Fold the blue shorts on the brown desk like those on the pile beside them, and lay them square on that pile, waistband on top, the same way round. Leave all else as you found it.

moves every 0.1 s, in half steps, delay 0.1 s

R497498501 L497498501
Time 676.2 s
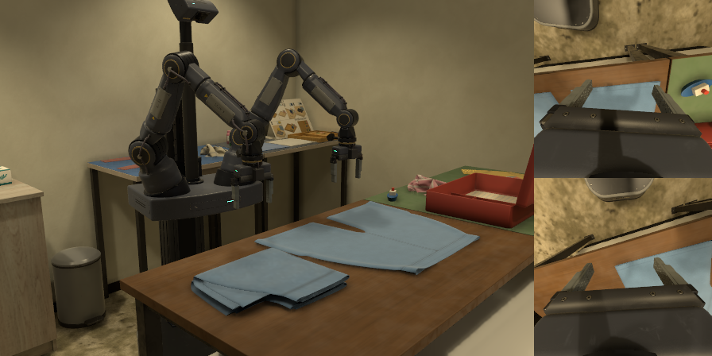C513 R486609629500600500584500554110e430501654 L574609712500600500584500554110e522499742

R501490494498500499500
R505476482497500498500
R510464474497500498500
R513456466496500495500
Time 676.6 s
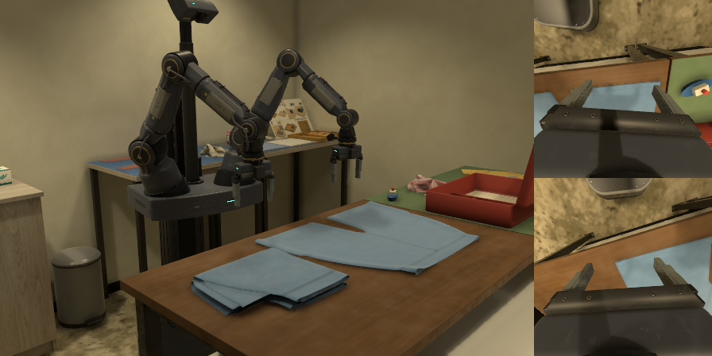C513 R487606626500600499584500554110e429501654 L574609712500600500584500554110e522499742

R516450461494500494500
R518446457493500496500
R520442454493500496500
R519440451491500495500
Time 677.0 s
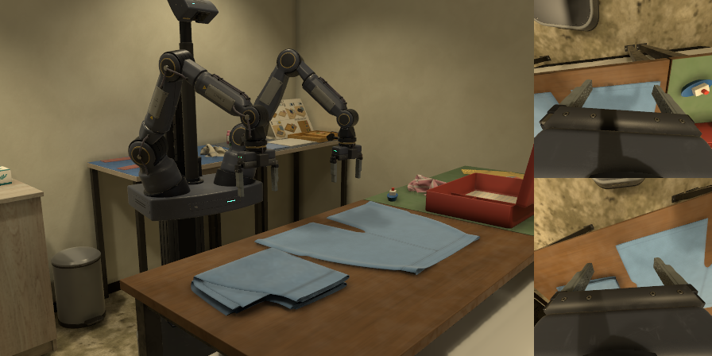C513 R491595618503600495584500554110e427500653 L574609712500600500584500554110e522499742

R520436449491500495500
R520436449491500495500
R520438449492500493500
R522436450492500493500
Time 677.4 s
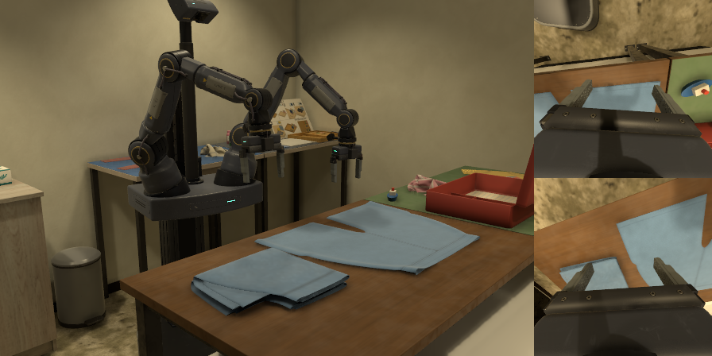C513 R496582607507599489584500554110e427500652 L574609712500600500584500554110e522499742

R521438452493500496500
R520440454493500496500
R516446456493500496500
R515450462493500496500
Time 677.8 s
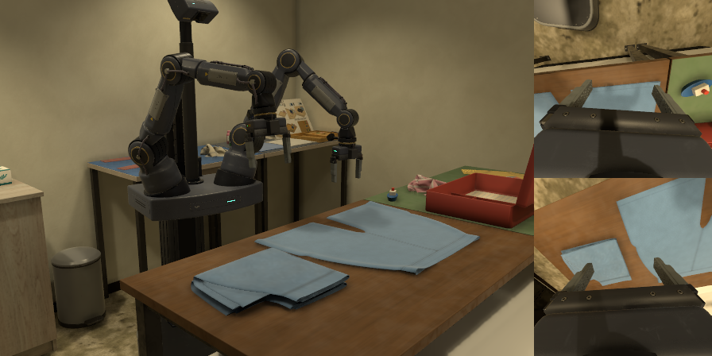C513 R500569597510598484584500554110e429503650 L574609712500600500584500554110e522499742

R513454466493500496500
R511460469495500497500
R507472479498500496500
hold
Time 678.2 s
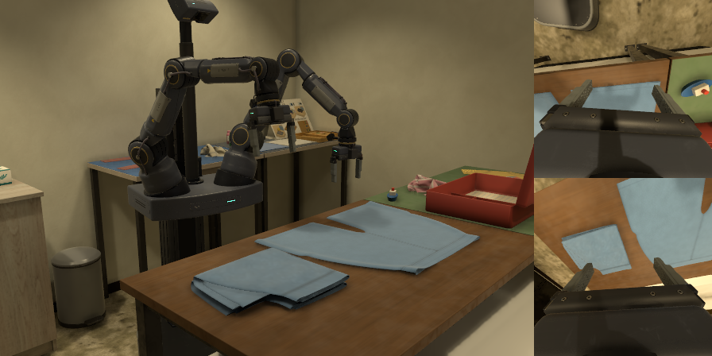C513 R503560590512597480584500554110e432505647 L574609712500600500584500554110e522499742

R498498499498500499500
hold
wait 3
R495496501
hold
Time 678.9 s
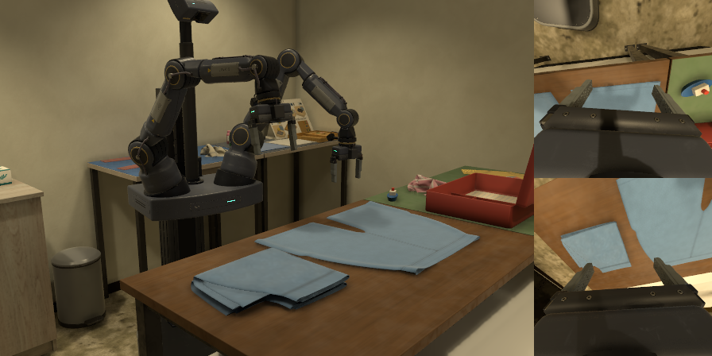C513 R504560589513597479584500554110e432506647 L574609712500600500584500554110e522499742

R495498501
hold
hold
R497496501 L497496501
R497488501e503490499 L497486501e501490498
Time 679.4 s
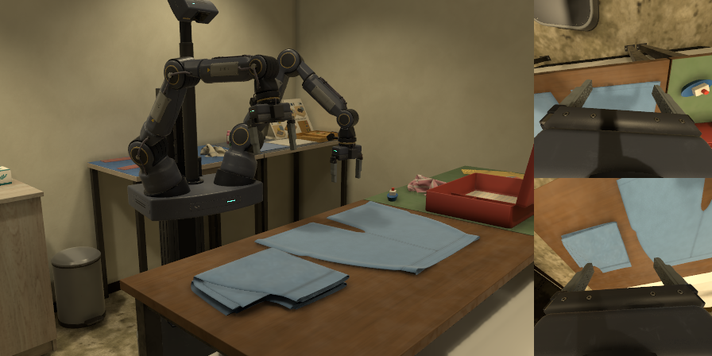C513 R504560589513597479584500554110e432506647 L574609712500600500584500554110e522499742

R497472501e503474499 L497470501e501472498
R497456501e503462499 L497456501e500460500
R497446501e503460499 L497448501e497456501
R497448501e503460499 L497448501e497456501
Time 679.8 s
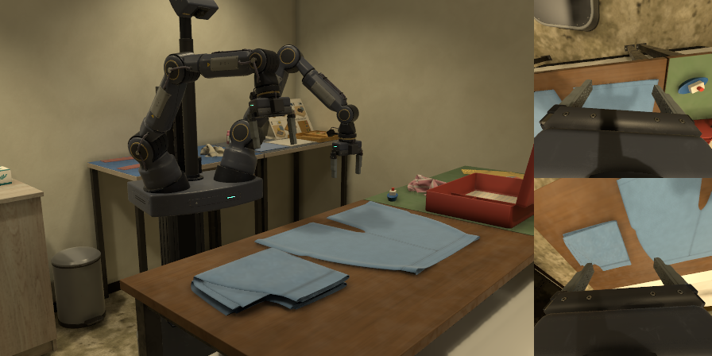C513 R504554589513597479584500554110e432501647 L574603712500600500584500554110e521494742

R497454501e503460499 L498454499e500458500
R496468502e501460498 L497466501e506462497
R496484502e501474498 L497484501e509476496
hold
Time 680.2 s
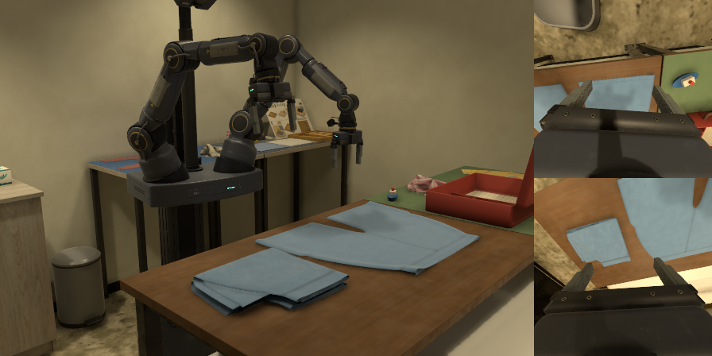C513 R504545589513597479584500554110e432492647 L574594712500600500584500554110e521485742

R496500500
hold
hold
L497496501
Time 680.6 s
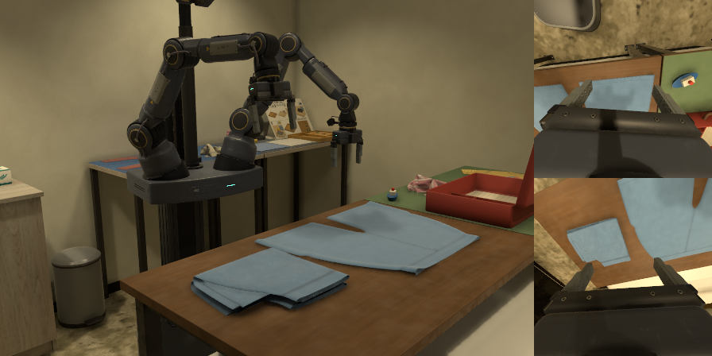C513 R504545589513597479584500554110e432491647 L574594712500600500584500554110e522484742

R497498501 B503502505
B507505515
B512509526
B517513536
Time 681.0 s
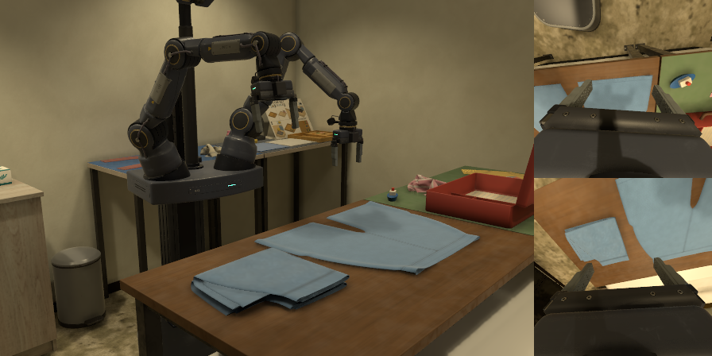C513 R507544590514597480583500555110e435491647 L575593714500600500583500555110e523484743

B522516546
B526520556
B529523562
B533526570
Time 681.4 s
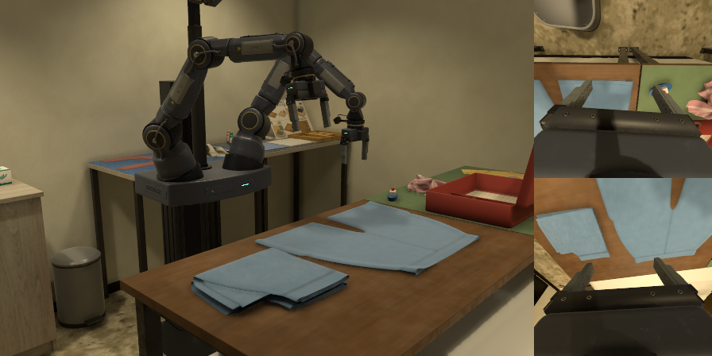C513 R534545597516597482576500565110e455491645 L585594729500600500576500565110e530484752

B535527575
B537529580
B538531583
B537530581
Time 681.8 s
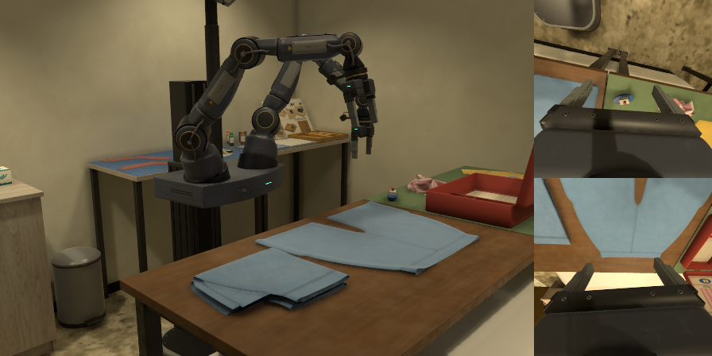C513 R576545618520597486560500580110e489491647 L598594758500600500560500580110e539484768

B537530581
B537530581
B535528575
B532525569
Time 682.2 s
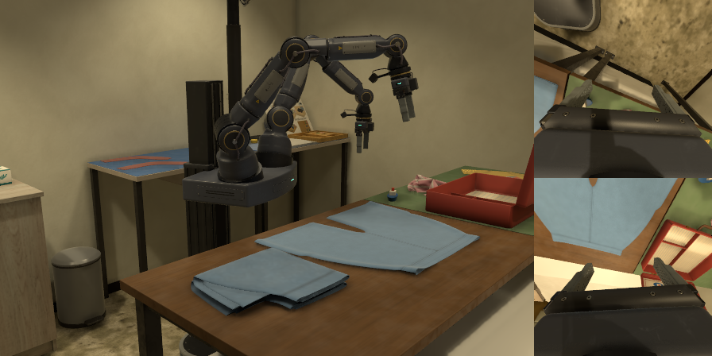C513 R617545651522597491539500592110e525491658 L604594792500600500539500592110e545484787

B530523565
B527520558
B523517549
B518514539
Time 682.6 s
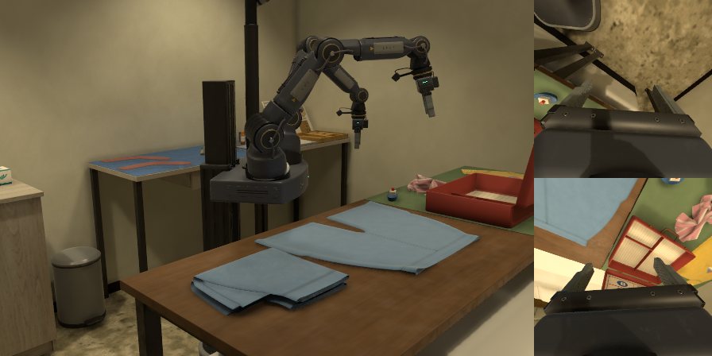C513 R642545683524597495521500598110e551491673 L603594819500600500521500598110e546484803

B514510528
B509506518
hold
hold
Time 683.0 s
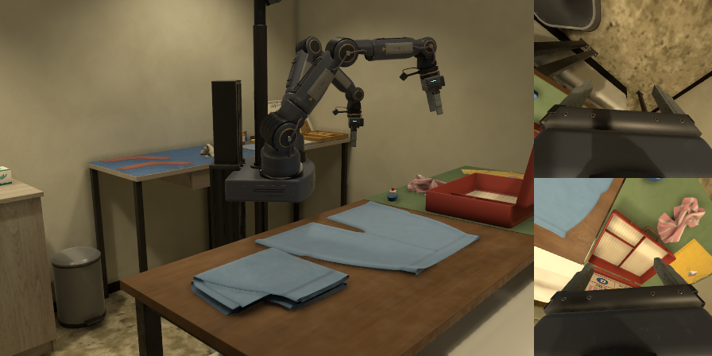C513 R652545700524597497512500599110e562490681 L601594832500600500512500599110e545484811

hold
hold
hold
hold
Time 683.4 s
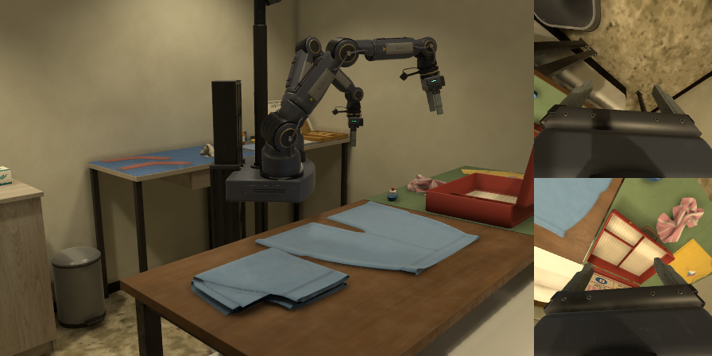C513 R652545700524597497512500599110e562491681 L601594832500600500512500599110e545484811

hold
R497512485500496500460 L498500478500496500460
R498526471499494502460 L500504456500492500460
R498534462500492504460 L501504441500490500460
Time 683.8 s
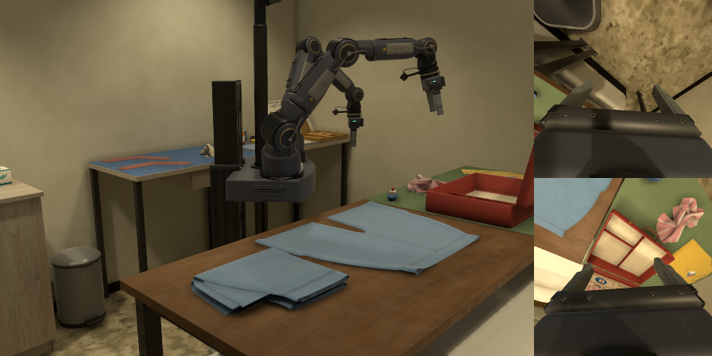C513 R652546699524597497511500599110e562491681 L601594831500600500511500599110e545484811

R499536458500490504500 L502502436500488500460
R499542453500488504468 L501502429500486500500
R498548451498486503500 L500504424500486500500
R497550448498486503500 L501504418500484500500
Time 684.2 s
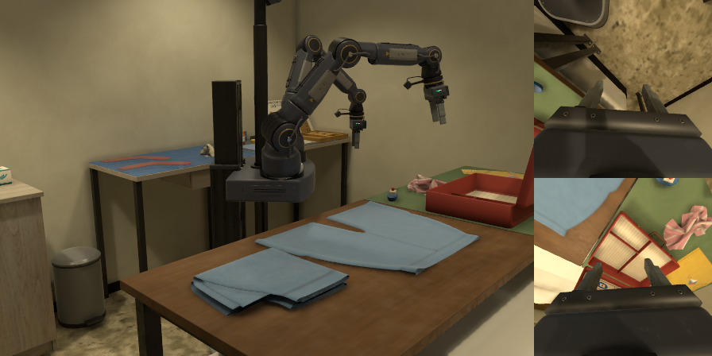C513 R653554691521598498504501600069e563491676 L602595818500600500502500600066e546483808

R498552446500486504500 L503504414500484500500
R499556442500486504500 L503504410500482500500
R499560437500484504500 L502506404500482500500
R499558437500484504500 L503506403498482499500
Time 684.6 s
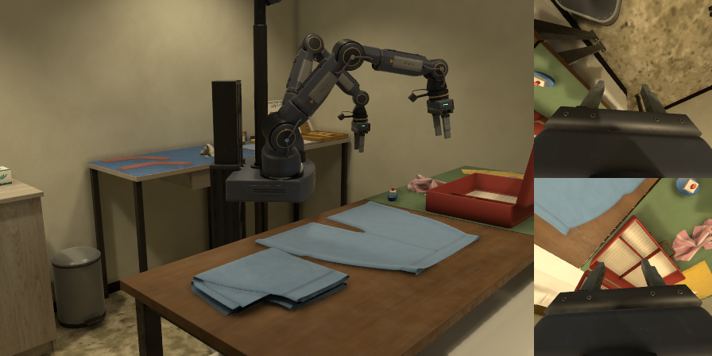C513 R653566679518598500493502600066e565493670 L603596800499600500490500599067e548482804

R499562437499484506500 L502508400498480499500
R499562437497484505500 L502508400500480500500
R500562436497484505500 L502510400500480500500
R499564433499484506500 L504512396500480500500
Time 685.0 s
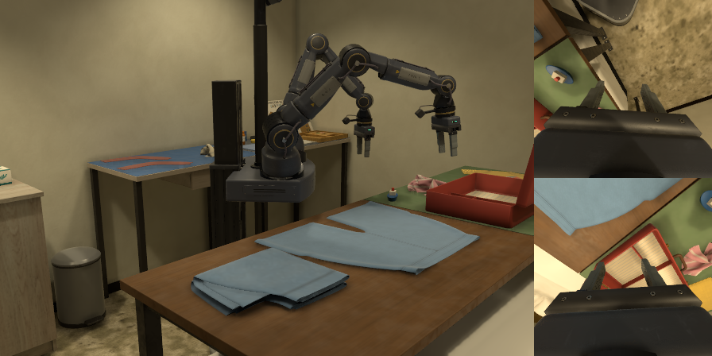C513 R653579666514599501481502598066e569498663 L603598779499600500476500597067e554482798

R498562435499484506500 L503514398498480499500
R500562436500484504500 L502516400498480499500
R499562437498484503500 L502520400500480500500
R501560438498484503500 L504522403500482500500
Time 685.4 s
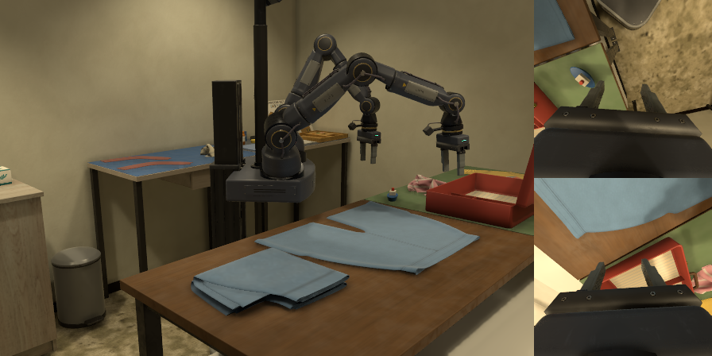C513 R653593652509600501469502595066e574506655 L604601758500600500462500593067e562483787

R498560439497484505500 L503526405498482499500
R497558441499484506500 L504528408498482499500
R498554446500486504500 L501530413498482499500
R500552447498486503500 L501534418498484499500e532530431
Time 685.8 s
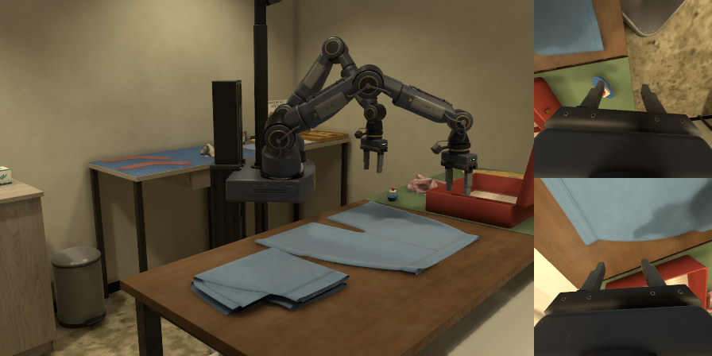C513 R653605640505600501458501591066e579515649 L605607738499600500450499587067e570487772

R500546452498488503500 L501536425500486500500e528532435
R500542456498488503500 L503538430500486500500e525536436
R498540460498490503500 L502538436498486499500e520536440
R498536462498490503500 L500540443498488499500e518536444
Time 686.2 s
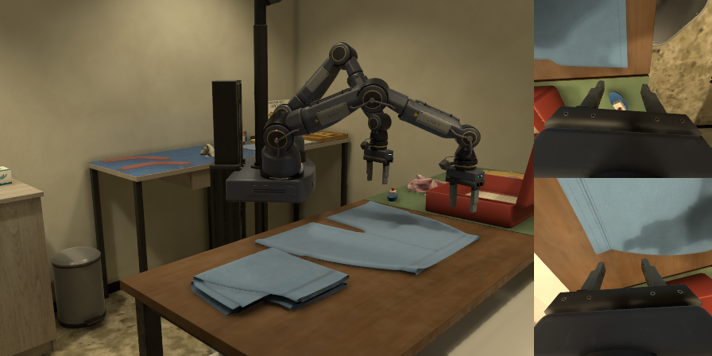C513 R654616629502600501450500586066e582526644 L606615721499600501440499580067e575494757

R498528471499492502500 L501538454498492499500e516534452
R498516483 L500524472e511524469
R499504495 L498506492501498498500e505510491
L499498502e503504502
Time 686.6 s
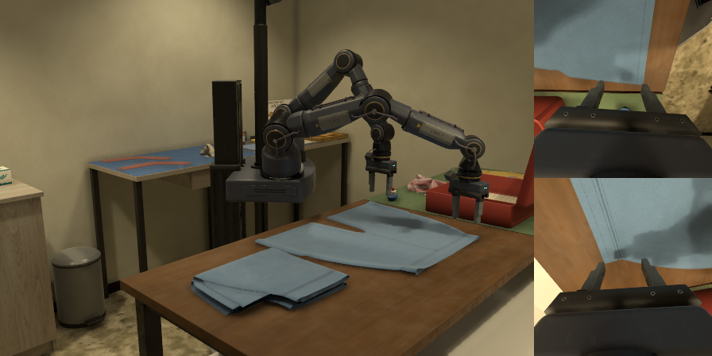C513 R654623622500600500445500583066e583533641 L606622711500600500435500576067e578500747

Le503502502
hold
hold
R498498503 L496498502
R499496506 L495498504
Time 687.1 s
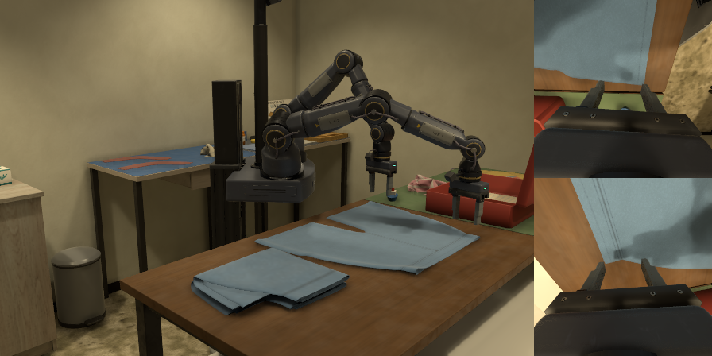C513 R654623622500600500445500584066e583533641 L606622711500600501435500576067e578500747

hold
hold
hold
R498510503 L499512502
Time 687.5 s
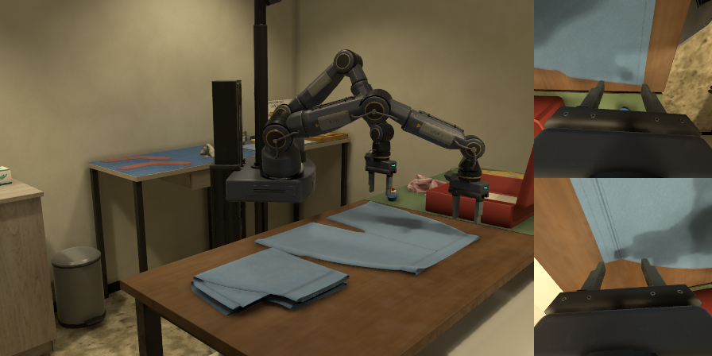C513 R654622623500600500445500584066e583533641 L606622711500600501435500576067e578500747

R498524503 L500524500
R498534503499498502500 L502534501497500501500
R497536501 L502538501
R498534503 L500536500
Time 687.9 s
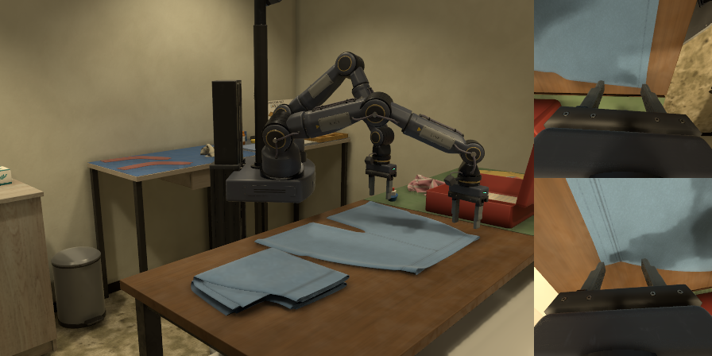C513 R654627623500600500445500583066e584536641 L606627711500600500435500576067e580503746

R497528501 L498530499
R497516501 L499516502
hold
L499498502
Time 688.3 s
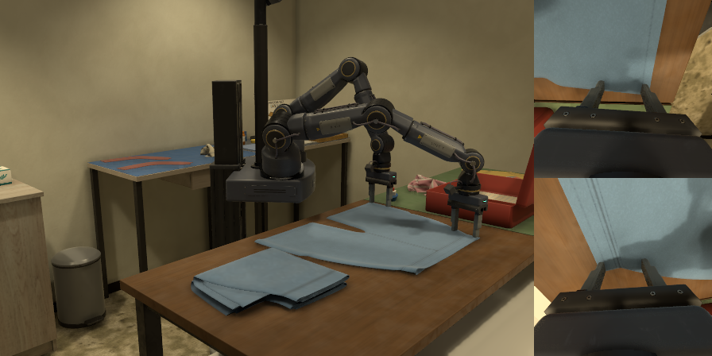C513 R654633623499600500444500583066e585540641 L606633710500600500435500576067e582507743

hold
R498498503
R498500503 L499500502
R498504503 L499504502
R497506501
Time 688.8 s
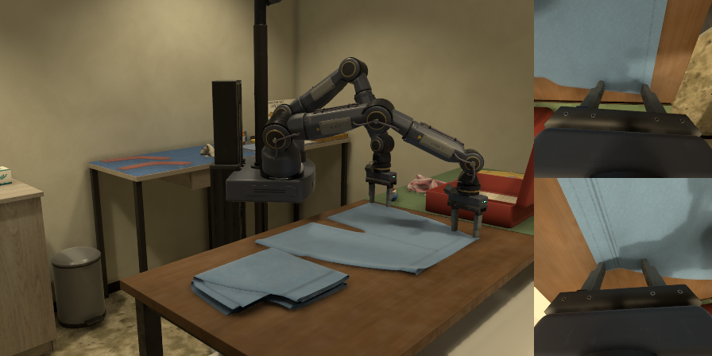C513 R654634623500600500444500583066e585540642 L607633710500600500435500576067e583507743

R497506501 L497504501
R497504501 L497504501
R497506501 L499506502
L499506502
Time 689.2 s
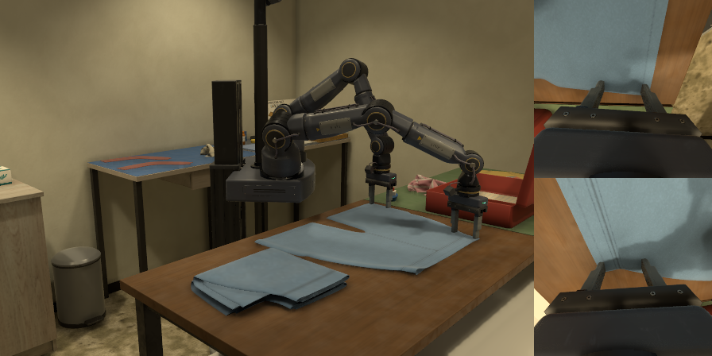C513 R654634623500600500444500583065e585541642 L606634710500600500435500576067e583508743

hold
L499506502
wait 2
R495506504500500500490 L500504500500500500490
R492504509500500500490 L505504496500500500490
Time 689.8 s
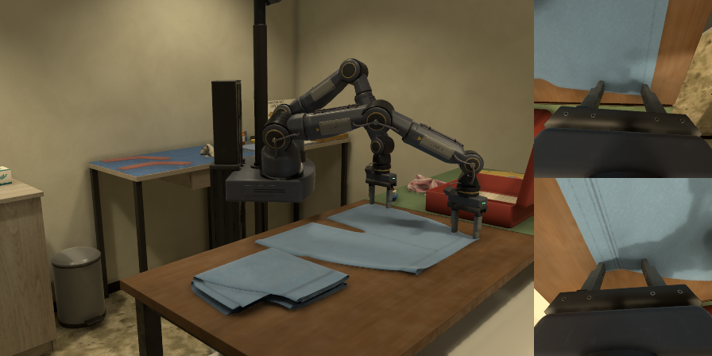C513 R654634623500600500444500583065e586541642 L607635710499600500435500576067e583508743

R491504511502500501490 L506504494499500497490
hold
R495504504502500501495 L500504500500500500492
hold
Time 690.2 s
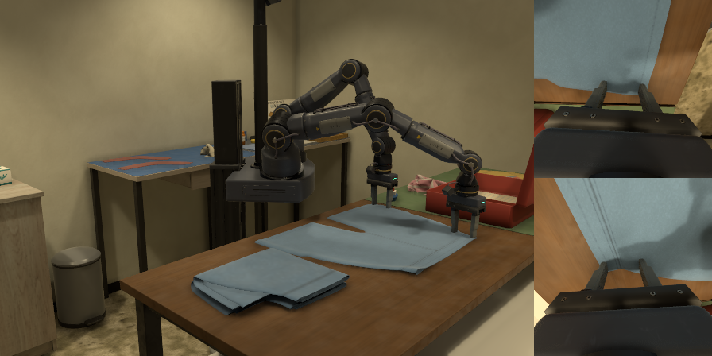C513 R653634624500600500444500583056e585540642 L607634709500600500435500576057e583509742

hold
hold
hold
hold
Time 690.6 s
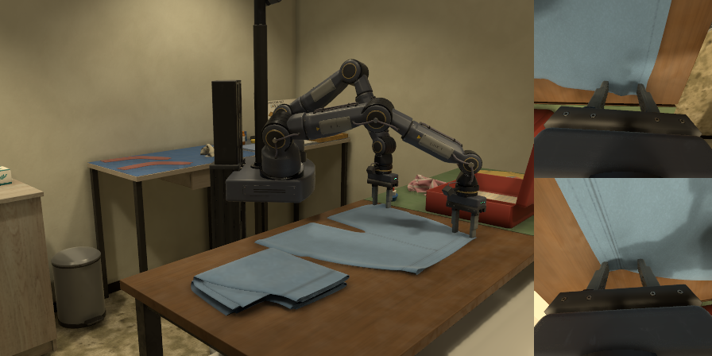C513 R653634624500600500444500583052e585540642 L608635709500600500435500576051e583509742

hold
R493506508500500500490 L500504500500500500490
R491504511500500500490 L503504495500500500490
R490504513502500501496 L504504493498500499490
hold
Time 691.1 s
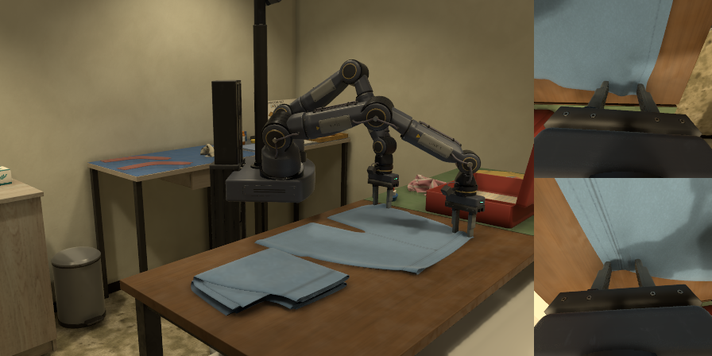C513 R652634625500600499444501583039e585539642 L608635708499600500435500576051e584509742

L500504500
L499504502500500500497
hold
hold
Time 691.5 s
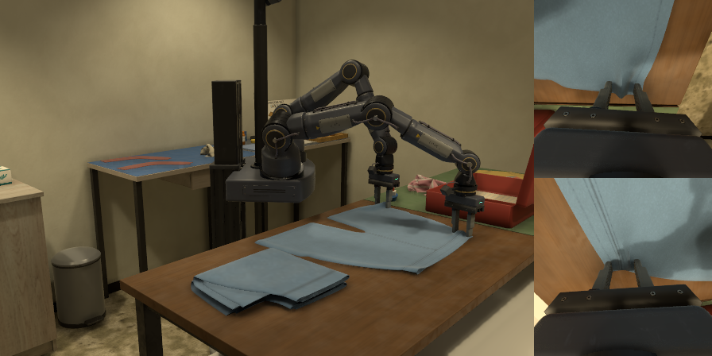C513 R652634625500600500444500583039e585538642 L609635708499600500435500576039e584509742

R494504506502500501504
hold
hold
R496504502499500502496 L499504502501500498504
hold
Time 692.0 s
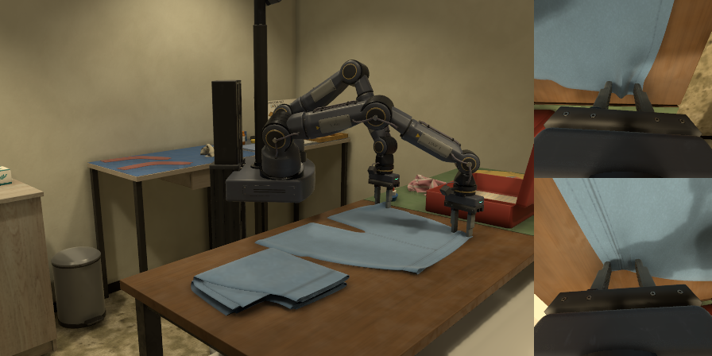C513 R652634626500600500444500583043e585538642 L609635708499600500435500576039e584510742

hold
R494506506502500501490 L500504500498500499490
R491506511 L505504496498500499490
R489506515502500501490 L506504494500500500490
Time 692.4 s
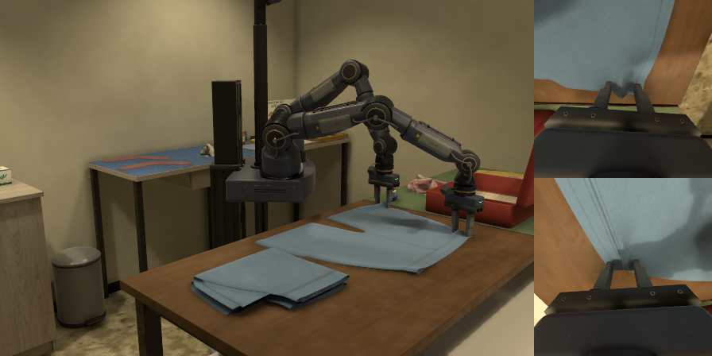C513 R652634626500600499444500583034e585538642 L609634708500600500435500576043e584509742

R491506511500500500490 L505504496500500500490
L500504500500500500490
R497506505502500501500 L496504502498498499495
hold
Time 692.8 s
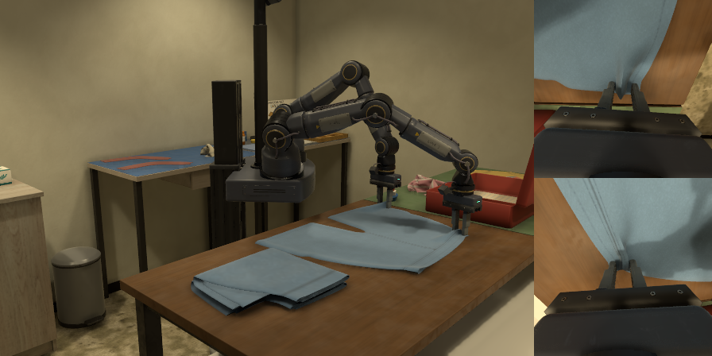C513 R651634627500600499445501583024e585536642 L610635707499600500435500576032e584510741

L497504501500500500500
R495506504502500501504 L499504502
hold
hold
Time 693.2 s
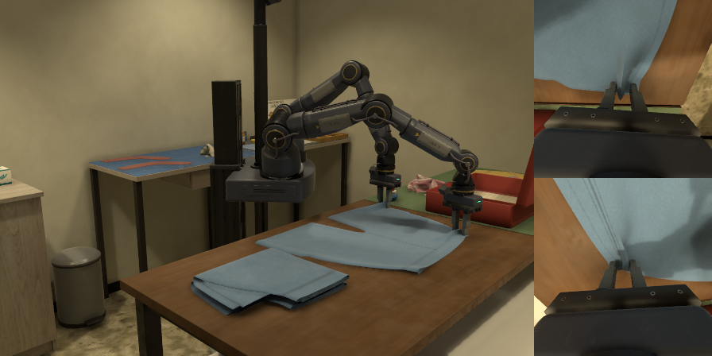C513 R651634627500600500445500583024e585537642 L610635707499600500435500576025e584510741

R497506505500500500490 L499504502500500500490
R493504508500500500490 L501504498500500500490
R490504513502500501490 L506504494501500498495
R490506513502500501490 L506504494
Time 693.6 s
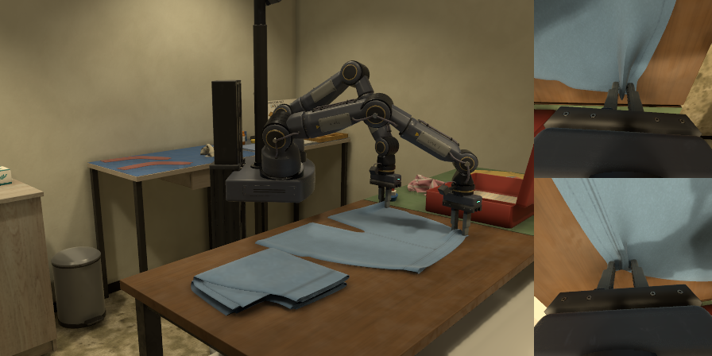C513 R651634627500600499445501583028e585536643 L610635707499600500435500576015e584510741

R493506508500500500494
L500504500
hold
R497506505502500501500
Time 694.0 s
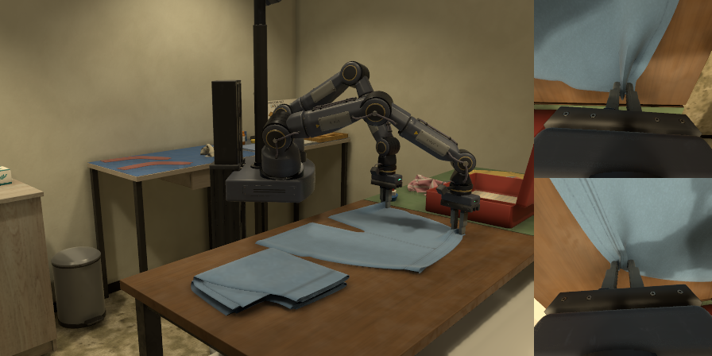C513 R650634628500600499445501583018e584535643 L611635706500600500435500576011e584511740

R497506505
hold
hold
R497506505500500500494 L500504500498500499495
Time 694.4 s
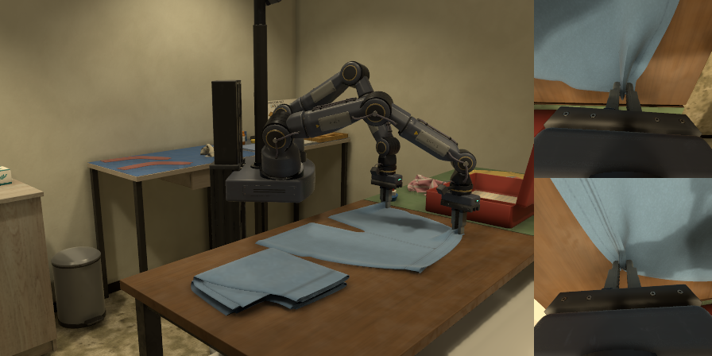C513 R650634628500600500445500583012e584535643 L611635706500600500435500576011e584511740

R493504508500500500494 L502504497498500499495
R492506509 L505504496500500500495
L502504497500500500500
R499504506 L500502500
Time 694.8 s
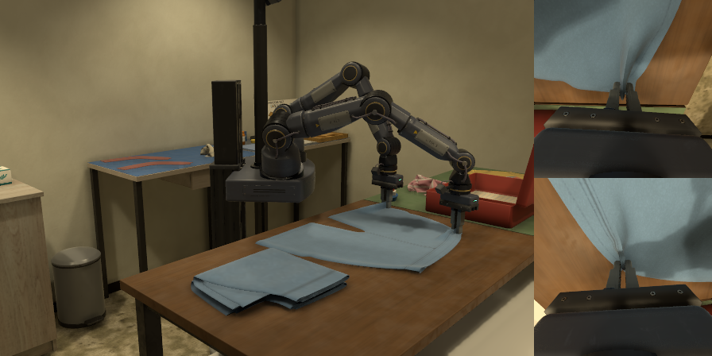C513 R649634629500600499445501583007e584534643 L611634705500600500435500576008e584511740

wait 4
R498504503
hold
hold
R498500503503498499500 L497494501
R496498502 L495482497
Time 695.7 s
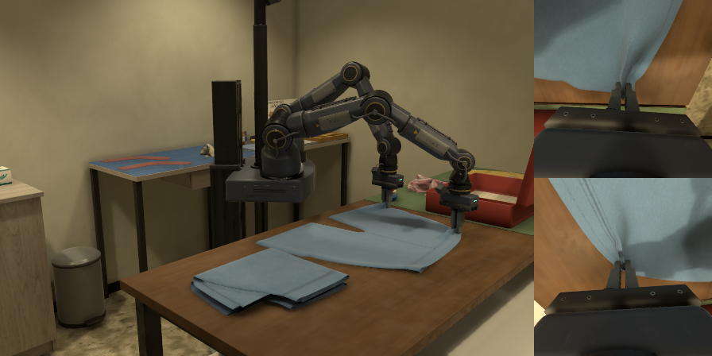C513 R649634629500600499444500583007e584534643 L611634705500600500435500576006e584511740

R496494502 L494472494500498500490
R495490501502498497500 L492466493
R496486500 L491464492
R496484500502498497500 L490458490
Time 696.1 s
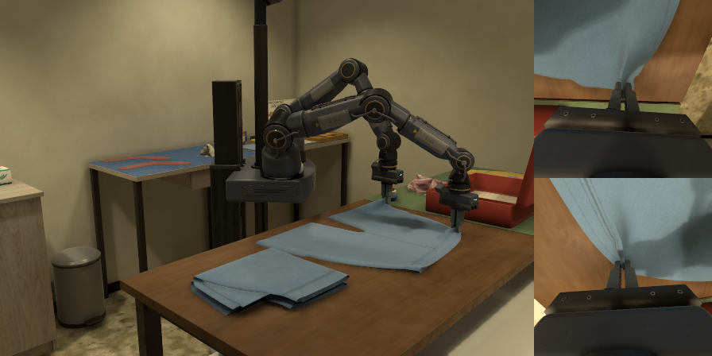C513 R649633629501600501443500582006e583532642 L610629703500600500434500575006e582508741

R496484500504498498500 L489456487
R494482499505496496500 L489452487
R495482497 L486452485500498500500
R495480497502496497500 L486452485
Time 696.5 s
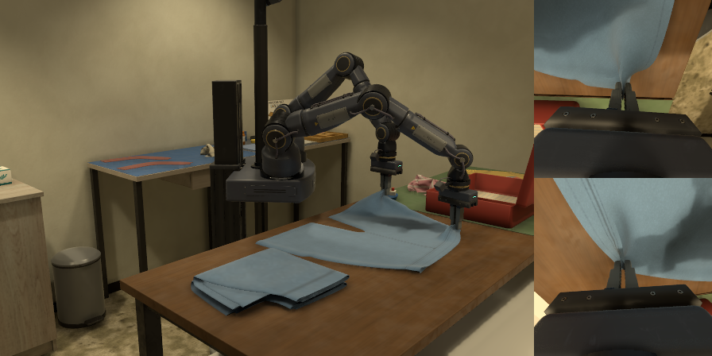C513 R648630628504600504442499581006e581529640 L608619700500600500434500575005e578502742

R494482499503496495500 L483450481
R492480498503496495500 L481450480500498500500
R492480498505498496500 L480450479
R493480496505498496500 L480450479
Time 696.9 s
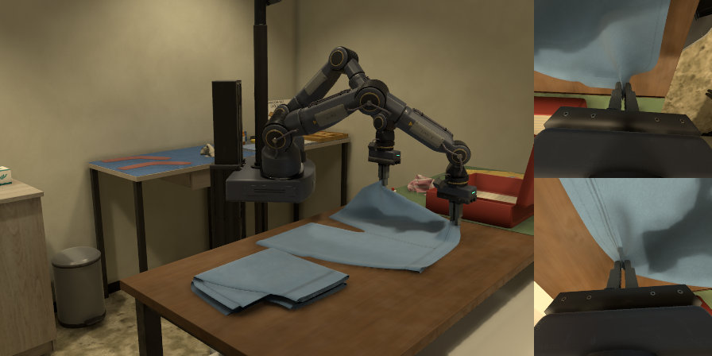C513 R647626628506600506439499580006e579526638 L605609696500600500433500574005e573497743

R493480496502496497500 L479450476
R495480497502496497500 L477452475500498500500
R495480497505496496500 L475454474
R492482498505496496500 L474456473
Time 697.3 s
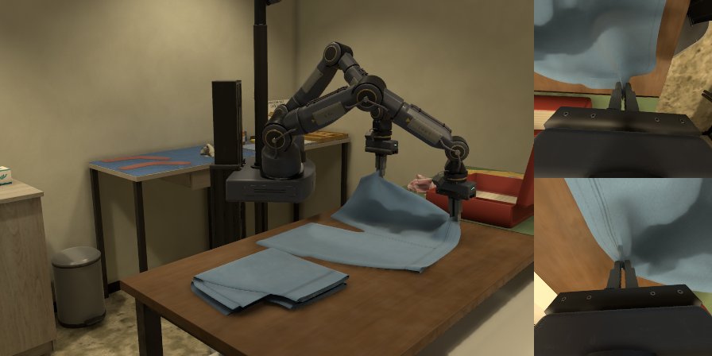C513 R646622626509599508438499578006e576522636 L601599691500600500432500574005e567493743

R492480498503496495500 L474456473500498500500
R492480498502496497500 L475460474
R493482496504498498500 L477464475
R495484497504498498500 L475466474e492496498
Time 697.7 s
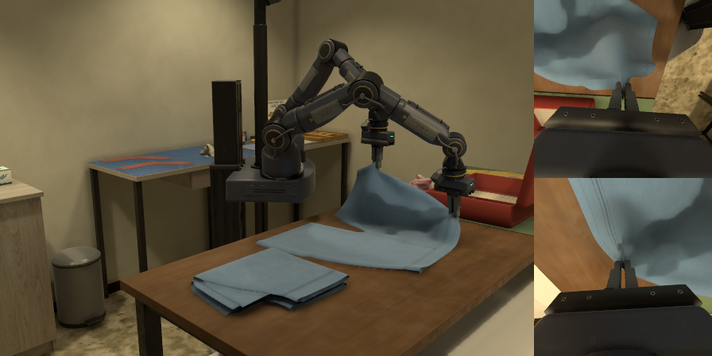C513 R645619625511599511435499576006e573520633 L596591685500600500432500573005e562490742

R493486496502498497500 L476468477500498500500
R494486499502498497500 L478470478
R494486499502498497500 L478474478
R494486499502498497500 L480478482
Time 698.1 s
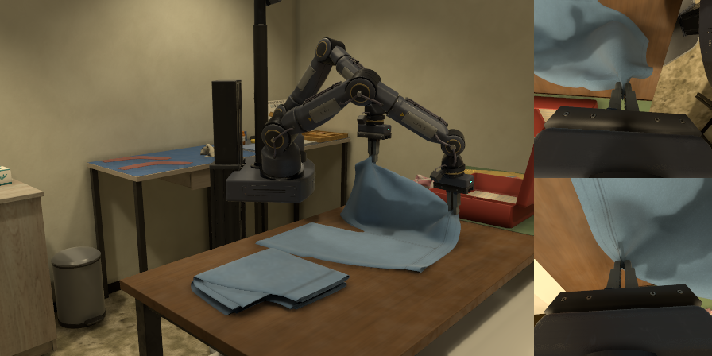C513 R644616624514598514434499575006e571518631 L591584679500600500431500573005e560489741

R494488499501498498500 L481482485
R496490500501498498500 L485484489
L491490492
hold
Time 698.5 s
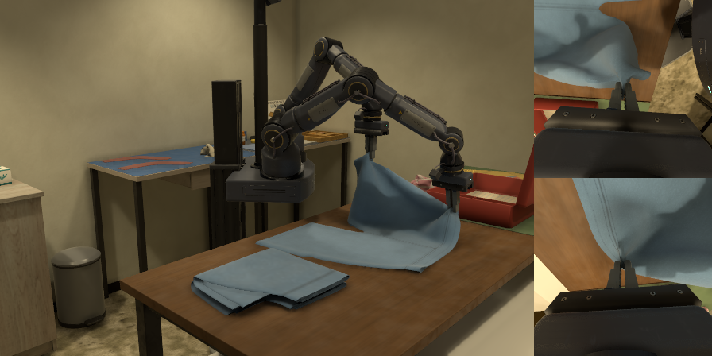C513 R643614624515598515433499575006e569516630 L588581676500600500431500573005e558488740

R499498502
L498498503
hold
L498498503
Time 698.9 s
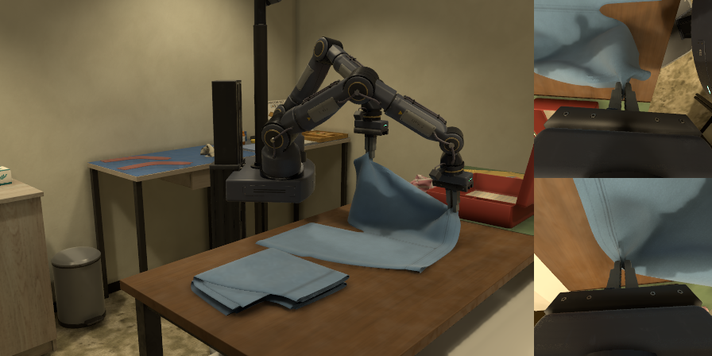C513 R644614624515598515433499575006e569516630 L588581676500600500431500573005e557488740

hold
L498498503
hold
L498498503
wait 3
B498498500
B493492500
B486483500
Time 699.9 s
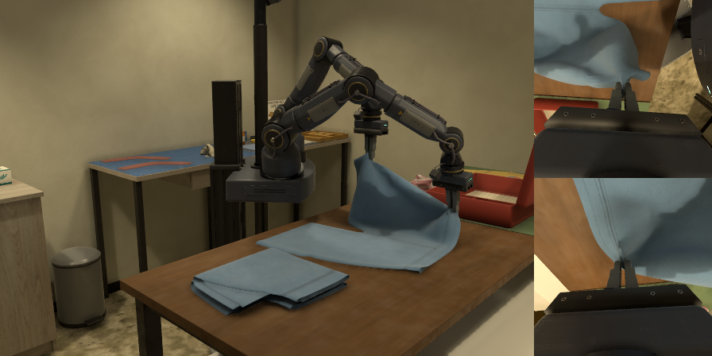C513 R643614624515598515433499575006e569516630 L588581676500600500431500573005e557488740

B478473500
B470465500
B465460501
B460453501
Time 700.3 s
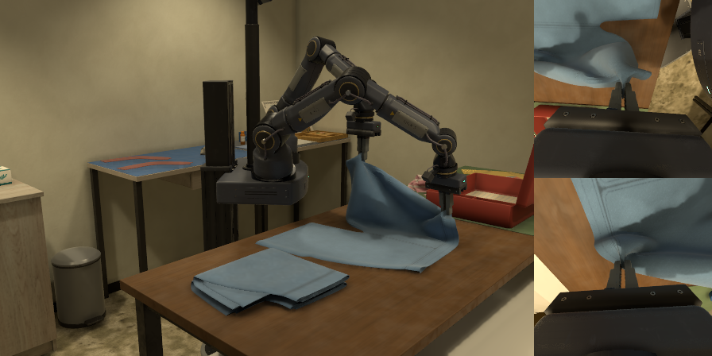C513 R634614615515598515433499575006e559516621 L578581667500600500431500573005e547488731

B458450500
B458450500
B457449500
B459451500
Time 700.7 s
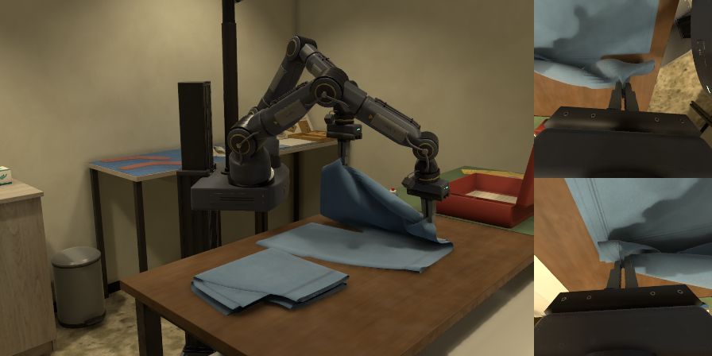C513 R614614596515598515433499575006e539516603 L558581648500600500431500573005e528488713

B462455500
B466460500
B472467500
B479475500
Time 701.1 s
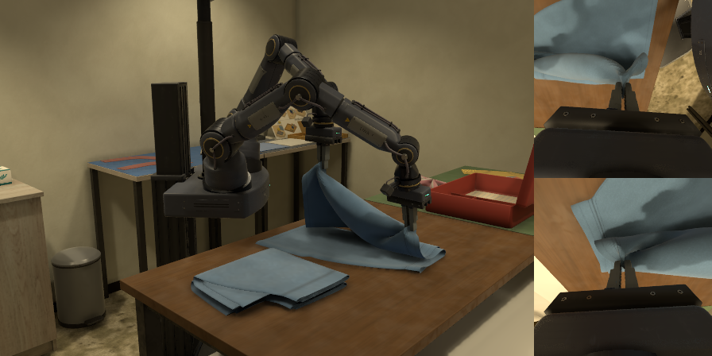C513 R595614579515598515433499574006e521516586 L540581631500600501431500573005e509488696

B486484500
hold
hold
hold
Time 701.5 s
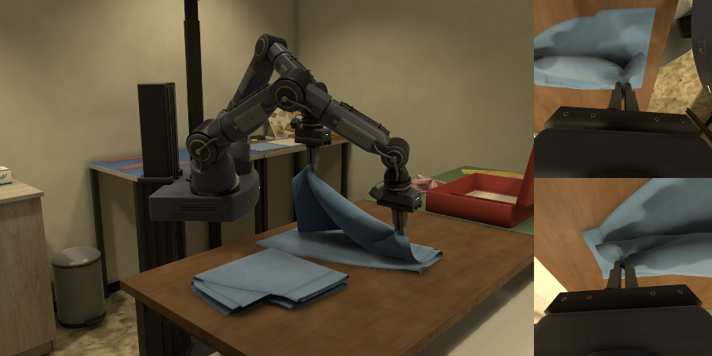C513 R588614573515598515433499574006e514516579 L532581625500600500431500572005e502488689

hold
hold
hold
hold
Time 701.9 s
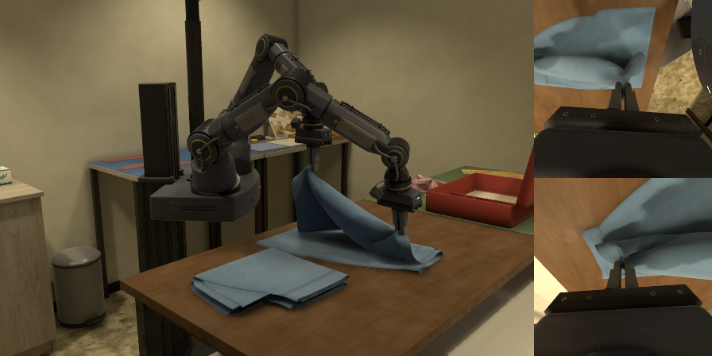C513 R589614573515598515433499574006e514516579 L533581625500600500431500573005e502488689

hold
hold
hold
R503494506505500496500 L503496506505500496500
R509488512509500489500 L509494512510500490500
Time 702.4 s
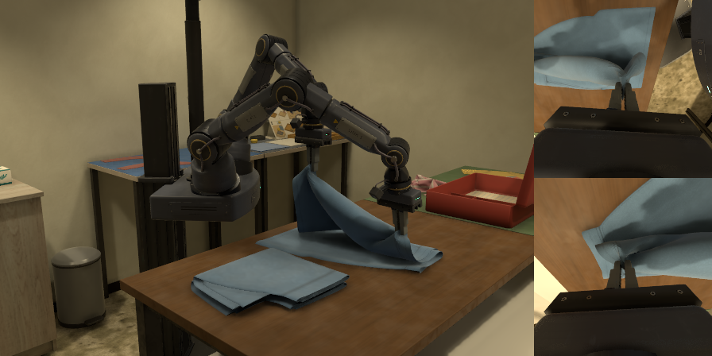C513 R589614573515598515433499574006e514516579 L533581625500600500431500573005e502488689

R514484515513500485500 L512490519513500485500
R517482519517500482500 L514488520514500483500
R521480524519498479500 L518488524518500480500
R522478526520498477500 L520488525522500478500
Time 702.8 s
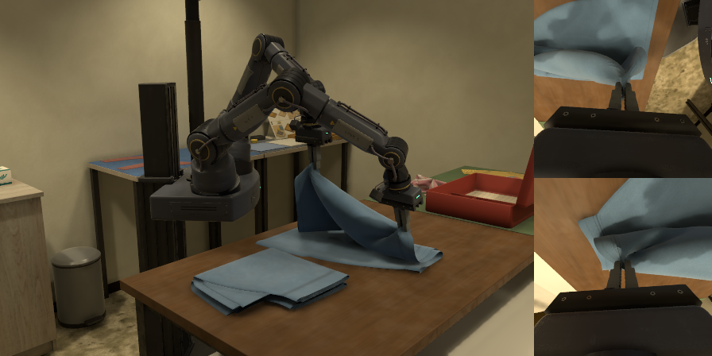C513 R592612576524594524433499574006e511516575 L536579628509599509431500573005e499487687

R525476528524500474500 L524486527523500476500
R526474527525500473500 L525486528523500476500
R528474527525500473500 L524486530524500474500
R529474530525500473500 L524484530525500473500
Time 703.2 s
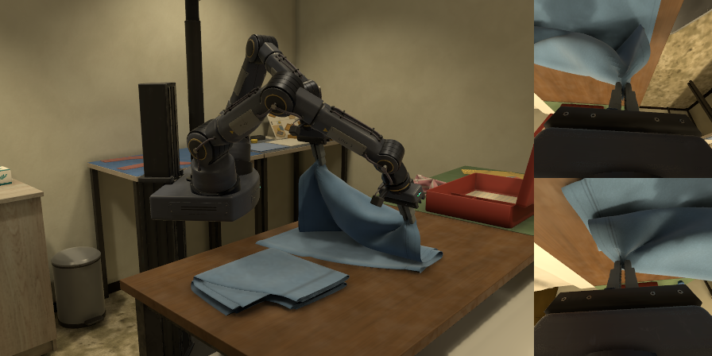C513 R597607581540583538432499574006e506519568 L541577633525594525431500573005e494488682

R528474532526498471500 L526484531525500473500
R529474530526498471500 L526484531525500473500
R529474530526500471500 L526486531527500474500
R528474527526500471500 L524486530526500475500
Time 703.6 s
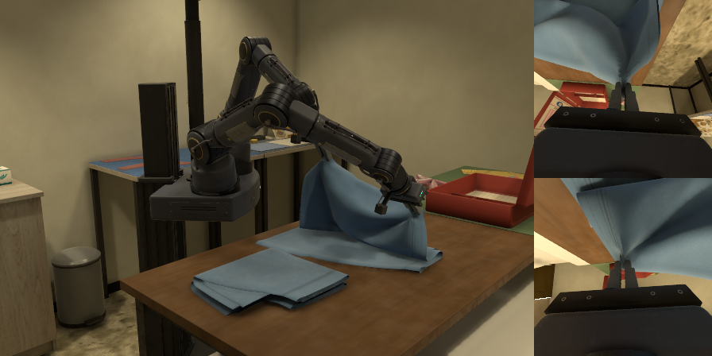C513 R604603587555565553431499573006e502527561 L547574639543581540431500573005e488489676

R526476527525500473500 L524484527523500476500
R525476526523500476500 L522484526520500477500
R521478524520500477500 L518488524519500479500
R518480522518500480500 L517490523518500480500
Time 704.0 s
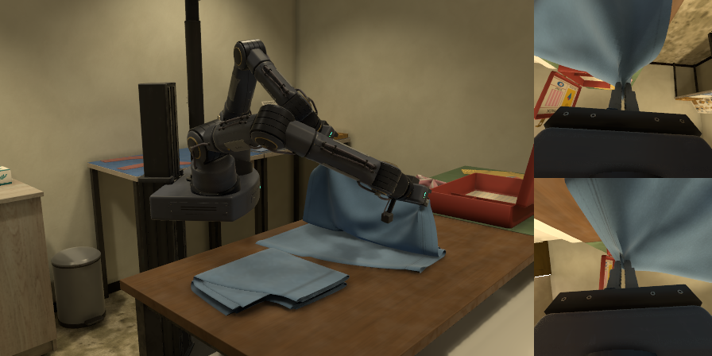C513 R610598592565543562431499573006e500539555 L552571644555565553431500573005e484492671

R515484518514500483500 L514490520514500483500
R513486514511500485500 L510490515511500488500
R506490510508500491490 L506494510507500492500
hold
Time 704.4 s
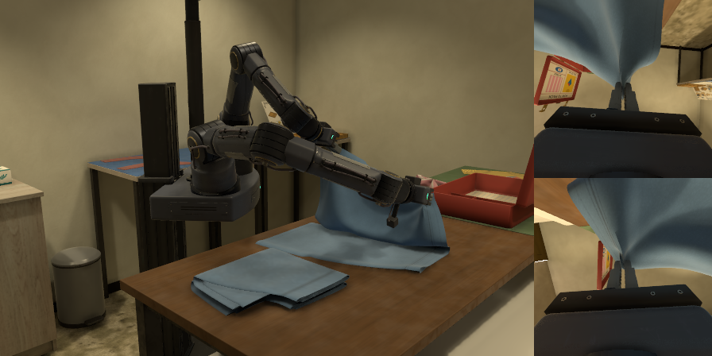C513 R614595595570528566431500573006e500549553 L556569648562552559431500573005e481495667

hold
hold
hold
hold
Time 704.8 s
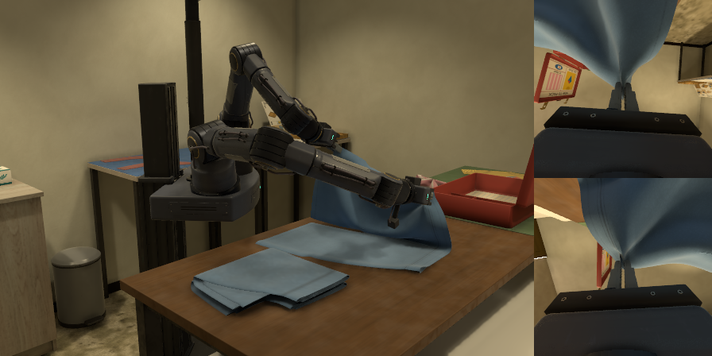C513 R614594596570526566431500573005e500550553 L556569648563550559432500573005e481495666

R499498502
hold
L497500501500498500500
hold
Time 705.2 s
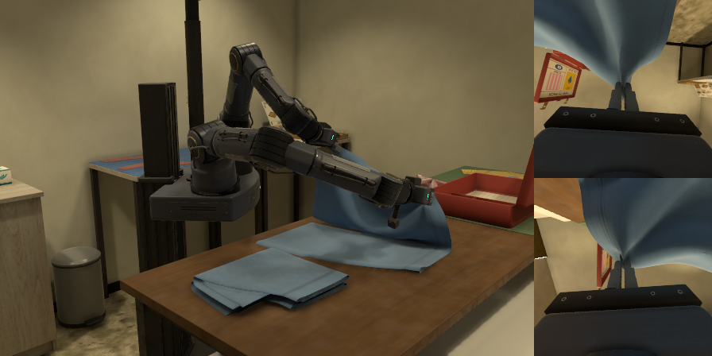C513 R614594596570526566431500573005e500550553 L556569648563550559432500573005e481495667

hold
hold
hold
hold
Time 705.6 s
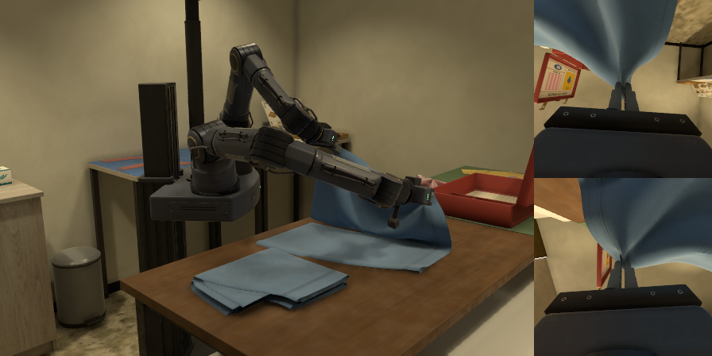C513 R614594596570526566431500573005e500550553 L556569648563550560431500572005e481496666

hold
hold
hold
hold
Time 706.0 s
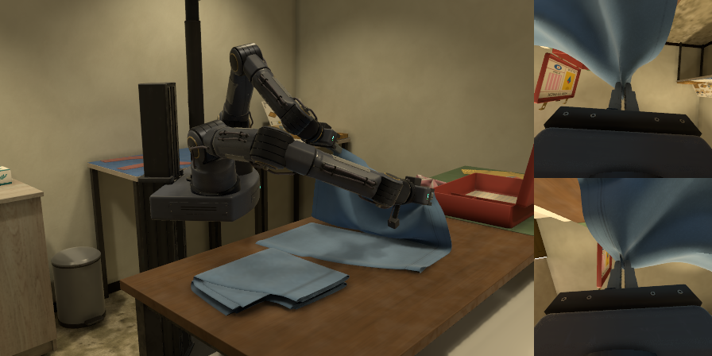C513 R614594596570526566431500573005e500550553 L556569648563550560431500572005e481496666

hold
hold
hold
hold
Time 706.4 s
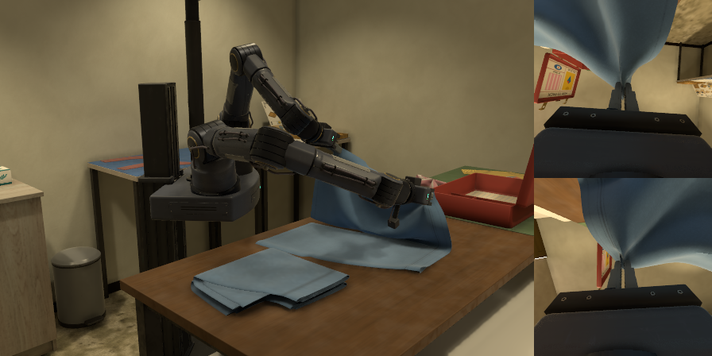C513 R614594596570526566431500573005e500550553 L556569648563550560431500572005e481496666

hold
hold
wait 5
Le511498504
Le525496512
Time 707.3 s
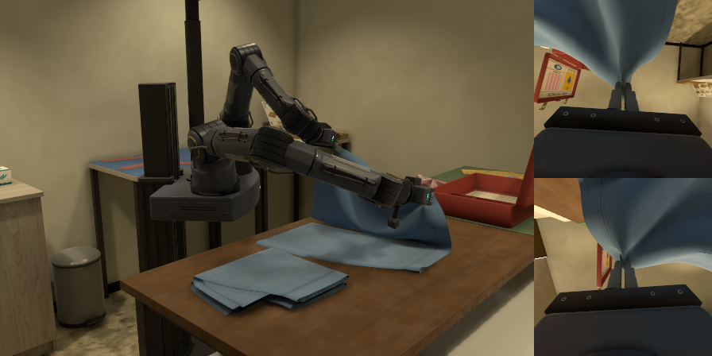C513 R614594596570526566431500573005e500550553 L556569648563550560431500572005e481496666

Le537496519
Le542498519
Le544498520
R496500500 L494504499
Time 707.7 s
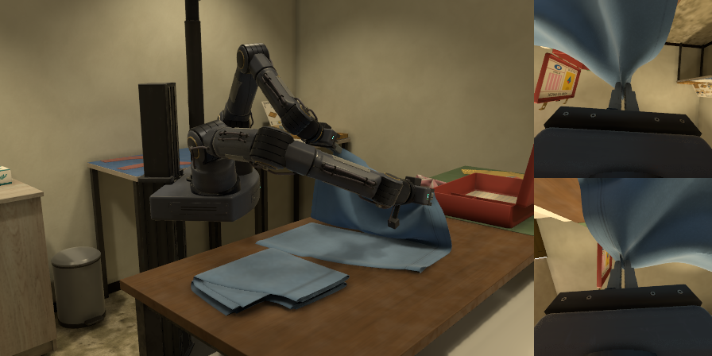C513 R614594596570526566431500573005e500550553 L556569648563550560431500572005e488495670

R492504498497500501500 L490510494499500502500e514508499
R490508494 L482518487497500501500e505510491
R488510493496498502500 L478522485497500501500
R485514489496498502500 L475528483496500502500
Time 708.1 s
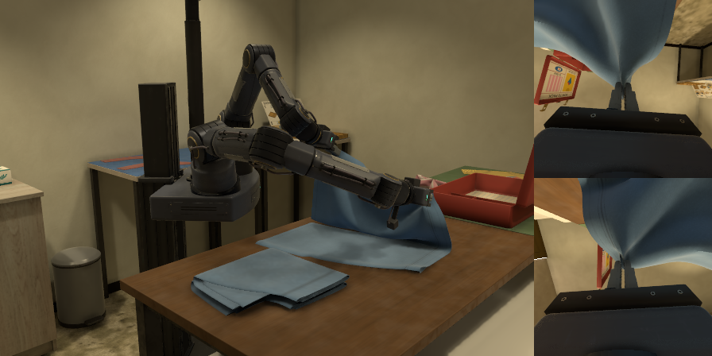C513 R613595595570527566431501573005e499550552 L554572646562551559431500572005e492496670

R484514488494500503500 L472530480
R484514488494500503500 L472532477496500502500
R484514488495498501500 L470536476496500502500
R483518486494498503500 L466538474495498504500
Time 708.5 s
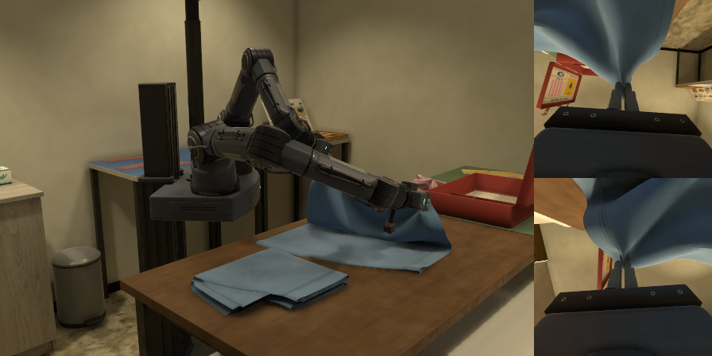C513 R610599593569531565431501572005e498549551 L549578642562553558431501572005e491499666

R481522485 L465540473495498504500
R479520484494500503500 L463542472494500503500
R478522485494498503500 L465544473495500501500
R478520485493498505500 L462544469495500501500
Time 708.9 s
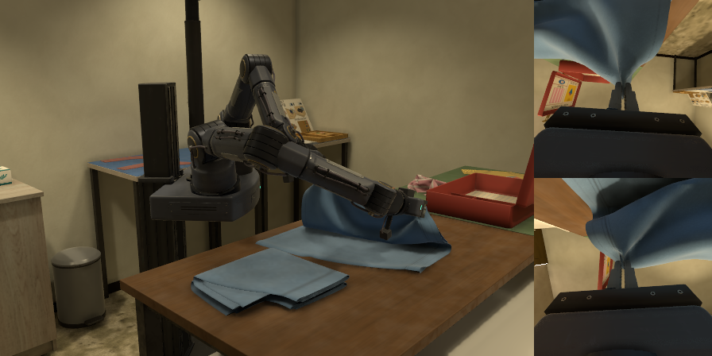C513 R606604589568535565430503572005e496549550 L542587636560556557430501572005e489504661

R479524484493498505500 L461546468495500504500
R479522484494500503500 L462544469495498504500
R479522484494500503500 L462546469494498503500
R478522483493498505500 L462544469494500503500
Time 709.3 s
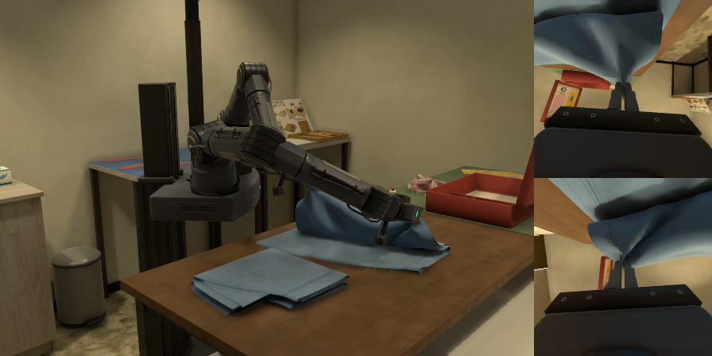C513 R602609585566540564430504571005e494549549 L534597629558560556430502571005e487511655

R479522484493498505500 L462544469495500504500
R479520484494500503500 L464544470495500504500
R478520485494500503500 L465542473494500503500e494538478
R479520484494498503500 L465540473e501540482
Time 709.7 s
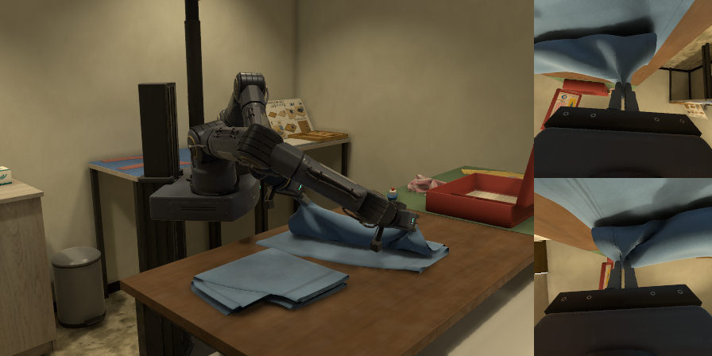C513 R598614581564545562429505570005e492548548 L527606622556563554430502571005e484519650

R483518486494498503500 L466538474496498502500e509542484
R485518487494498503500 L470538476496498502500e516542488
R484516488494500503500 L472534477495500501500e516540488
R484516488495500501500 L472532480496500502500e513542489
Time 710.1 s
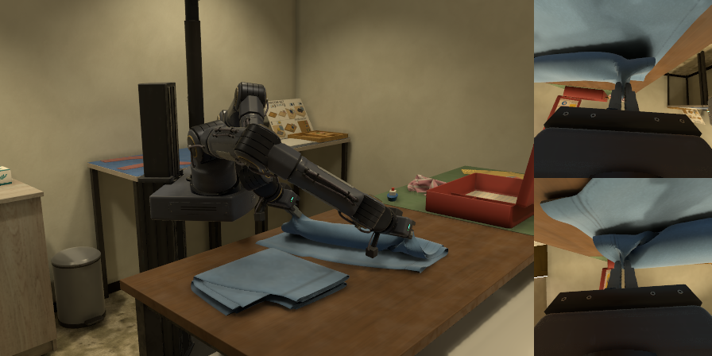C513 R595618578563549560428506569005e491548548 L520615616555565552429503570005e485527646

R484512491496500502500 L476528482496500502500e512538491
R488510493496498502500 L478524485496500502500e511534493
R490508494 L482520487e505526496
R493506496497500501500 L486512492e501524494
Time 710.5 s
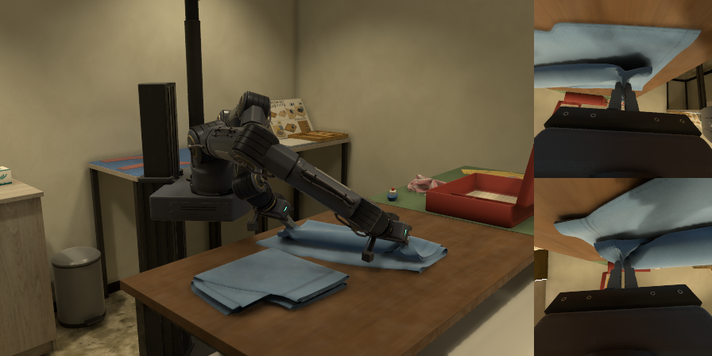C513 R592622575561552559428507569005e490548547 L515621612554568551429504570005e488534645

Le501512498
L497500501
hold
hold
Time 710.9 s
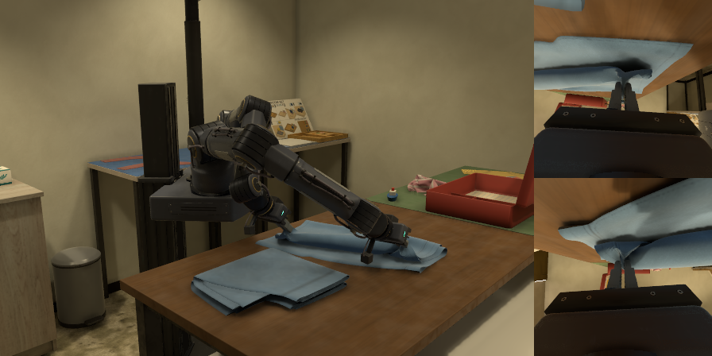C513 R591623575561553559428507569005e490548547 L514623610554568550429504570005e488537644

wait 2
Le522510506
Le537520507
Le539524508
R497498501 Le527520506
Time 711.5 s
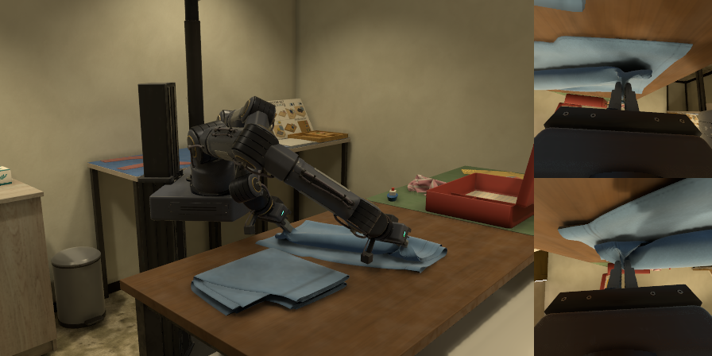C513 R591623575561553559428507569005e490548547 L514623610554568550429504570005e492539645

R495502497497500501500 L494504499
R491508495496500502500 L490508497
R487512490495500504500 L486512492501498498500
R485516487494500506500 L484516491502498497500
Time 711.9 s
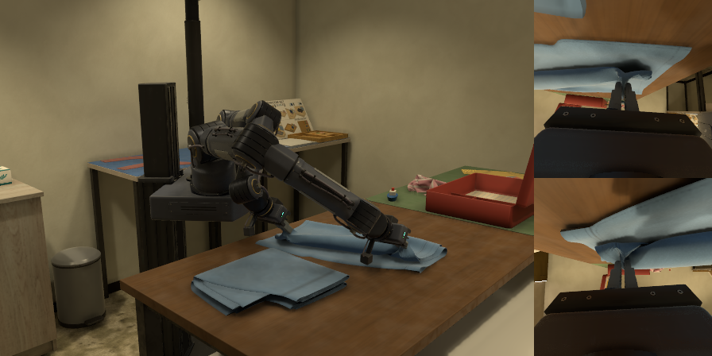C513 R590624574561554558428508569005e490548547 L513624610554568550429504570005e495542645

R485516487494500506500 L484518491504500498500
R486516488494500506500 L484518491504500498500
R488514489494500506500 L487514490
R491510492495500504500 L488510493501500498500
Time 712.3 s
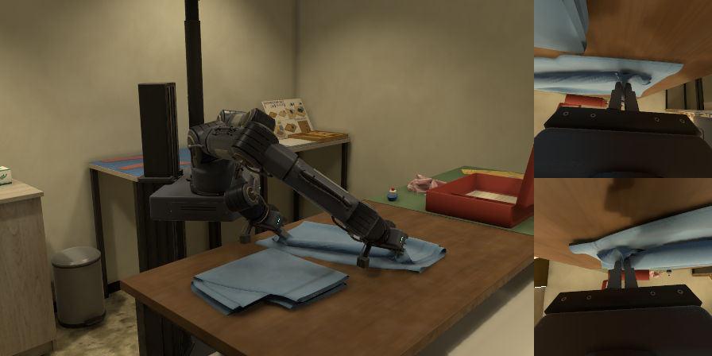C513 R588627571558559556427507568005e490547547 L510628607554566552428504570005e490549643

R493506496 L492506498
R496502500
hold
hold
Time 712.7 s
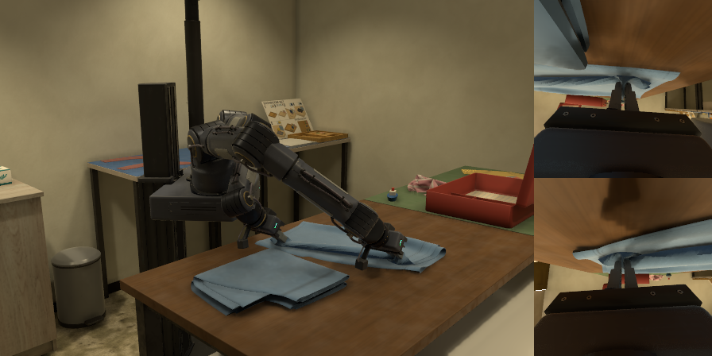C513 R586629569557561555427507568005e490547547 L509630606555565553429504570005e487551642

hold
R499500502498500499540 L499498502500500500540
R499500502498500499540 L499498502500500500540
R499498502500500500540 L496498502500500500540
R498498503500500500540 L496498502498500499540
R498496503500500500534 L498498503498500499540
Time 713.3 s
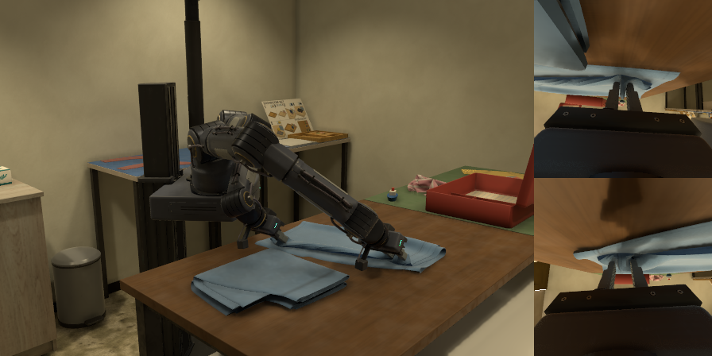C513 R586629569557561555427507568034e490547547 L509630606555565553429504570020e487552642

L501498503500500500534
R499498502
hold
hold
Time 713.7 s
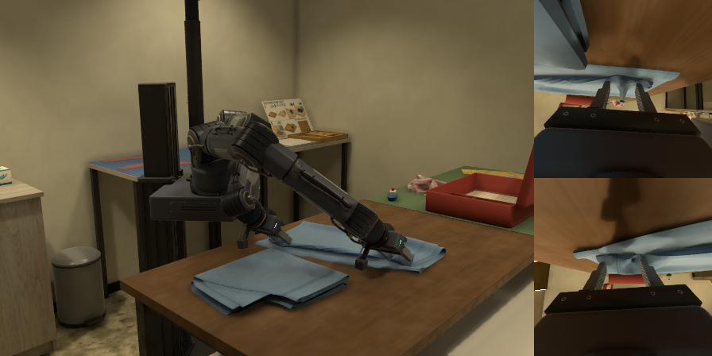C513 R586629569557561554427507568061e490547547 L509630606555565553429504570047e487551642

hold
hold
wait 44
Le510510503
hold
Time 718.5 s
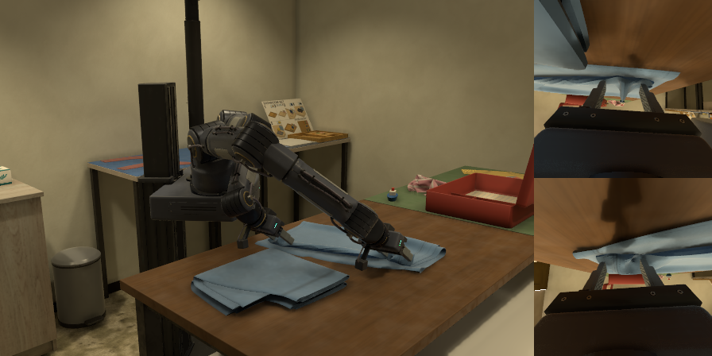C513 R586629569557561555427507568061e490547547 L509630606555565553429504570061e487551642

Le516516504
R496494500499500502500 L496494500497500501500
R491486495495500504500 L493488496495500504500
R485476489494500506500 L489480491494500506500e507488504
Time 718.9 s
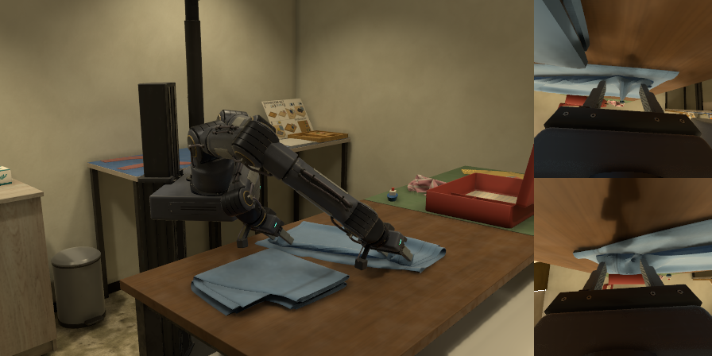C513 R586629569557562554427507568061e490547547 L509629606555566552429504570061e490553643

R479466484492500507500 L484474488491500508500e511482504
R476462482491500508500 L480468486490500510500
R473458478490500510500 L479462484489500512500
R473460478490500510500 L479464484488500514500
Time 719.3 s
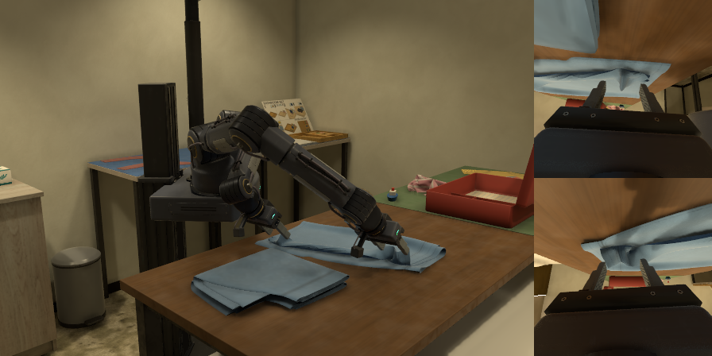C513 R582622565553568550427507568061e488538548 L505623603550572548428504570061e493548644

R473460478490500510500 L479466484486500513500
R478464483492500509500 L480470486489500512500e516482509
R479468484493500508500 L485474489491500508500e518496505
R485478489494500506500 L490480494494500506500e513500505
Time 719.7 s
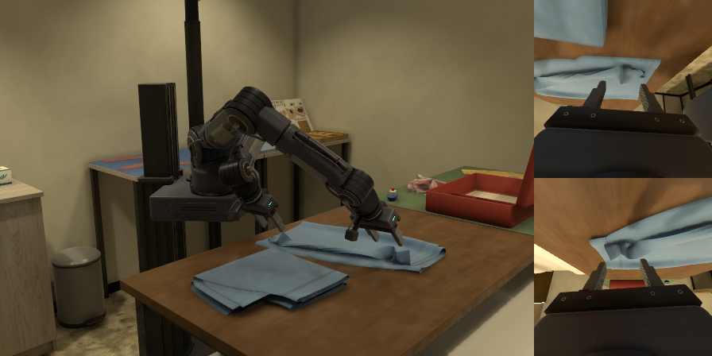C513 R577615560548575545427506568061e486527551 L501617599543580541428503569061e495542645

R493488496
L497496501
hold
hold
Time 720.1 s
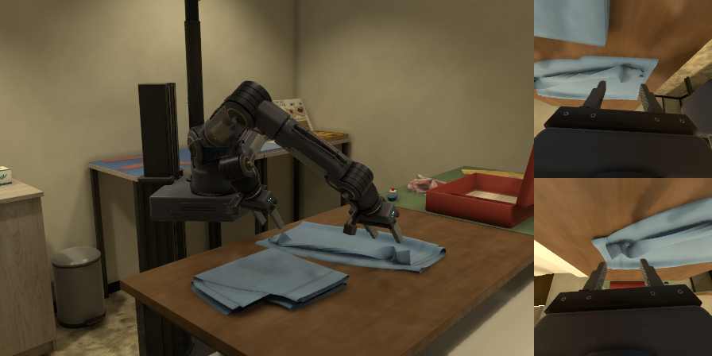C513 R576613559547577544427506568061e486524552 L501615598542582540428503570061e497542646

hold
Le507516499
Le515528502
Le517532503
hold
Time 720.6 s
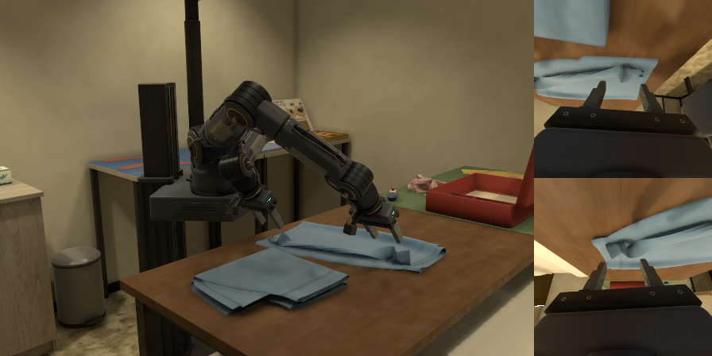C513 R576613559547577544427506568061e486524552 L501615598542582540428503569061e499544647

hold
R496498502
Le500506500
hold
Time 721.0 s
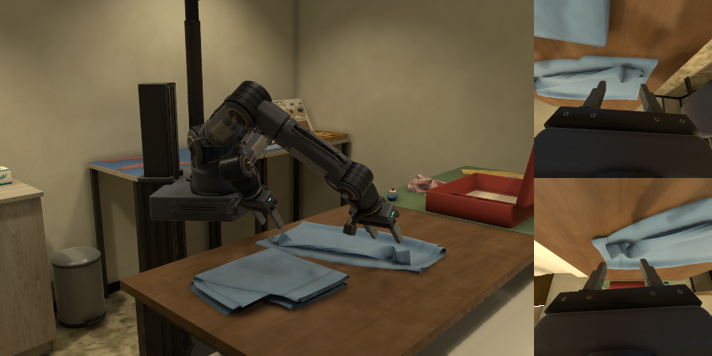C513 R576613559547577544427506568061e486524552 L501615598542582540428503569061e500546647

hold
B500500497
B502502486
B505506468
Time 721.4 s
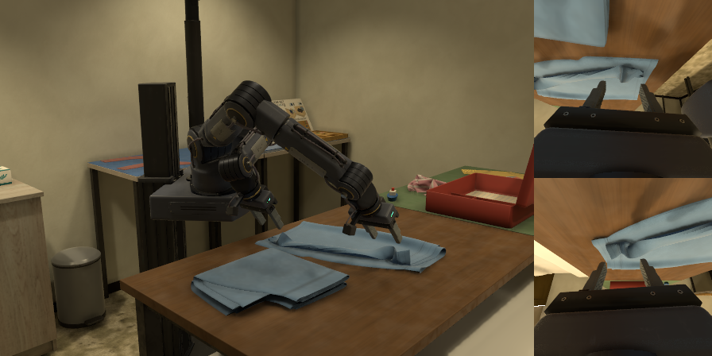C513 R575613559547577544427506568061e485524552 L500615598542582539429503570061e500547647

B507509451
L498498503 B508510441
B509511438
B509511439
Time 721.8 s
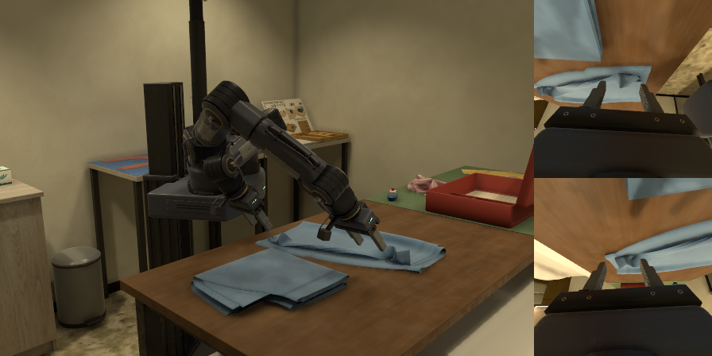C513 R560613544553577536438506578061e473523551 L492615594547582533440503580061e499547643

B508509448
B506506462
B503503480
hold
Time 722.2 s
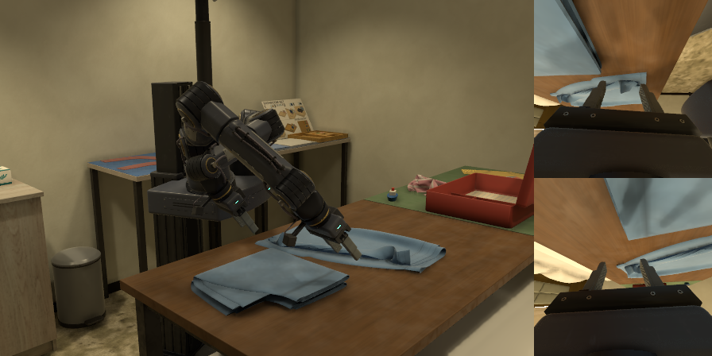C513 R545613532557577529449506586061e457524551 L484615591551582526451503587061e498547638

B500500499
B500501497
B501501495
B501501494
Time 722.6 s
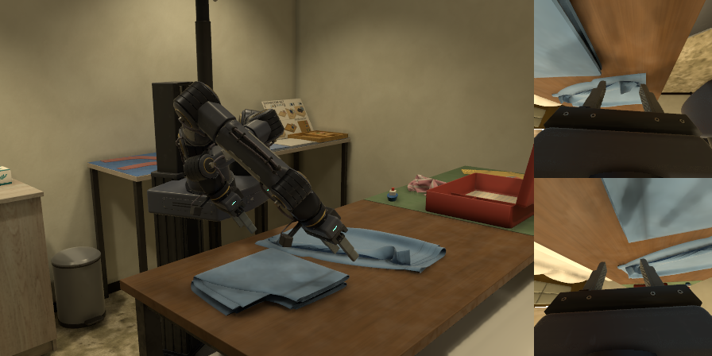C513 R543613532558577528450506586061e456524551 L483615591552582526452503587061e497547638

B501501492
B501502490
B502502489
B502502488
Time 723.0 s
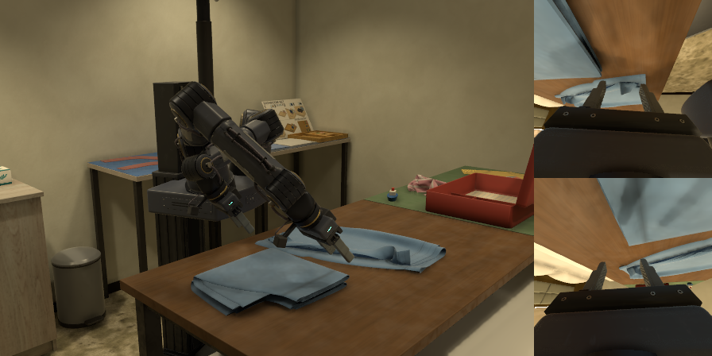C513 R540613530558577527452506588061e453524552 L481615591552582524454503589061e497547637

B502502487
B502503486
B502503485
B502503484
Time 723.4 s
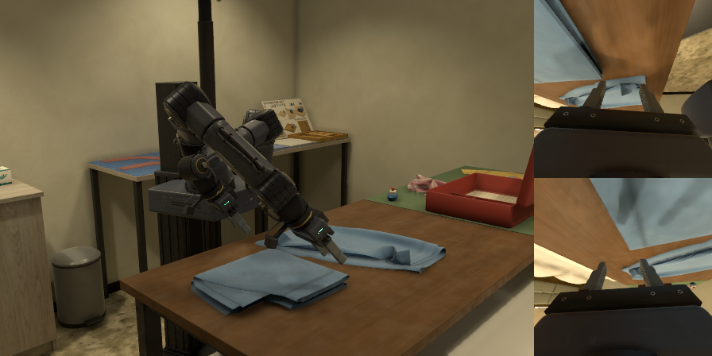C513 R536613527559577525455506589061e450524552 L479615590553582522457503590061e496547636

B502503483
B502503482
B503503482
B503503482
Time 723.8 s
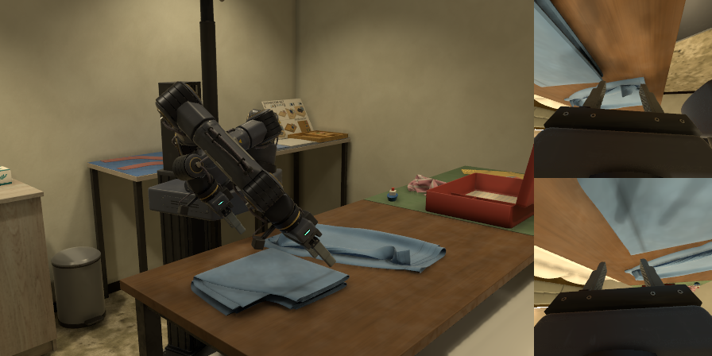C513 R529613524560577522460506591061e445524553 L476615590554582520462503592061e495547635

B503503482
B502503482
B502503482
B502503482
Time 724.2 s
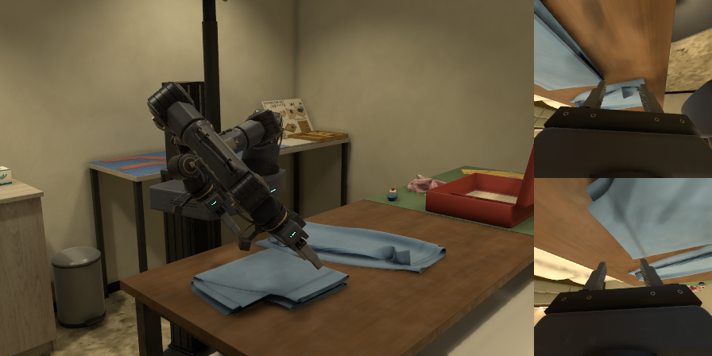C513 R522613521561577518465506593061e439524555 L473615589555582517467503594061e494547633

B503503482
B503503483
B502503484
B502503485
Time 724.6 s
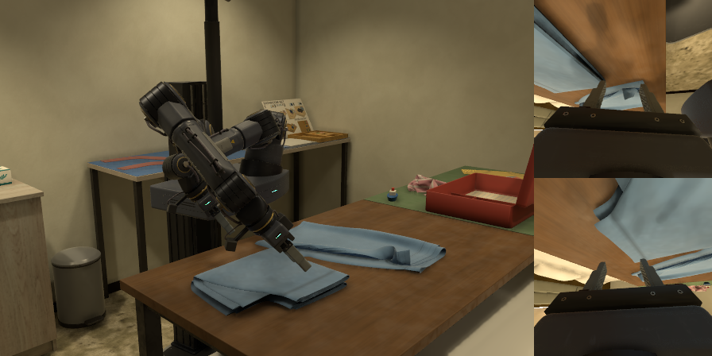C513 R516613518562577515470506595061e434524556 L469615589556582514472503596061e493547632

B502503485
B502502487
B502502488
B502502489
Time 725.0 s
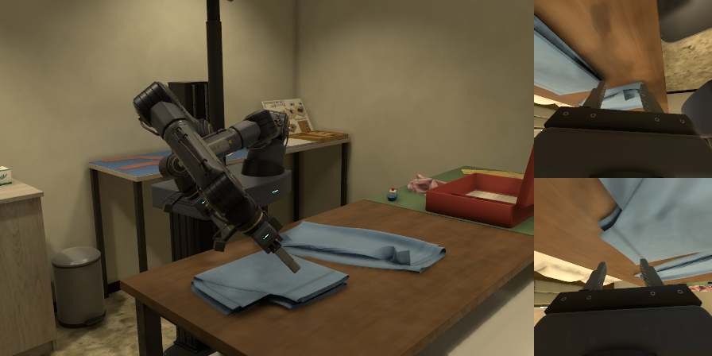C513 R510613517563577513474506596061e430524558 L467615589556582512476503597061e492547631

B501502490
B501501492
B501501493
B501501494
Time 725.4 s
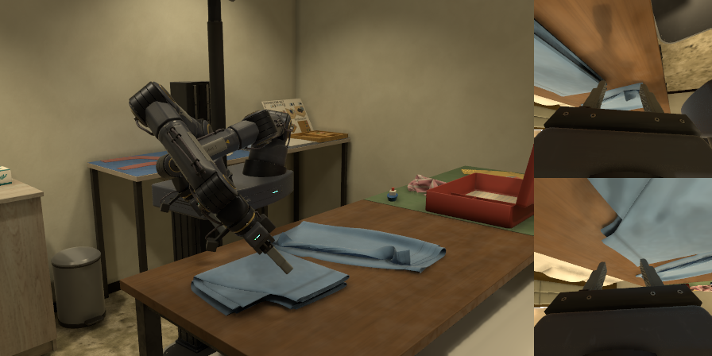C513 R506613515563577511476506597061e427524559 L465615589557582510478503598061e492547630

B500501496
hold
hold
hold
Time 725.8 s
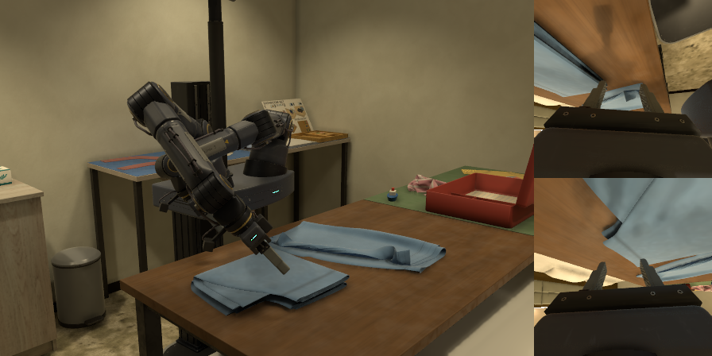C513 R505613515563577510477506597061e426524560 L464615589557582509479503598061e491547630

hold
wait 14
R503492506500500500540 L516490504498498503540e519482499
R507488508500498500540 L532482504496496507540e539462499
R514486512499496502540 L545478505495494509540e552452502
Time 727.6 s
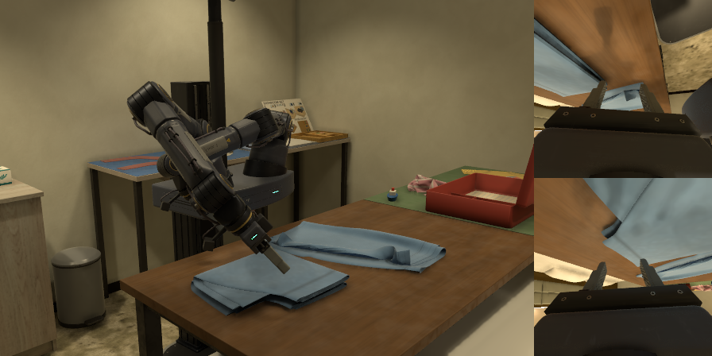C513 R505612516563577511477506597061e426523560 L466614589555583509479504598062e493546630

R517486514497496501540 L549482507494494510540e557452505
R520486518497496501540 L558482508495492513527e563444511
R524486523499494502527 L565482507495492513500e570448515
R529488526499492502500 L569484507494492515500e584460518
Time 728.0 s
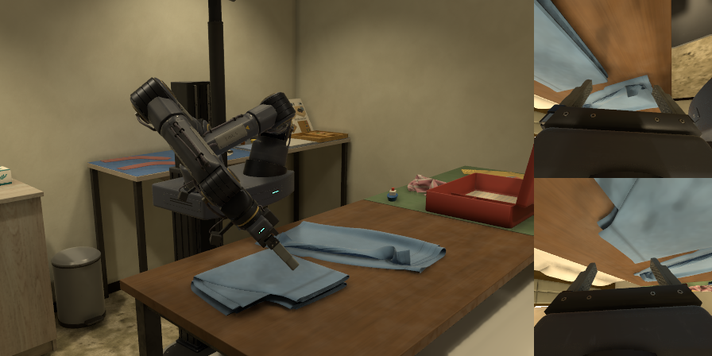C513 R509610518562577511474507596105e428521560 L478610590548587508474506596110e506534631

R532490529499492502500 L574486508491492516500e590472519
R537490532497492501500 L577486507491490516500e594478526
R540492534496490502500 L581488507493490517500e595482531
R545492537496490502500 L587490508492488518500e600486539
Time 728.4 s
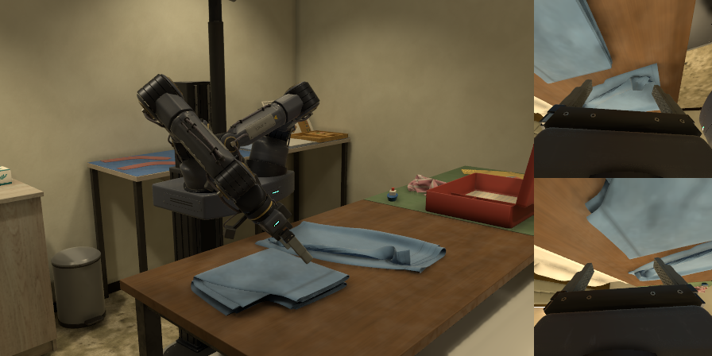C513 R516608524561578514468507595110e432519561 L493608591538592506467508594110e524527635

R550494542498488503500 L590492508490488517500e598486546
R550496545498488503500 L590494508489488519500e595492552
R555496545496488502500 L592496509491490520500e594498558
R557498549496486502500 L596498509491488520500e591504563
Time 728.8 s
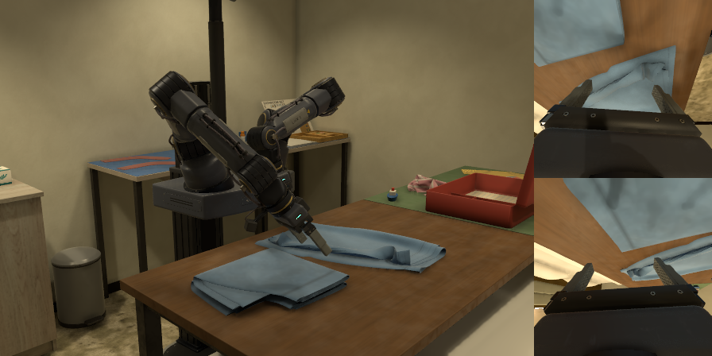C513 R527607532557580518460508591110e439518561 L512606592524597502458509590110e545524645

R561498551495486504500 L599500508491488520500e585510565
R561500551495486504500 L598502510489488519500
R564502553495484504500 L601504509488488521500
R566504554498484503500 L598508510490488522500
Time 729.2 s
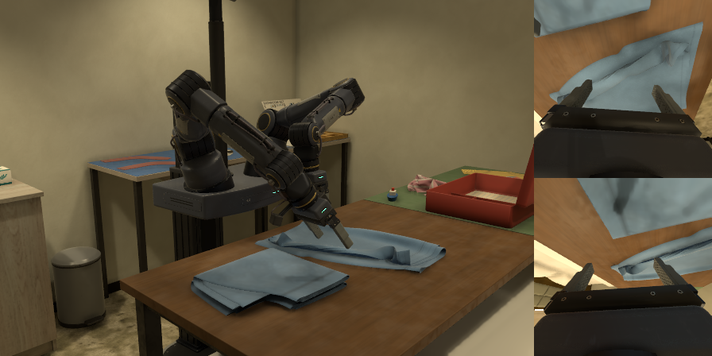C513 R540608542553582521450510586110e449517562 L533607593510599496449509586110e563525658

R567504556498484503500 L597508507491488520500e558530563
R565506555495484504500 L595510508489488519500e551536559
R567508556495484504500 L596512509489488519500e547540559
R566508554495486504500 L592514509489490519500e539542552
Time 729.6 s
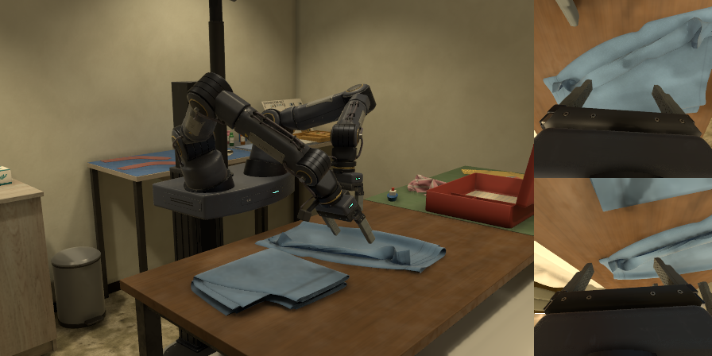C513 R554609553548584526440510579110e462519564 L554609594495599489441506580110e576530672

R564508553496486502500 L588516507490490517500e533544544
R562510553496484502500 L586518507490488517500
R559512550496484502500 L581518507491490516500
R561512551495486504500 L579520506491490516500
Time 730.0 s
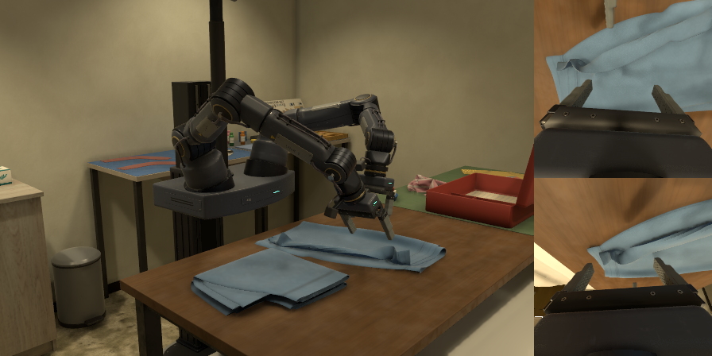C513 R568612564542586528431510572110e475522567 L573613596483597481434503575110e583539682

R557512549495488504500 L573520505491490516500
R552512546496488502500 L570522506492492514500
R550514542497488501500 L566522505493492512500
R545514535497488501500 L555522504494492510500e503548495
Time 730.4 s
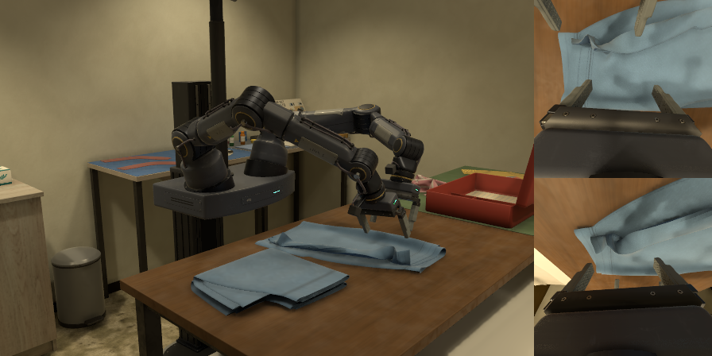C513 R580615574537588530424510565110e488528573 L589618596474593474429499571110e586548687

R540514534498490503500 L551522504494494510500
R535514531498492503500 L545524505495494509500
R529512526497494501500 L536522505496494507500
R515506513498496499500 L520512502
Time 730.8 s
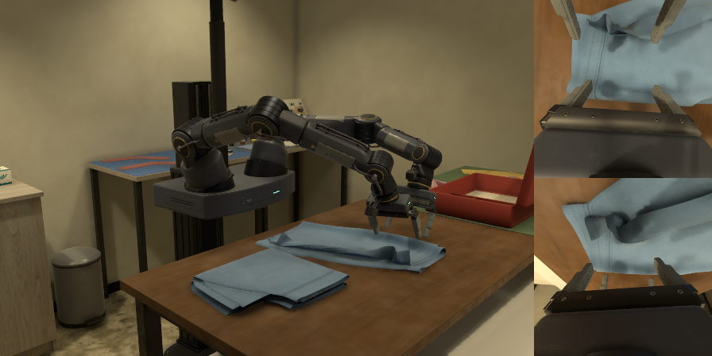C513 R589618580533589531420509559110e498534579 L599623597468590470426497567110e586556686

R504500505 L504502500499500502500
L497498501
hold
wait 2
R496498500 L498496499
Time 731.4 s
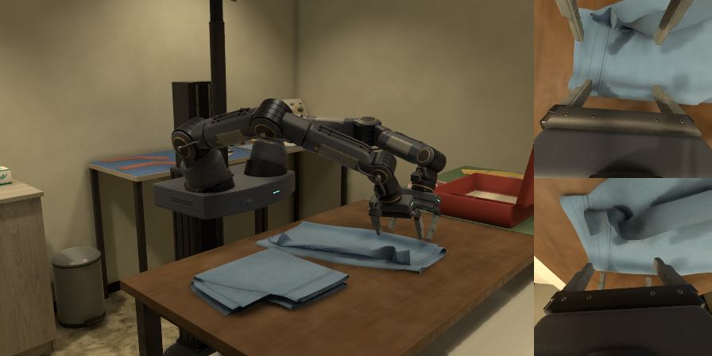C513 R590619582533589531419510558110e500536580 L601624597467589469426496567110e586559685

L497496498
R497498498
hold
hold
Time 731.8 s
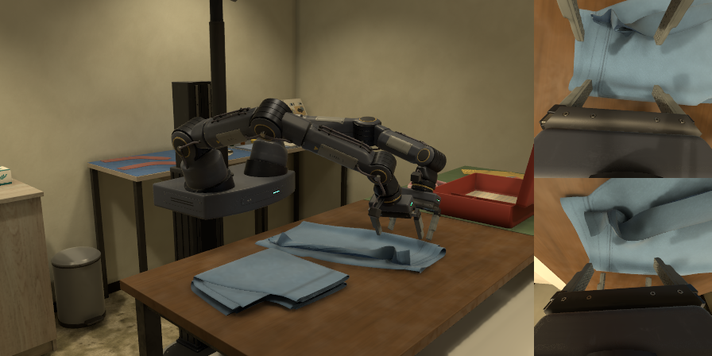C513 R590619581533589531419510558110e500536580 L601624597467589469426496567110e586558685

hold
R494512503 L497506501
R491526504499498502500 L496514500
R488538505496498502500 L494522499
R488538505496498502500 L494524499
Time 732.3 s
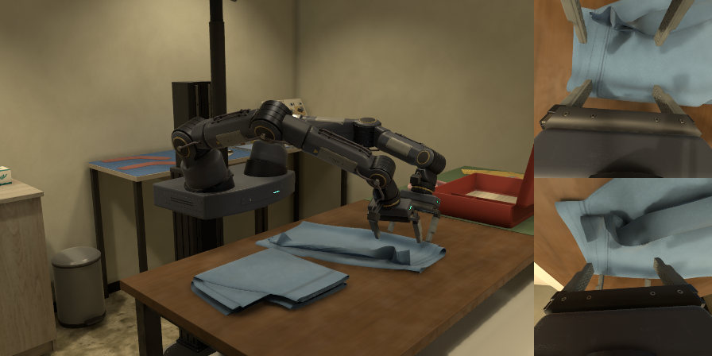C513 R589622582532590531419509557110e500537580 L601626597467589469426496567110e586559684

R488536505 L494524499
R491530504497498501500 L496518500
R494518503 L497510501
hold
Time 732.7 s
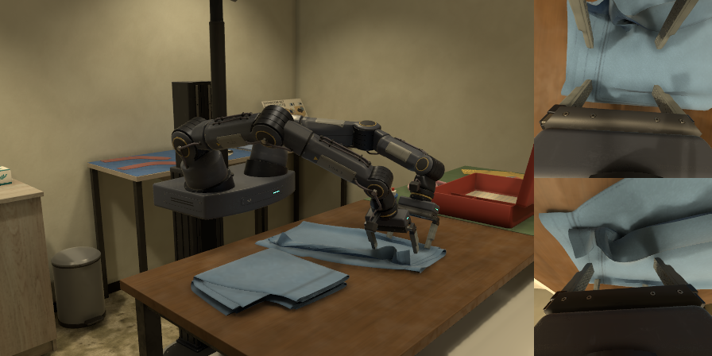C513 R587630582530591530418509556110e501540580 L600631596467589469426496567110e585562684

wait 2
L497500498
hold
L496502500
L496504500
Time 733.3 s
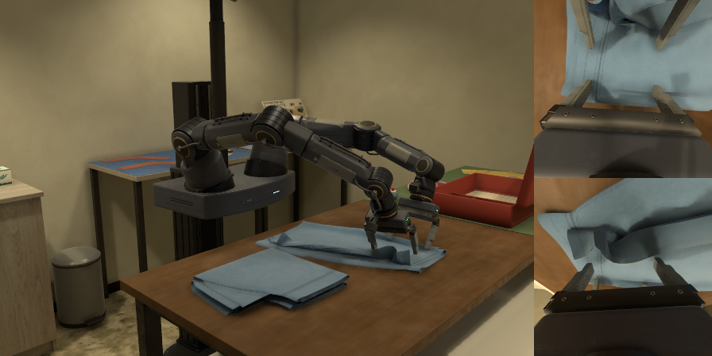C513 R587630582530591529418510556110e501541580 L600631596467589469426496567110e585562683

L496504500
L497504498
L496504500
L496502500
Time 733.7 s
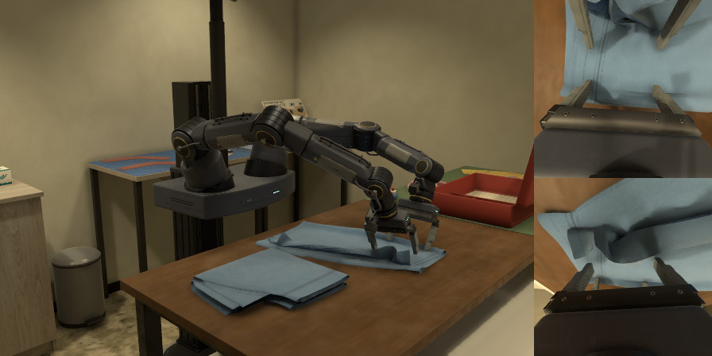C513 R587630582530591529418510556110e501541580 L600632596467589469426496567110e585563683

hold
hold
R498502499504498505500 L496502500498500499500
R497506498507498508500 L496504500
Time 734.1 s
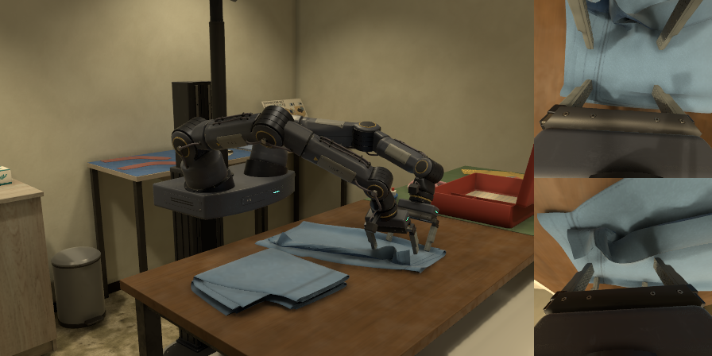C513 R587630582530591530418509556110e501541580 L600632596468589468426497567110e585563683

R497508498507496511500 L496504502498498496500
R497506498507496508500 L496504502
R496504500504496505500
L497502501500500500500
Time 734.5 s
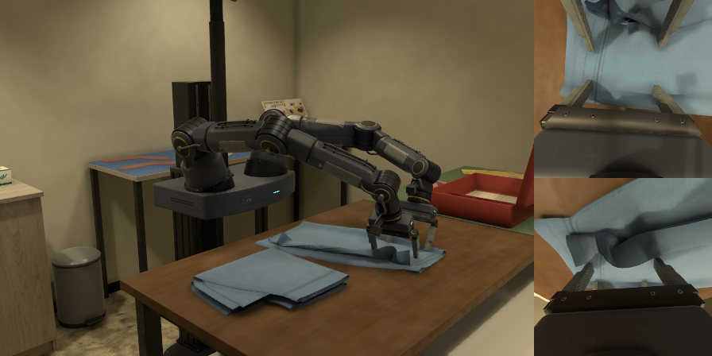C513 R587632582523591535416501554110e504547582 L600633595470589466425500566110e586562685

R497498501500500500500
hold
R497498501
hold
L495502501
L496504500
hold
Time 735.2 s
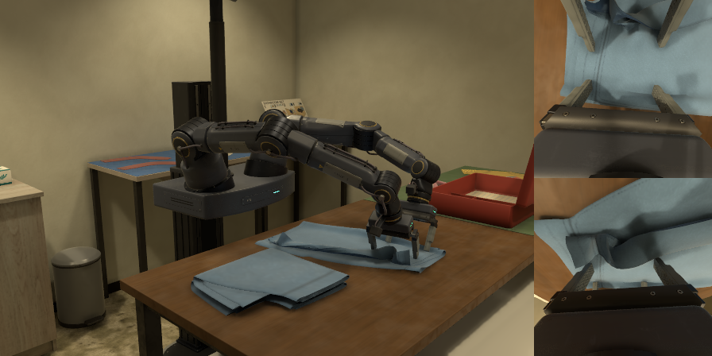C513 R587632582523591535416500554110e504548582 L600633595470589466425500566110e586562685

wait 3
R494500494
R489502487502500501500
R485502482
R483500481
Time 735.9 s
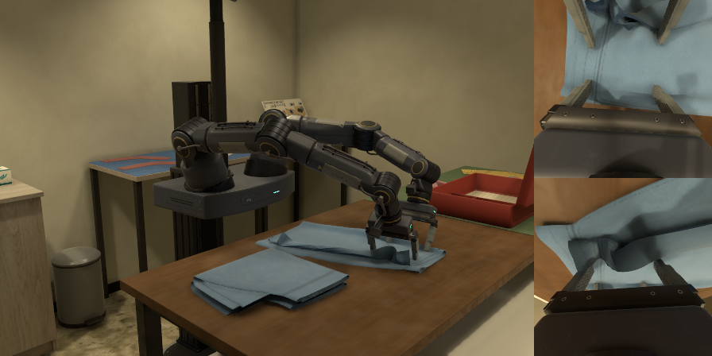C513 R586632580522591536416499554110e504548581 L600633595470589466425500566110e586562685

R484498479
R484500479
R484500479
R484498479
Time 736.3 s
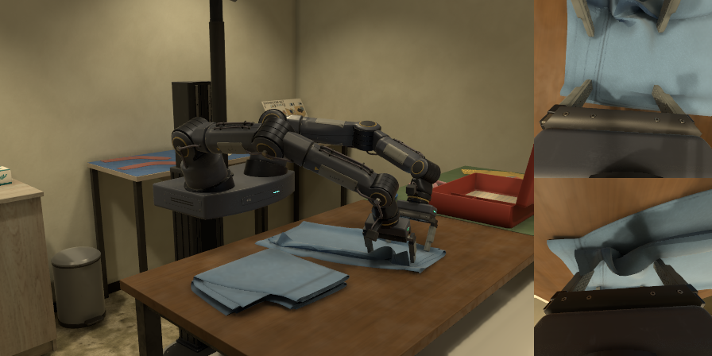C513 R583632576523590536416500554110e502549579 L600633595470589466425500566110e586562685

R484498479
R482500478
R484500479
R483500481
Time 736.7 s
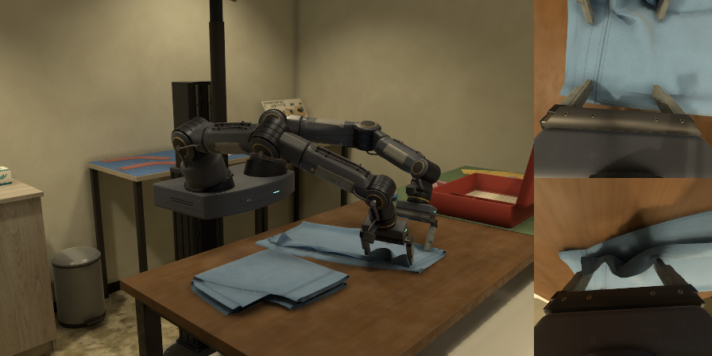C513 R580632571523590536416500554110e500548577 L599633595470589466425500566110e586562685

R483500481
R484498479
R484498479
R484498479
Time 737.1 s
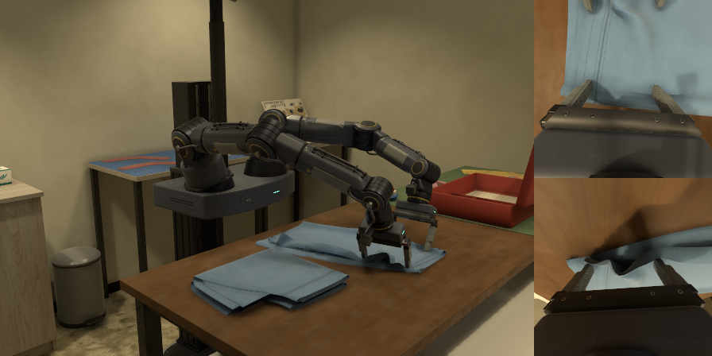C513 R577632567523590536416500554110e498549575 L599633595470589466425500566110e586562685

R484500479 L495506501
R484498479
R486498480 L496504502
R486498480
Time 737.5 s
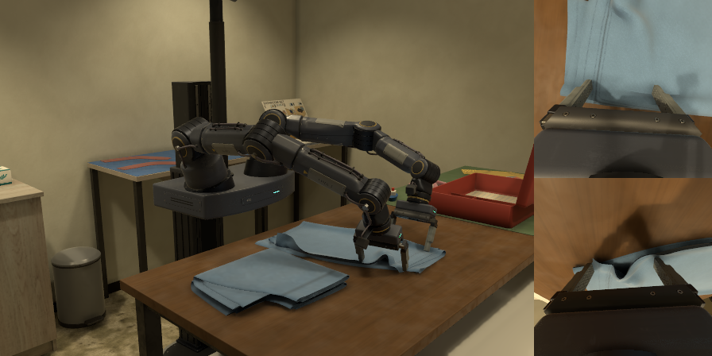C513 R574632562522590536416499554110e496549573 L599633595470589466425501566110e586562685

R485498482
R483498481
R484498479
R486498480
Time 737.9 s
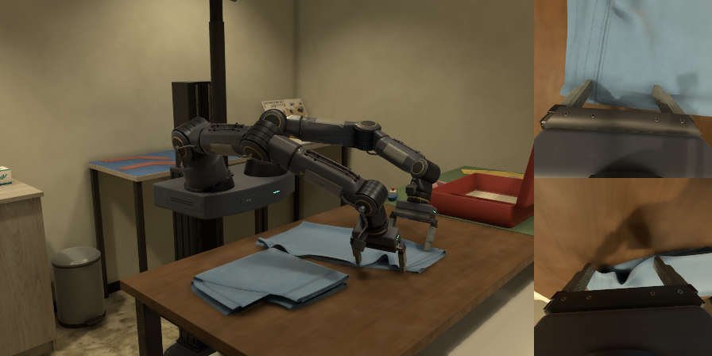C513 R571632558522591536416499554110e494549572 L599633595470589466425500566110e586562685

R486498480
R485498482
hold
R495498497
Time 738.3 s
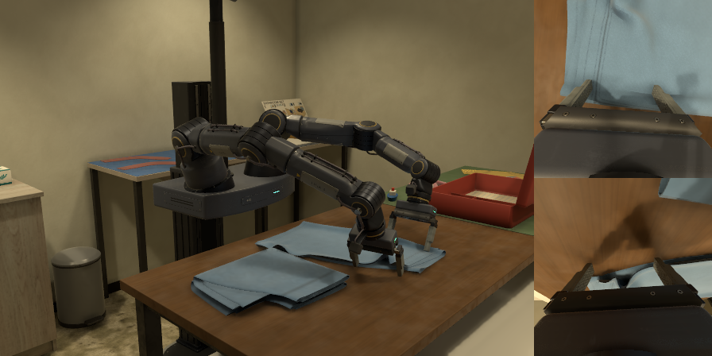C513 R569632554522590536416499554110e493550570 L599633595470589466425500566110e586562685

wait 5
R500500504
hold
hold
hold
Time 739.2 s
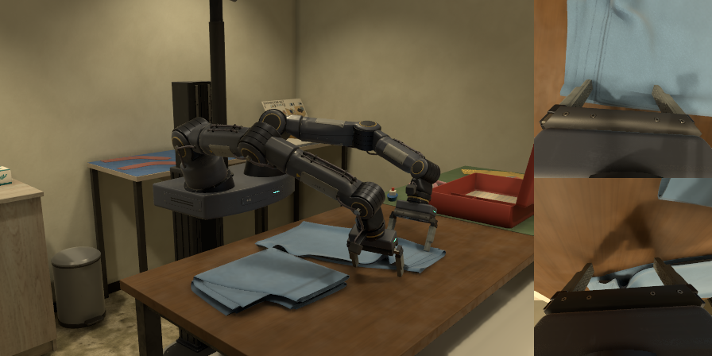C513 R569633554522591536416499554110e493551570 L599633595470589466425500566110e586562685

R484476504497500501500
R471456511494500503500
R465452517492502502500
R466470527494502503500
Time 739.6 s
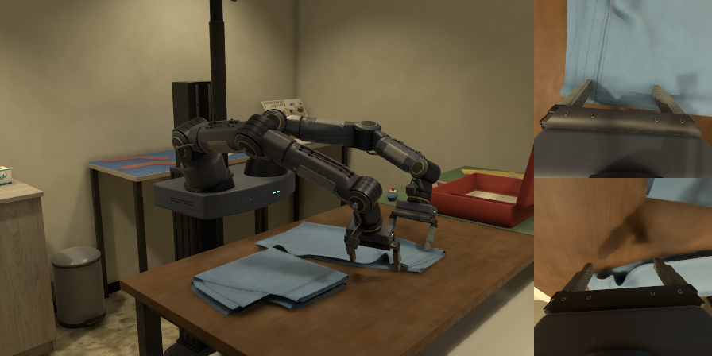C513 R566628555522591534416500554110e489543569 L599633595470589466425500566110e586562685

R467484541493504505500
R470494557492504507500
R472496569489504507500
R474498575489504507500
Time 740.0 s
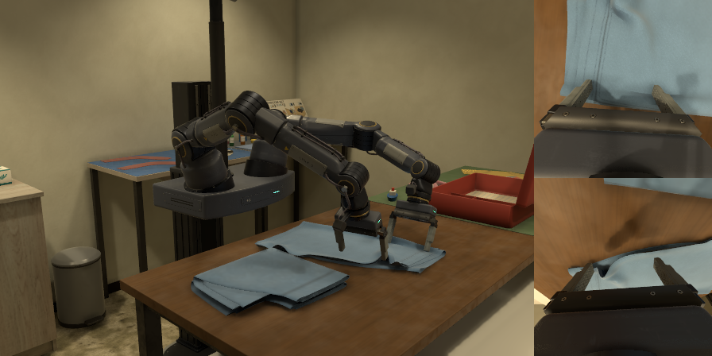C513 R560624563519594528417500556110e484529570 L599633595470589466425500566110e586562685

R479498573491504508500
R482500564491504508500
R487506543 L496506500
R489516531
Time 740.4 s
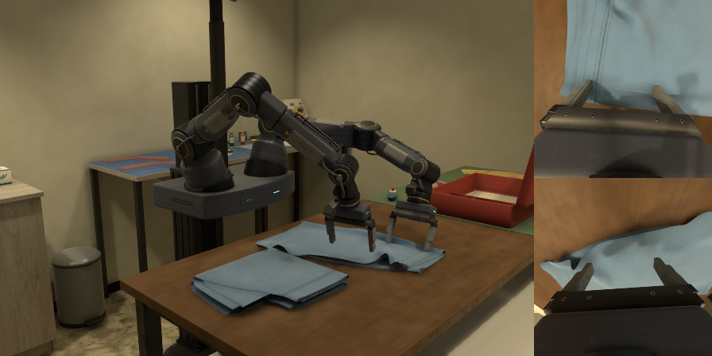C513 R555624578515597520419500559110e486518576 L599633595470589466425500566110e586562685

R490528522
R491534520 L496504502
R494530515
R498522512
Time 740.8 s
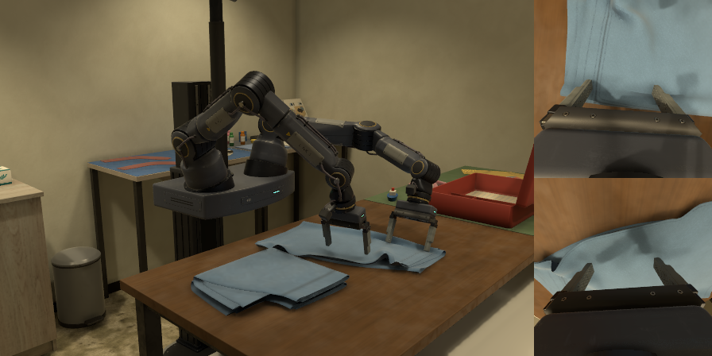C513 R554630583514597520419500559110e488519578 L599633595470589466425500566110e586562685

R501512507
R502502504
R505498503
R506498501
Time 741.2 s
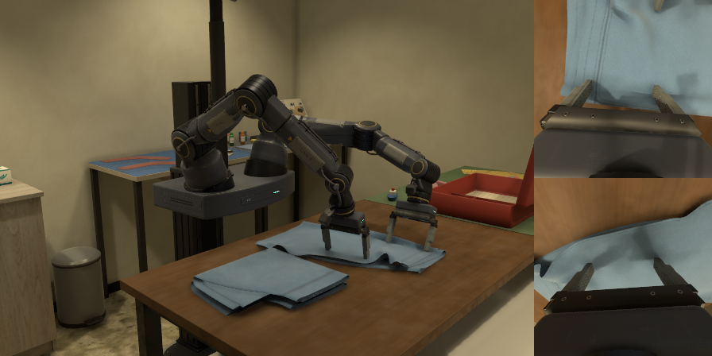C513 R554633585514597520419500559110e490520578 L599633595470589466425500566110e586562685

R507500499
R511498497
R512498495
R512498495
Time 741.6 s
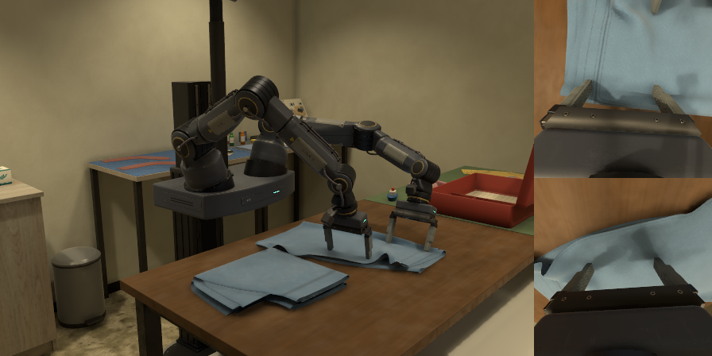C513 R556633584514597520419500559110e491521578 L599633595470589466425500566110e586562685

R513500494
R515498490
R518498489
R519498488
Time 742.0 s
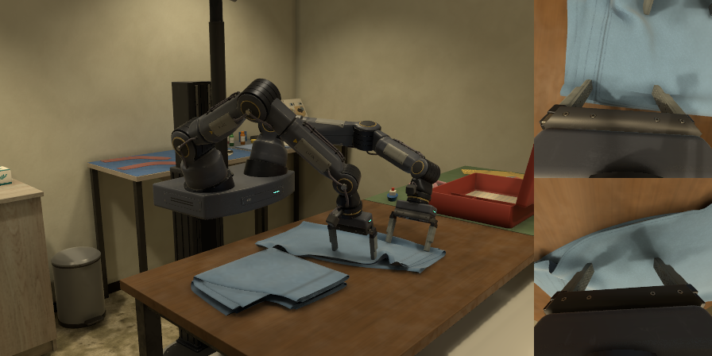C513 R559633583514597520419500559110e492523578 L599633595470589466425500566110e586562685

R520500486
R522500482
R524498479
R526498478
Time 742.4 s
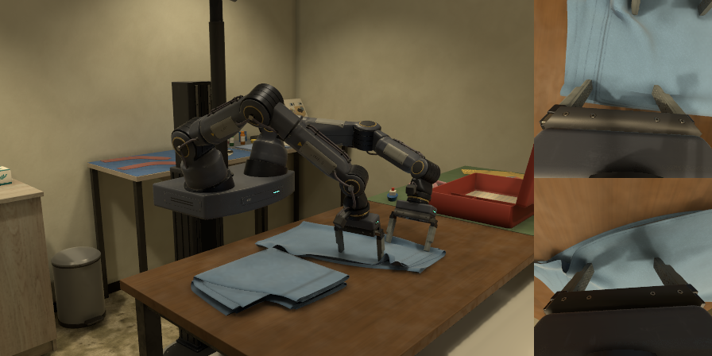C513 R563633579514597520419500559110e494527578 L599633595470589466425500566110e586562685

R527500476
R528500475
R530498471
R534498469
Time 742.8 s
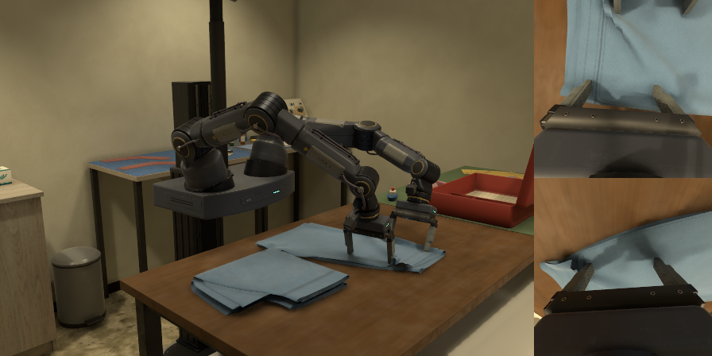C513 R569633574514597520419500559110e497533578 L599633595470589466425500566110e586562685

R536500465
R539500464
R540500463
R538500462 L496506502
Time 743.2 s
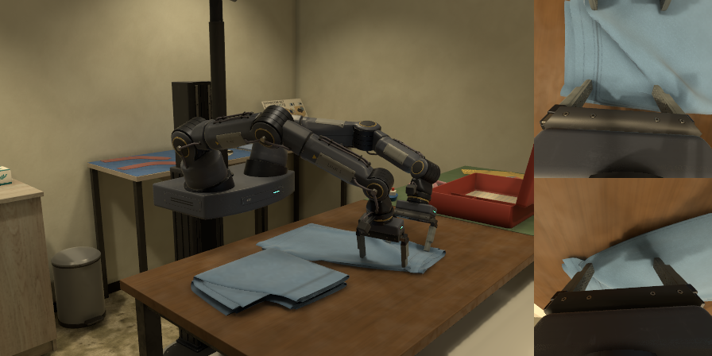C513 R577632567514597520419500559109e502542580 L599633595470589465425501566110e586562685

R523502476
hold
hold
hold
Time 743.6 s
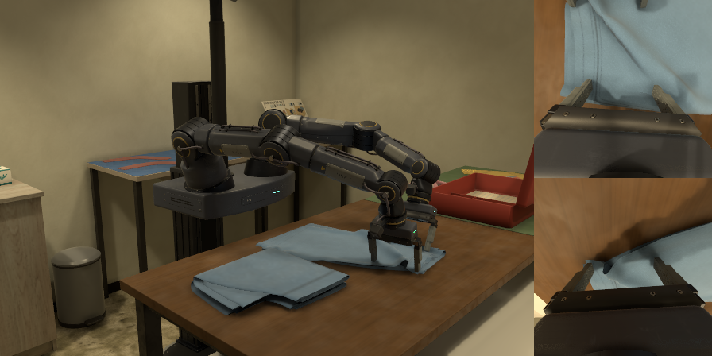C513 R582633562514597520419500559110e507554584 L599633595470589465425500566110e586562685

R497478501 L496492500503500499500
R496458500498502499500 L496478500505500499500
R493452501 L497468498505500499500
R491462504 L499470497504500498500
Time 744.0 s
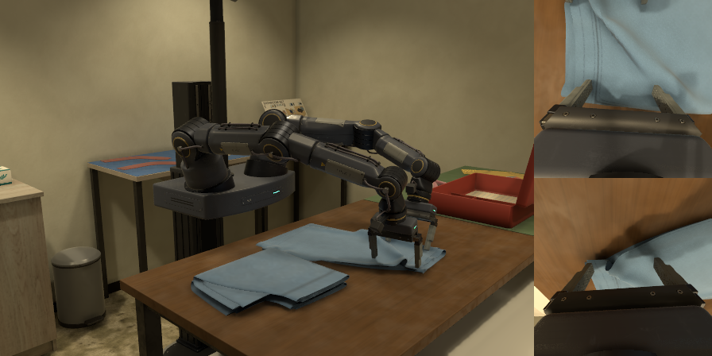C513 R583629562515597519419500559110e506550583 L599631595471590467425500566110e586560685

R494476503 L500480500
hold
L497498501
hold
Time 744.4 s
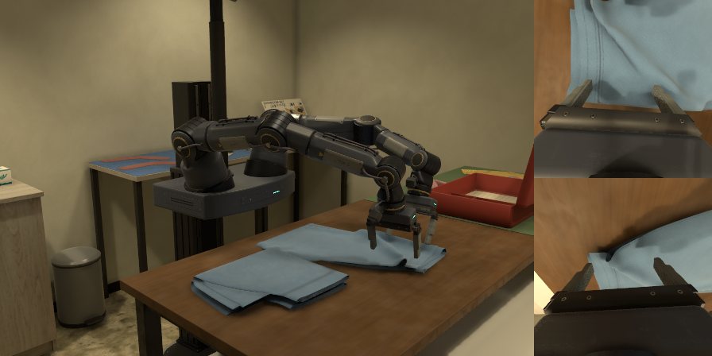C513 R582624562515597519420501560110e504544583 L599627595472591469425499566110e586558684

hold
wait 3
R495498501
hold
hold
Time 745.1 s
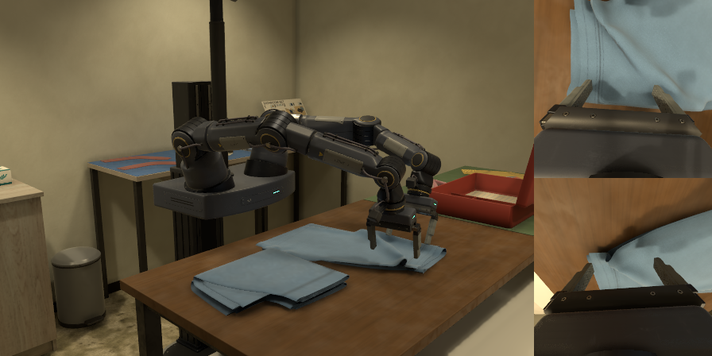C513 R581624562515597519420500559110e504544583 L599627595472591469425499566110e586558684

hold
R480488507499502502460 L499484497499502497460
R457478515496502502460 L499472493499502493460
R430472522495502504460 L496468486499502493460
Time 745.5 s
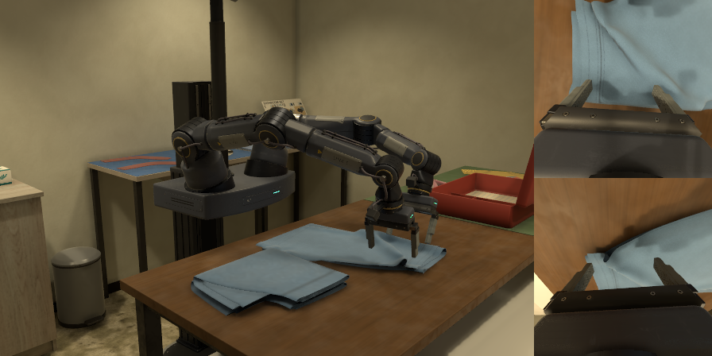C513 R579622563514597518420500560109e503542582 L600625594473591469425501566110e585557684

R412476528495504504460 L495474485499502493500
R404482531495504504460 L494480483499502493460
R405488533495502504460 L493486480499502490460
R412494533497502505460 L494492478497500489460
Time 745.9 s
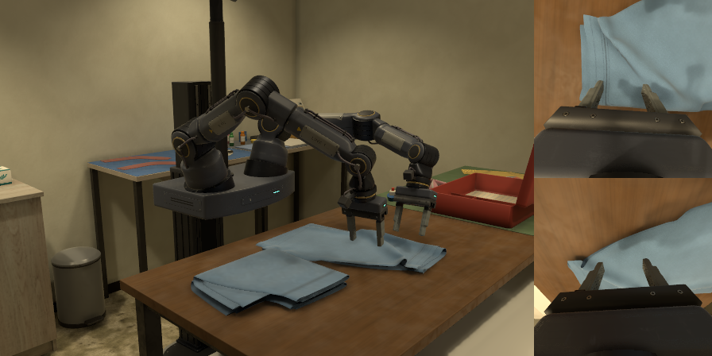C513 R561618568512598514422501562065e491521579 L599621590477592469426505568062e585553682

R418496531497502505460 L496496479495498488460
R422498532495502504460 L497498477496498486460e495500488
R422498532495500504471 L495498476496498486500
R425500531497500505500 L493500475496498486500
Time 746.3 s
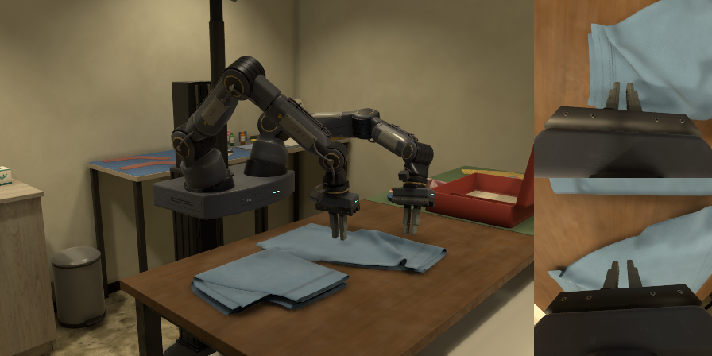C513 R545618575510599510422501563007e482509580 L598620586486593466427513567005e584551679

R425500531497502505500 L497500473496498486500
R427500532495502504500 L496500470496498486500
R427502532495502504500 L494502469496498486500
R426502534495502504500 L494502467497498485500
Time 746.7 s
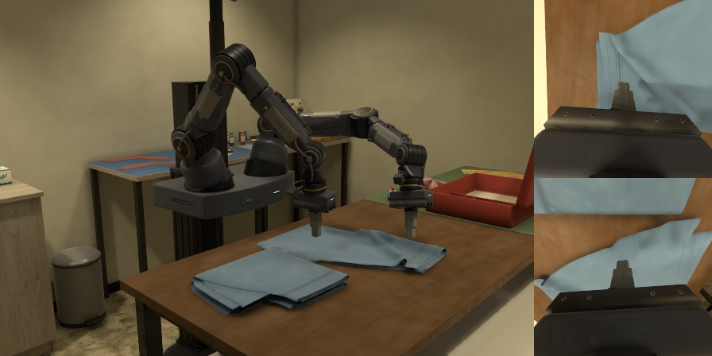C513 R529618581507599507423500564000e476500583 L598621579495593464427522565000e582550676

R428502533495502504500 L496502466497498485500
R428504533495502504500 L495502465496496486500
R429506536495502504500 L497504464496496486500
R429506536495502504500 L495506460496498486500
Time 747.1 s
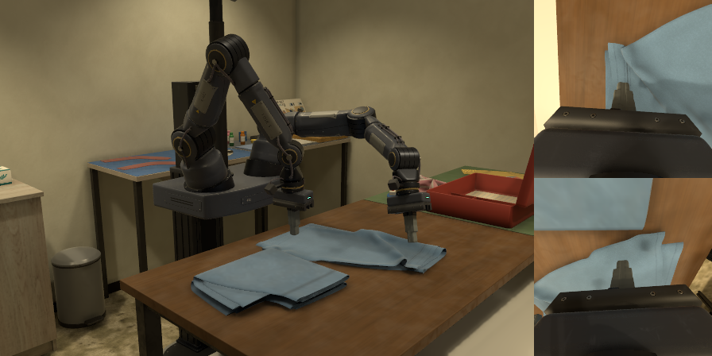C513 R514619588504600504424501565000e471494588 L597621572505592462429530563000e579549670

R431506537496500507500 L496506459496498486500
R431508537496502507500 L494508458495498485500
R437510533495502504500 L497508461496498486500
R459506523 L498504476498498492500
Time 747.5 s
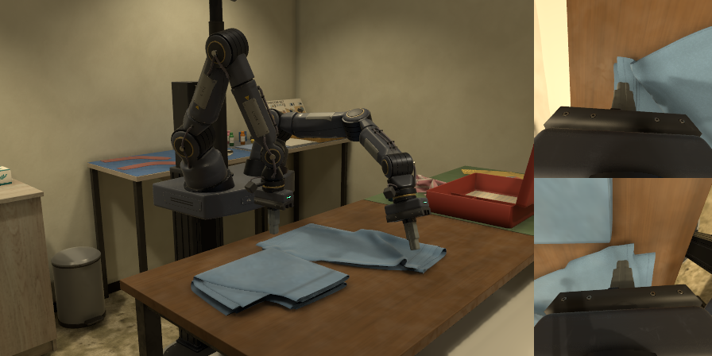C513 R500621596500600501425500566000e471489594 L596624563515590460431539561000e574550662

hold
hold
hold
hold
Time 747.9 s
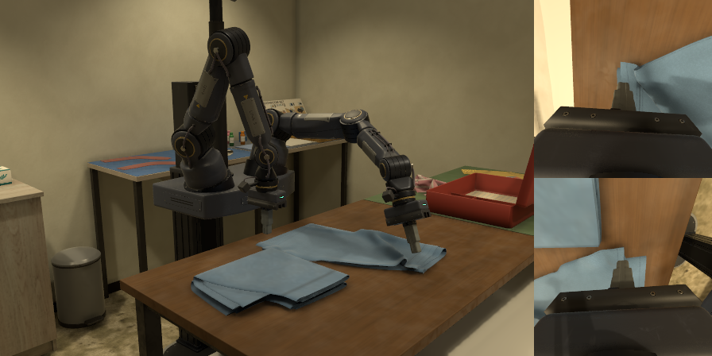C513 R497621597500600500425500566000e472488597 L596624561517590459432541561000e571551659

hold
R501500503
L498500503
hold
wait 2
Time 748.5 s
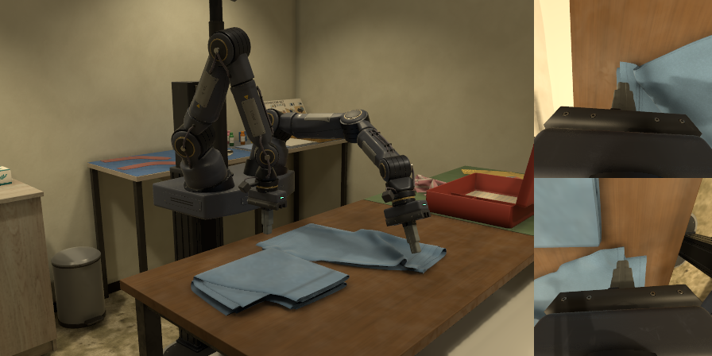C513 R497621597500600500425500566000e472488597 L596624561517590459432541561000e571551659

R499512497 L499506497
R499528495 L499514493e493524489
R500540491 L497522489498502499500e492530486
R500542491e544534491 L498524487
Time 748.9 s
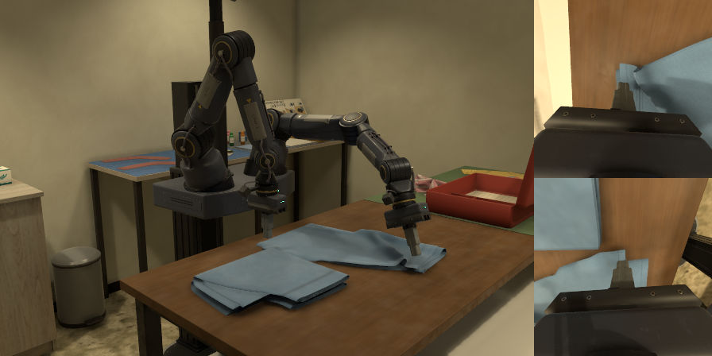C513 R497625596500600500425500566000e475490596 L596626560517590459432541561000e571552658

R500538491 L498524487
R501530494 L499518490
R499520497
hold
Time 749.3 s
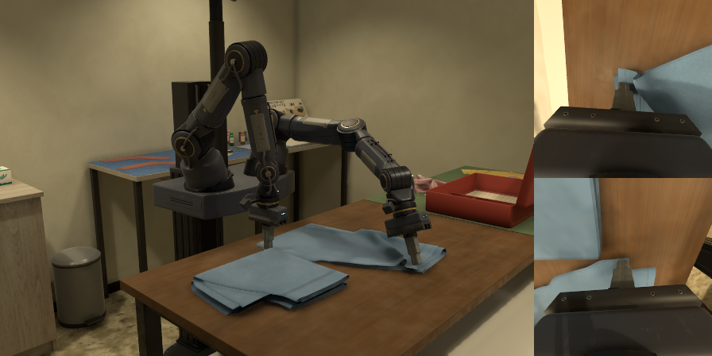C513 R497633595500600500425500566000e483497594 L596631557517589459432541561000e568557655

hold
hold
L499500502
R499500502
R499502502 L499502502
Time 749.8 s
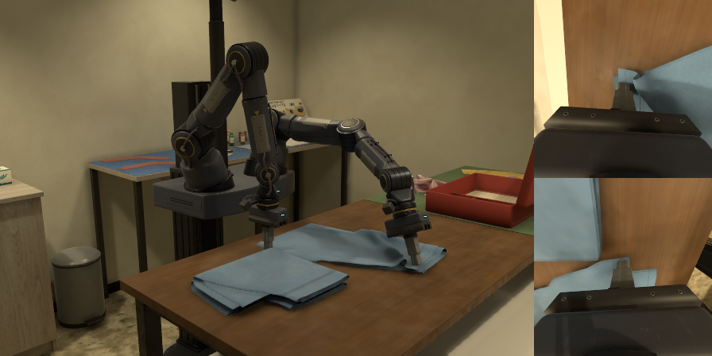C513 R497633594500600500425500566000e484497594 L596631557517589458432542561000e568557655

R499504502 L500502500
L500502500
R499502502 L498502499
R499504502
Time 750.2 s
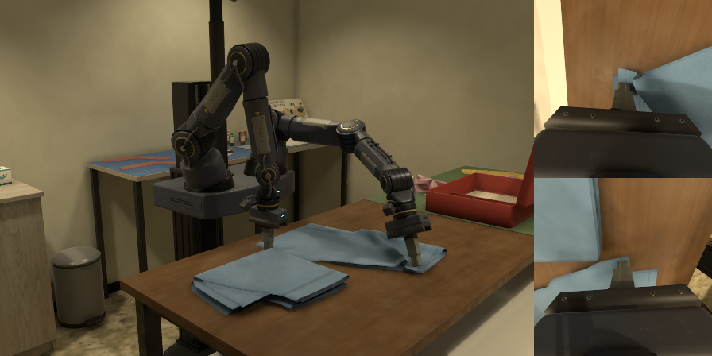C513 R497634594500600500425500566000e485498594 L596632557517589458432542561000e567558654

L500502500
R499504502
L499502502
L499502502
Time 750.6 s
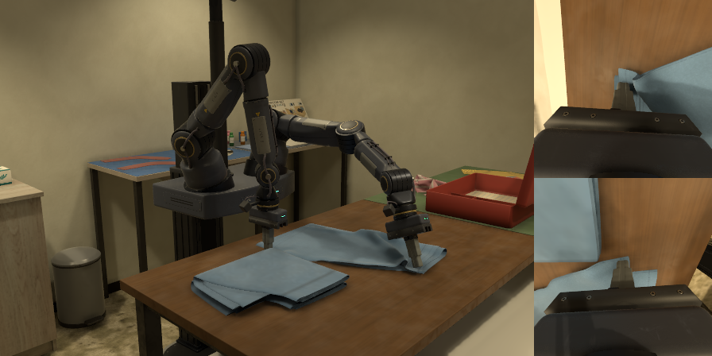C513 R497634594500600500425500566000e486498594 L596632556517589458432542561000e567559654

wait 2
R498504503
R496502507
R492502509
R490502510
R488502514
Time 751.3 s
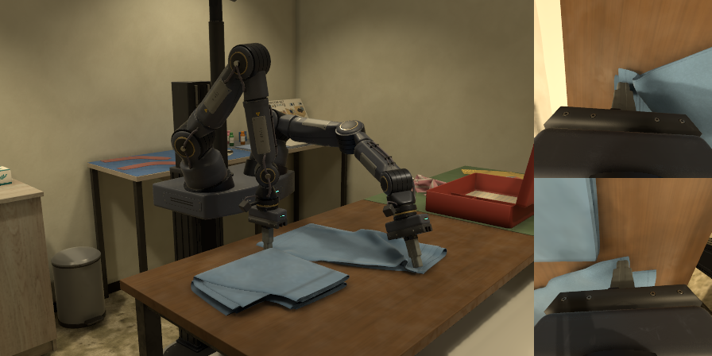C513 R497634595500600500425500566000e486498595 L596632556517589458432542561000e567559654

R484502516
R483502518
R484502516
R483502518
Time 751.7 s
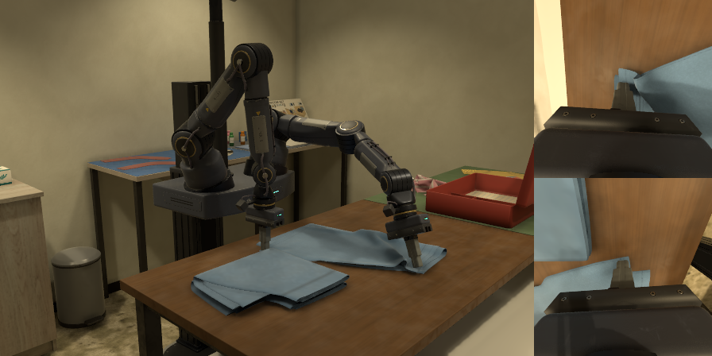C513 R495634598500600500425500566000e488498598 L596632556517589458432542561000e567559654

R483502518
R483502518
R483502518
R486502517
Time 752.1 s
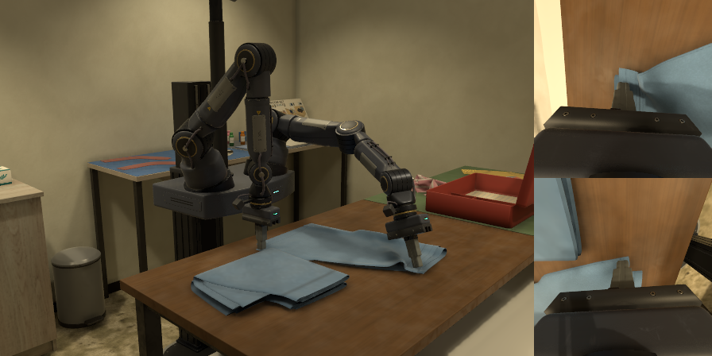C513 R492634601500600500425500566000e490497601 L596632556517589458432542561000e567559654

R487502515
R488502514
R489502512
R491502508
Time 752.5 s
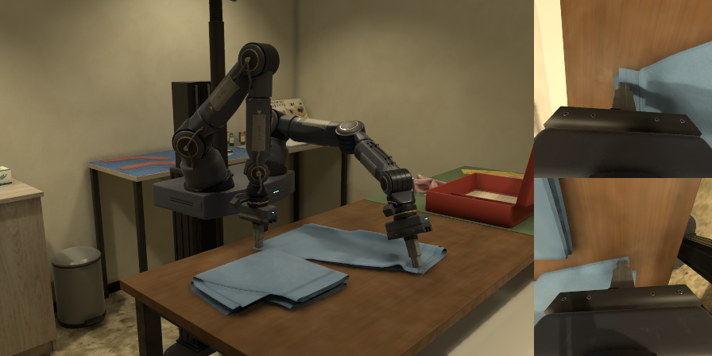C513 R490634603501600500425501566000e492497605 L596632556517589458432542561000e567559654

hold
hold
R496482502 L498484503
R496462502 L499466506
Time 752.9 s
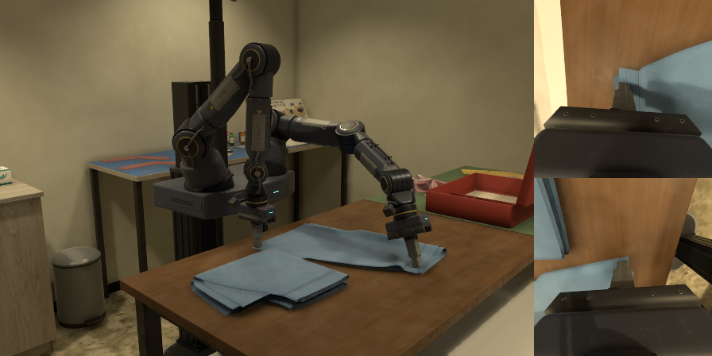C513 R489634604500600500425500566000e493497605 L596632556517589458432542561000e567559654

R497454501 L497456510
R499462502 L496462511
R500476500 L498476508500498500500
hold
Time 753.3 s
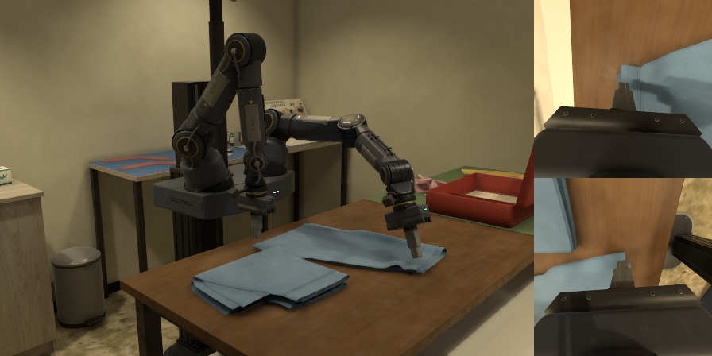C513 R489626604500600500425500566000e482490604 L596625558518589458432542561000e569553656

R499500502 L499498502
hold
R501498503499500502540 L497494505500500500540
R508486498500500500540 L492484523505500503540
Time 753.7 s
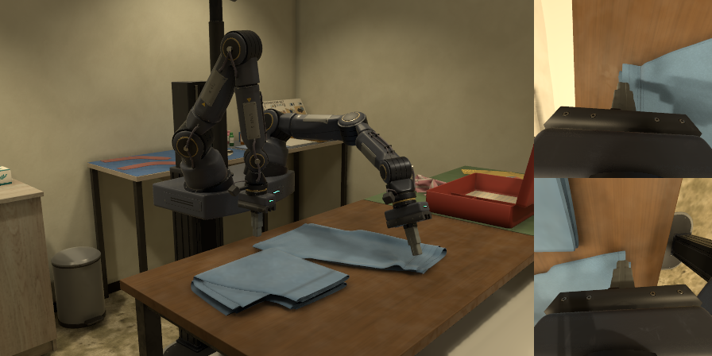C513 R489625604500600500425500566000e480489604 L596624558518589459432541560000e569552657

R518476492500498500540 L487472543510502506540
R528472488500498500540 L481470563514502508540
R534476485500498500540 L474476577516500509540e529458551
R538482482500498500540 L471482583516498509540e528464548
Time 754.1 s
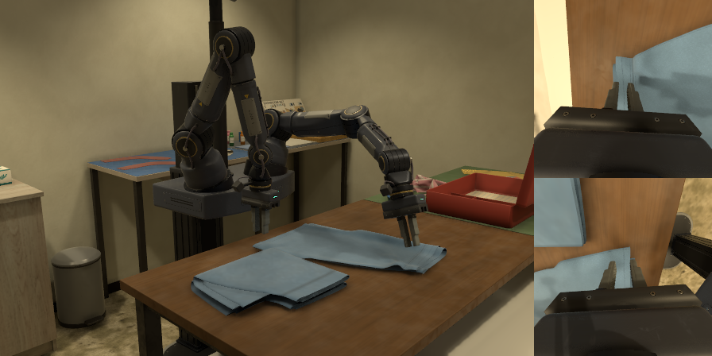C513 R493622603499600500424500566032e474487602 L593620566514592464431535563022e573546662

R540488482500498500531 L472486581514498508540e525468549
R539494483 L473494572512498507526
R536498486 L475498564510498506500
R537500484 L474500561510498506500
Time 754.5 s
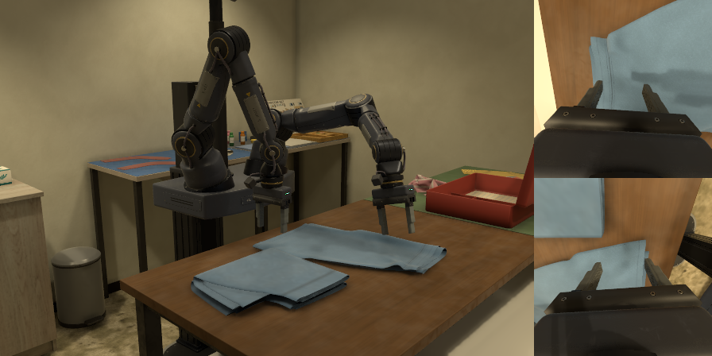C513 R501619599499600500424499565077e472487598 L588617582510596473429526565077e578538672

R537500484 L474498561511498504500
R538500485 L475500560511498504500
R539500483 L475500560510498503500e508486530
R541500484 L476500555509498505500
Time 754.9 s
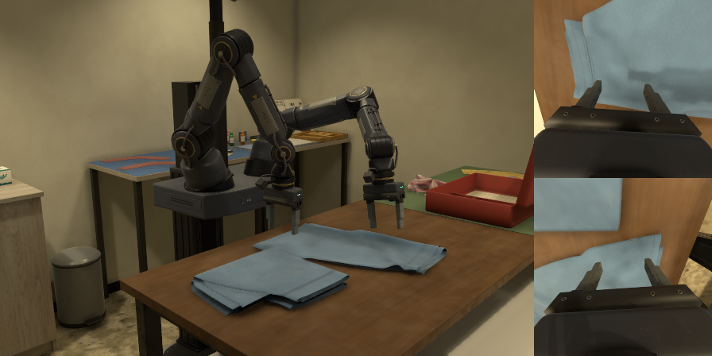C513 R509619595499600500424499565077e475490596 L583617594507598481427518566077e580532679

R541500484500498500500 L476500555509498505500
R542500483 L475502552510498503500
R542502483 L476504551510496503500
R546502485 L476504551511496504500
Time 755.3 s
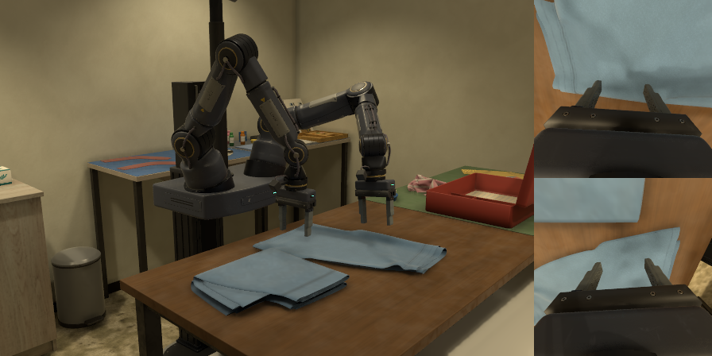C513 R518619591499600500423499564077e478494594 L578618605505599487426513566077e581529685

R546504485 L477504549510498503500e505496519
R546504485 L475506548509498505500
R548504484 L474508545509498505500
R548506484 L476510542510498503500
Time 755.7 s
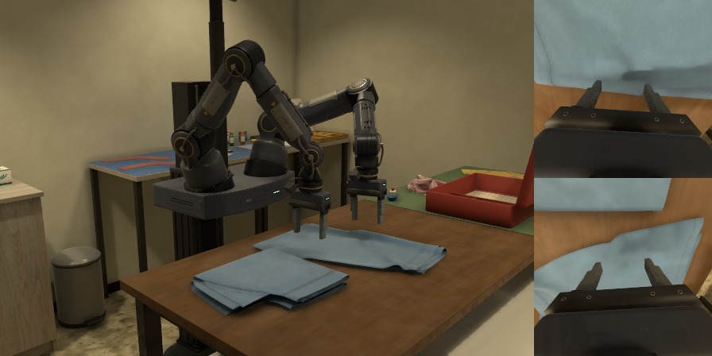C513 R528620588499600500423499564077e483498592 L574619616502600494424506565077e582526689

R547506483 L476510539510498503500
R529504489 L485506526
L494500510
hold
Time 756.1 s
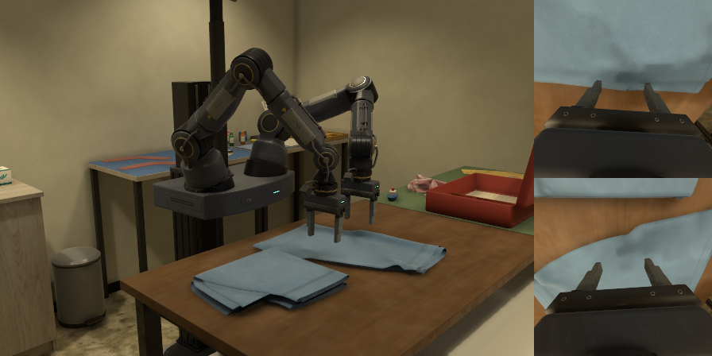C513 R537622584499600500423499564077e487503591 L569621623500600499423501564077e582525691

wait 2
R499498502
hold
L498500499
R497498501500498500500
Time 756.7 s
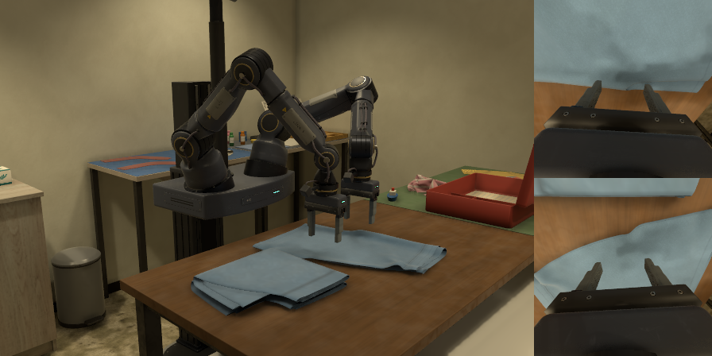C513 R537621584499600500423499564077e487503591 L569621623500600499423501564077e582525691

hold
hold
hold
R499512502 L498510499
R499526502 L498524499502500501500
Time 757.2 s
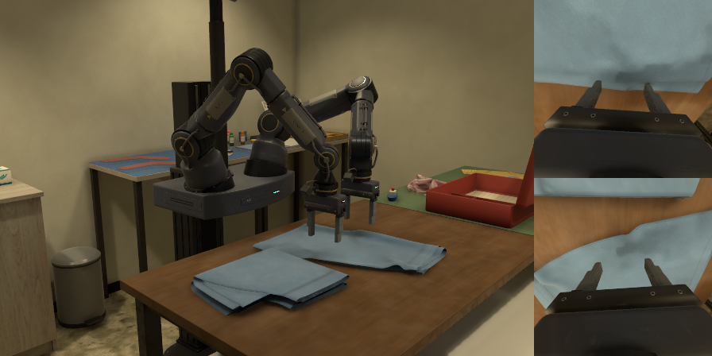C513 R537621584499600500422499563077e487503591 L569621623500600499423501564077e582525691

R499536502499502497500 L498536496
R499538502 L498538496e508532486
R498536503 L498536496500498500500
R499530502 L498530499
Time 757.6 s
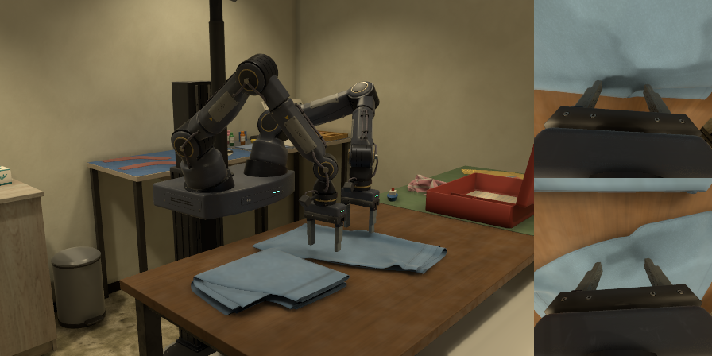C513 R537629585500600500423500564077e491507590 L569629622500600500423499564077e582529688

R497518501 L498518499
L498504499
hold
hold
hold
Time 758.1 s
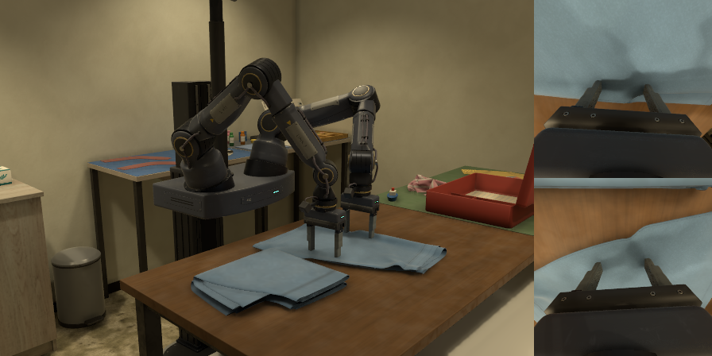C513 R537633585500600500423500564077e493509589 L569632622500600500423499563077e583532687

hold
R499500502 L499500502
R499502502 L499504502
R499506502 L499506502
R497506501 L497506501
R497506501 L497506501
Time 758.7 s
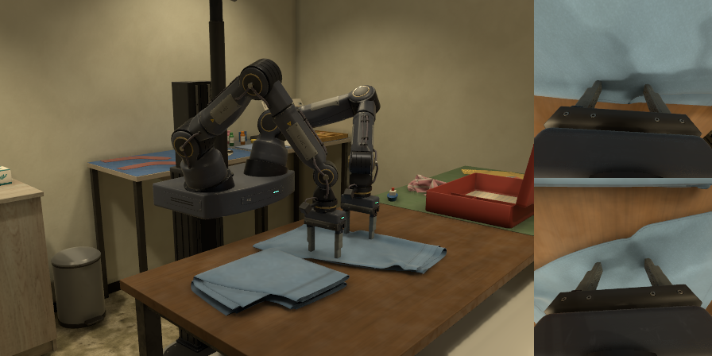C513 R537634585500600500423500564077e493510589 L569633622500600500423499563077e583533687

R497506501 L497506501
R498508499 L497506501
hold
R497506501
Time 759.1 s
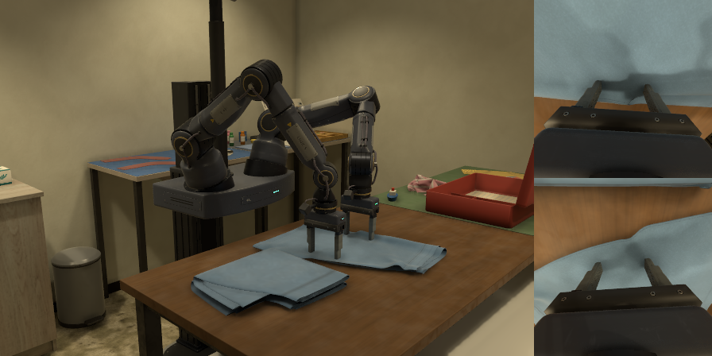C513 R537634585500600500423500564077e494510589 L569634622500600500423500563077e583533686

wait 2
R497506501500500500490 L497504501500500500490
R497504501500500500490 L497504501500500500490
R497504501500500500490 L497504501502500501490
hold
R497506501500500500490
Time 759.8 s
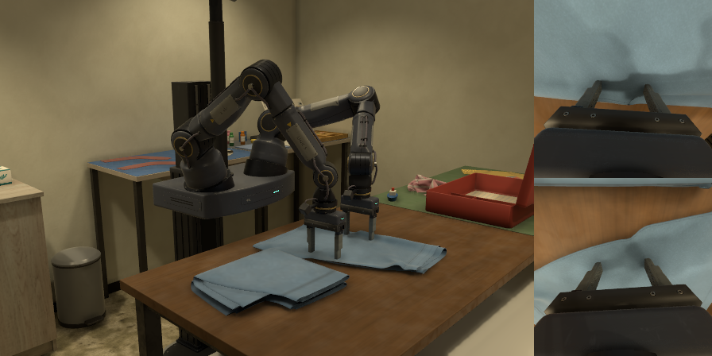C513 R537634585500600500423500564073e493510589 L569634622500600500423500563077e583533686

R497506501500500500490 L496506502499500502490
R497504501 L496504502499500502490
L498504503
hold
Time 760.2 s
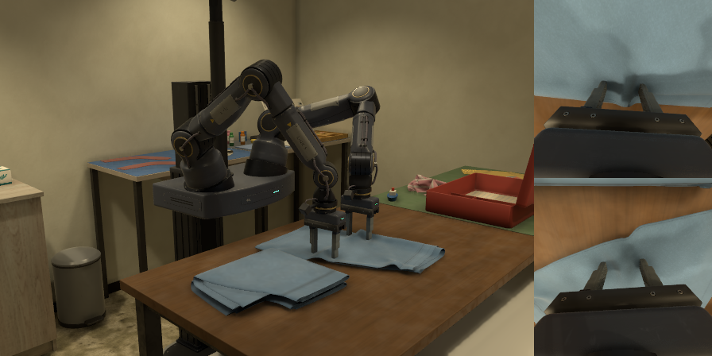C513 R537634585500600500423500564059e493510589 L569634621500600500422500563058e583533686

hold
R497506501500500500490 L498506503502500501490
R497504501500500500490 L498506503502500501490
R497504501500500500493 L496504502502500501494
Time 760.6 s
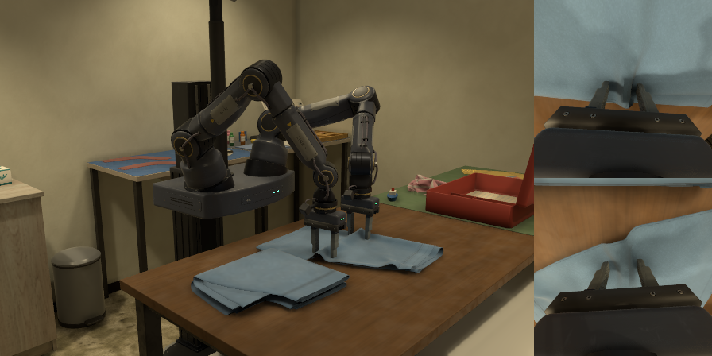C513 R537634585500600500423500564049e493510589 L569634621500600500423500563049e583533686

R497506501
L498506503
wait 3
R497504501500500500490 L496504502500500500490
R497504501500500500490 L496504502500500500490
R497506501500500500490 L498504503502500501490
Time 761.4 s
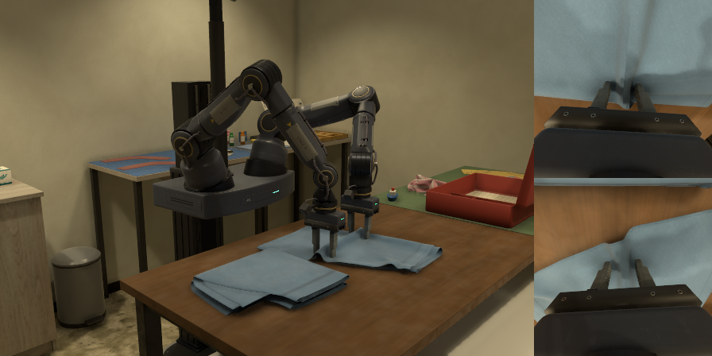C513 R537634585500600500423500564043e493510589 L569634621500600500423500563044e583533686

L498504503502500501490
R497504501500500500492 L498506503500500500492
hold
hold
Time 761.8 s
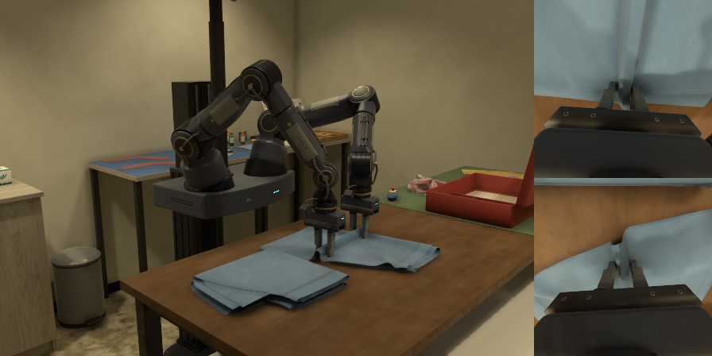C513 R538634585501600500423500564027e493510589 L569634622500600500423500563028e583533686

L497504501
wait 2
R497504501500500500490 L498504503502500501490
R497504501500500500490 L498504503502500501490
R497504501500500500490 L498504503500500500490
R497506501500500500490
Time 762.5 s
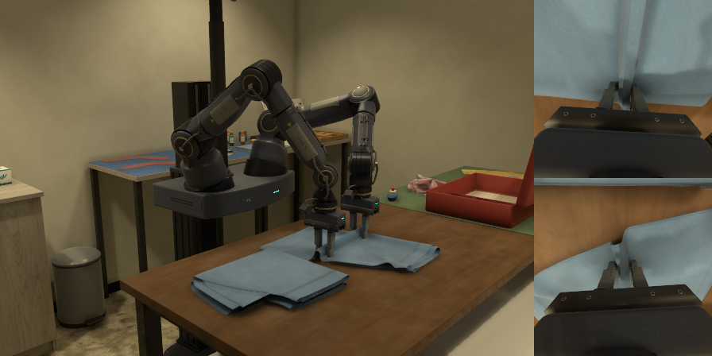C513 R538634585501600500423500564024e493510589 L569634622500600500423500563028e583533686

hold
R496504500 L497506501502500501493
R496504500500500500494
hold
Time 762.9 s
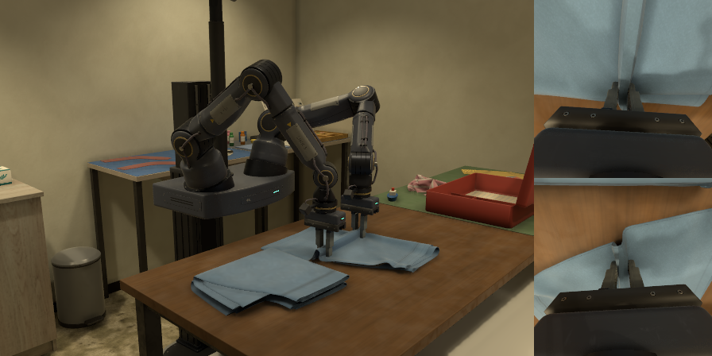C513 R538634585501600500423501564017e493510589 L569634622500600500423500563016e583533686

R497504501500500500493 L499504502
R497506501500500500493
L499504502500500500508
R499498502 L499498502
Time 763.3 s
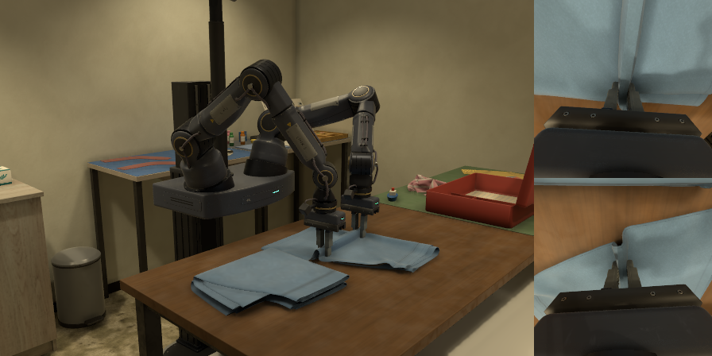C513 R537634585501600500423501563013e493510589 L569634622500600500423499563016e583533686

hold
R498500499500500500514 L498500499500500500490
L498502499500500500509
hold
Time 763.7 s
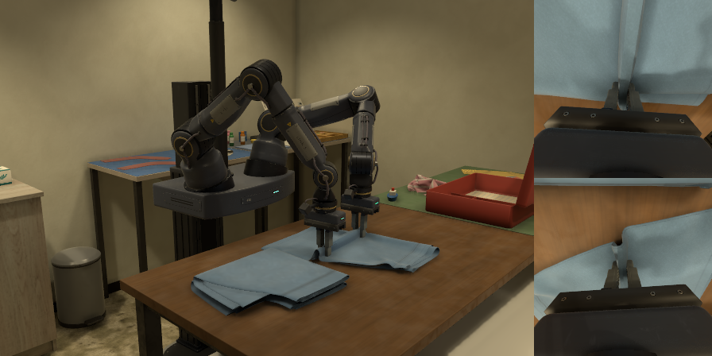C513 R537634585500600500423500563013e493510589 L569633622499600500423499563015e583533686

R499502502500500500497 L499500502
R499502502
R499500502500500500490 L499502502500500500494
R497502501500500500490 L499502502500500500493
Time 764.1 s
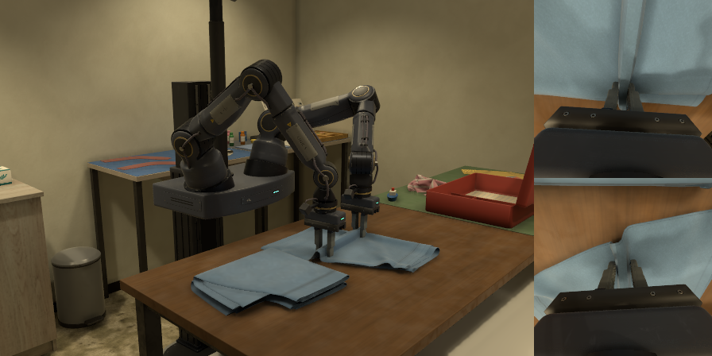C513 R538634585500600500423500563020e493510589 L569633622499600500423499563015e583532686

R497504501500500500493 L497504501500500500493
R497504501500500500493 L497504501500500500493
R497504501500500500492 L497504501500500500494
R497504501500500500494 L499504502500500500494
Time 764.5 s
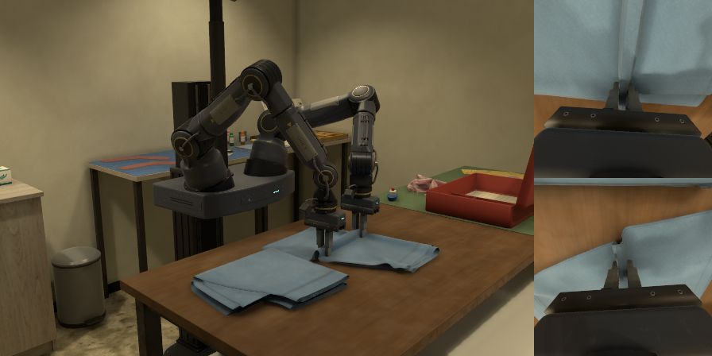C513 R538634585501600500423500563013e493510589 L569633621500600500423500563013e583533686

R497506501500500500494 L499504502500500500494
R497506501500500500493
R497504501
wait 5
R497496501 L497496501
R498486499498502499500 L498486499
R498476499 L498476499499502497500
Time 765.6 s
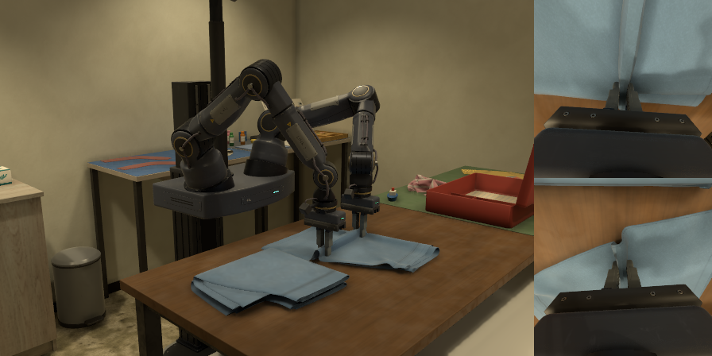C513 R537633585501600500423500564012e493510589 L569633621500600500423500563012e583532686

R498470499 L500470500
R500466500499500497500 L501466498498502499500
R500464500498502496500 L499464497498502499500
R498460499 L501460498
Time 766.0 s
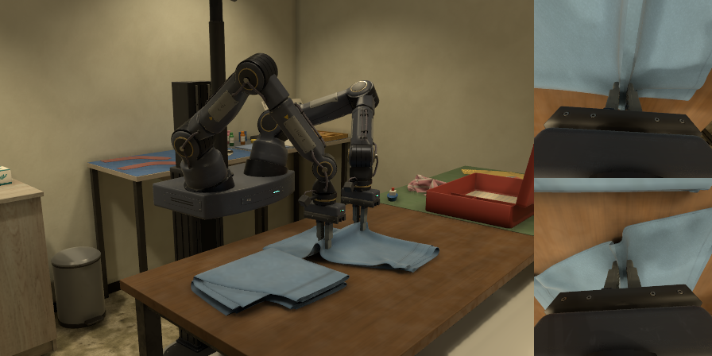C513 R538627584502600499423502564012e490506590 L570627621501600499423501564012e582528687

R498456499498502499500 L499456497498502496500e496480511
R498454499498502499500 L500454496498502496500
R500452500498502496500 L502452497498502496500
R498450499498502496500 L502450497
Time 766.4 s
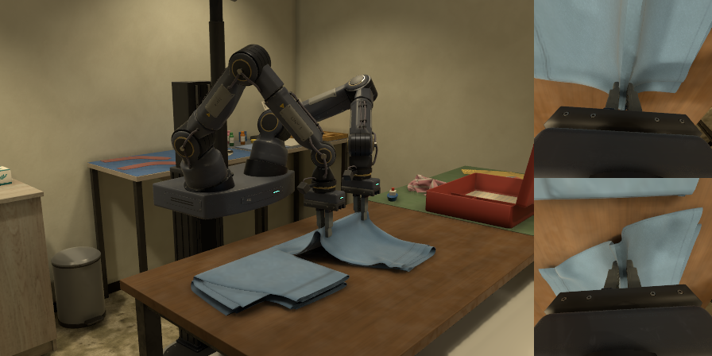C513 R538618584503600497424504565012e486500592 L570618620503600497424504565012e581523690

R498448499497504498500 L501448498498504499500
R498446499497504498500 L500448496498504496500
R498446499 L502448497498502496500e493480512
R498446499499502497500 L502446497498502496500
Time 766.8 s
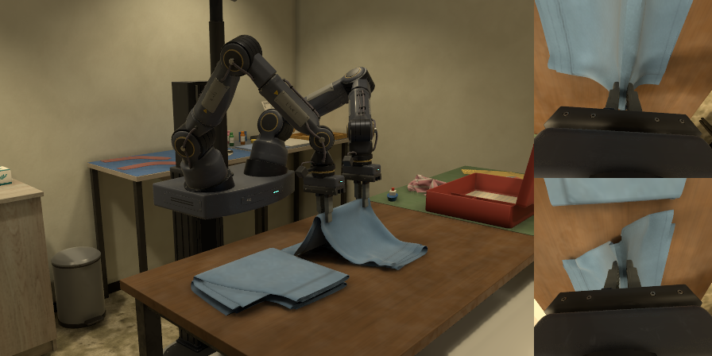C513 R538607584505600495426507567012e480494595 L571607619505600496426506567012e578517692

R501444498498502496500 L502446497
R500444500497502498500 L500444496498504496500
R498444499497502498500 L502444497498504496500
R499446497498504496500 L502446497497502498500e490482513
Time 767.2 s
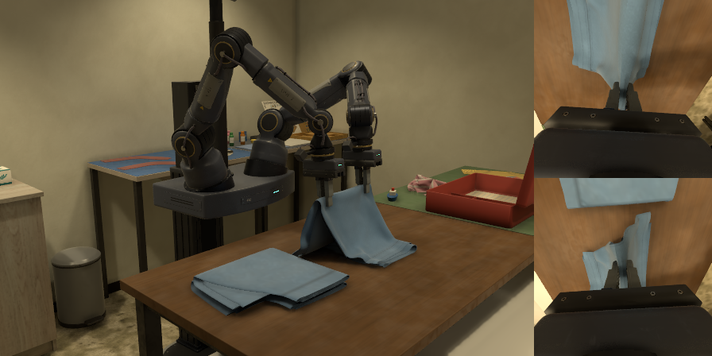C513 R538596583507600493427510568012e474489597 L571596618507600494428509568012e576512695

R499444497498504496500 L502446497497502498500e491486511
R498446499 L502446497498504496500e491484508
R498448499497502498500 L502446497e490482506
R498448499 L500448496498502496500e490482506
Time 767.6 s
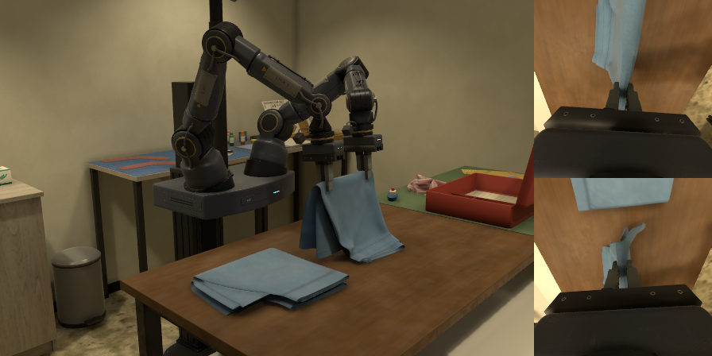C513 R538585583509599492429512569012e468485600 L572584617508599492429512570012e574508698

R498452499498502496500 L499452497498502496500e490486506
R500452500498504496500 L499452497
R498456499 L501456498499502497500
R498456499498502499500 L502458497498502496500
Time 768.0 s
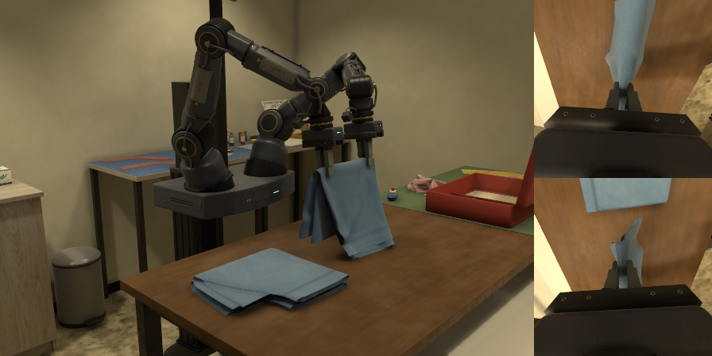C513 R538575582511599489431515570012e463482602 L572575616510599490430514570012e571504699

R498462499498502499500 L501462498497502498500
R500466500 L500466500498502499500
R500468500498502499500 L500468500498502499500
R498472499 L499472497
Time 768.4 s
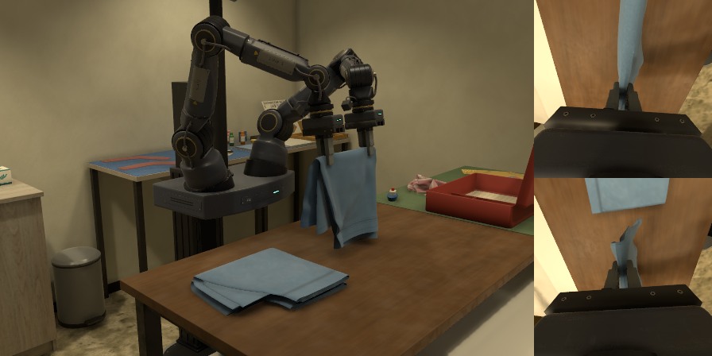C513 R538567582511599488431516571012e460481603 L573567616511599489431516571012e569501700

R497476501499500497500 L498476499499502497500
R497484501499500497500 L498486499
L499494502
hold
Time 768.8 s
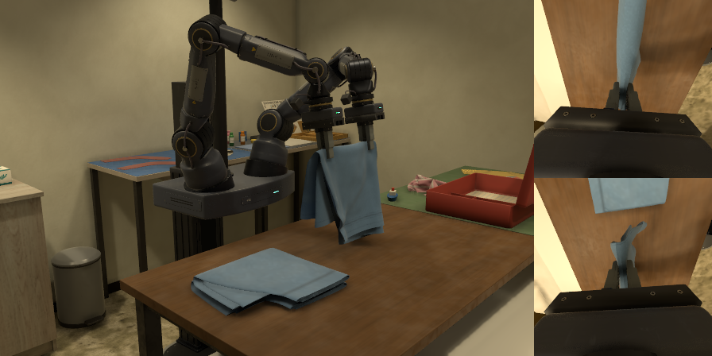C513 R538563582512598488432518571012e458480604 L573563615512599488432517572012e568500701

hold
hold
hold
hold
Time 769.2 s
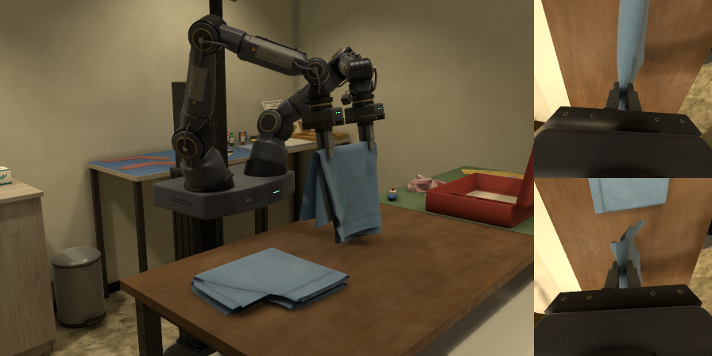C513 R538563582512598488432517571012e458480604 L573563615512599488432517572012e568500701

L499496502
hold
hold
hold
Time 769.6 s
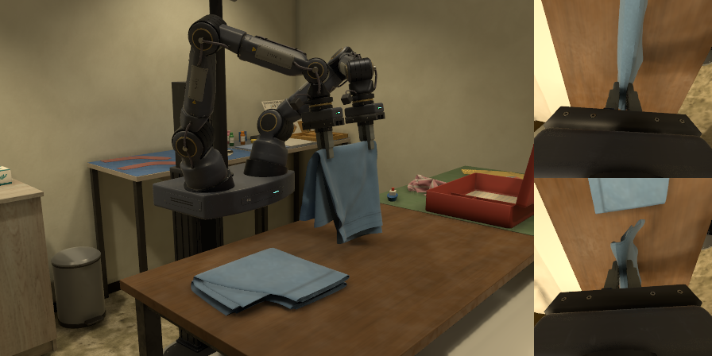C513 R538563582512598488432517571012e458480604 L573563615512599488432517572012e568500701

hold
hold
hold
hold
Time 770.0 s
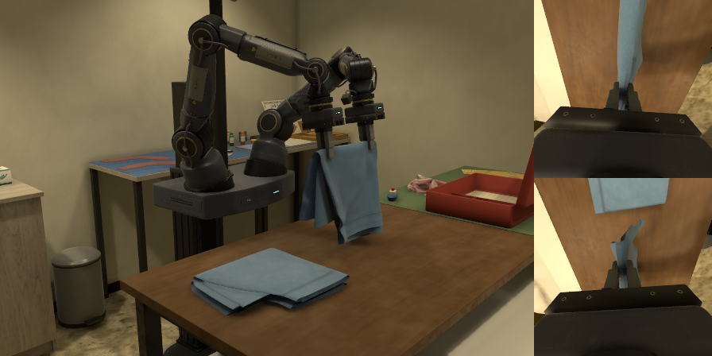C513 R538563582512598488432517571012e458480604 L573563615512599488432517572012e568500701

hold
hold
hold
hold
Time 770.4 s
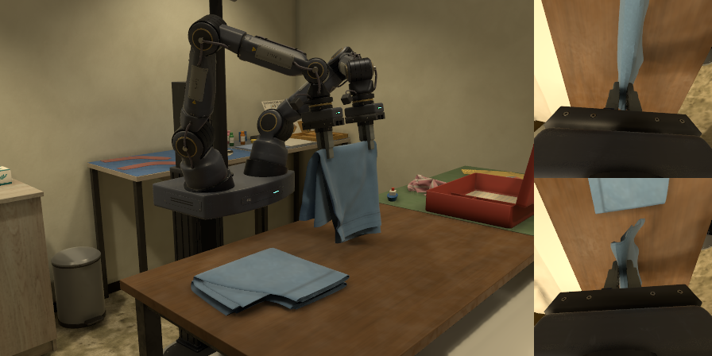C513 R538563582512598488432517571012e458480604 L573563615512599488432517572012e568500701

hold
hold
hold
hold
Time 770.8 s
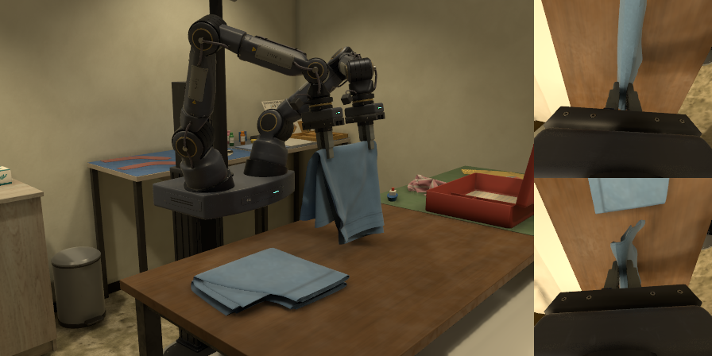C513 R538563582512598488432517571012e458480604 L573563615512599488432517572012e568500701

hold
hold
hold
hold
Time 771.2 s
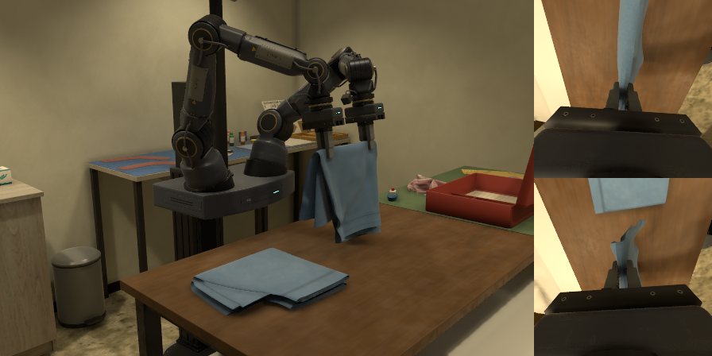C513 R538563582512598488432517571012e458480604 L573563615512599488432517572012e568500701

hold
hold
hold
hold
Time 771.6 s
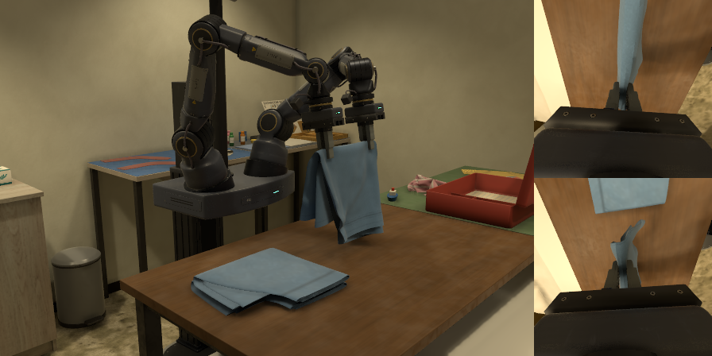C513 R538563582512598488432517571012e458480604 L573563615512599488432517572012e568500701

hold
hold
hold
hold
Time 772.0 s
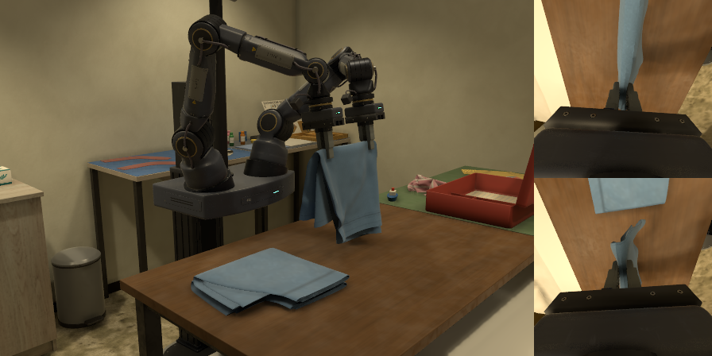C513 R538563582512598488432517571012e458480604 L573563615512599488432517572012e568500701

hold
hold
hold
hold
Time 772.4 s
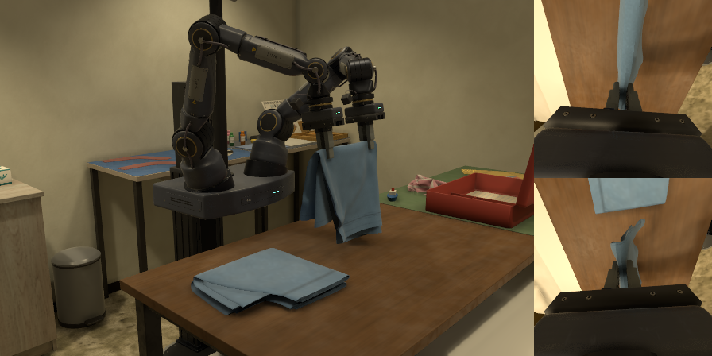C513 R538563582512598488432517571012e458480604 L573563615512599488432517572012e568500701

hold
hold
hold
R505490496498500499500 L504492498498498499500
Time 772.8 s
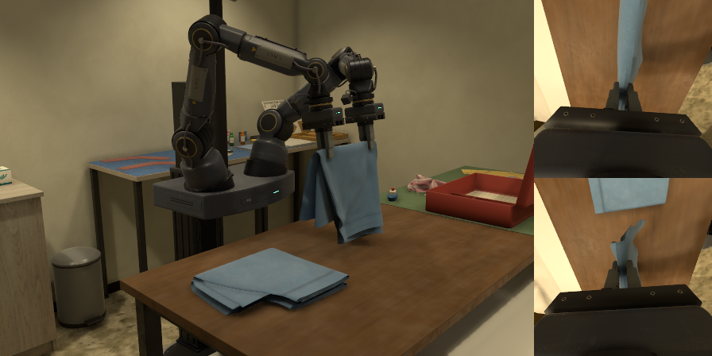C513 R538563582512598488432517571012e458480604 L573563615512599488432517572012e568500701

R510482490497500498500 L511484493497498498500
R518482485496498495500 L517482487496498495500e506506494
R521488484494498494500 L518488485496500495500
R523490481494498494500 L521490484494500494500
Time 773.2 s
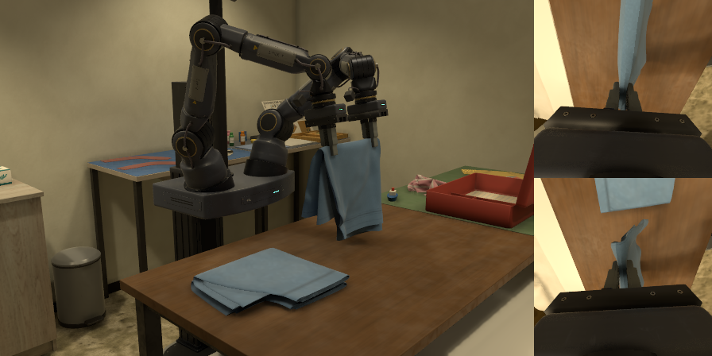C513 R541561579514598486432520570012e459480604 L576561613514598486432520570012e568500700

R523490481494500494500 L522490482494500494500
R525492480494500494500 L523490481495498493500
R526492478494498494500 L525492480495498493500
R529492477495498493500 L528494479492498493500
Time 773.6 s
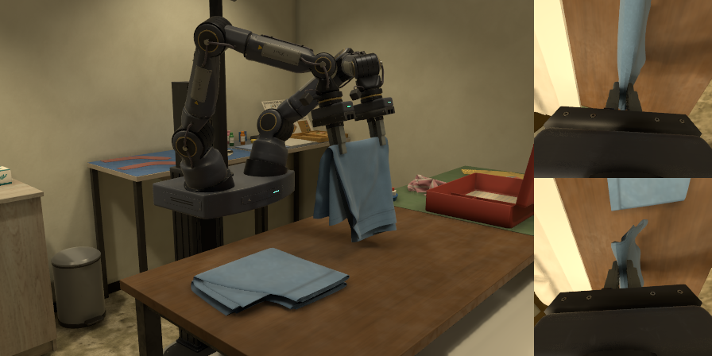C513 R547559575518597482432526569012e462481603 L581559609518597483432525569012e569501698

R530492476493498492500 L528494479492498493500
R530494476493498492500 L529492477493498492500
R533494475493498492500 L530492476493498492500e507514483
R534494473492498493500 L531494474493498492500
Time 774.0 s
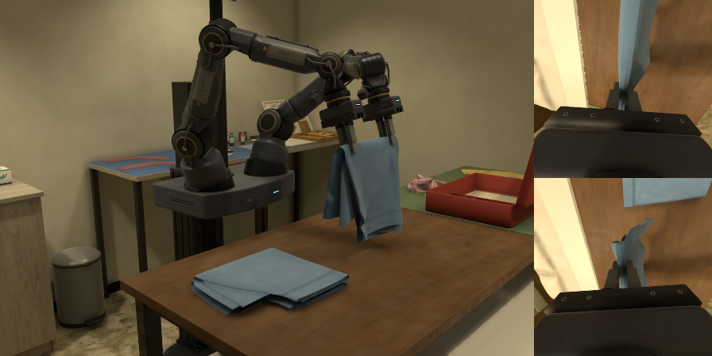C513 R553558569523595478433532567012e465483602 L587558604523595478433532567012e569502696

R535494471492498493500 L533494475492498493500
R534494473492498491500 L530494476492498491500
R534494473492498491500 L532494477492498491500
R534494473493498492500 L530494476492498491500
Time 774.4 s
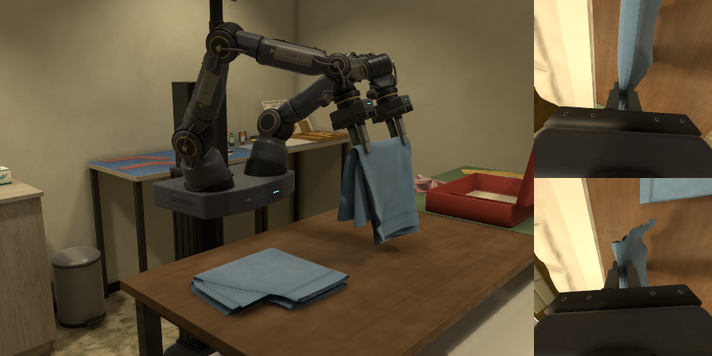C513 R561558563529592473434539564012e470485601 L594558598529592474434539564012e570504692

R535494471493498492500 L533494475492498493500
R535496471493498492500 L533496475492498493500
R534494473491498492500 L533494475492498491500
R534494473491498492500 L530494476492498491500e506518481
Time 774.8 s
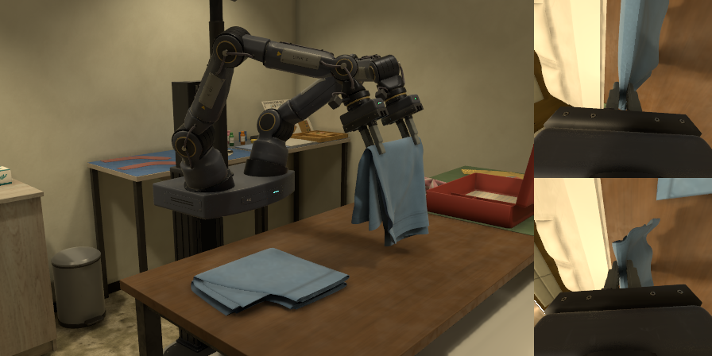C513 R569557557534589470435546561012e475488599 L602557593533589469435545561012e570506689

R533494475493498492500 L529496477493498492500
R531496474493498492500 L529496477493498492500
R530496476493498492500 L527496476492498493500
R527496476492498493500 L528496479492498493500
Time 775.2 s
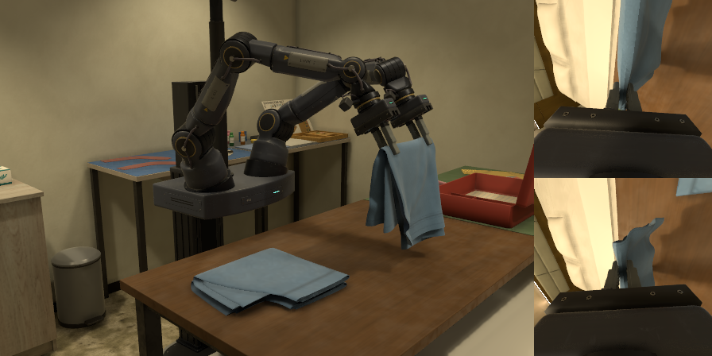C513 R576557551539585465437552557012e479492598 L608557587539585466437552557011e571509685

R526496478492498493500 L525496480492498493500
R525496480494500494500 L524496482495498493500
R524496482494500494500 L523496483495498493500
R522498482494498494500 L521496484494500494500
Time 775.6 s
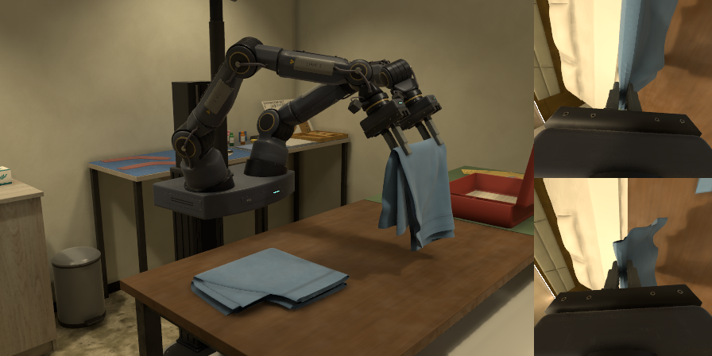C513 R582556546543582462439557554012e483495596 L614556583543582463438557554011e571511682

R521498484496498495500 L517498487494500494500
R517496487496498495500 L516496488496498495500
R514498487496500495500 L513498489496498495500
R507498492498500496500
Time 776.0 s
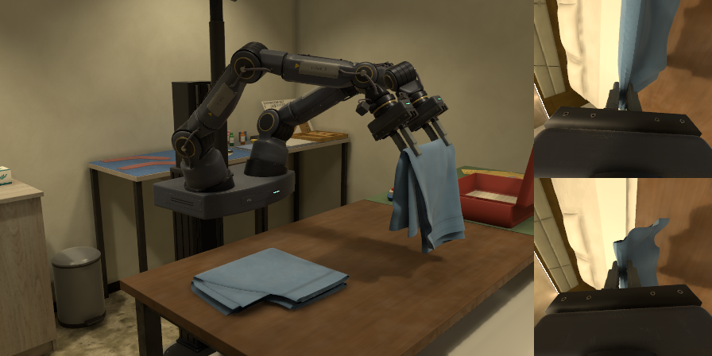C513 R587556543546579460440561551012e487499595 L618556580546579460440561552011e571513679

L501498498
hold
hold
hold
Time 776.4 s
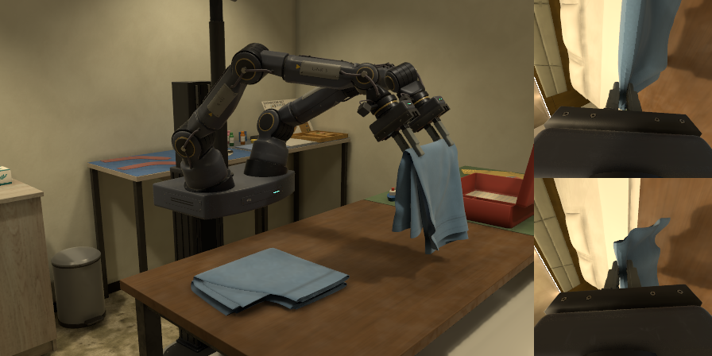C513 R587556542547579459440562551012e487499595 L619557579547579460440562551011e571514678

hold
B498494499
B494484497
B490473495
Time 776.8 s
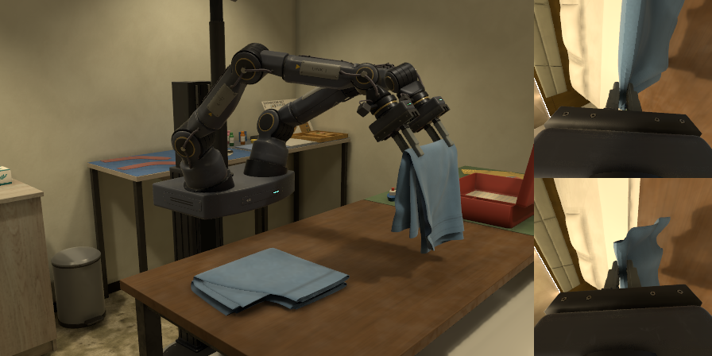C513 R587557542546579459440562551012e487499595 L618557578546579459440562551011e570514678

B486463493
B482454491
B479446490
B478440489
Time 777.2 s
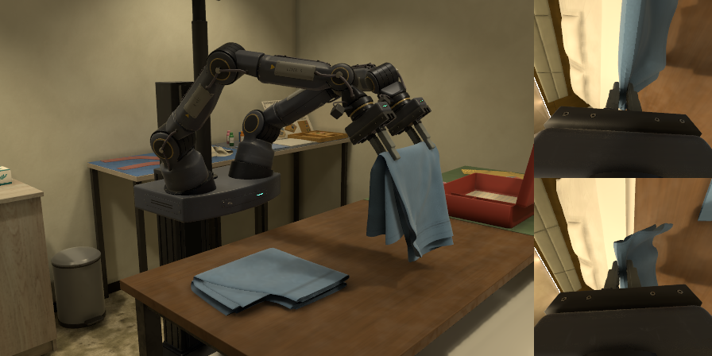C513 R567557530545579458441562553012e471499587 L600557566546579458441562552011e556513669

B477437488
L497498501 B476437487
B476438488
B477442489
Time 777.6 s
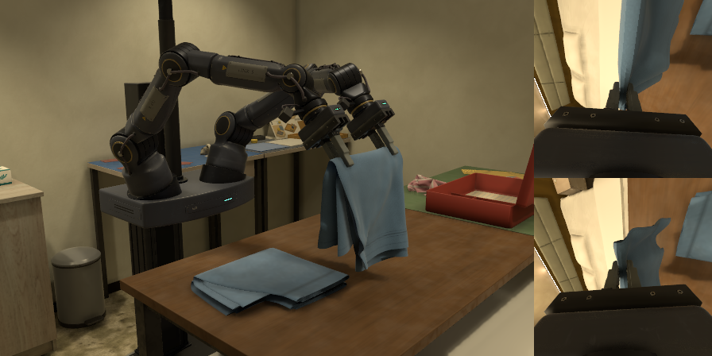C513 R536556513544579457443562555012e443499573 L570557548544579457443562555011e531514652

B480448490
B483455491
B487464493
B491475495
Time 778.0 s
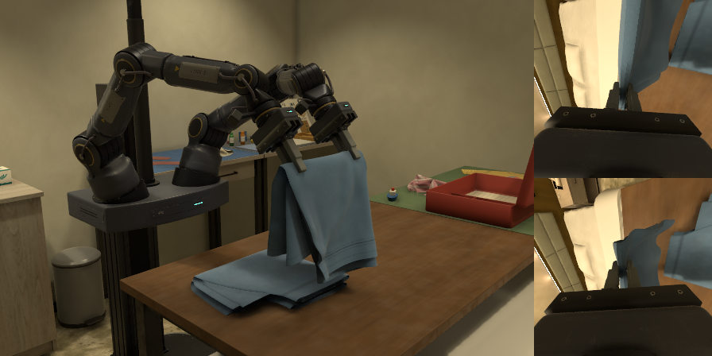C513 R511556500543579456445562556012e419499563 L546556534543579456445562556011e509514639

B495487497
hold
hold
hold
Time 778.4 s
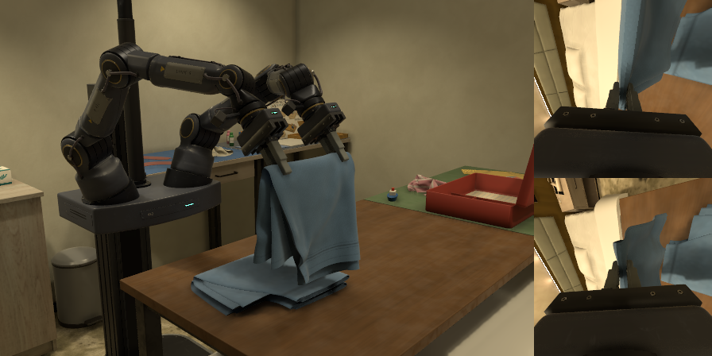C513 R506556498543579455445562557012e411500560 L541557531543579455445562556011e502514635

hold
hold
hold
hold
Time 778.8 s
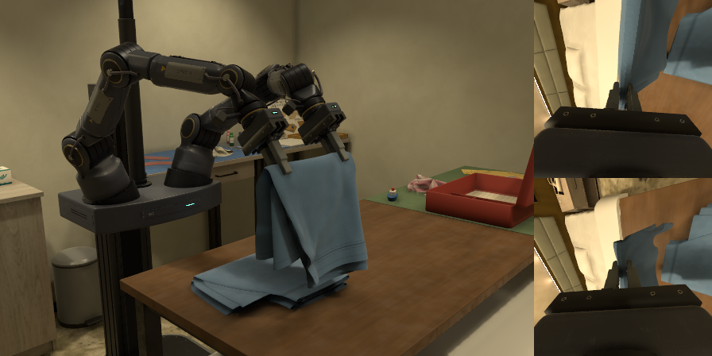C513 R506556498543579455445562557012e411499560 L541556531543579455445562556011e502514635

hold
hold
hold
hold
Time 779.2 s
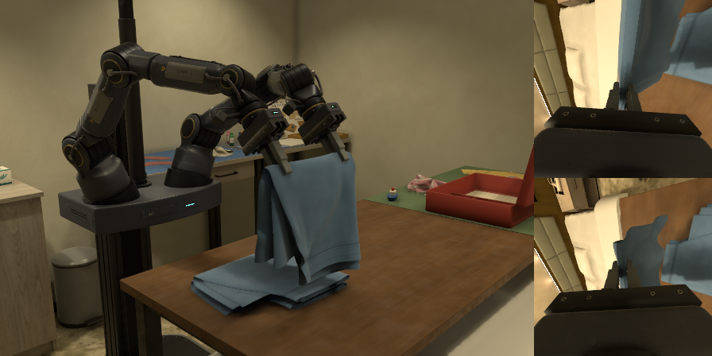C513 R506556498542579455445562557012e411499560 L541557531543579455445562556011e502514635

hold
hold
hold
hold
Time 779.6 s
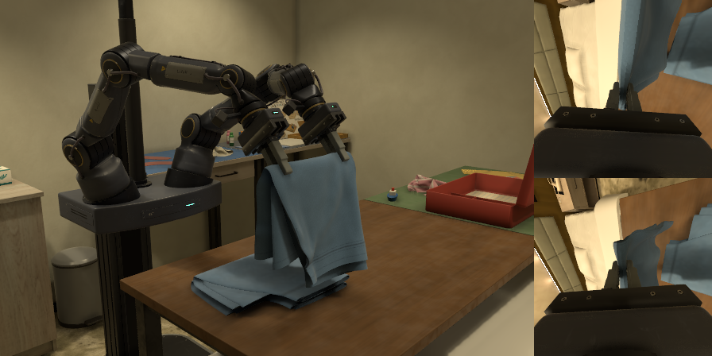C513 R506556498542579455445562557012e411499560 L541557531543579455445562556011e502514635

hold
hold
hold
hold
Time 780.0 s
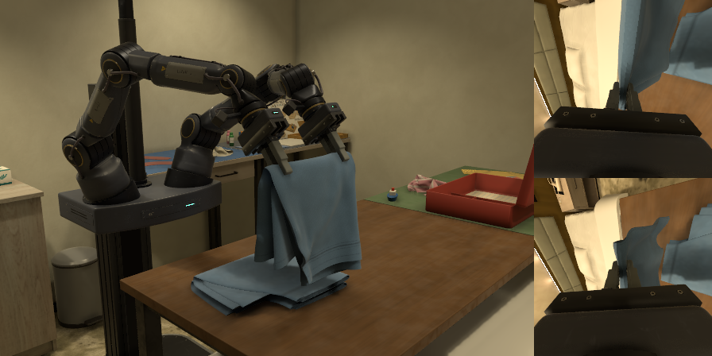C513 R506556498542579455445562557012e411499560 L541557531543579455445562556011e502514635

hold
hold
hold
hold
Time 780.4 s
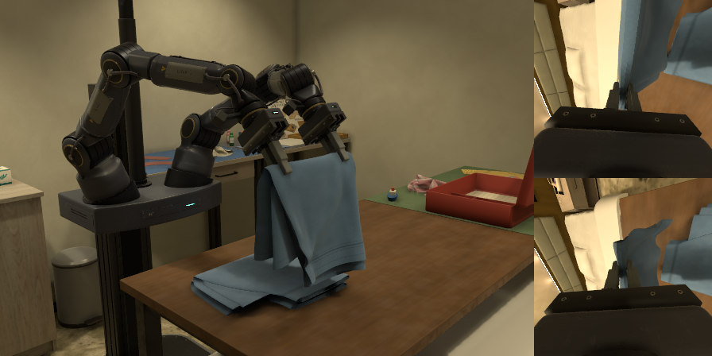C513 R506556498542579455445562557012e411499560 L541557531543579455445562556011e502514635

hold
hold
hold
hold
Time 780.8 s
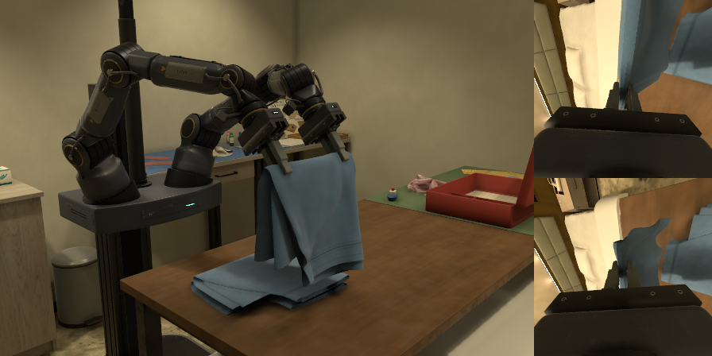C513 R506556498542579455445562557012e411499560 L541557531543579455445562556011e502514635

hold
hold
hold
hold
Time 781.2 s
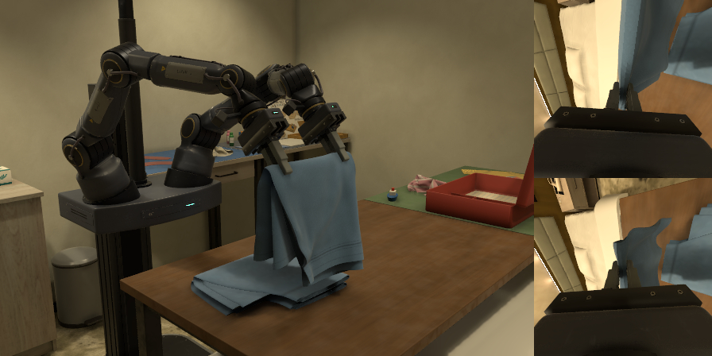C513 R506556498542579455445562557012e411499560 L541557531543579455445562556011e502514635

hold
hold
R496506502 L495506501
R495514501 L495514501
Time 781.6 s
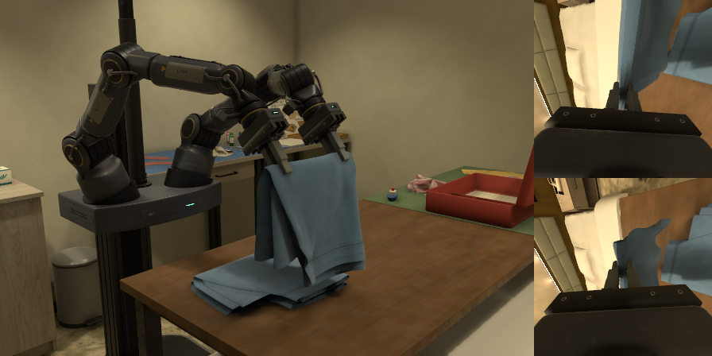C513 R506556498543579455445562557012e411499560 L541557531543579455445562556011e502514635

R493520501 L495520501
R493520501 L495520501
R492522502 L492520502
R491522504 L492522502
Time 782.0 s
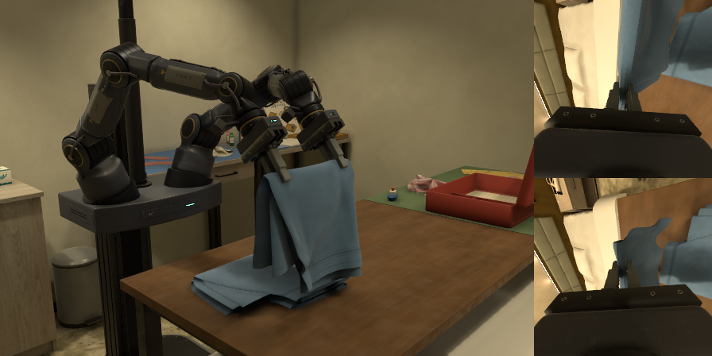C513 R505561498542579455445562557012e411500559 L540561531543579455445562556011e503514635

R491522504 L493522505
R492522507 L492524507500502500500
R492526509 L493524508
R492528509 L492526509
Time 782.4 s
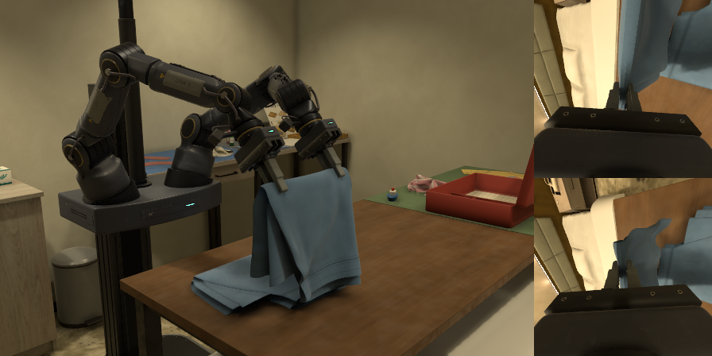C513 R504567498542579455445562557012e411499559 L539567532542579455446562557011e504515636

R490530510 L490530510
R487530511 L489530512
R485532514 L485532514e509508505
R484532516 L484532516e509508508
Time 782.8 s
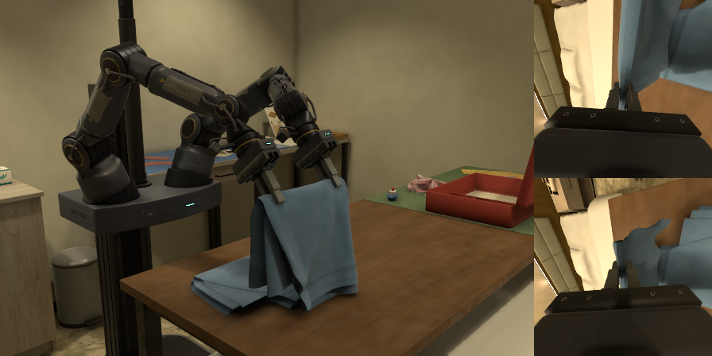C513 R502573500543579455445562557012e411499560 L537573534542579455446562557011e505515637

R483530518 L483532518
R483528518 L483528518
R482524520 L479526520
R478522522 L478524522
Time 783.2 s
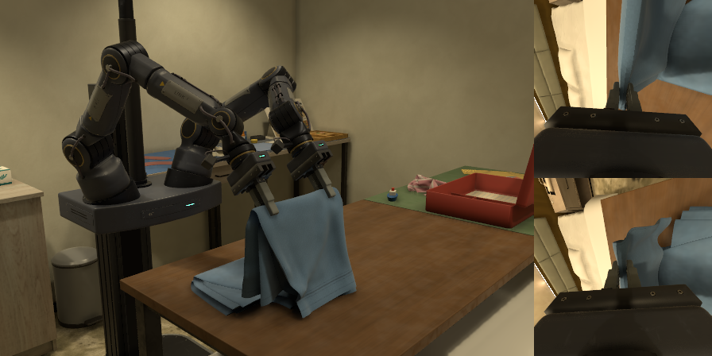C513 R499580504543579455445562557012e411498561 L534580537542579455446562557011e506515640

R474520525 L476522526
R473520526 L473518526
R473520528499500497500 L473520528499500497500
R473520528 L473520528
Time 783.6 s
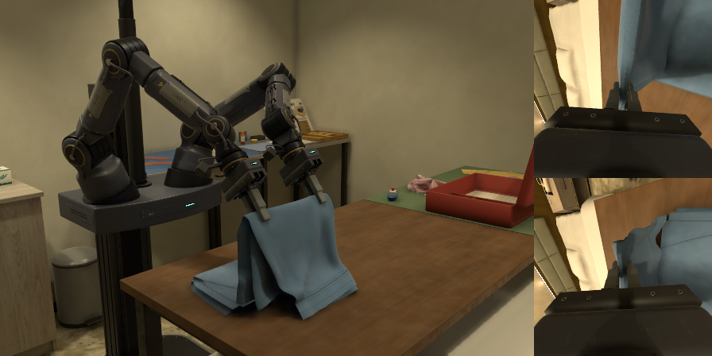C513 R494585509543578455446562556012e411495565 L529585542543578455446562557011e506513642

R473520526 L473518526e503496511
R473520526 L475520527
R476522526498502499500 L476522526498500499500
R476522526 L477522524
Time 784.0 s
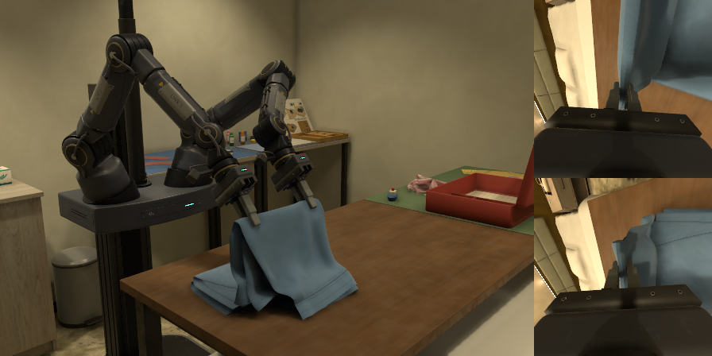C513 R489590514544578455446563556012e412492570 L524590548543578454446563556011e506511645

R478522522498500499500 L478520522e504504505
R479520520 L476524521e540552518
R479522520498500499500 L477522519499500497500e566596530
R480522523 L483522522e565608532
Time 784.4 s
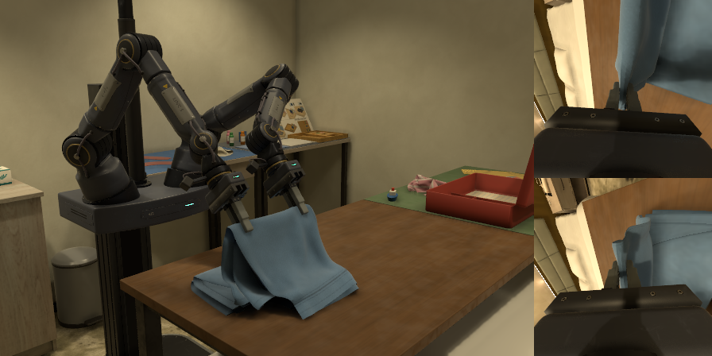C513 R484594518544577454447564556012e416492578 L519595552544577454447563556011e509514647

R478522522497500498500 L481520521497500498500e548600525
R476522521 L479520520497500498500e535588520
R476524521 L479522520498500496500e526584515
R479524520498500499500 L477524519e519578511
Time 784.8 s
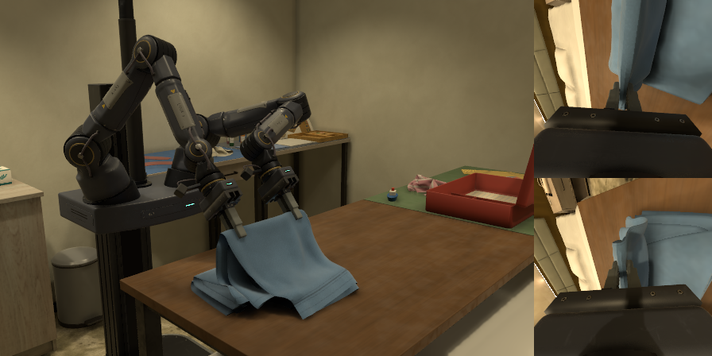C513 R480599523545576453448565555012e423494589 L516599556545576453448565555011e520534653

R479522520497500498500 L477524519e515574511
R479522520 L479524520497500498500e508566509
R479524520499500497500 L479522520e507566511
R479524520499500497500e521516516 L480522519498500496500e504562509
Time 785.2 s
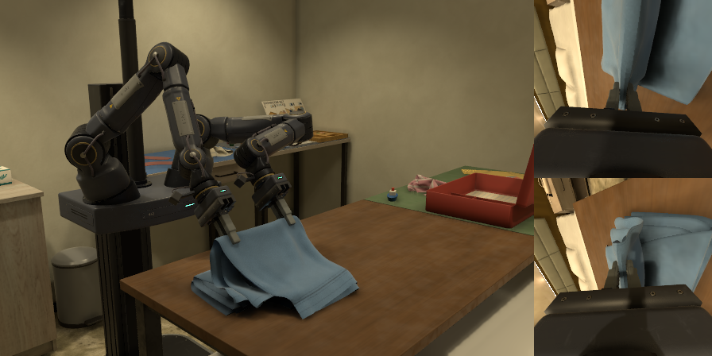C513 R477605527546574451448567554012e430499600 L511605561546574451449567554011e523550656

R478524518e528532536 L480524519e501558507
R478526518498500499500e528540544 L479526520e500558509
R479524520497500498500e526538540 L479524520498498499500e498554508
R480522519e521532528 L480524519e495550509
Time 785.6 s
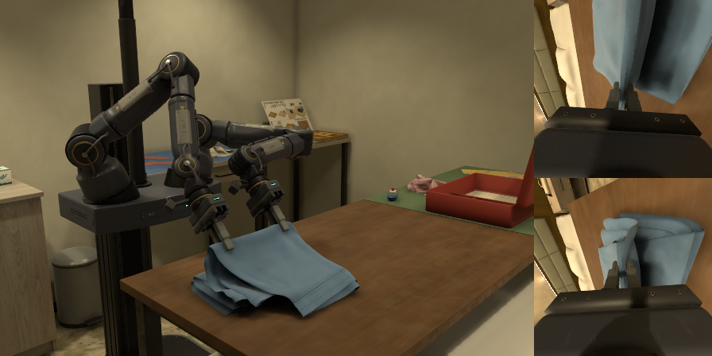C513 R473610531547573451449568553012e436505607 L508610565547573451449568553011e523562658

R481524517 L479526516499500497500e495550509
R481526517498500499500 L481524517e494546510
R481526517 L481524517497500498500e490552513
R483524518499500497500 L481524517497500498500e488558516
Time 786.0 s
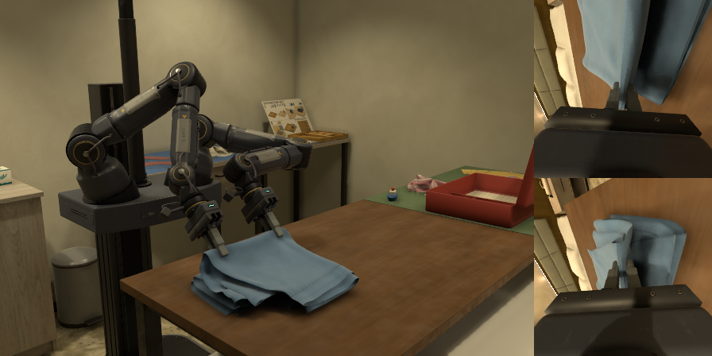C513 R469616535547572449450569552012e440512613 L504616568548572450450569552011e522573660

R481526517499500497500 L482526515e485562514
R482526515 L482526515499500497500e486550513
R487518511498500499500 L487516511e494526510
L493506505
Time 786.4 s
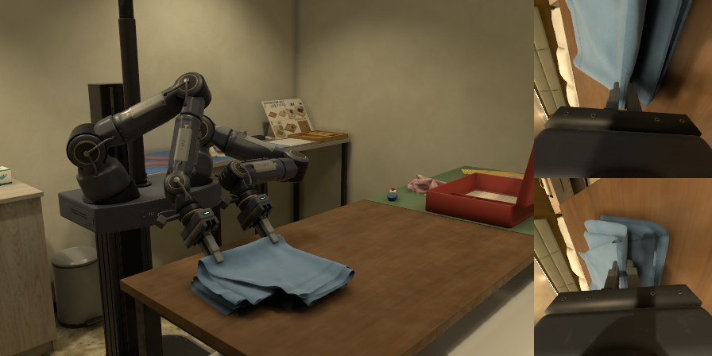C513 R466621538548571449451570551012e443519618 L501621571549571449451571551011e520585663

L497500501
hold
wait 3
L497498498
hold
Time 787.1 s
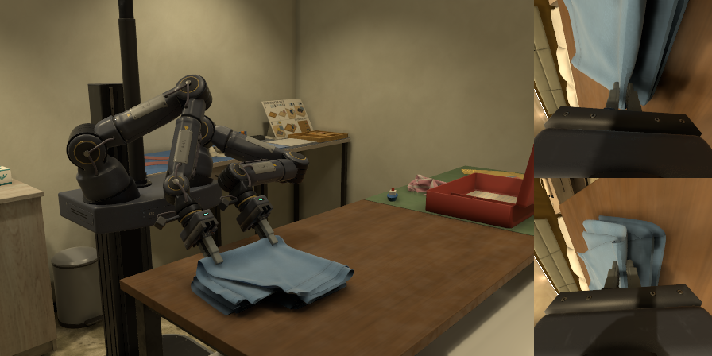C513 R466622538549571449451571551012e444521619 L501622572549571449451571551011e519585663

hold
L497498501
hold
R497500501 L496498502
R495502504 L495500504
R492504509 L493504508
R490506513 L489508512502500501500
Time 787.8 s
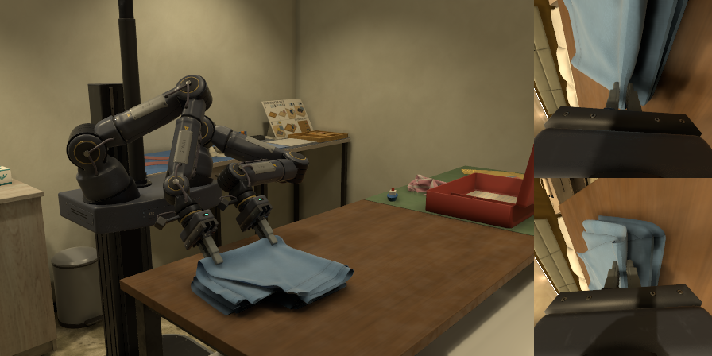C513 R466622538549571449451571551012e444521619 L501622572549571449451571551011e519585663

R489508512502500501500 L488508514
R488510514 L488508514
R489510512 L489508515501500503500
R489508512 L490508513
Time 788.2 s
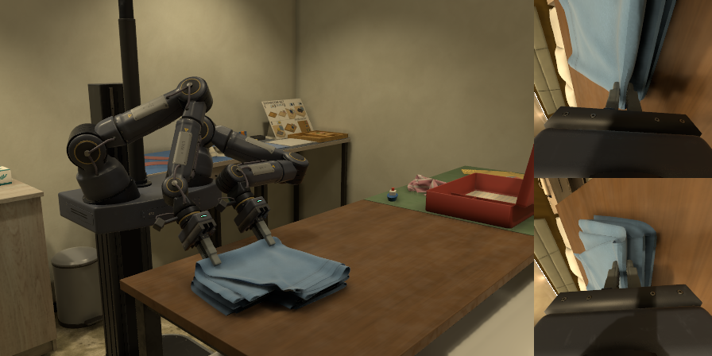C513 R464624541548571449451570552012e444523621 L499624574549571449451570552011e519587664

R492504509502500501500 L492506509
R494502506
hold
L495502504
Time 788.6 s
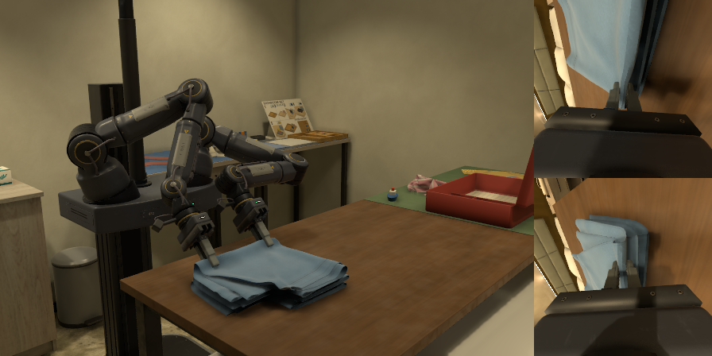C513 R463625543548572449451570552012e444524623 L498624576548571449451570551011e519587666

hold
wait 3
R498492499501500498516 L497494501502500501517
R499484497 L498488499
R499486497500500500500 L498488499
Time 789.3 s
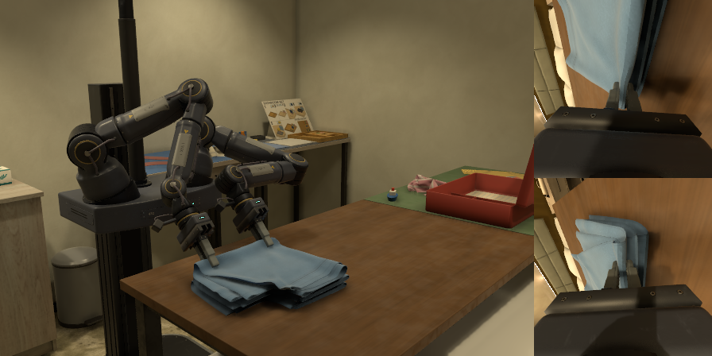C513 R463625543548572450451570552012e444523622 L498624576548572449450570551011e519587666

hold
hold
R496498502 L497496501
R491494508502500501500 L491494508502500501500
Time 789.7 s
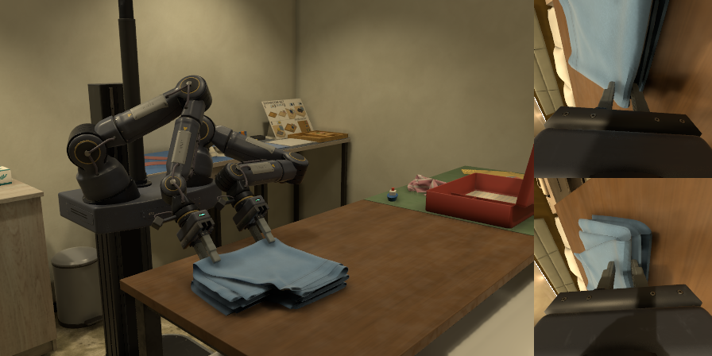C513 R463623542548572450451570552028e444521622 L498623576548572449450570552028e519587666

R484490516503500502500 L483490518503500502500
R479486520503500502500 L479488520505500503500
R480486519502500504500 L479486520505500503500
R482484515502500504500 L481484517505500503500
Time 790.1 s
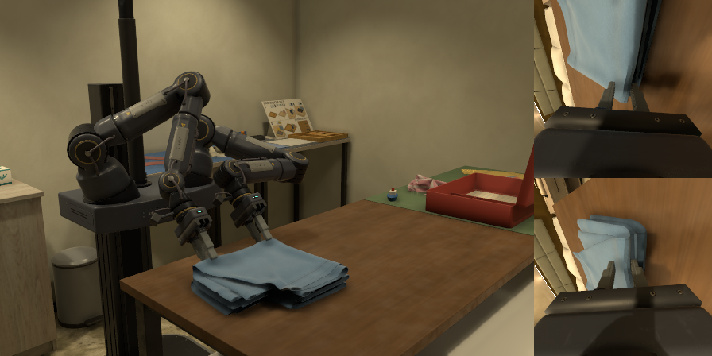C513 R460621545547573451450568553028e442518623 L495622579547574451449568553028e519586666

R483482513503500502500 L485482514505500503500
R484480512505500503500 L486480513
R487478511504500505500 L487480511505500503500
R490476510508500507500 L488478509508500507500
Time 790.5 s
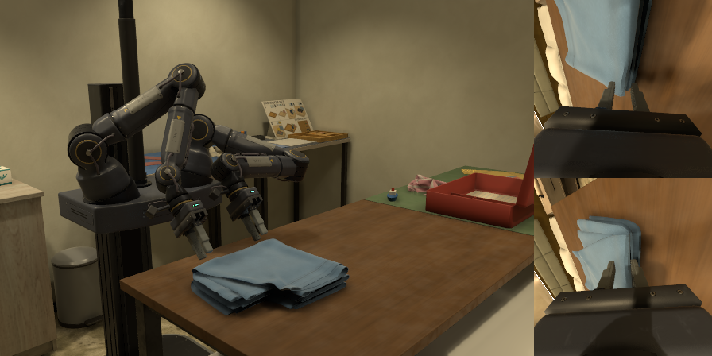C513 R457618548545576453448565555028e438512623 L492618582545576453448565555028e520584665

R493476508511500509500 L490474506510500510500
R493472505512500511500 L492470507512500511500e502490488
R493468505512500511500 L493468505512500511500
R492466507512500511500 L493466505512500511500
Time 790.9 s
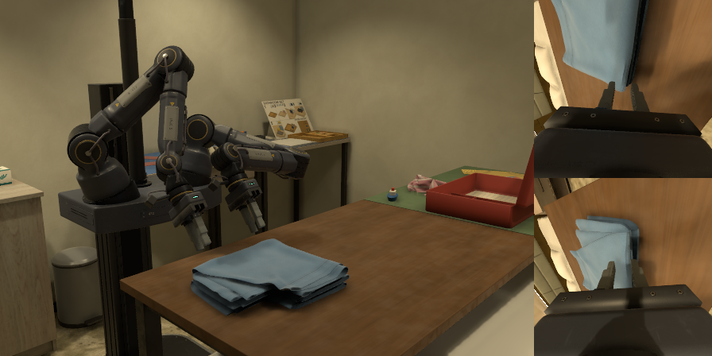C513 R456613550540581458444558559028e429499616 L491613584540582459444557560028e520582662

R493466505512500511500 L493464505512500511500
R495464504512500511500 L495464504512500511500
R497462501512500511500 L497464501512500511500
R499460497510500510500 L498462499513500510500e505462482
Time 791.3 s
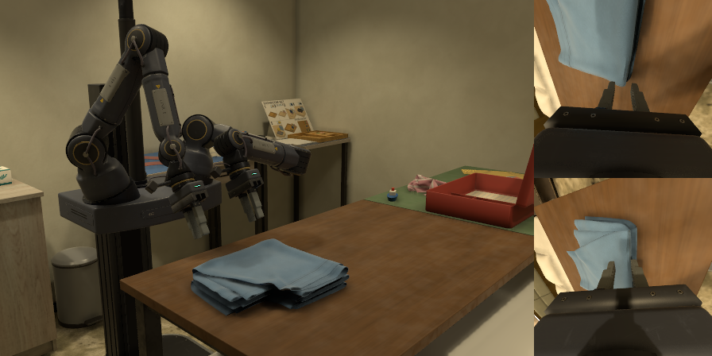C513 R455606551533588466440548564028e413485600 L490606585532588466439547564028e521577659

R500462496510500510500 L501462498511500509500e509442489
R505460496510500510500 L506460497510500510500e512432500
R508458493510500510500 L512458495510500510500e510434503
R514458492511500509500 L516458493510500510500e504434498
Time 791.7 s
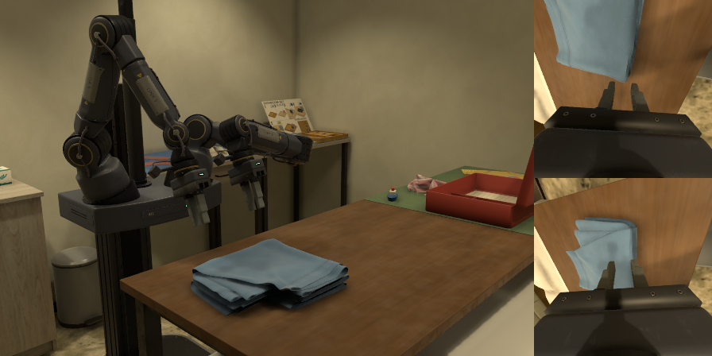C513 R455598550526592472436538567028e397480582 L490598584525593473436537568028e523567657

R516458488511500509500e479504476 L518458489510500510500e503434499
R520458486510500510500e488506468 L523456488508500509500e500434500
R523454483510500510500 L526452487509500508500e497432501
R524456479511500509500 L529456485511500509500e494432499
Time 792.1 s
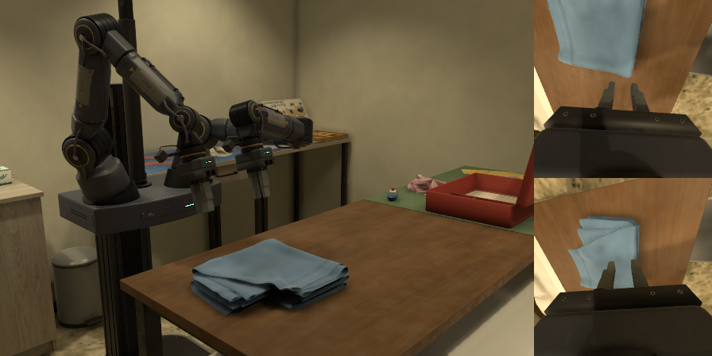C513 R459588548519596480434528569028e391480575 L495589582518596481434527570028e523552657

R527454481511500509500 L530454483510500510500e489426499
R531452478510500510500 L534452480510500510500e484424496
R529456477508500509500 L533454482509500508500e482432492
R518470485506500506500 L521468487e486456492
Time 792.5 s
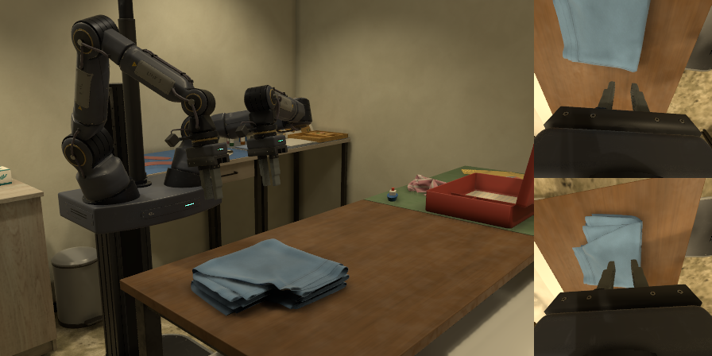C513 R465579543512598487432518571028e392483571 L501580578511599488433516572028e521537657

L505488496502500501500
hold
hold
L499498502
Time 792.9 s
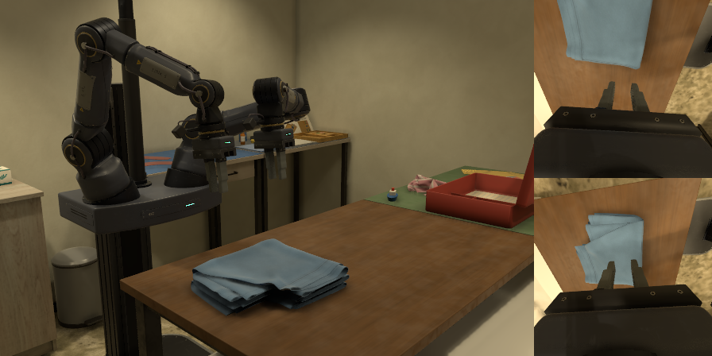C513 R468575541510599490432514572028e394484569 L504576576509599491432513572028e519531656

hold
R498500499
L499498502
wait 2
R487496506502504501540 L496498516502502501540
R474494513503506502540 L492496530502504504540e501484526
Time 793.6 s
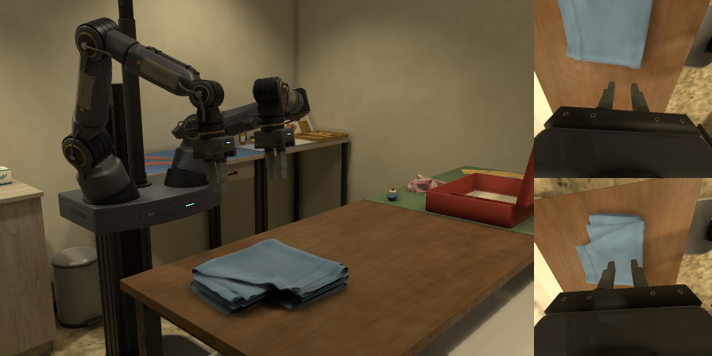C513 R468575541510599490432514572028e394484569 L504575577509599491432513572028e519531656

R461492519504508505540 L489494544504508505540e498470540
R454492524506510506540 L485492554504510505540e499476543
R448494526508512507540 L485492558506510506540e502490545
R447492528508512507540 L486492561508510507540
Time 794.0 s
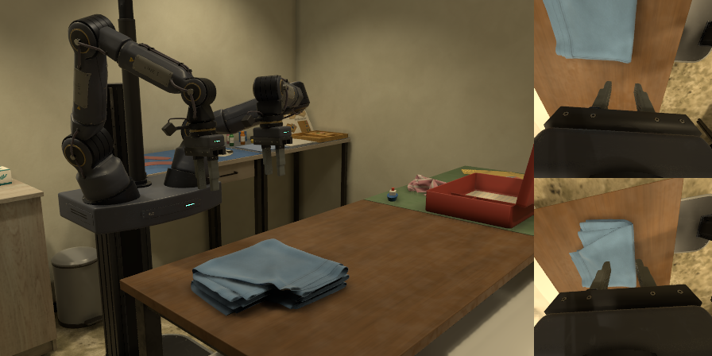C513 R460574545506600493436509577052e390482571 L502574586506600494436509577048e519527663

R449492524508512507540 L487492559508512507540e497482546
R452492523508510507540 L486492557506512506540e491472548
R459494520507508504537 L487492548505508503531
R468496516505508503500 L489494535505506503500
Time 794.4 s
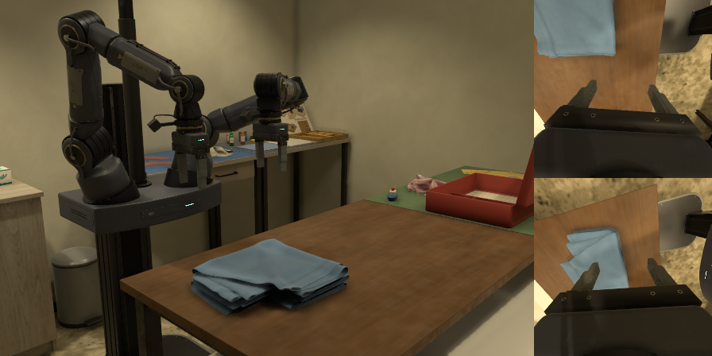C513 R450573550501600498442502582095e383479573 L500573598501600498443502582101e519523674

R479498509 L494498519
L498498508
hold
hold
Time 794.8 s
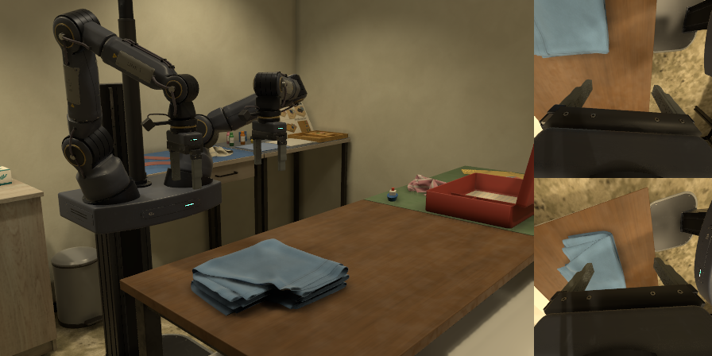C513 R447573551500600500445500583110e380478574 L499573602500600500444500583110e518522677

hold
hold
hold
hold
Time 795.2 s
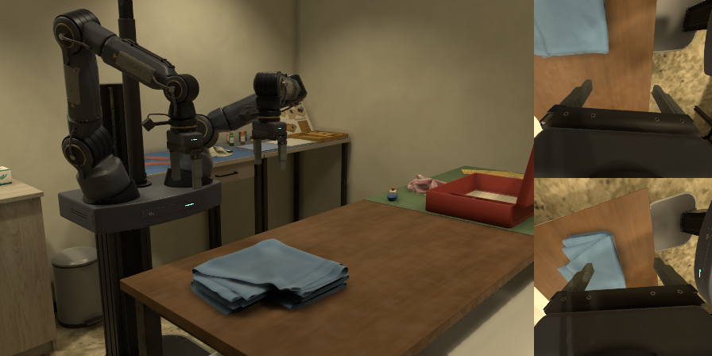C513 R447573551500600500445500583110e380478574 L499573602500600500444500583110e518522677

hold
hold
hold
hold
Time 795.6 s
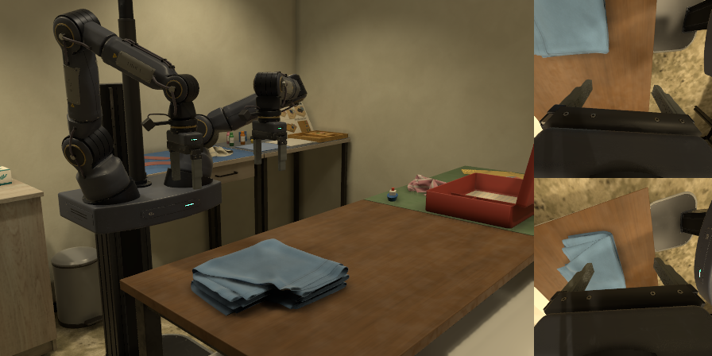C513 R447573551500600500445500583110e380478574 L499573602500600500444500583110e518522677

done
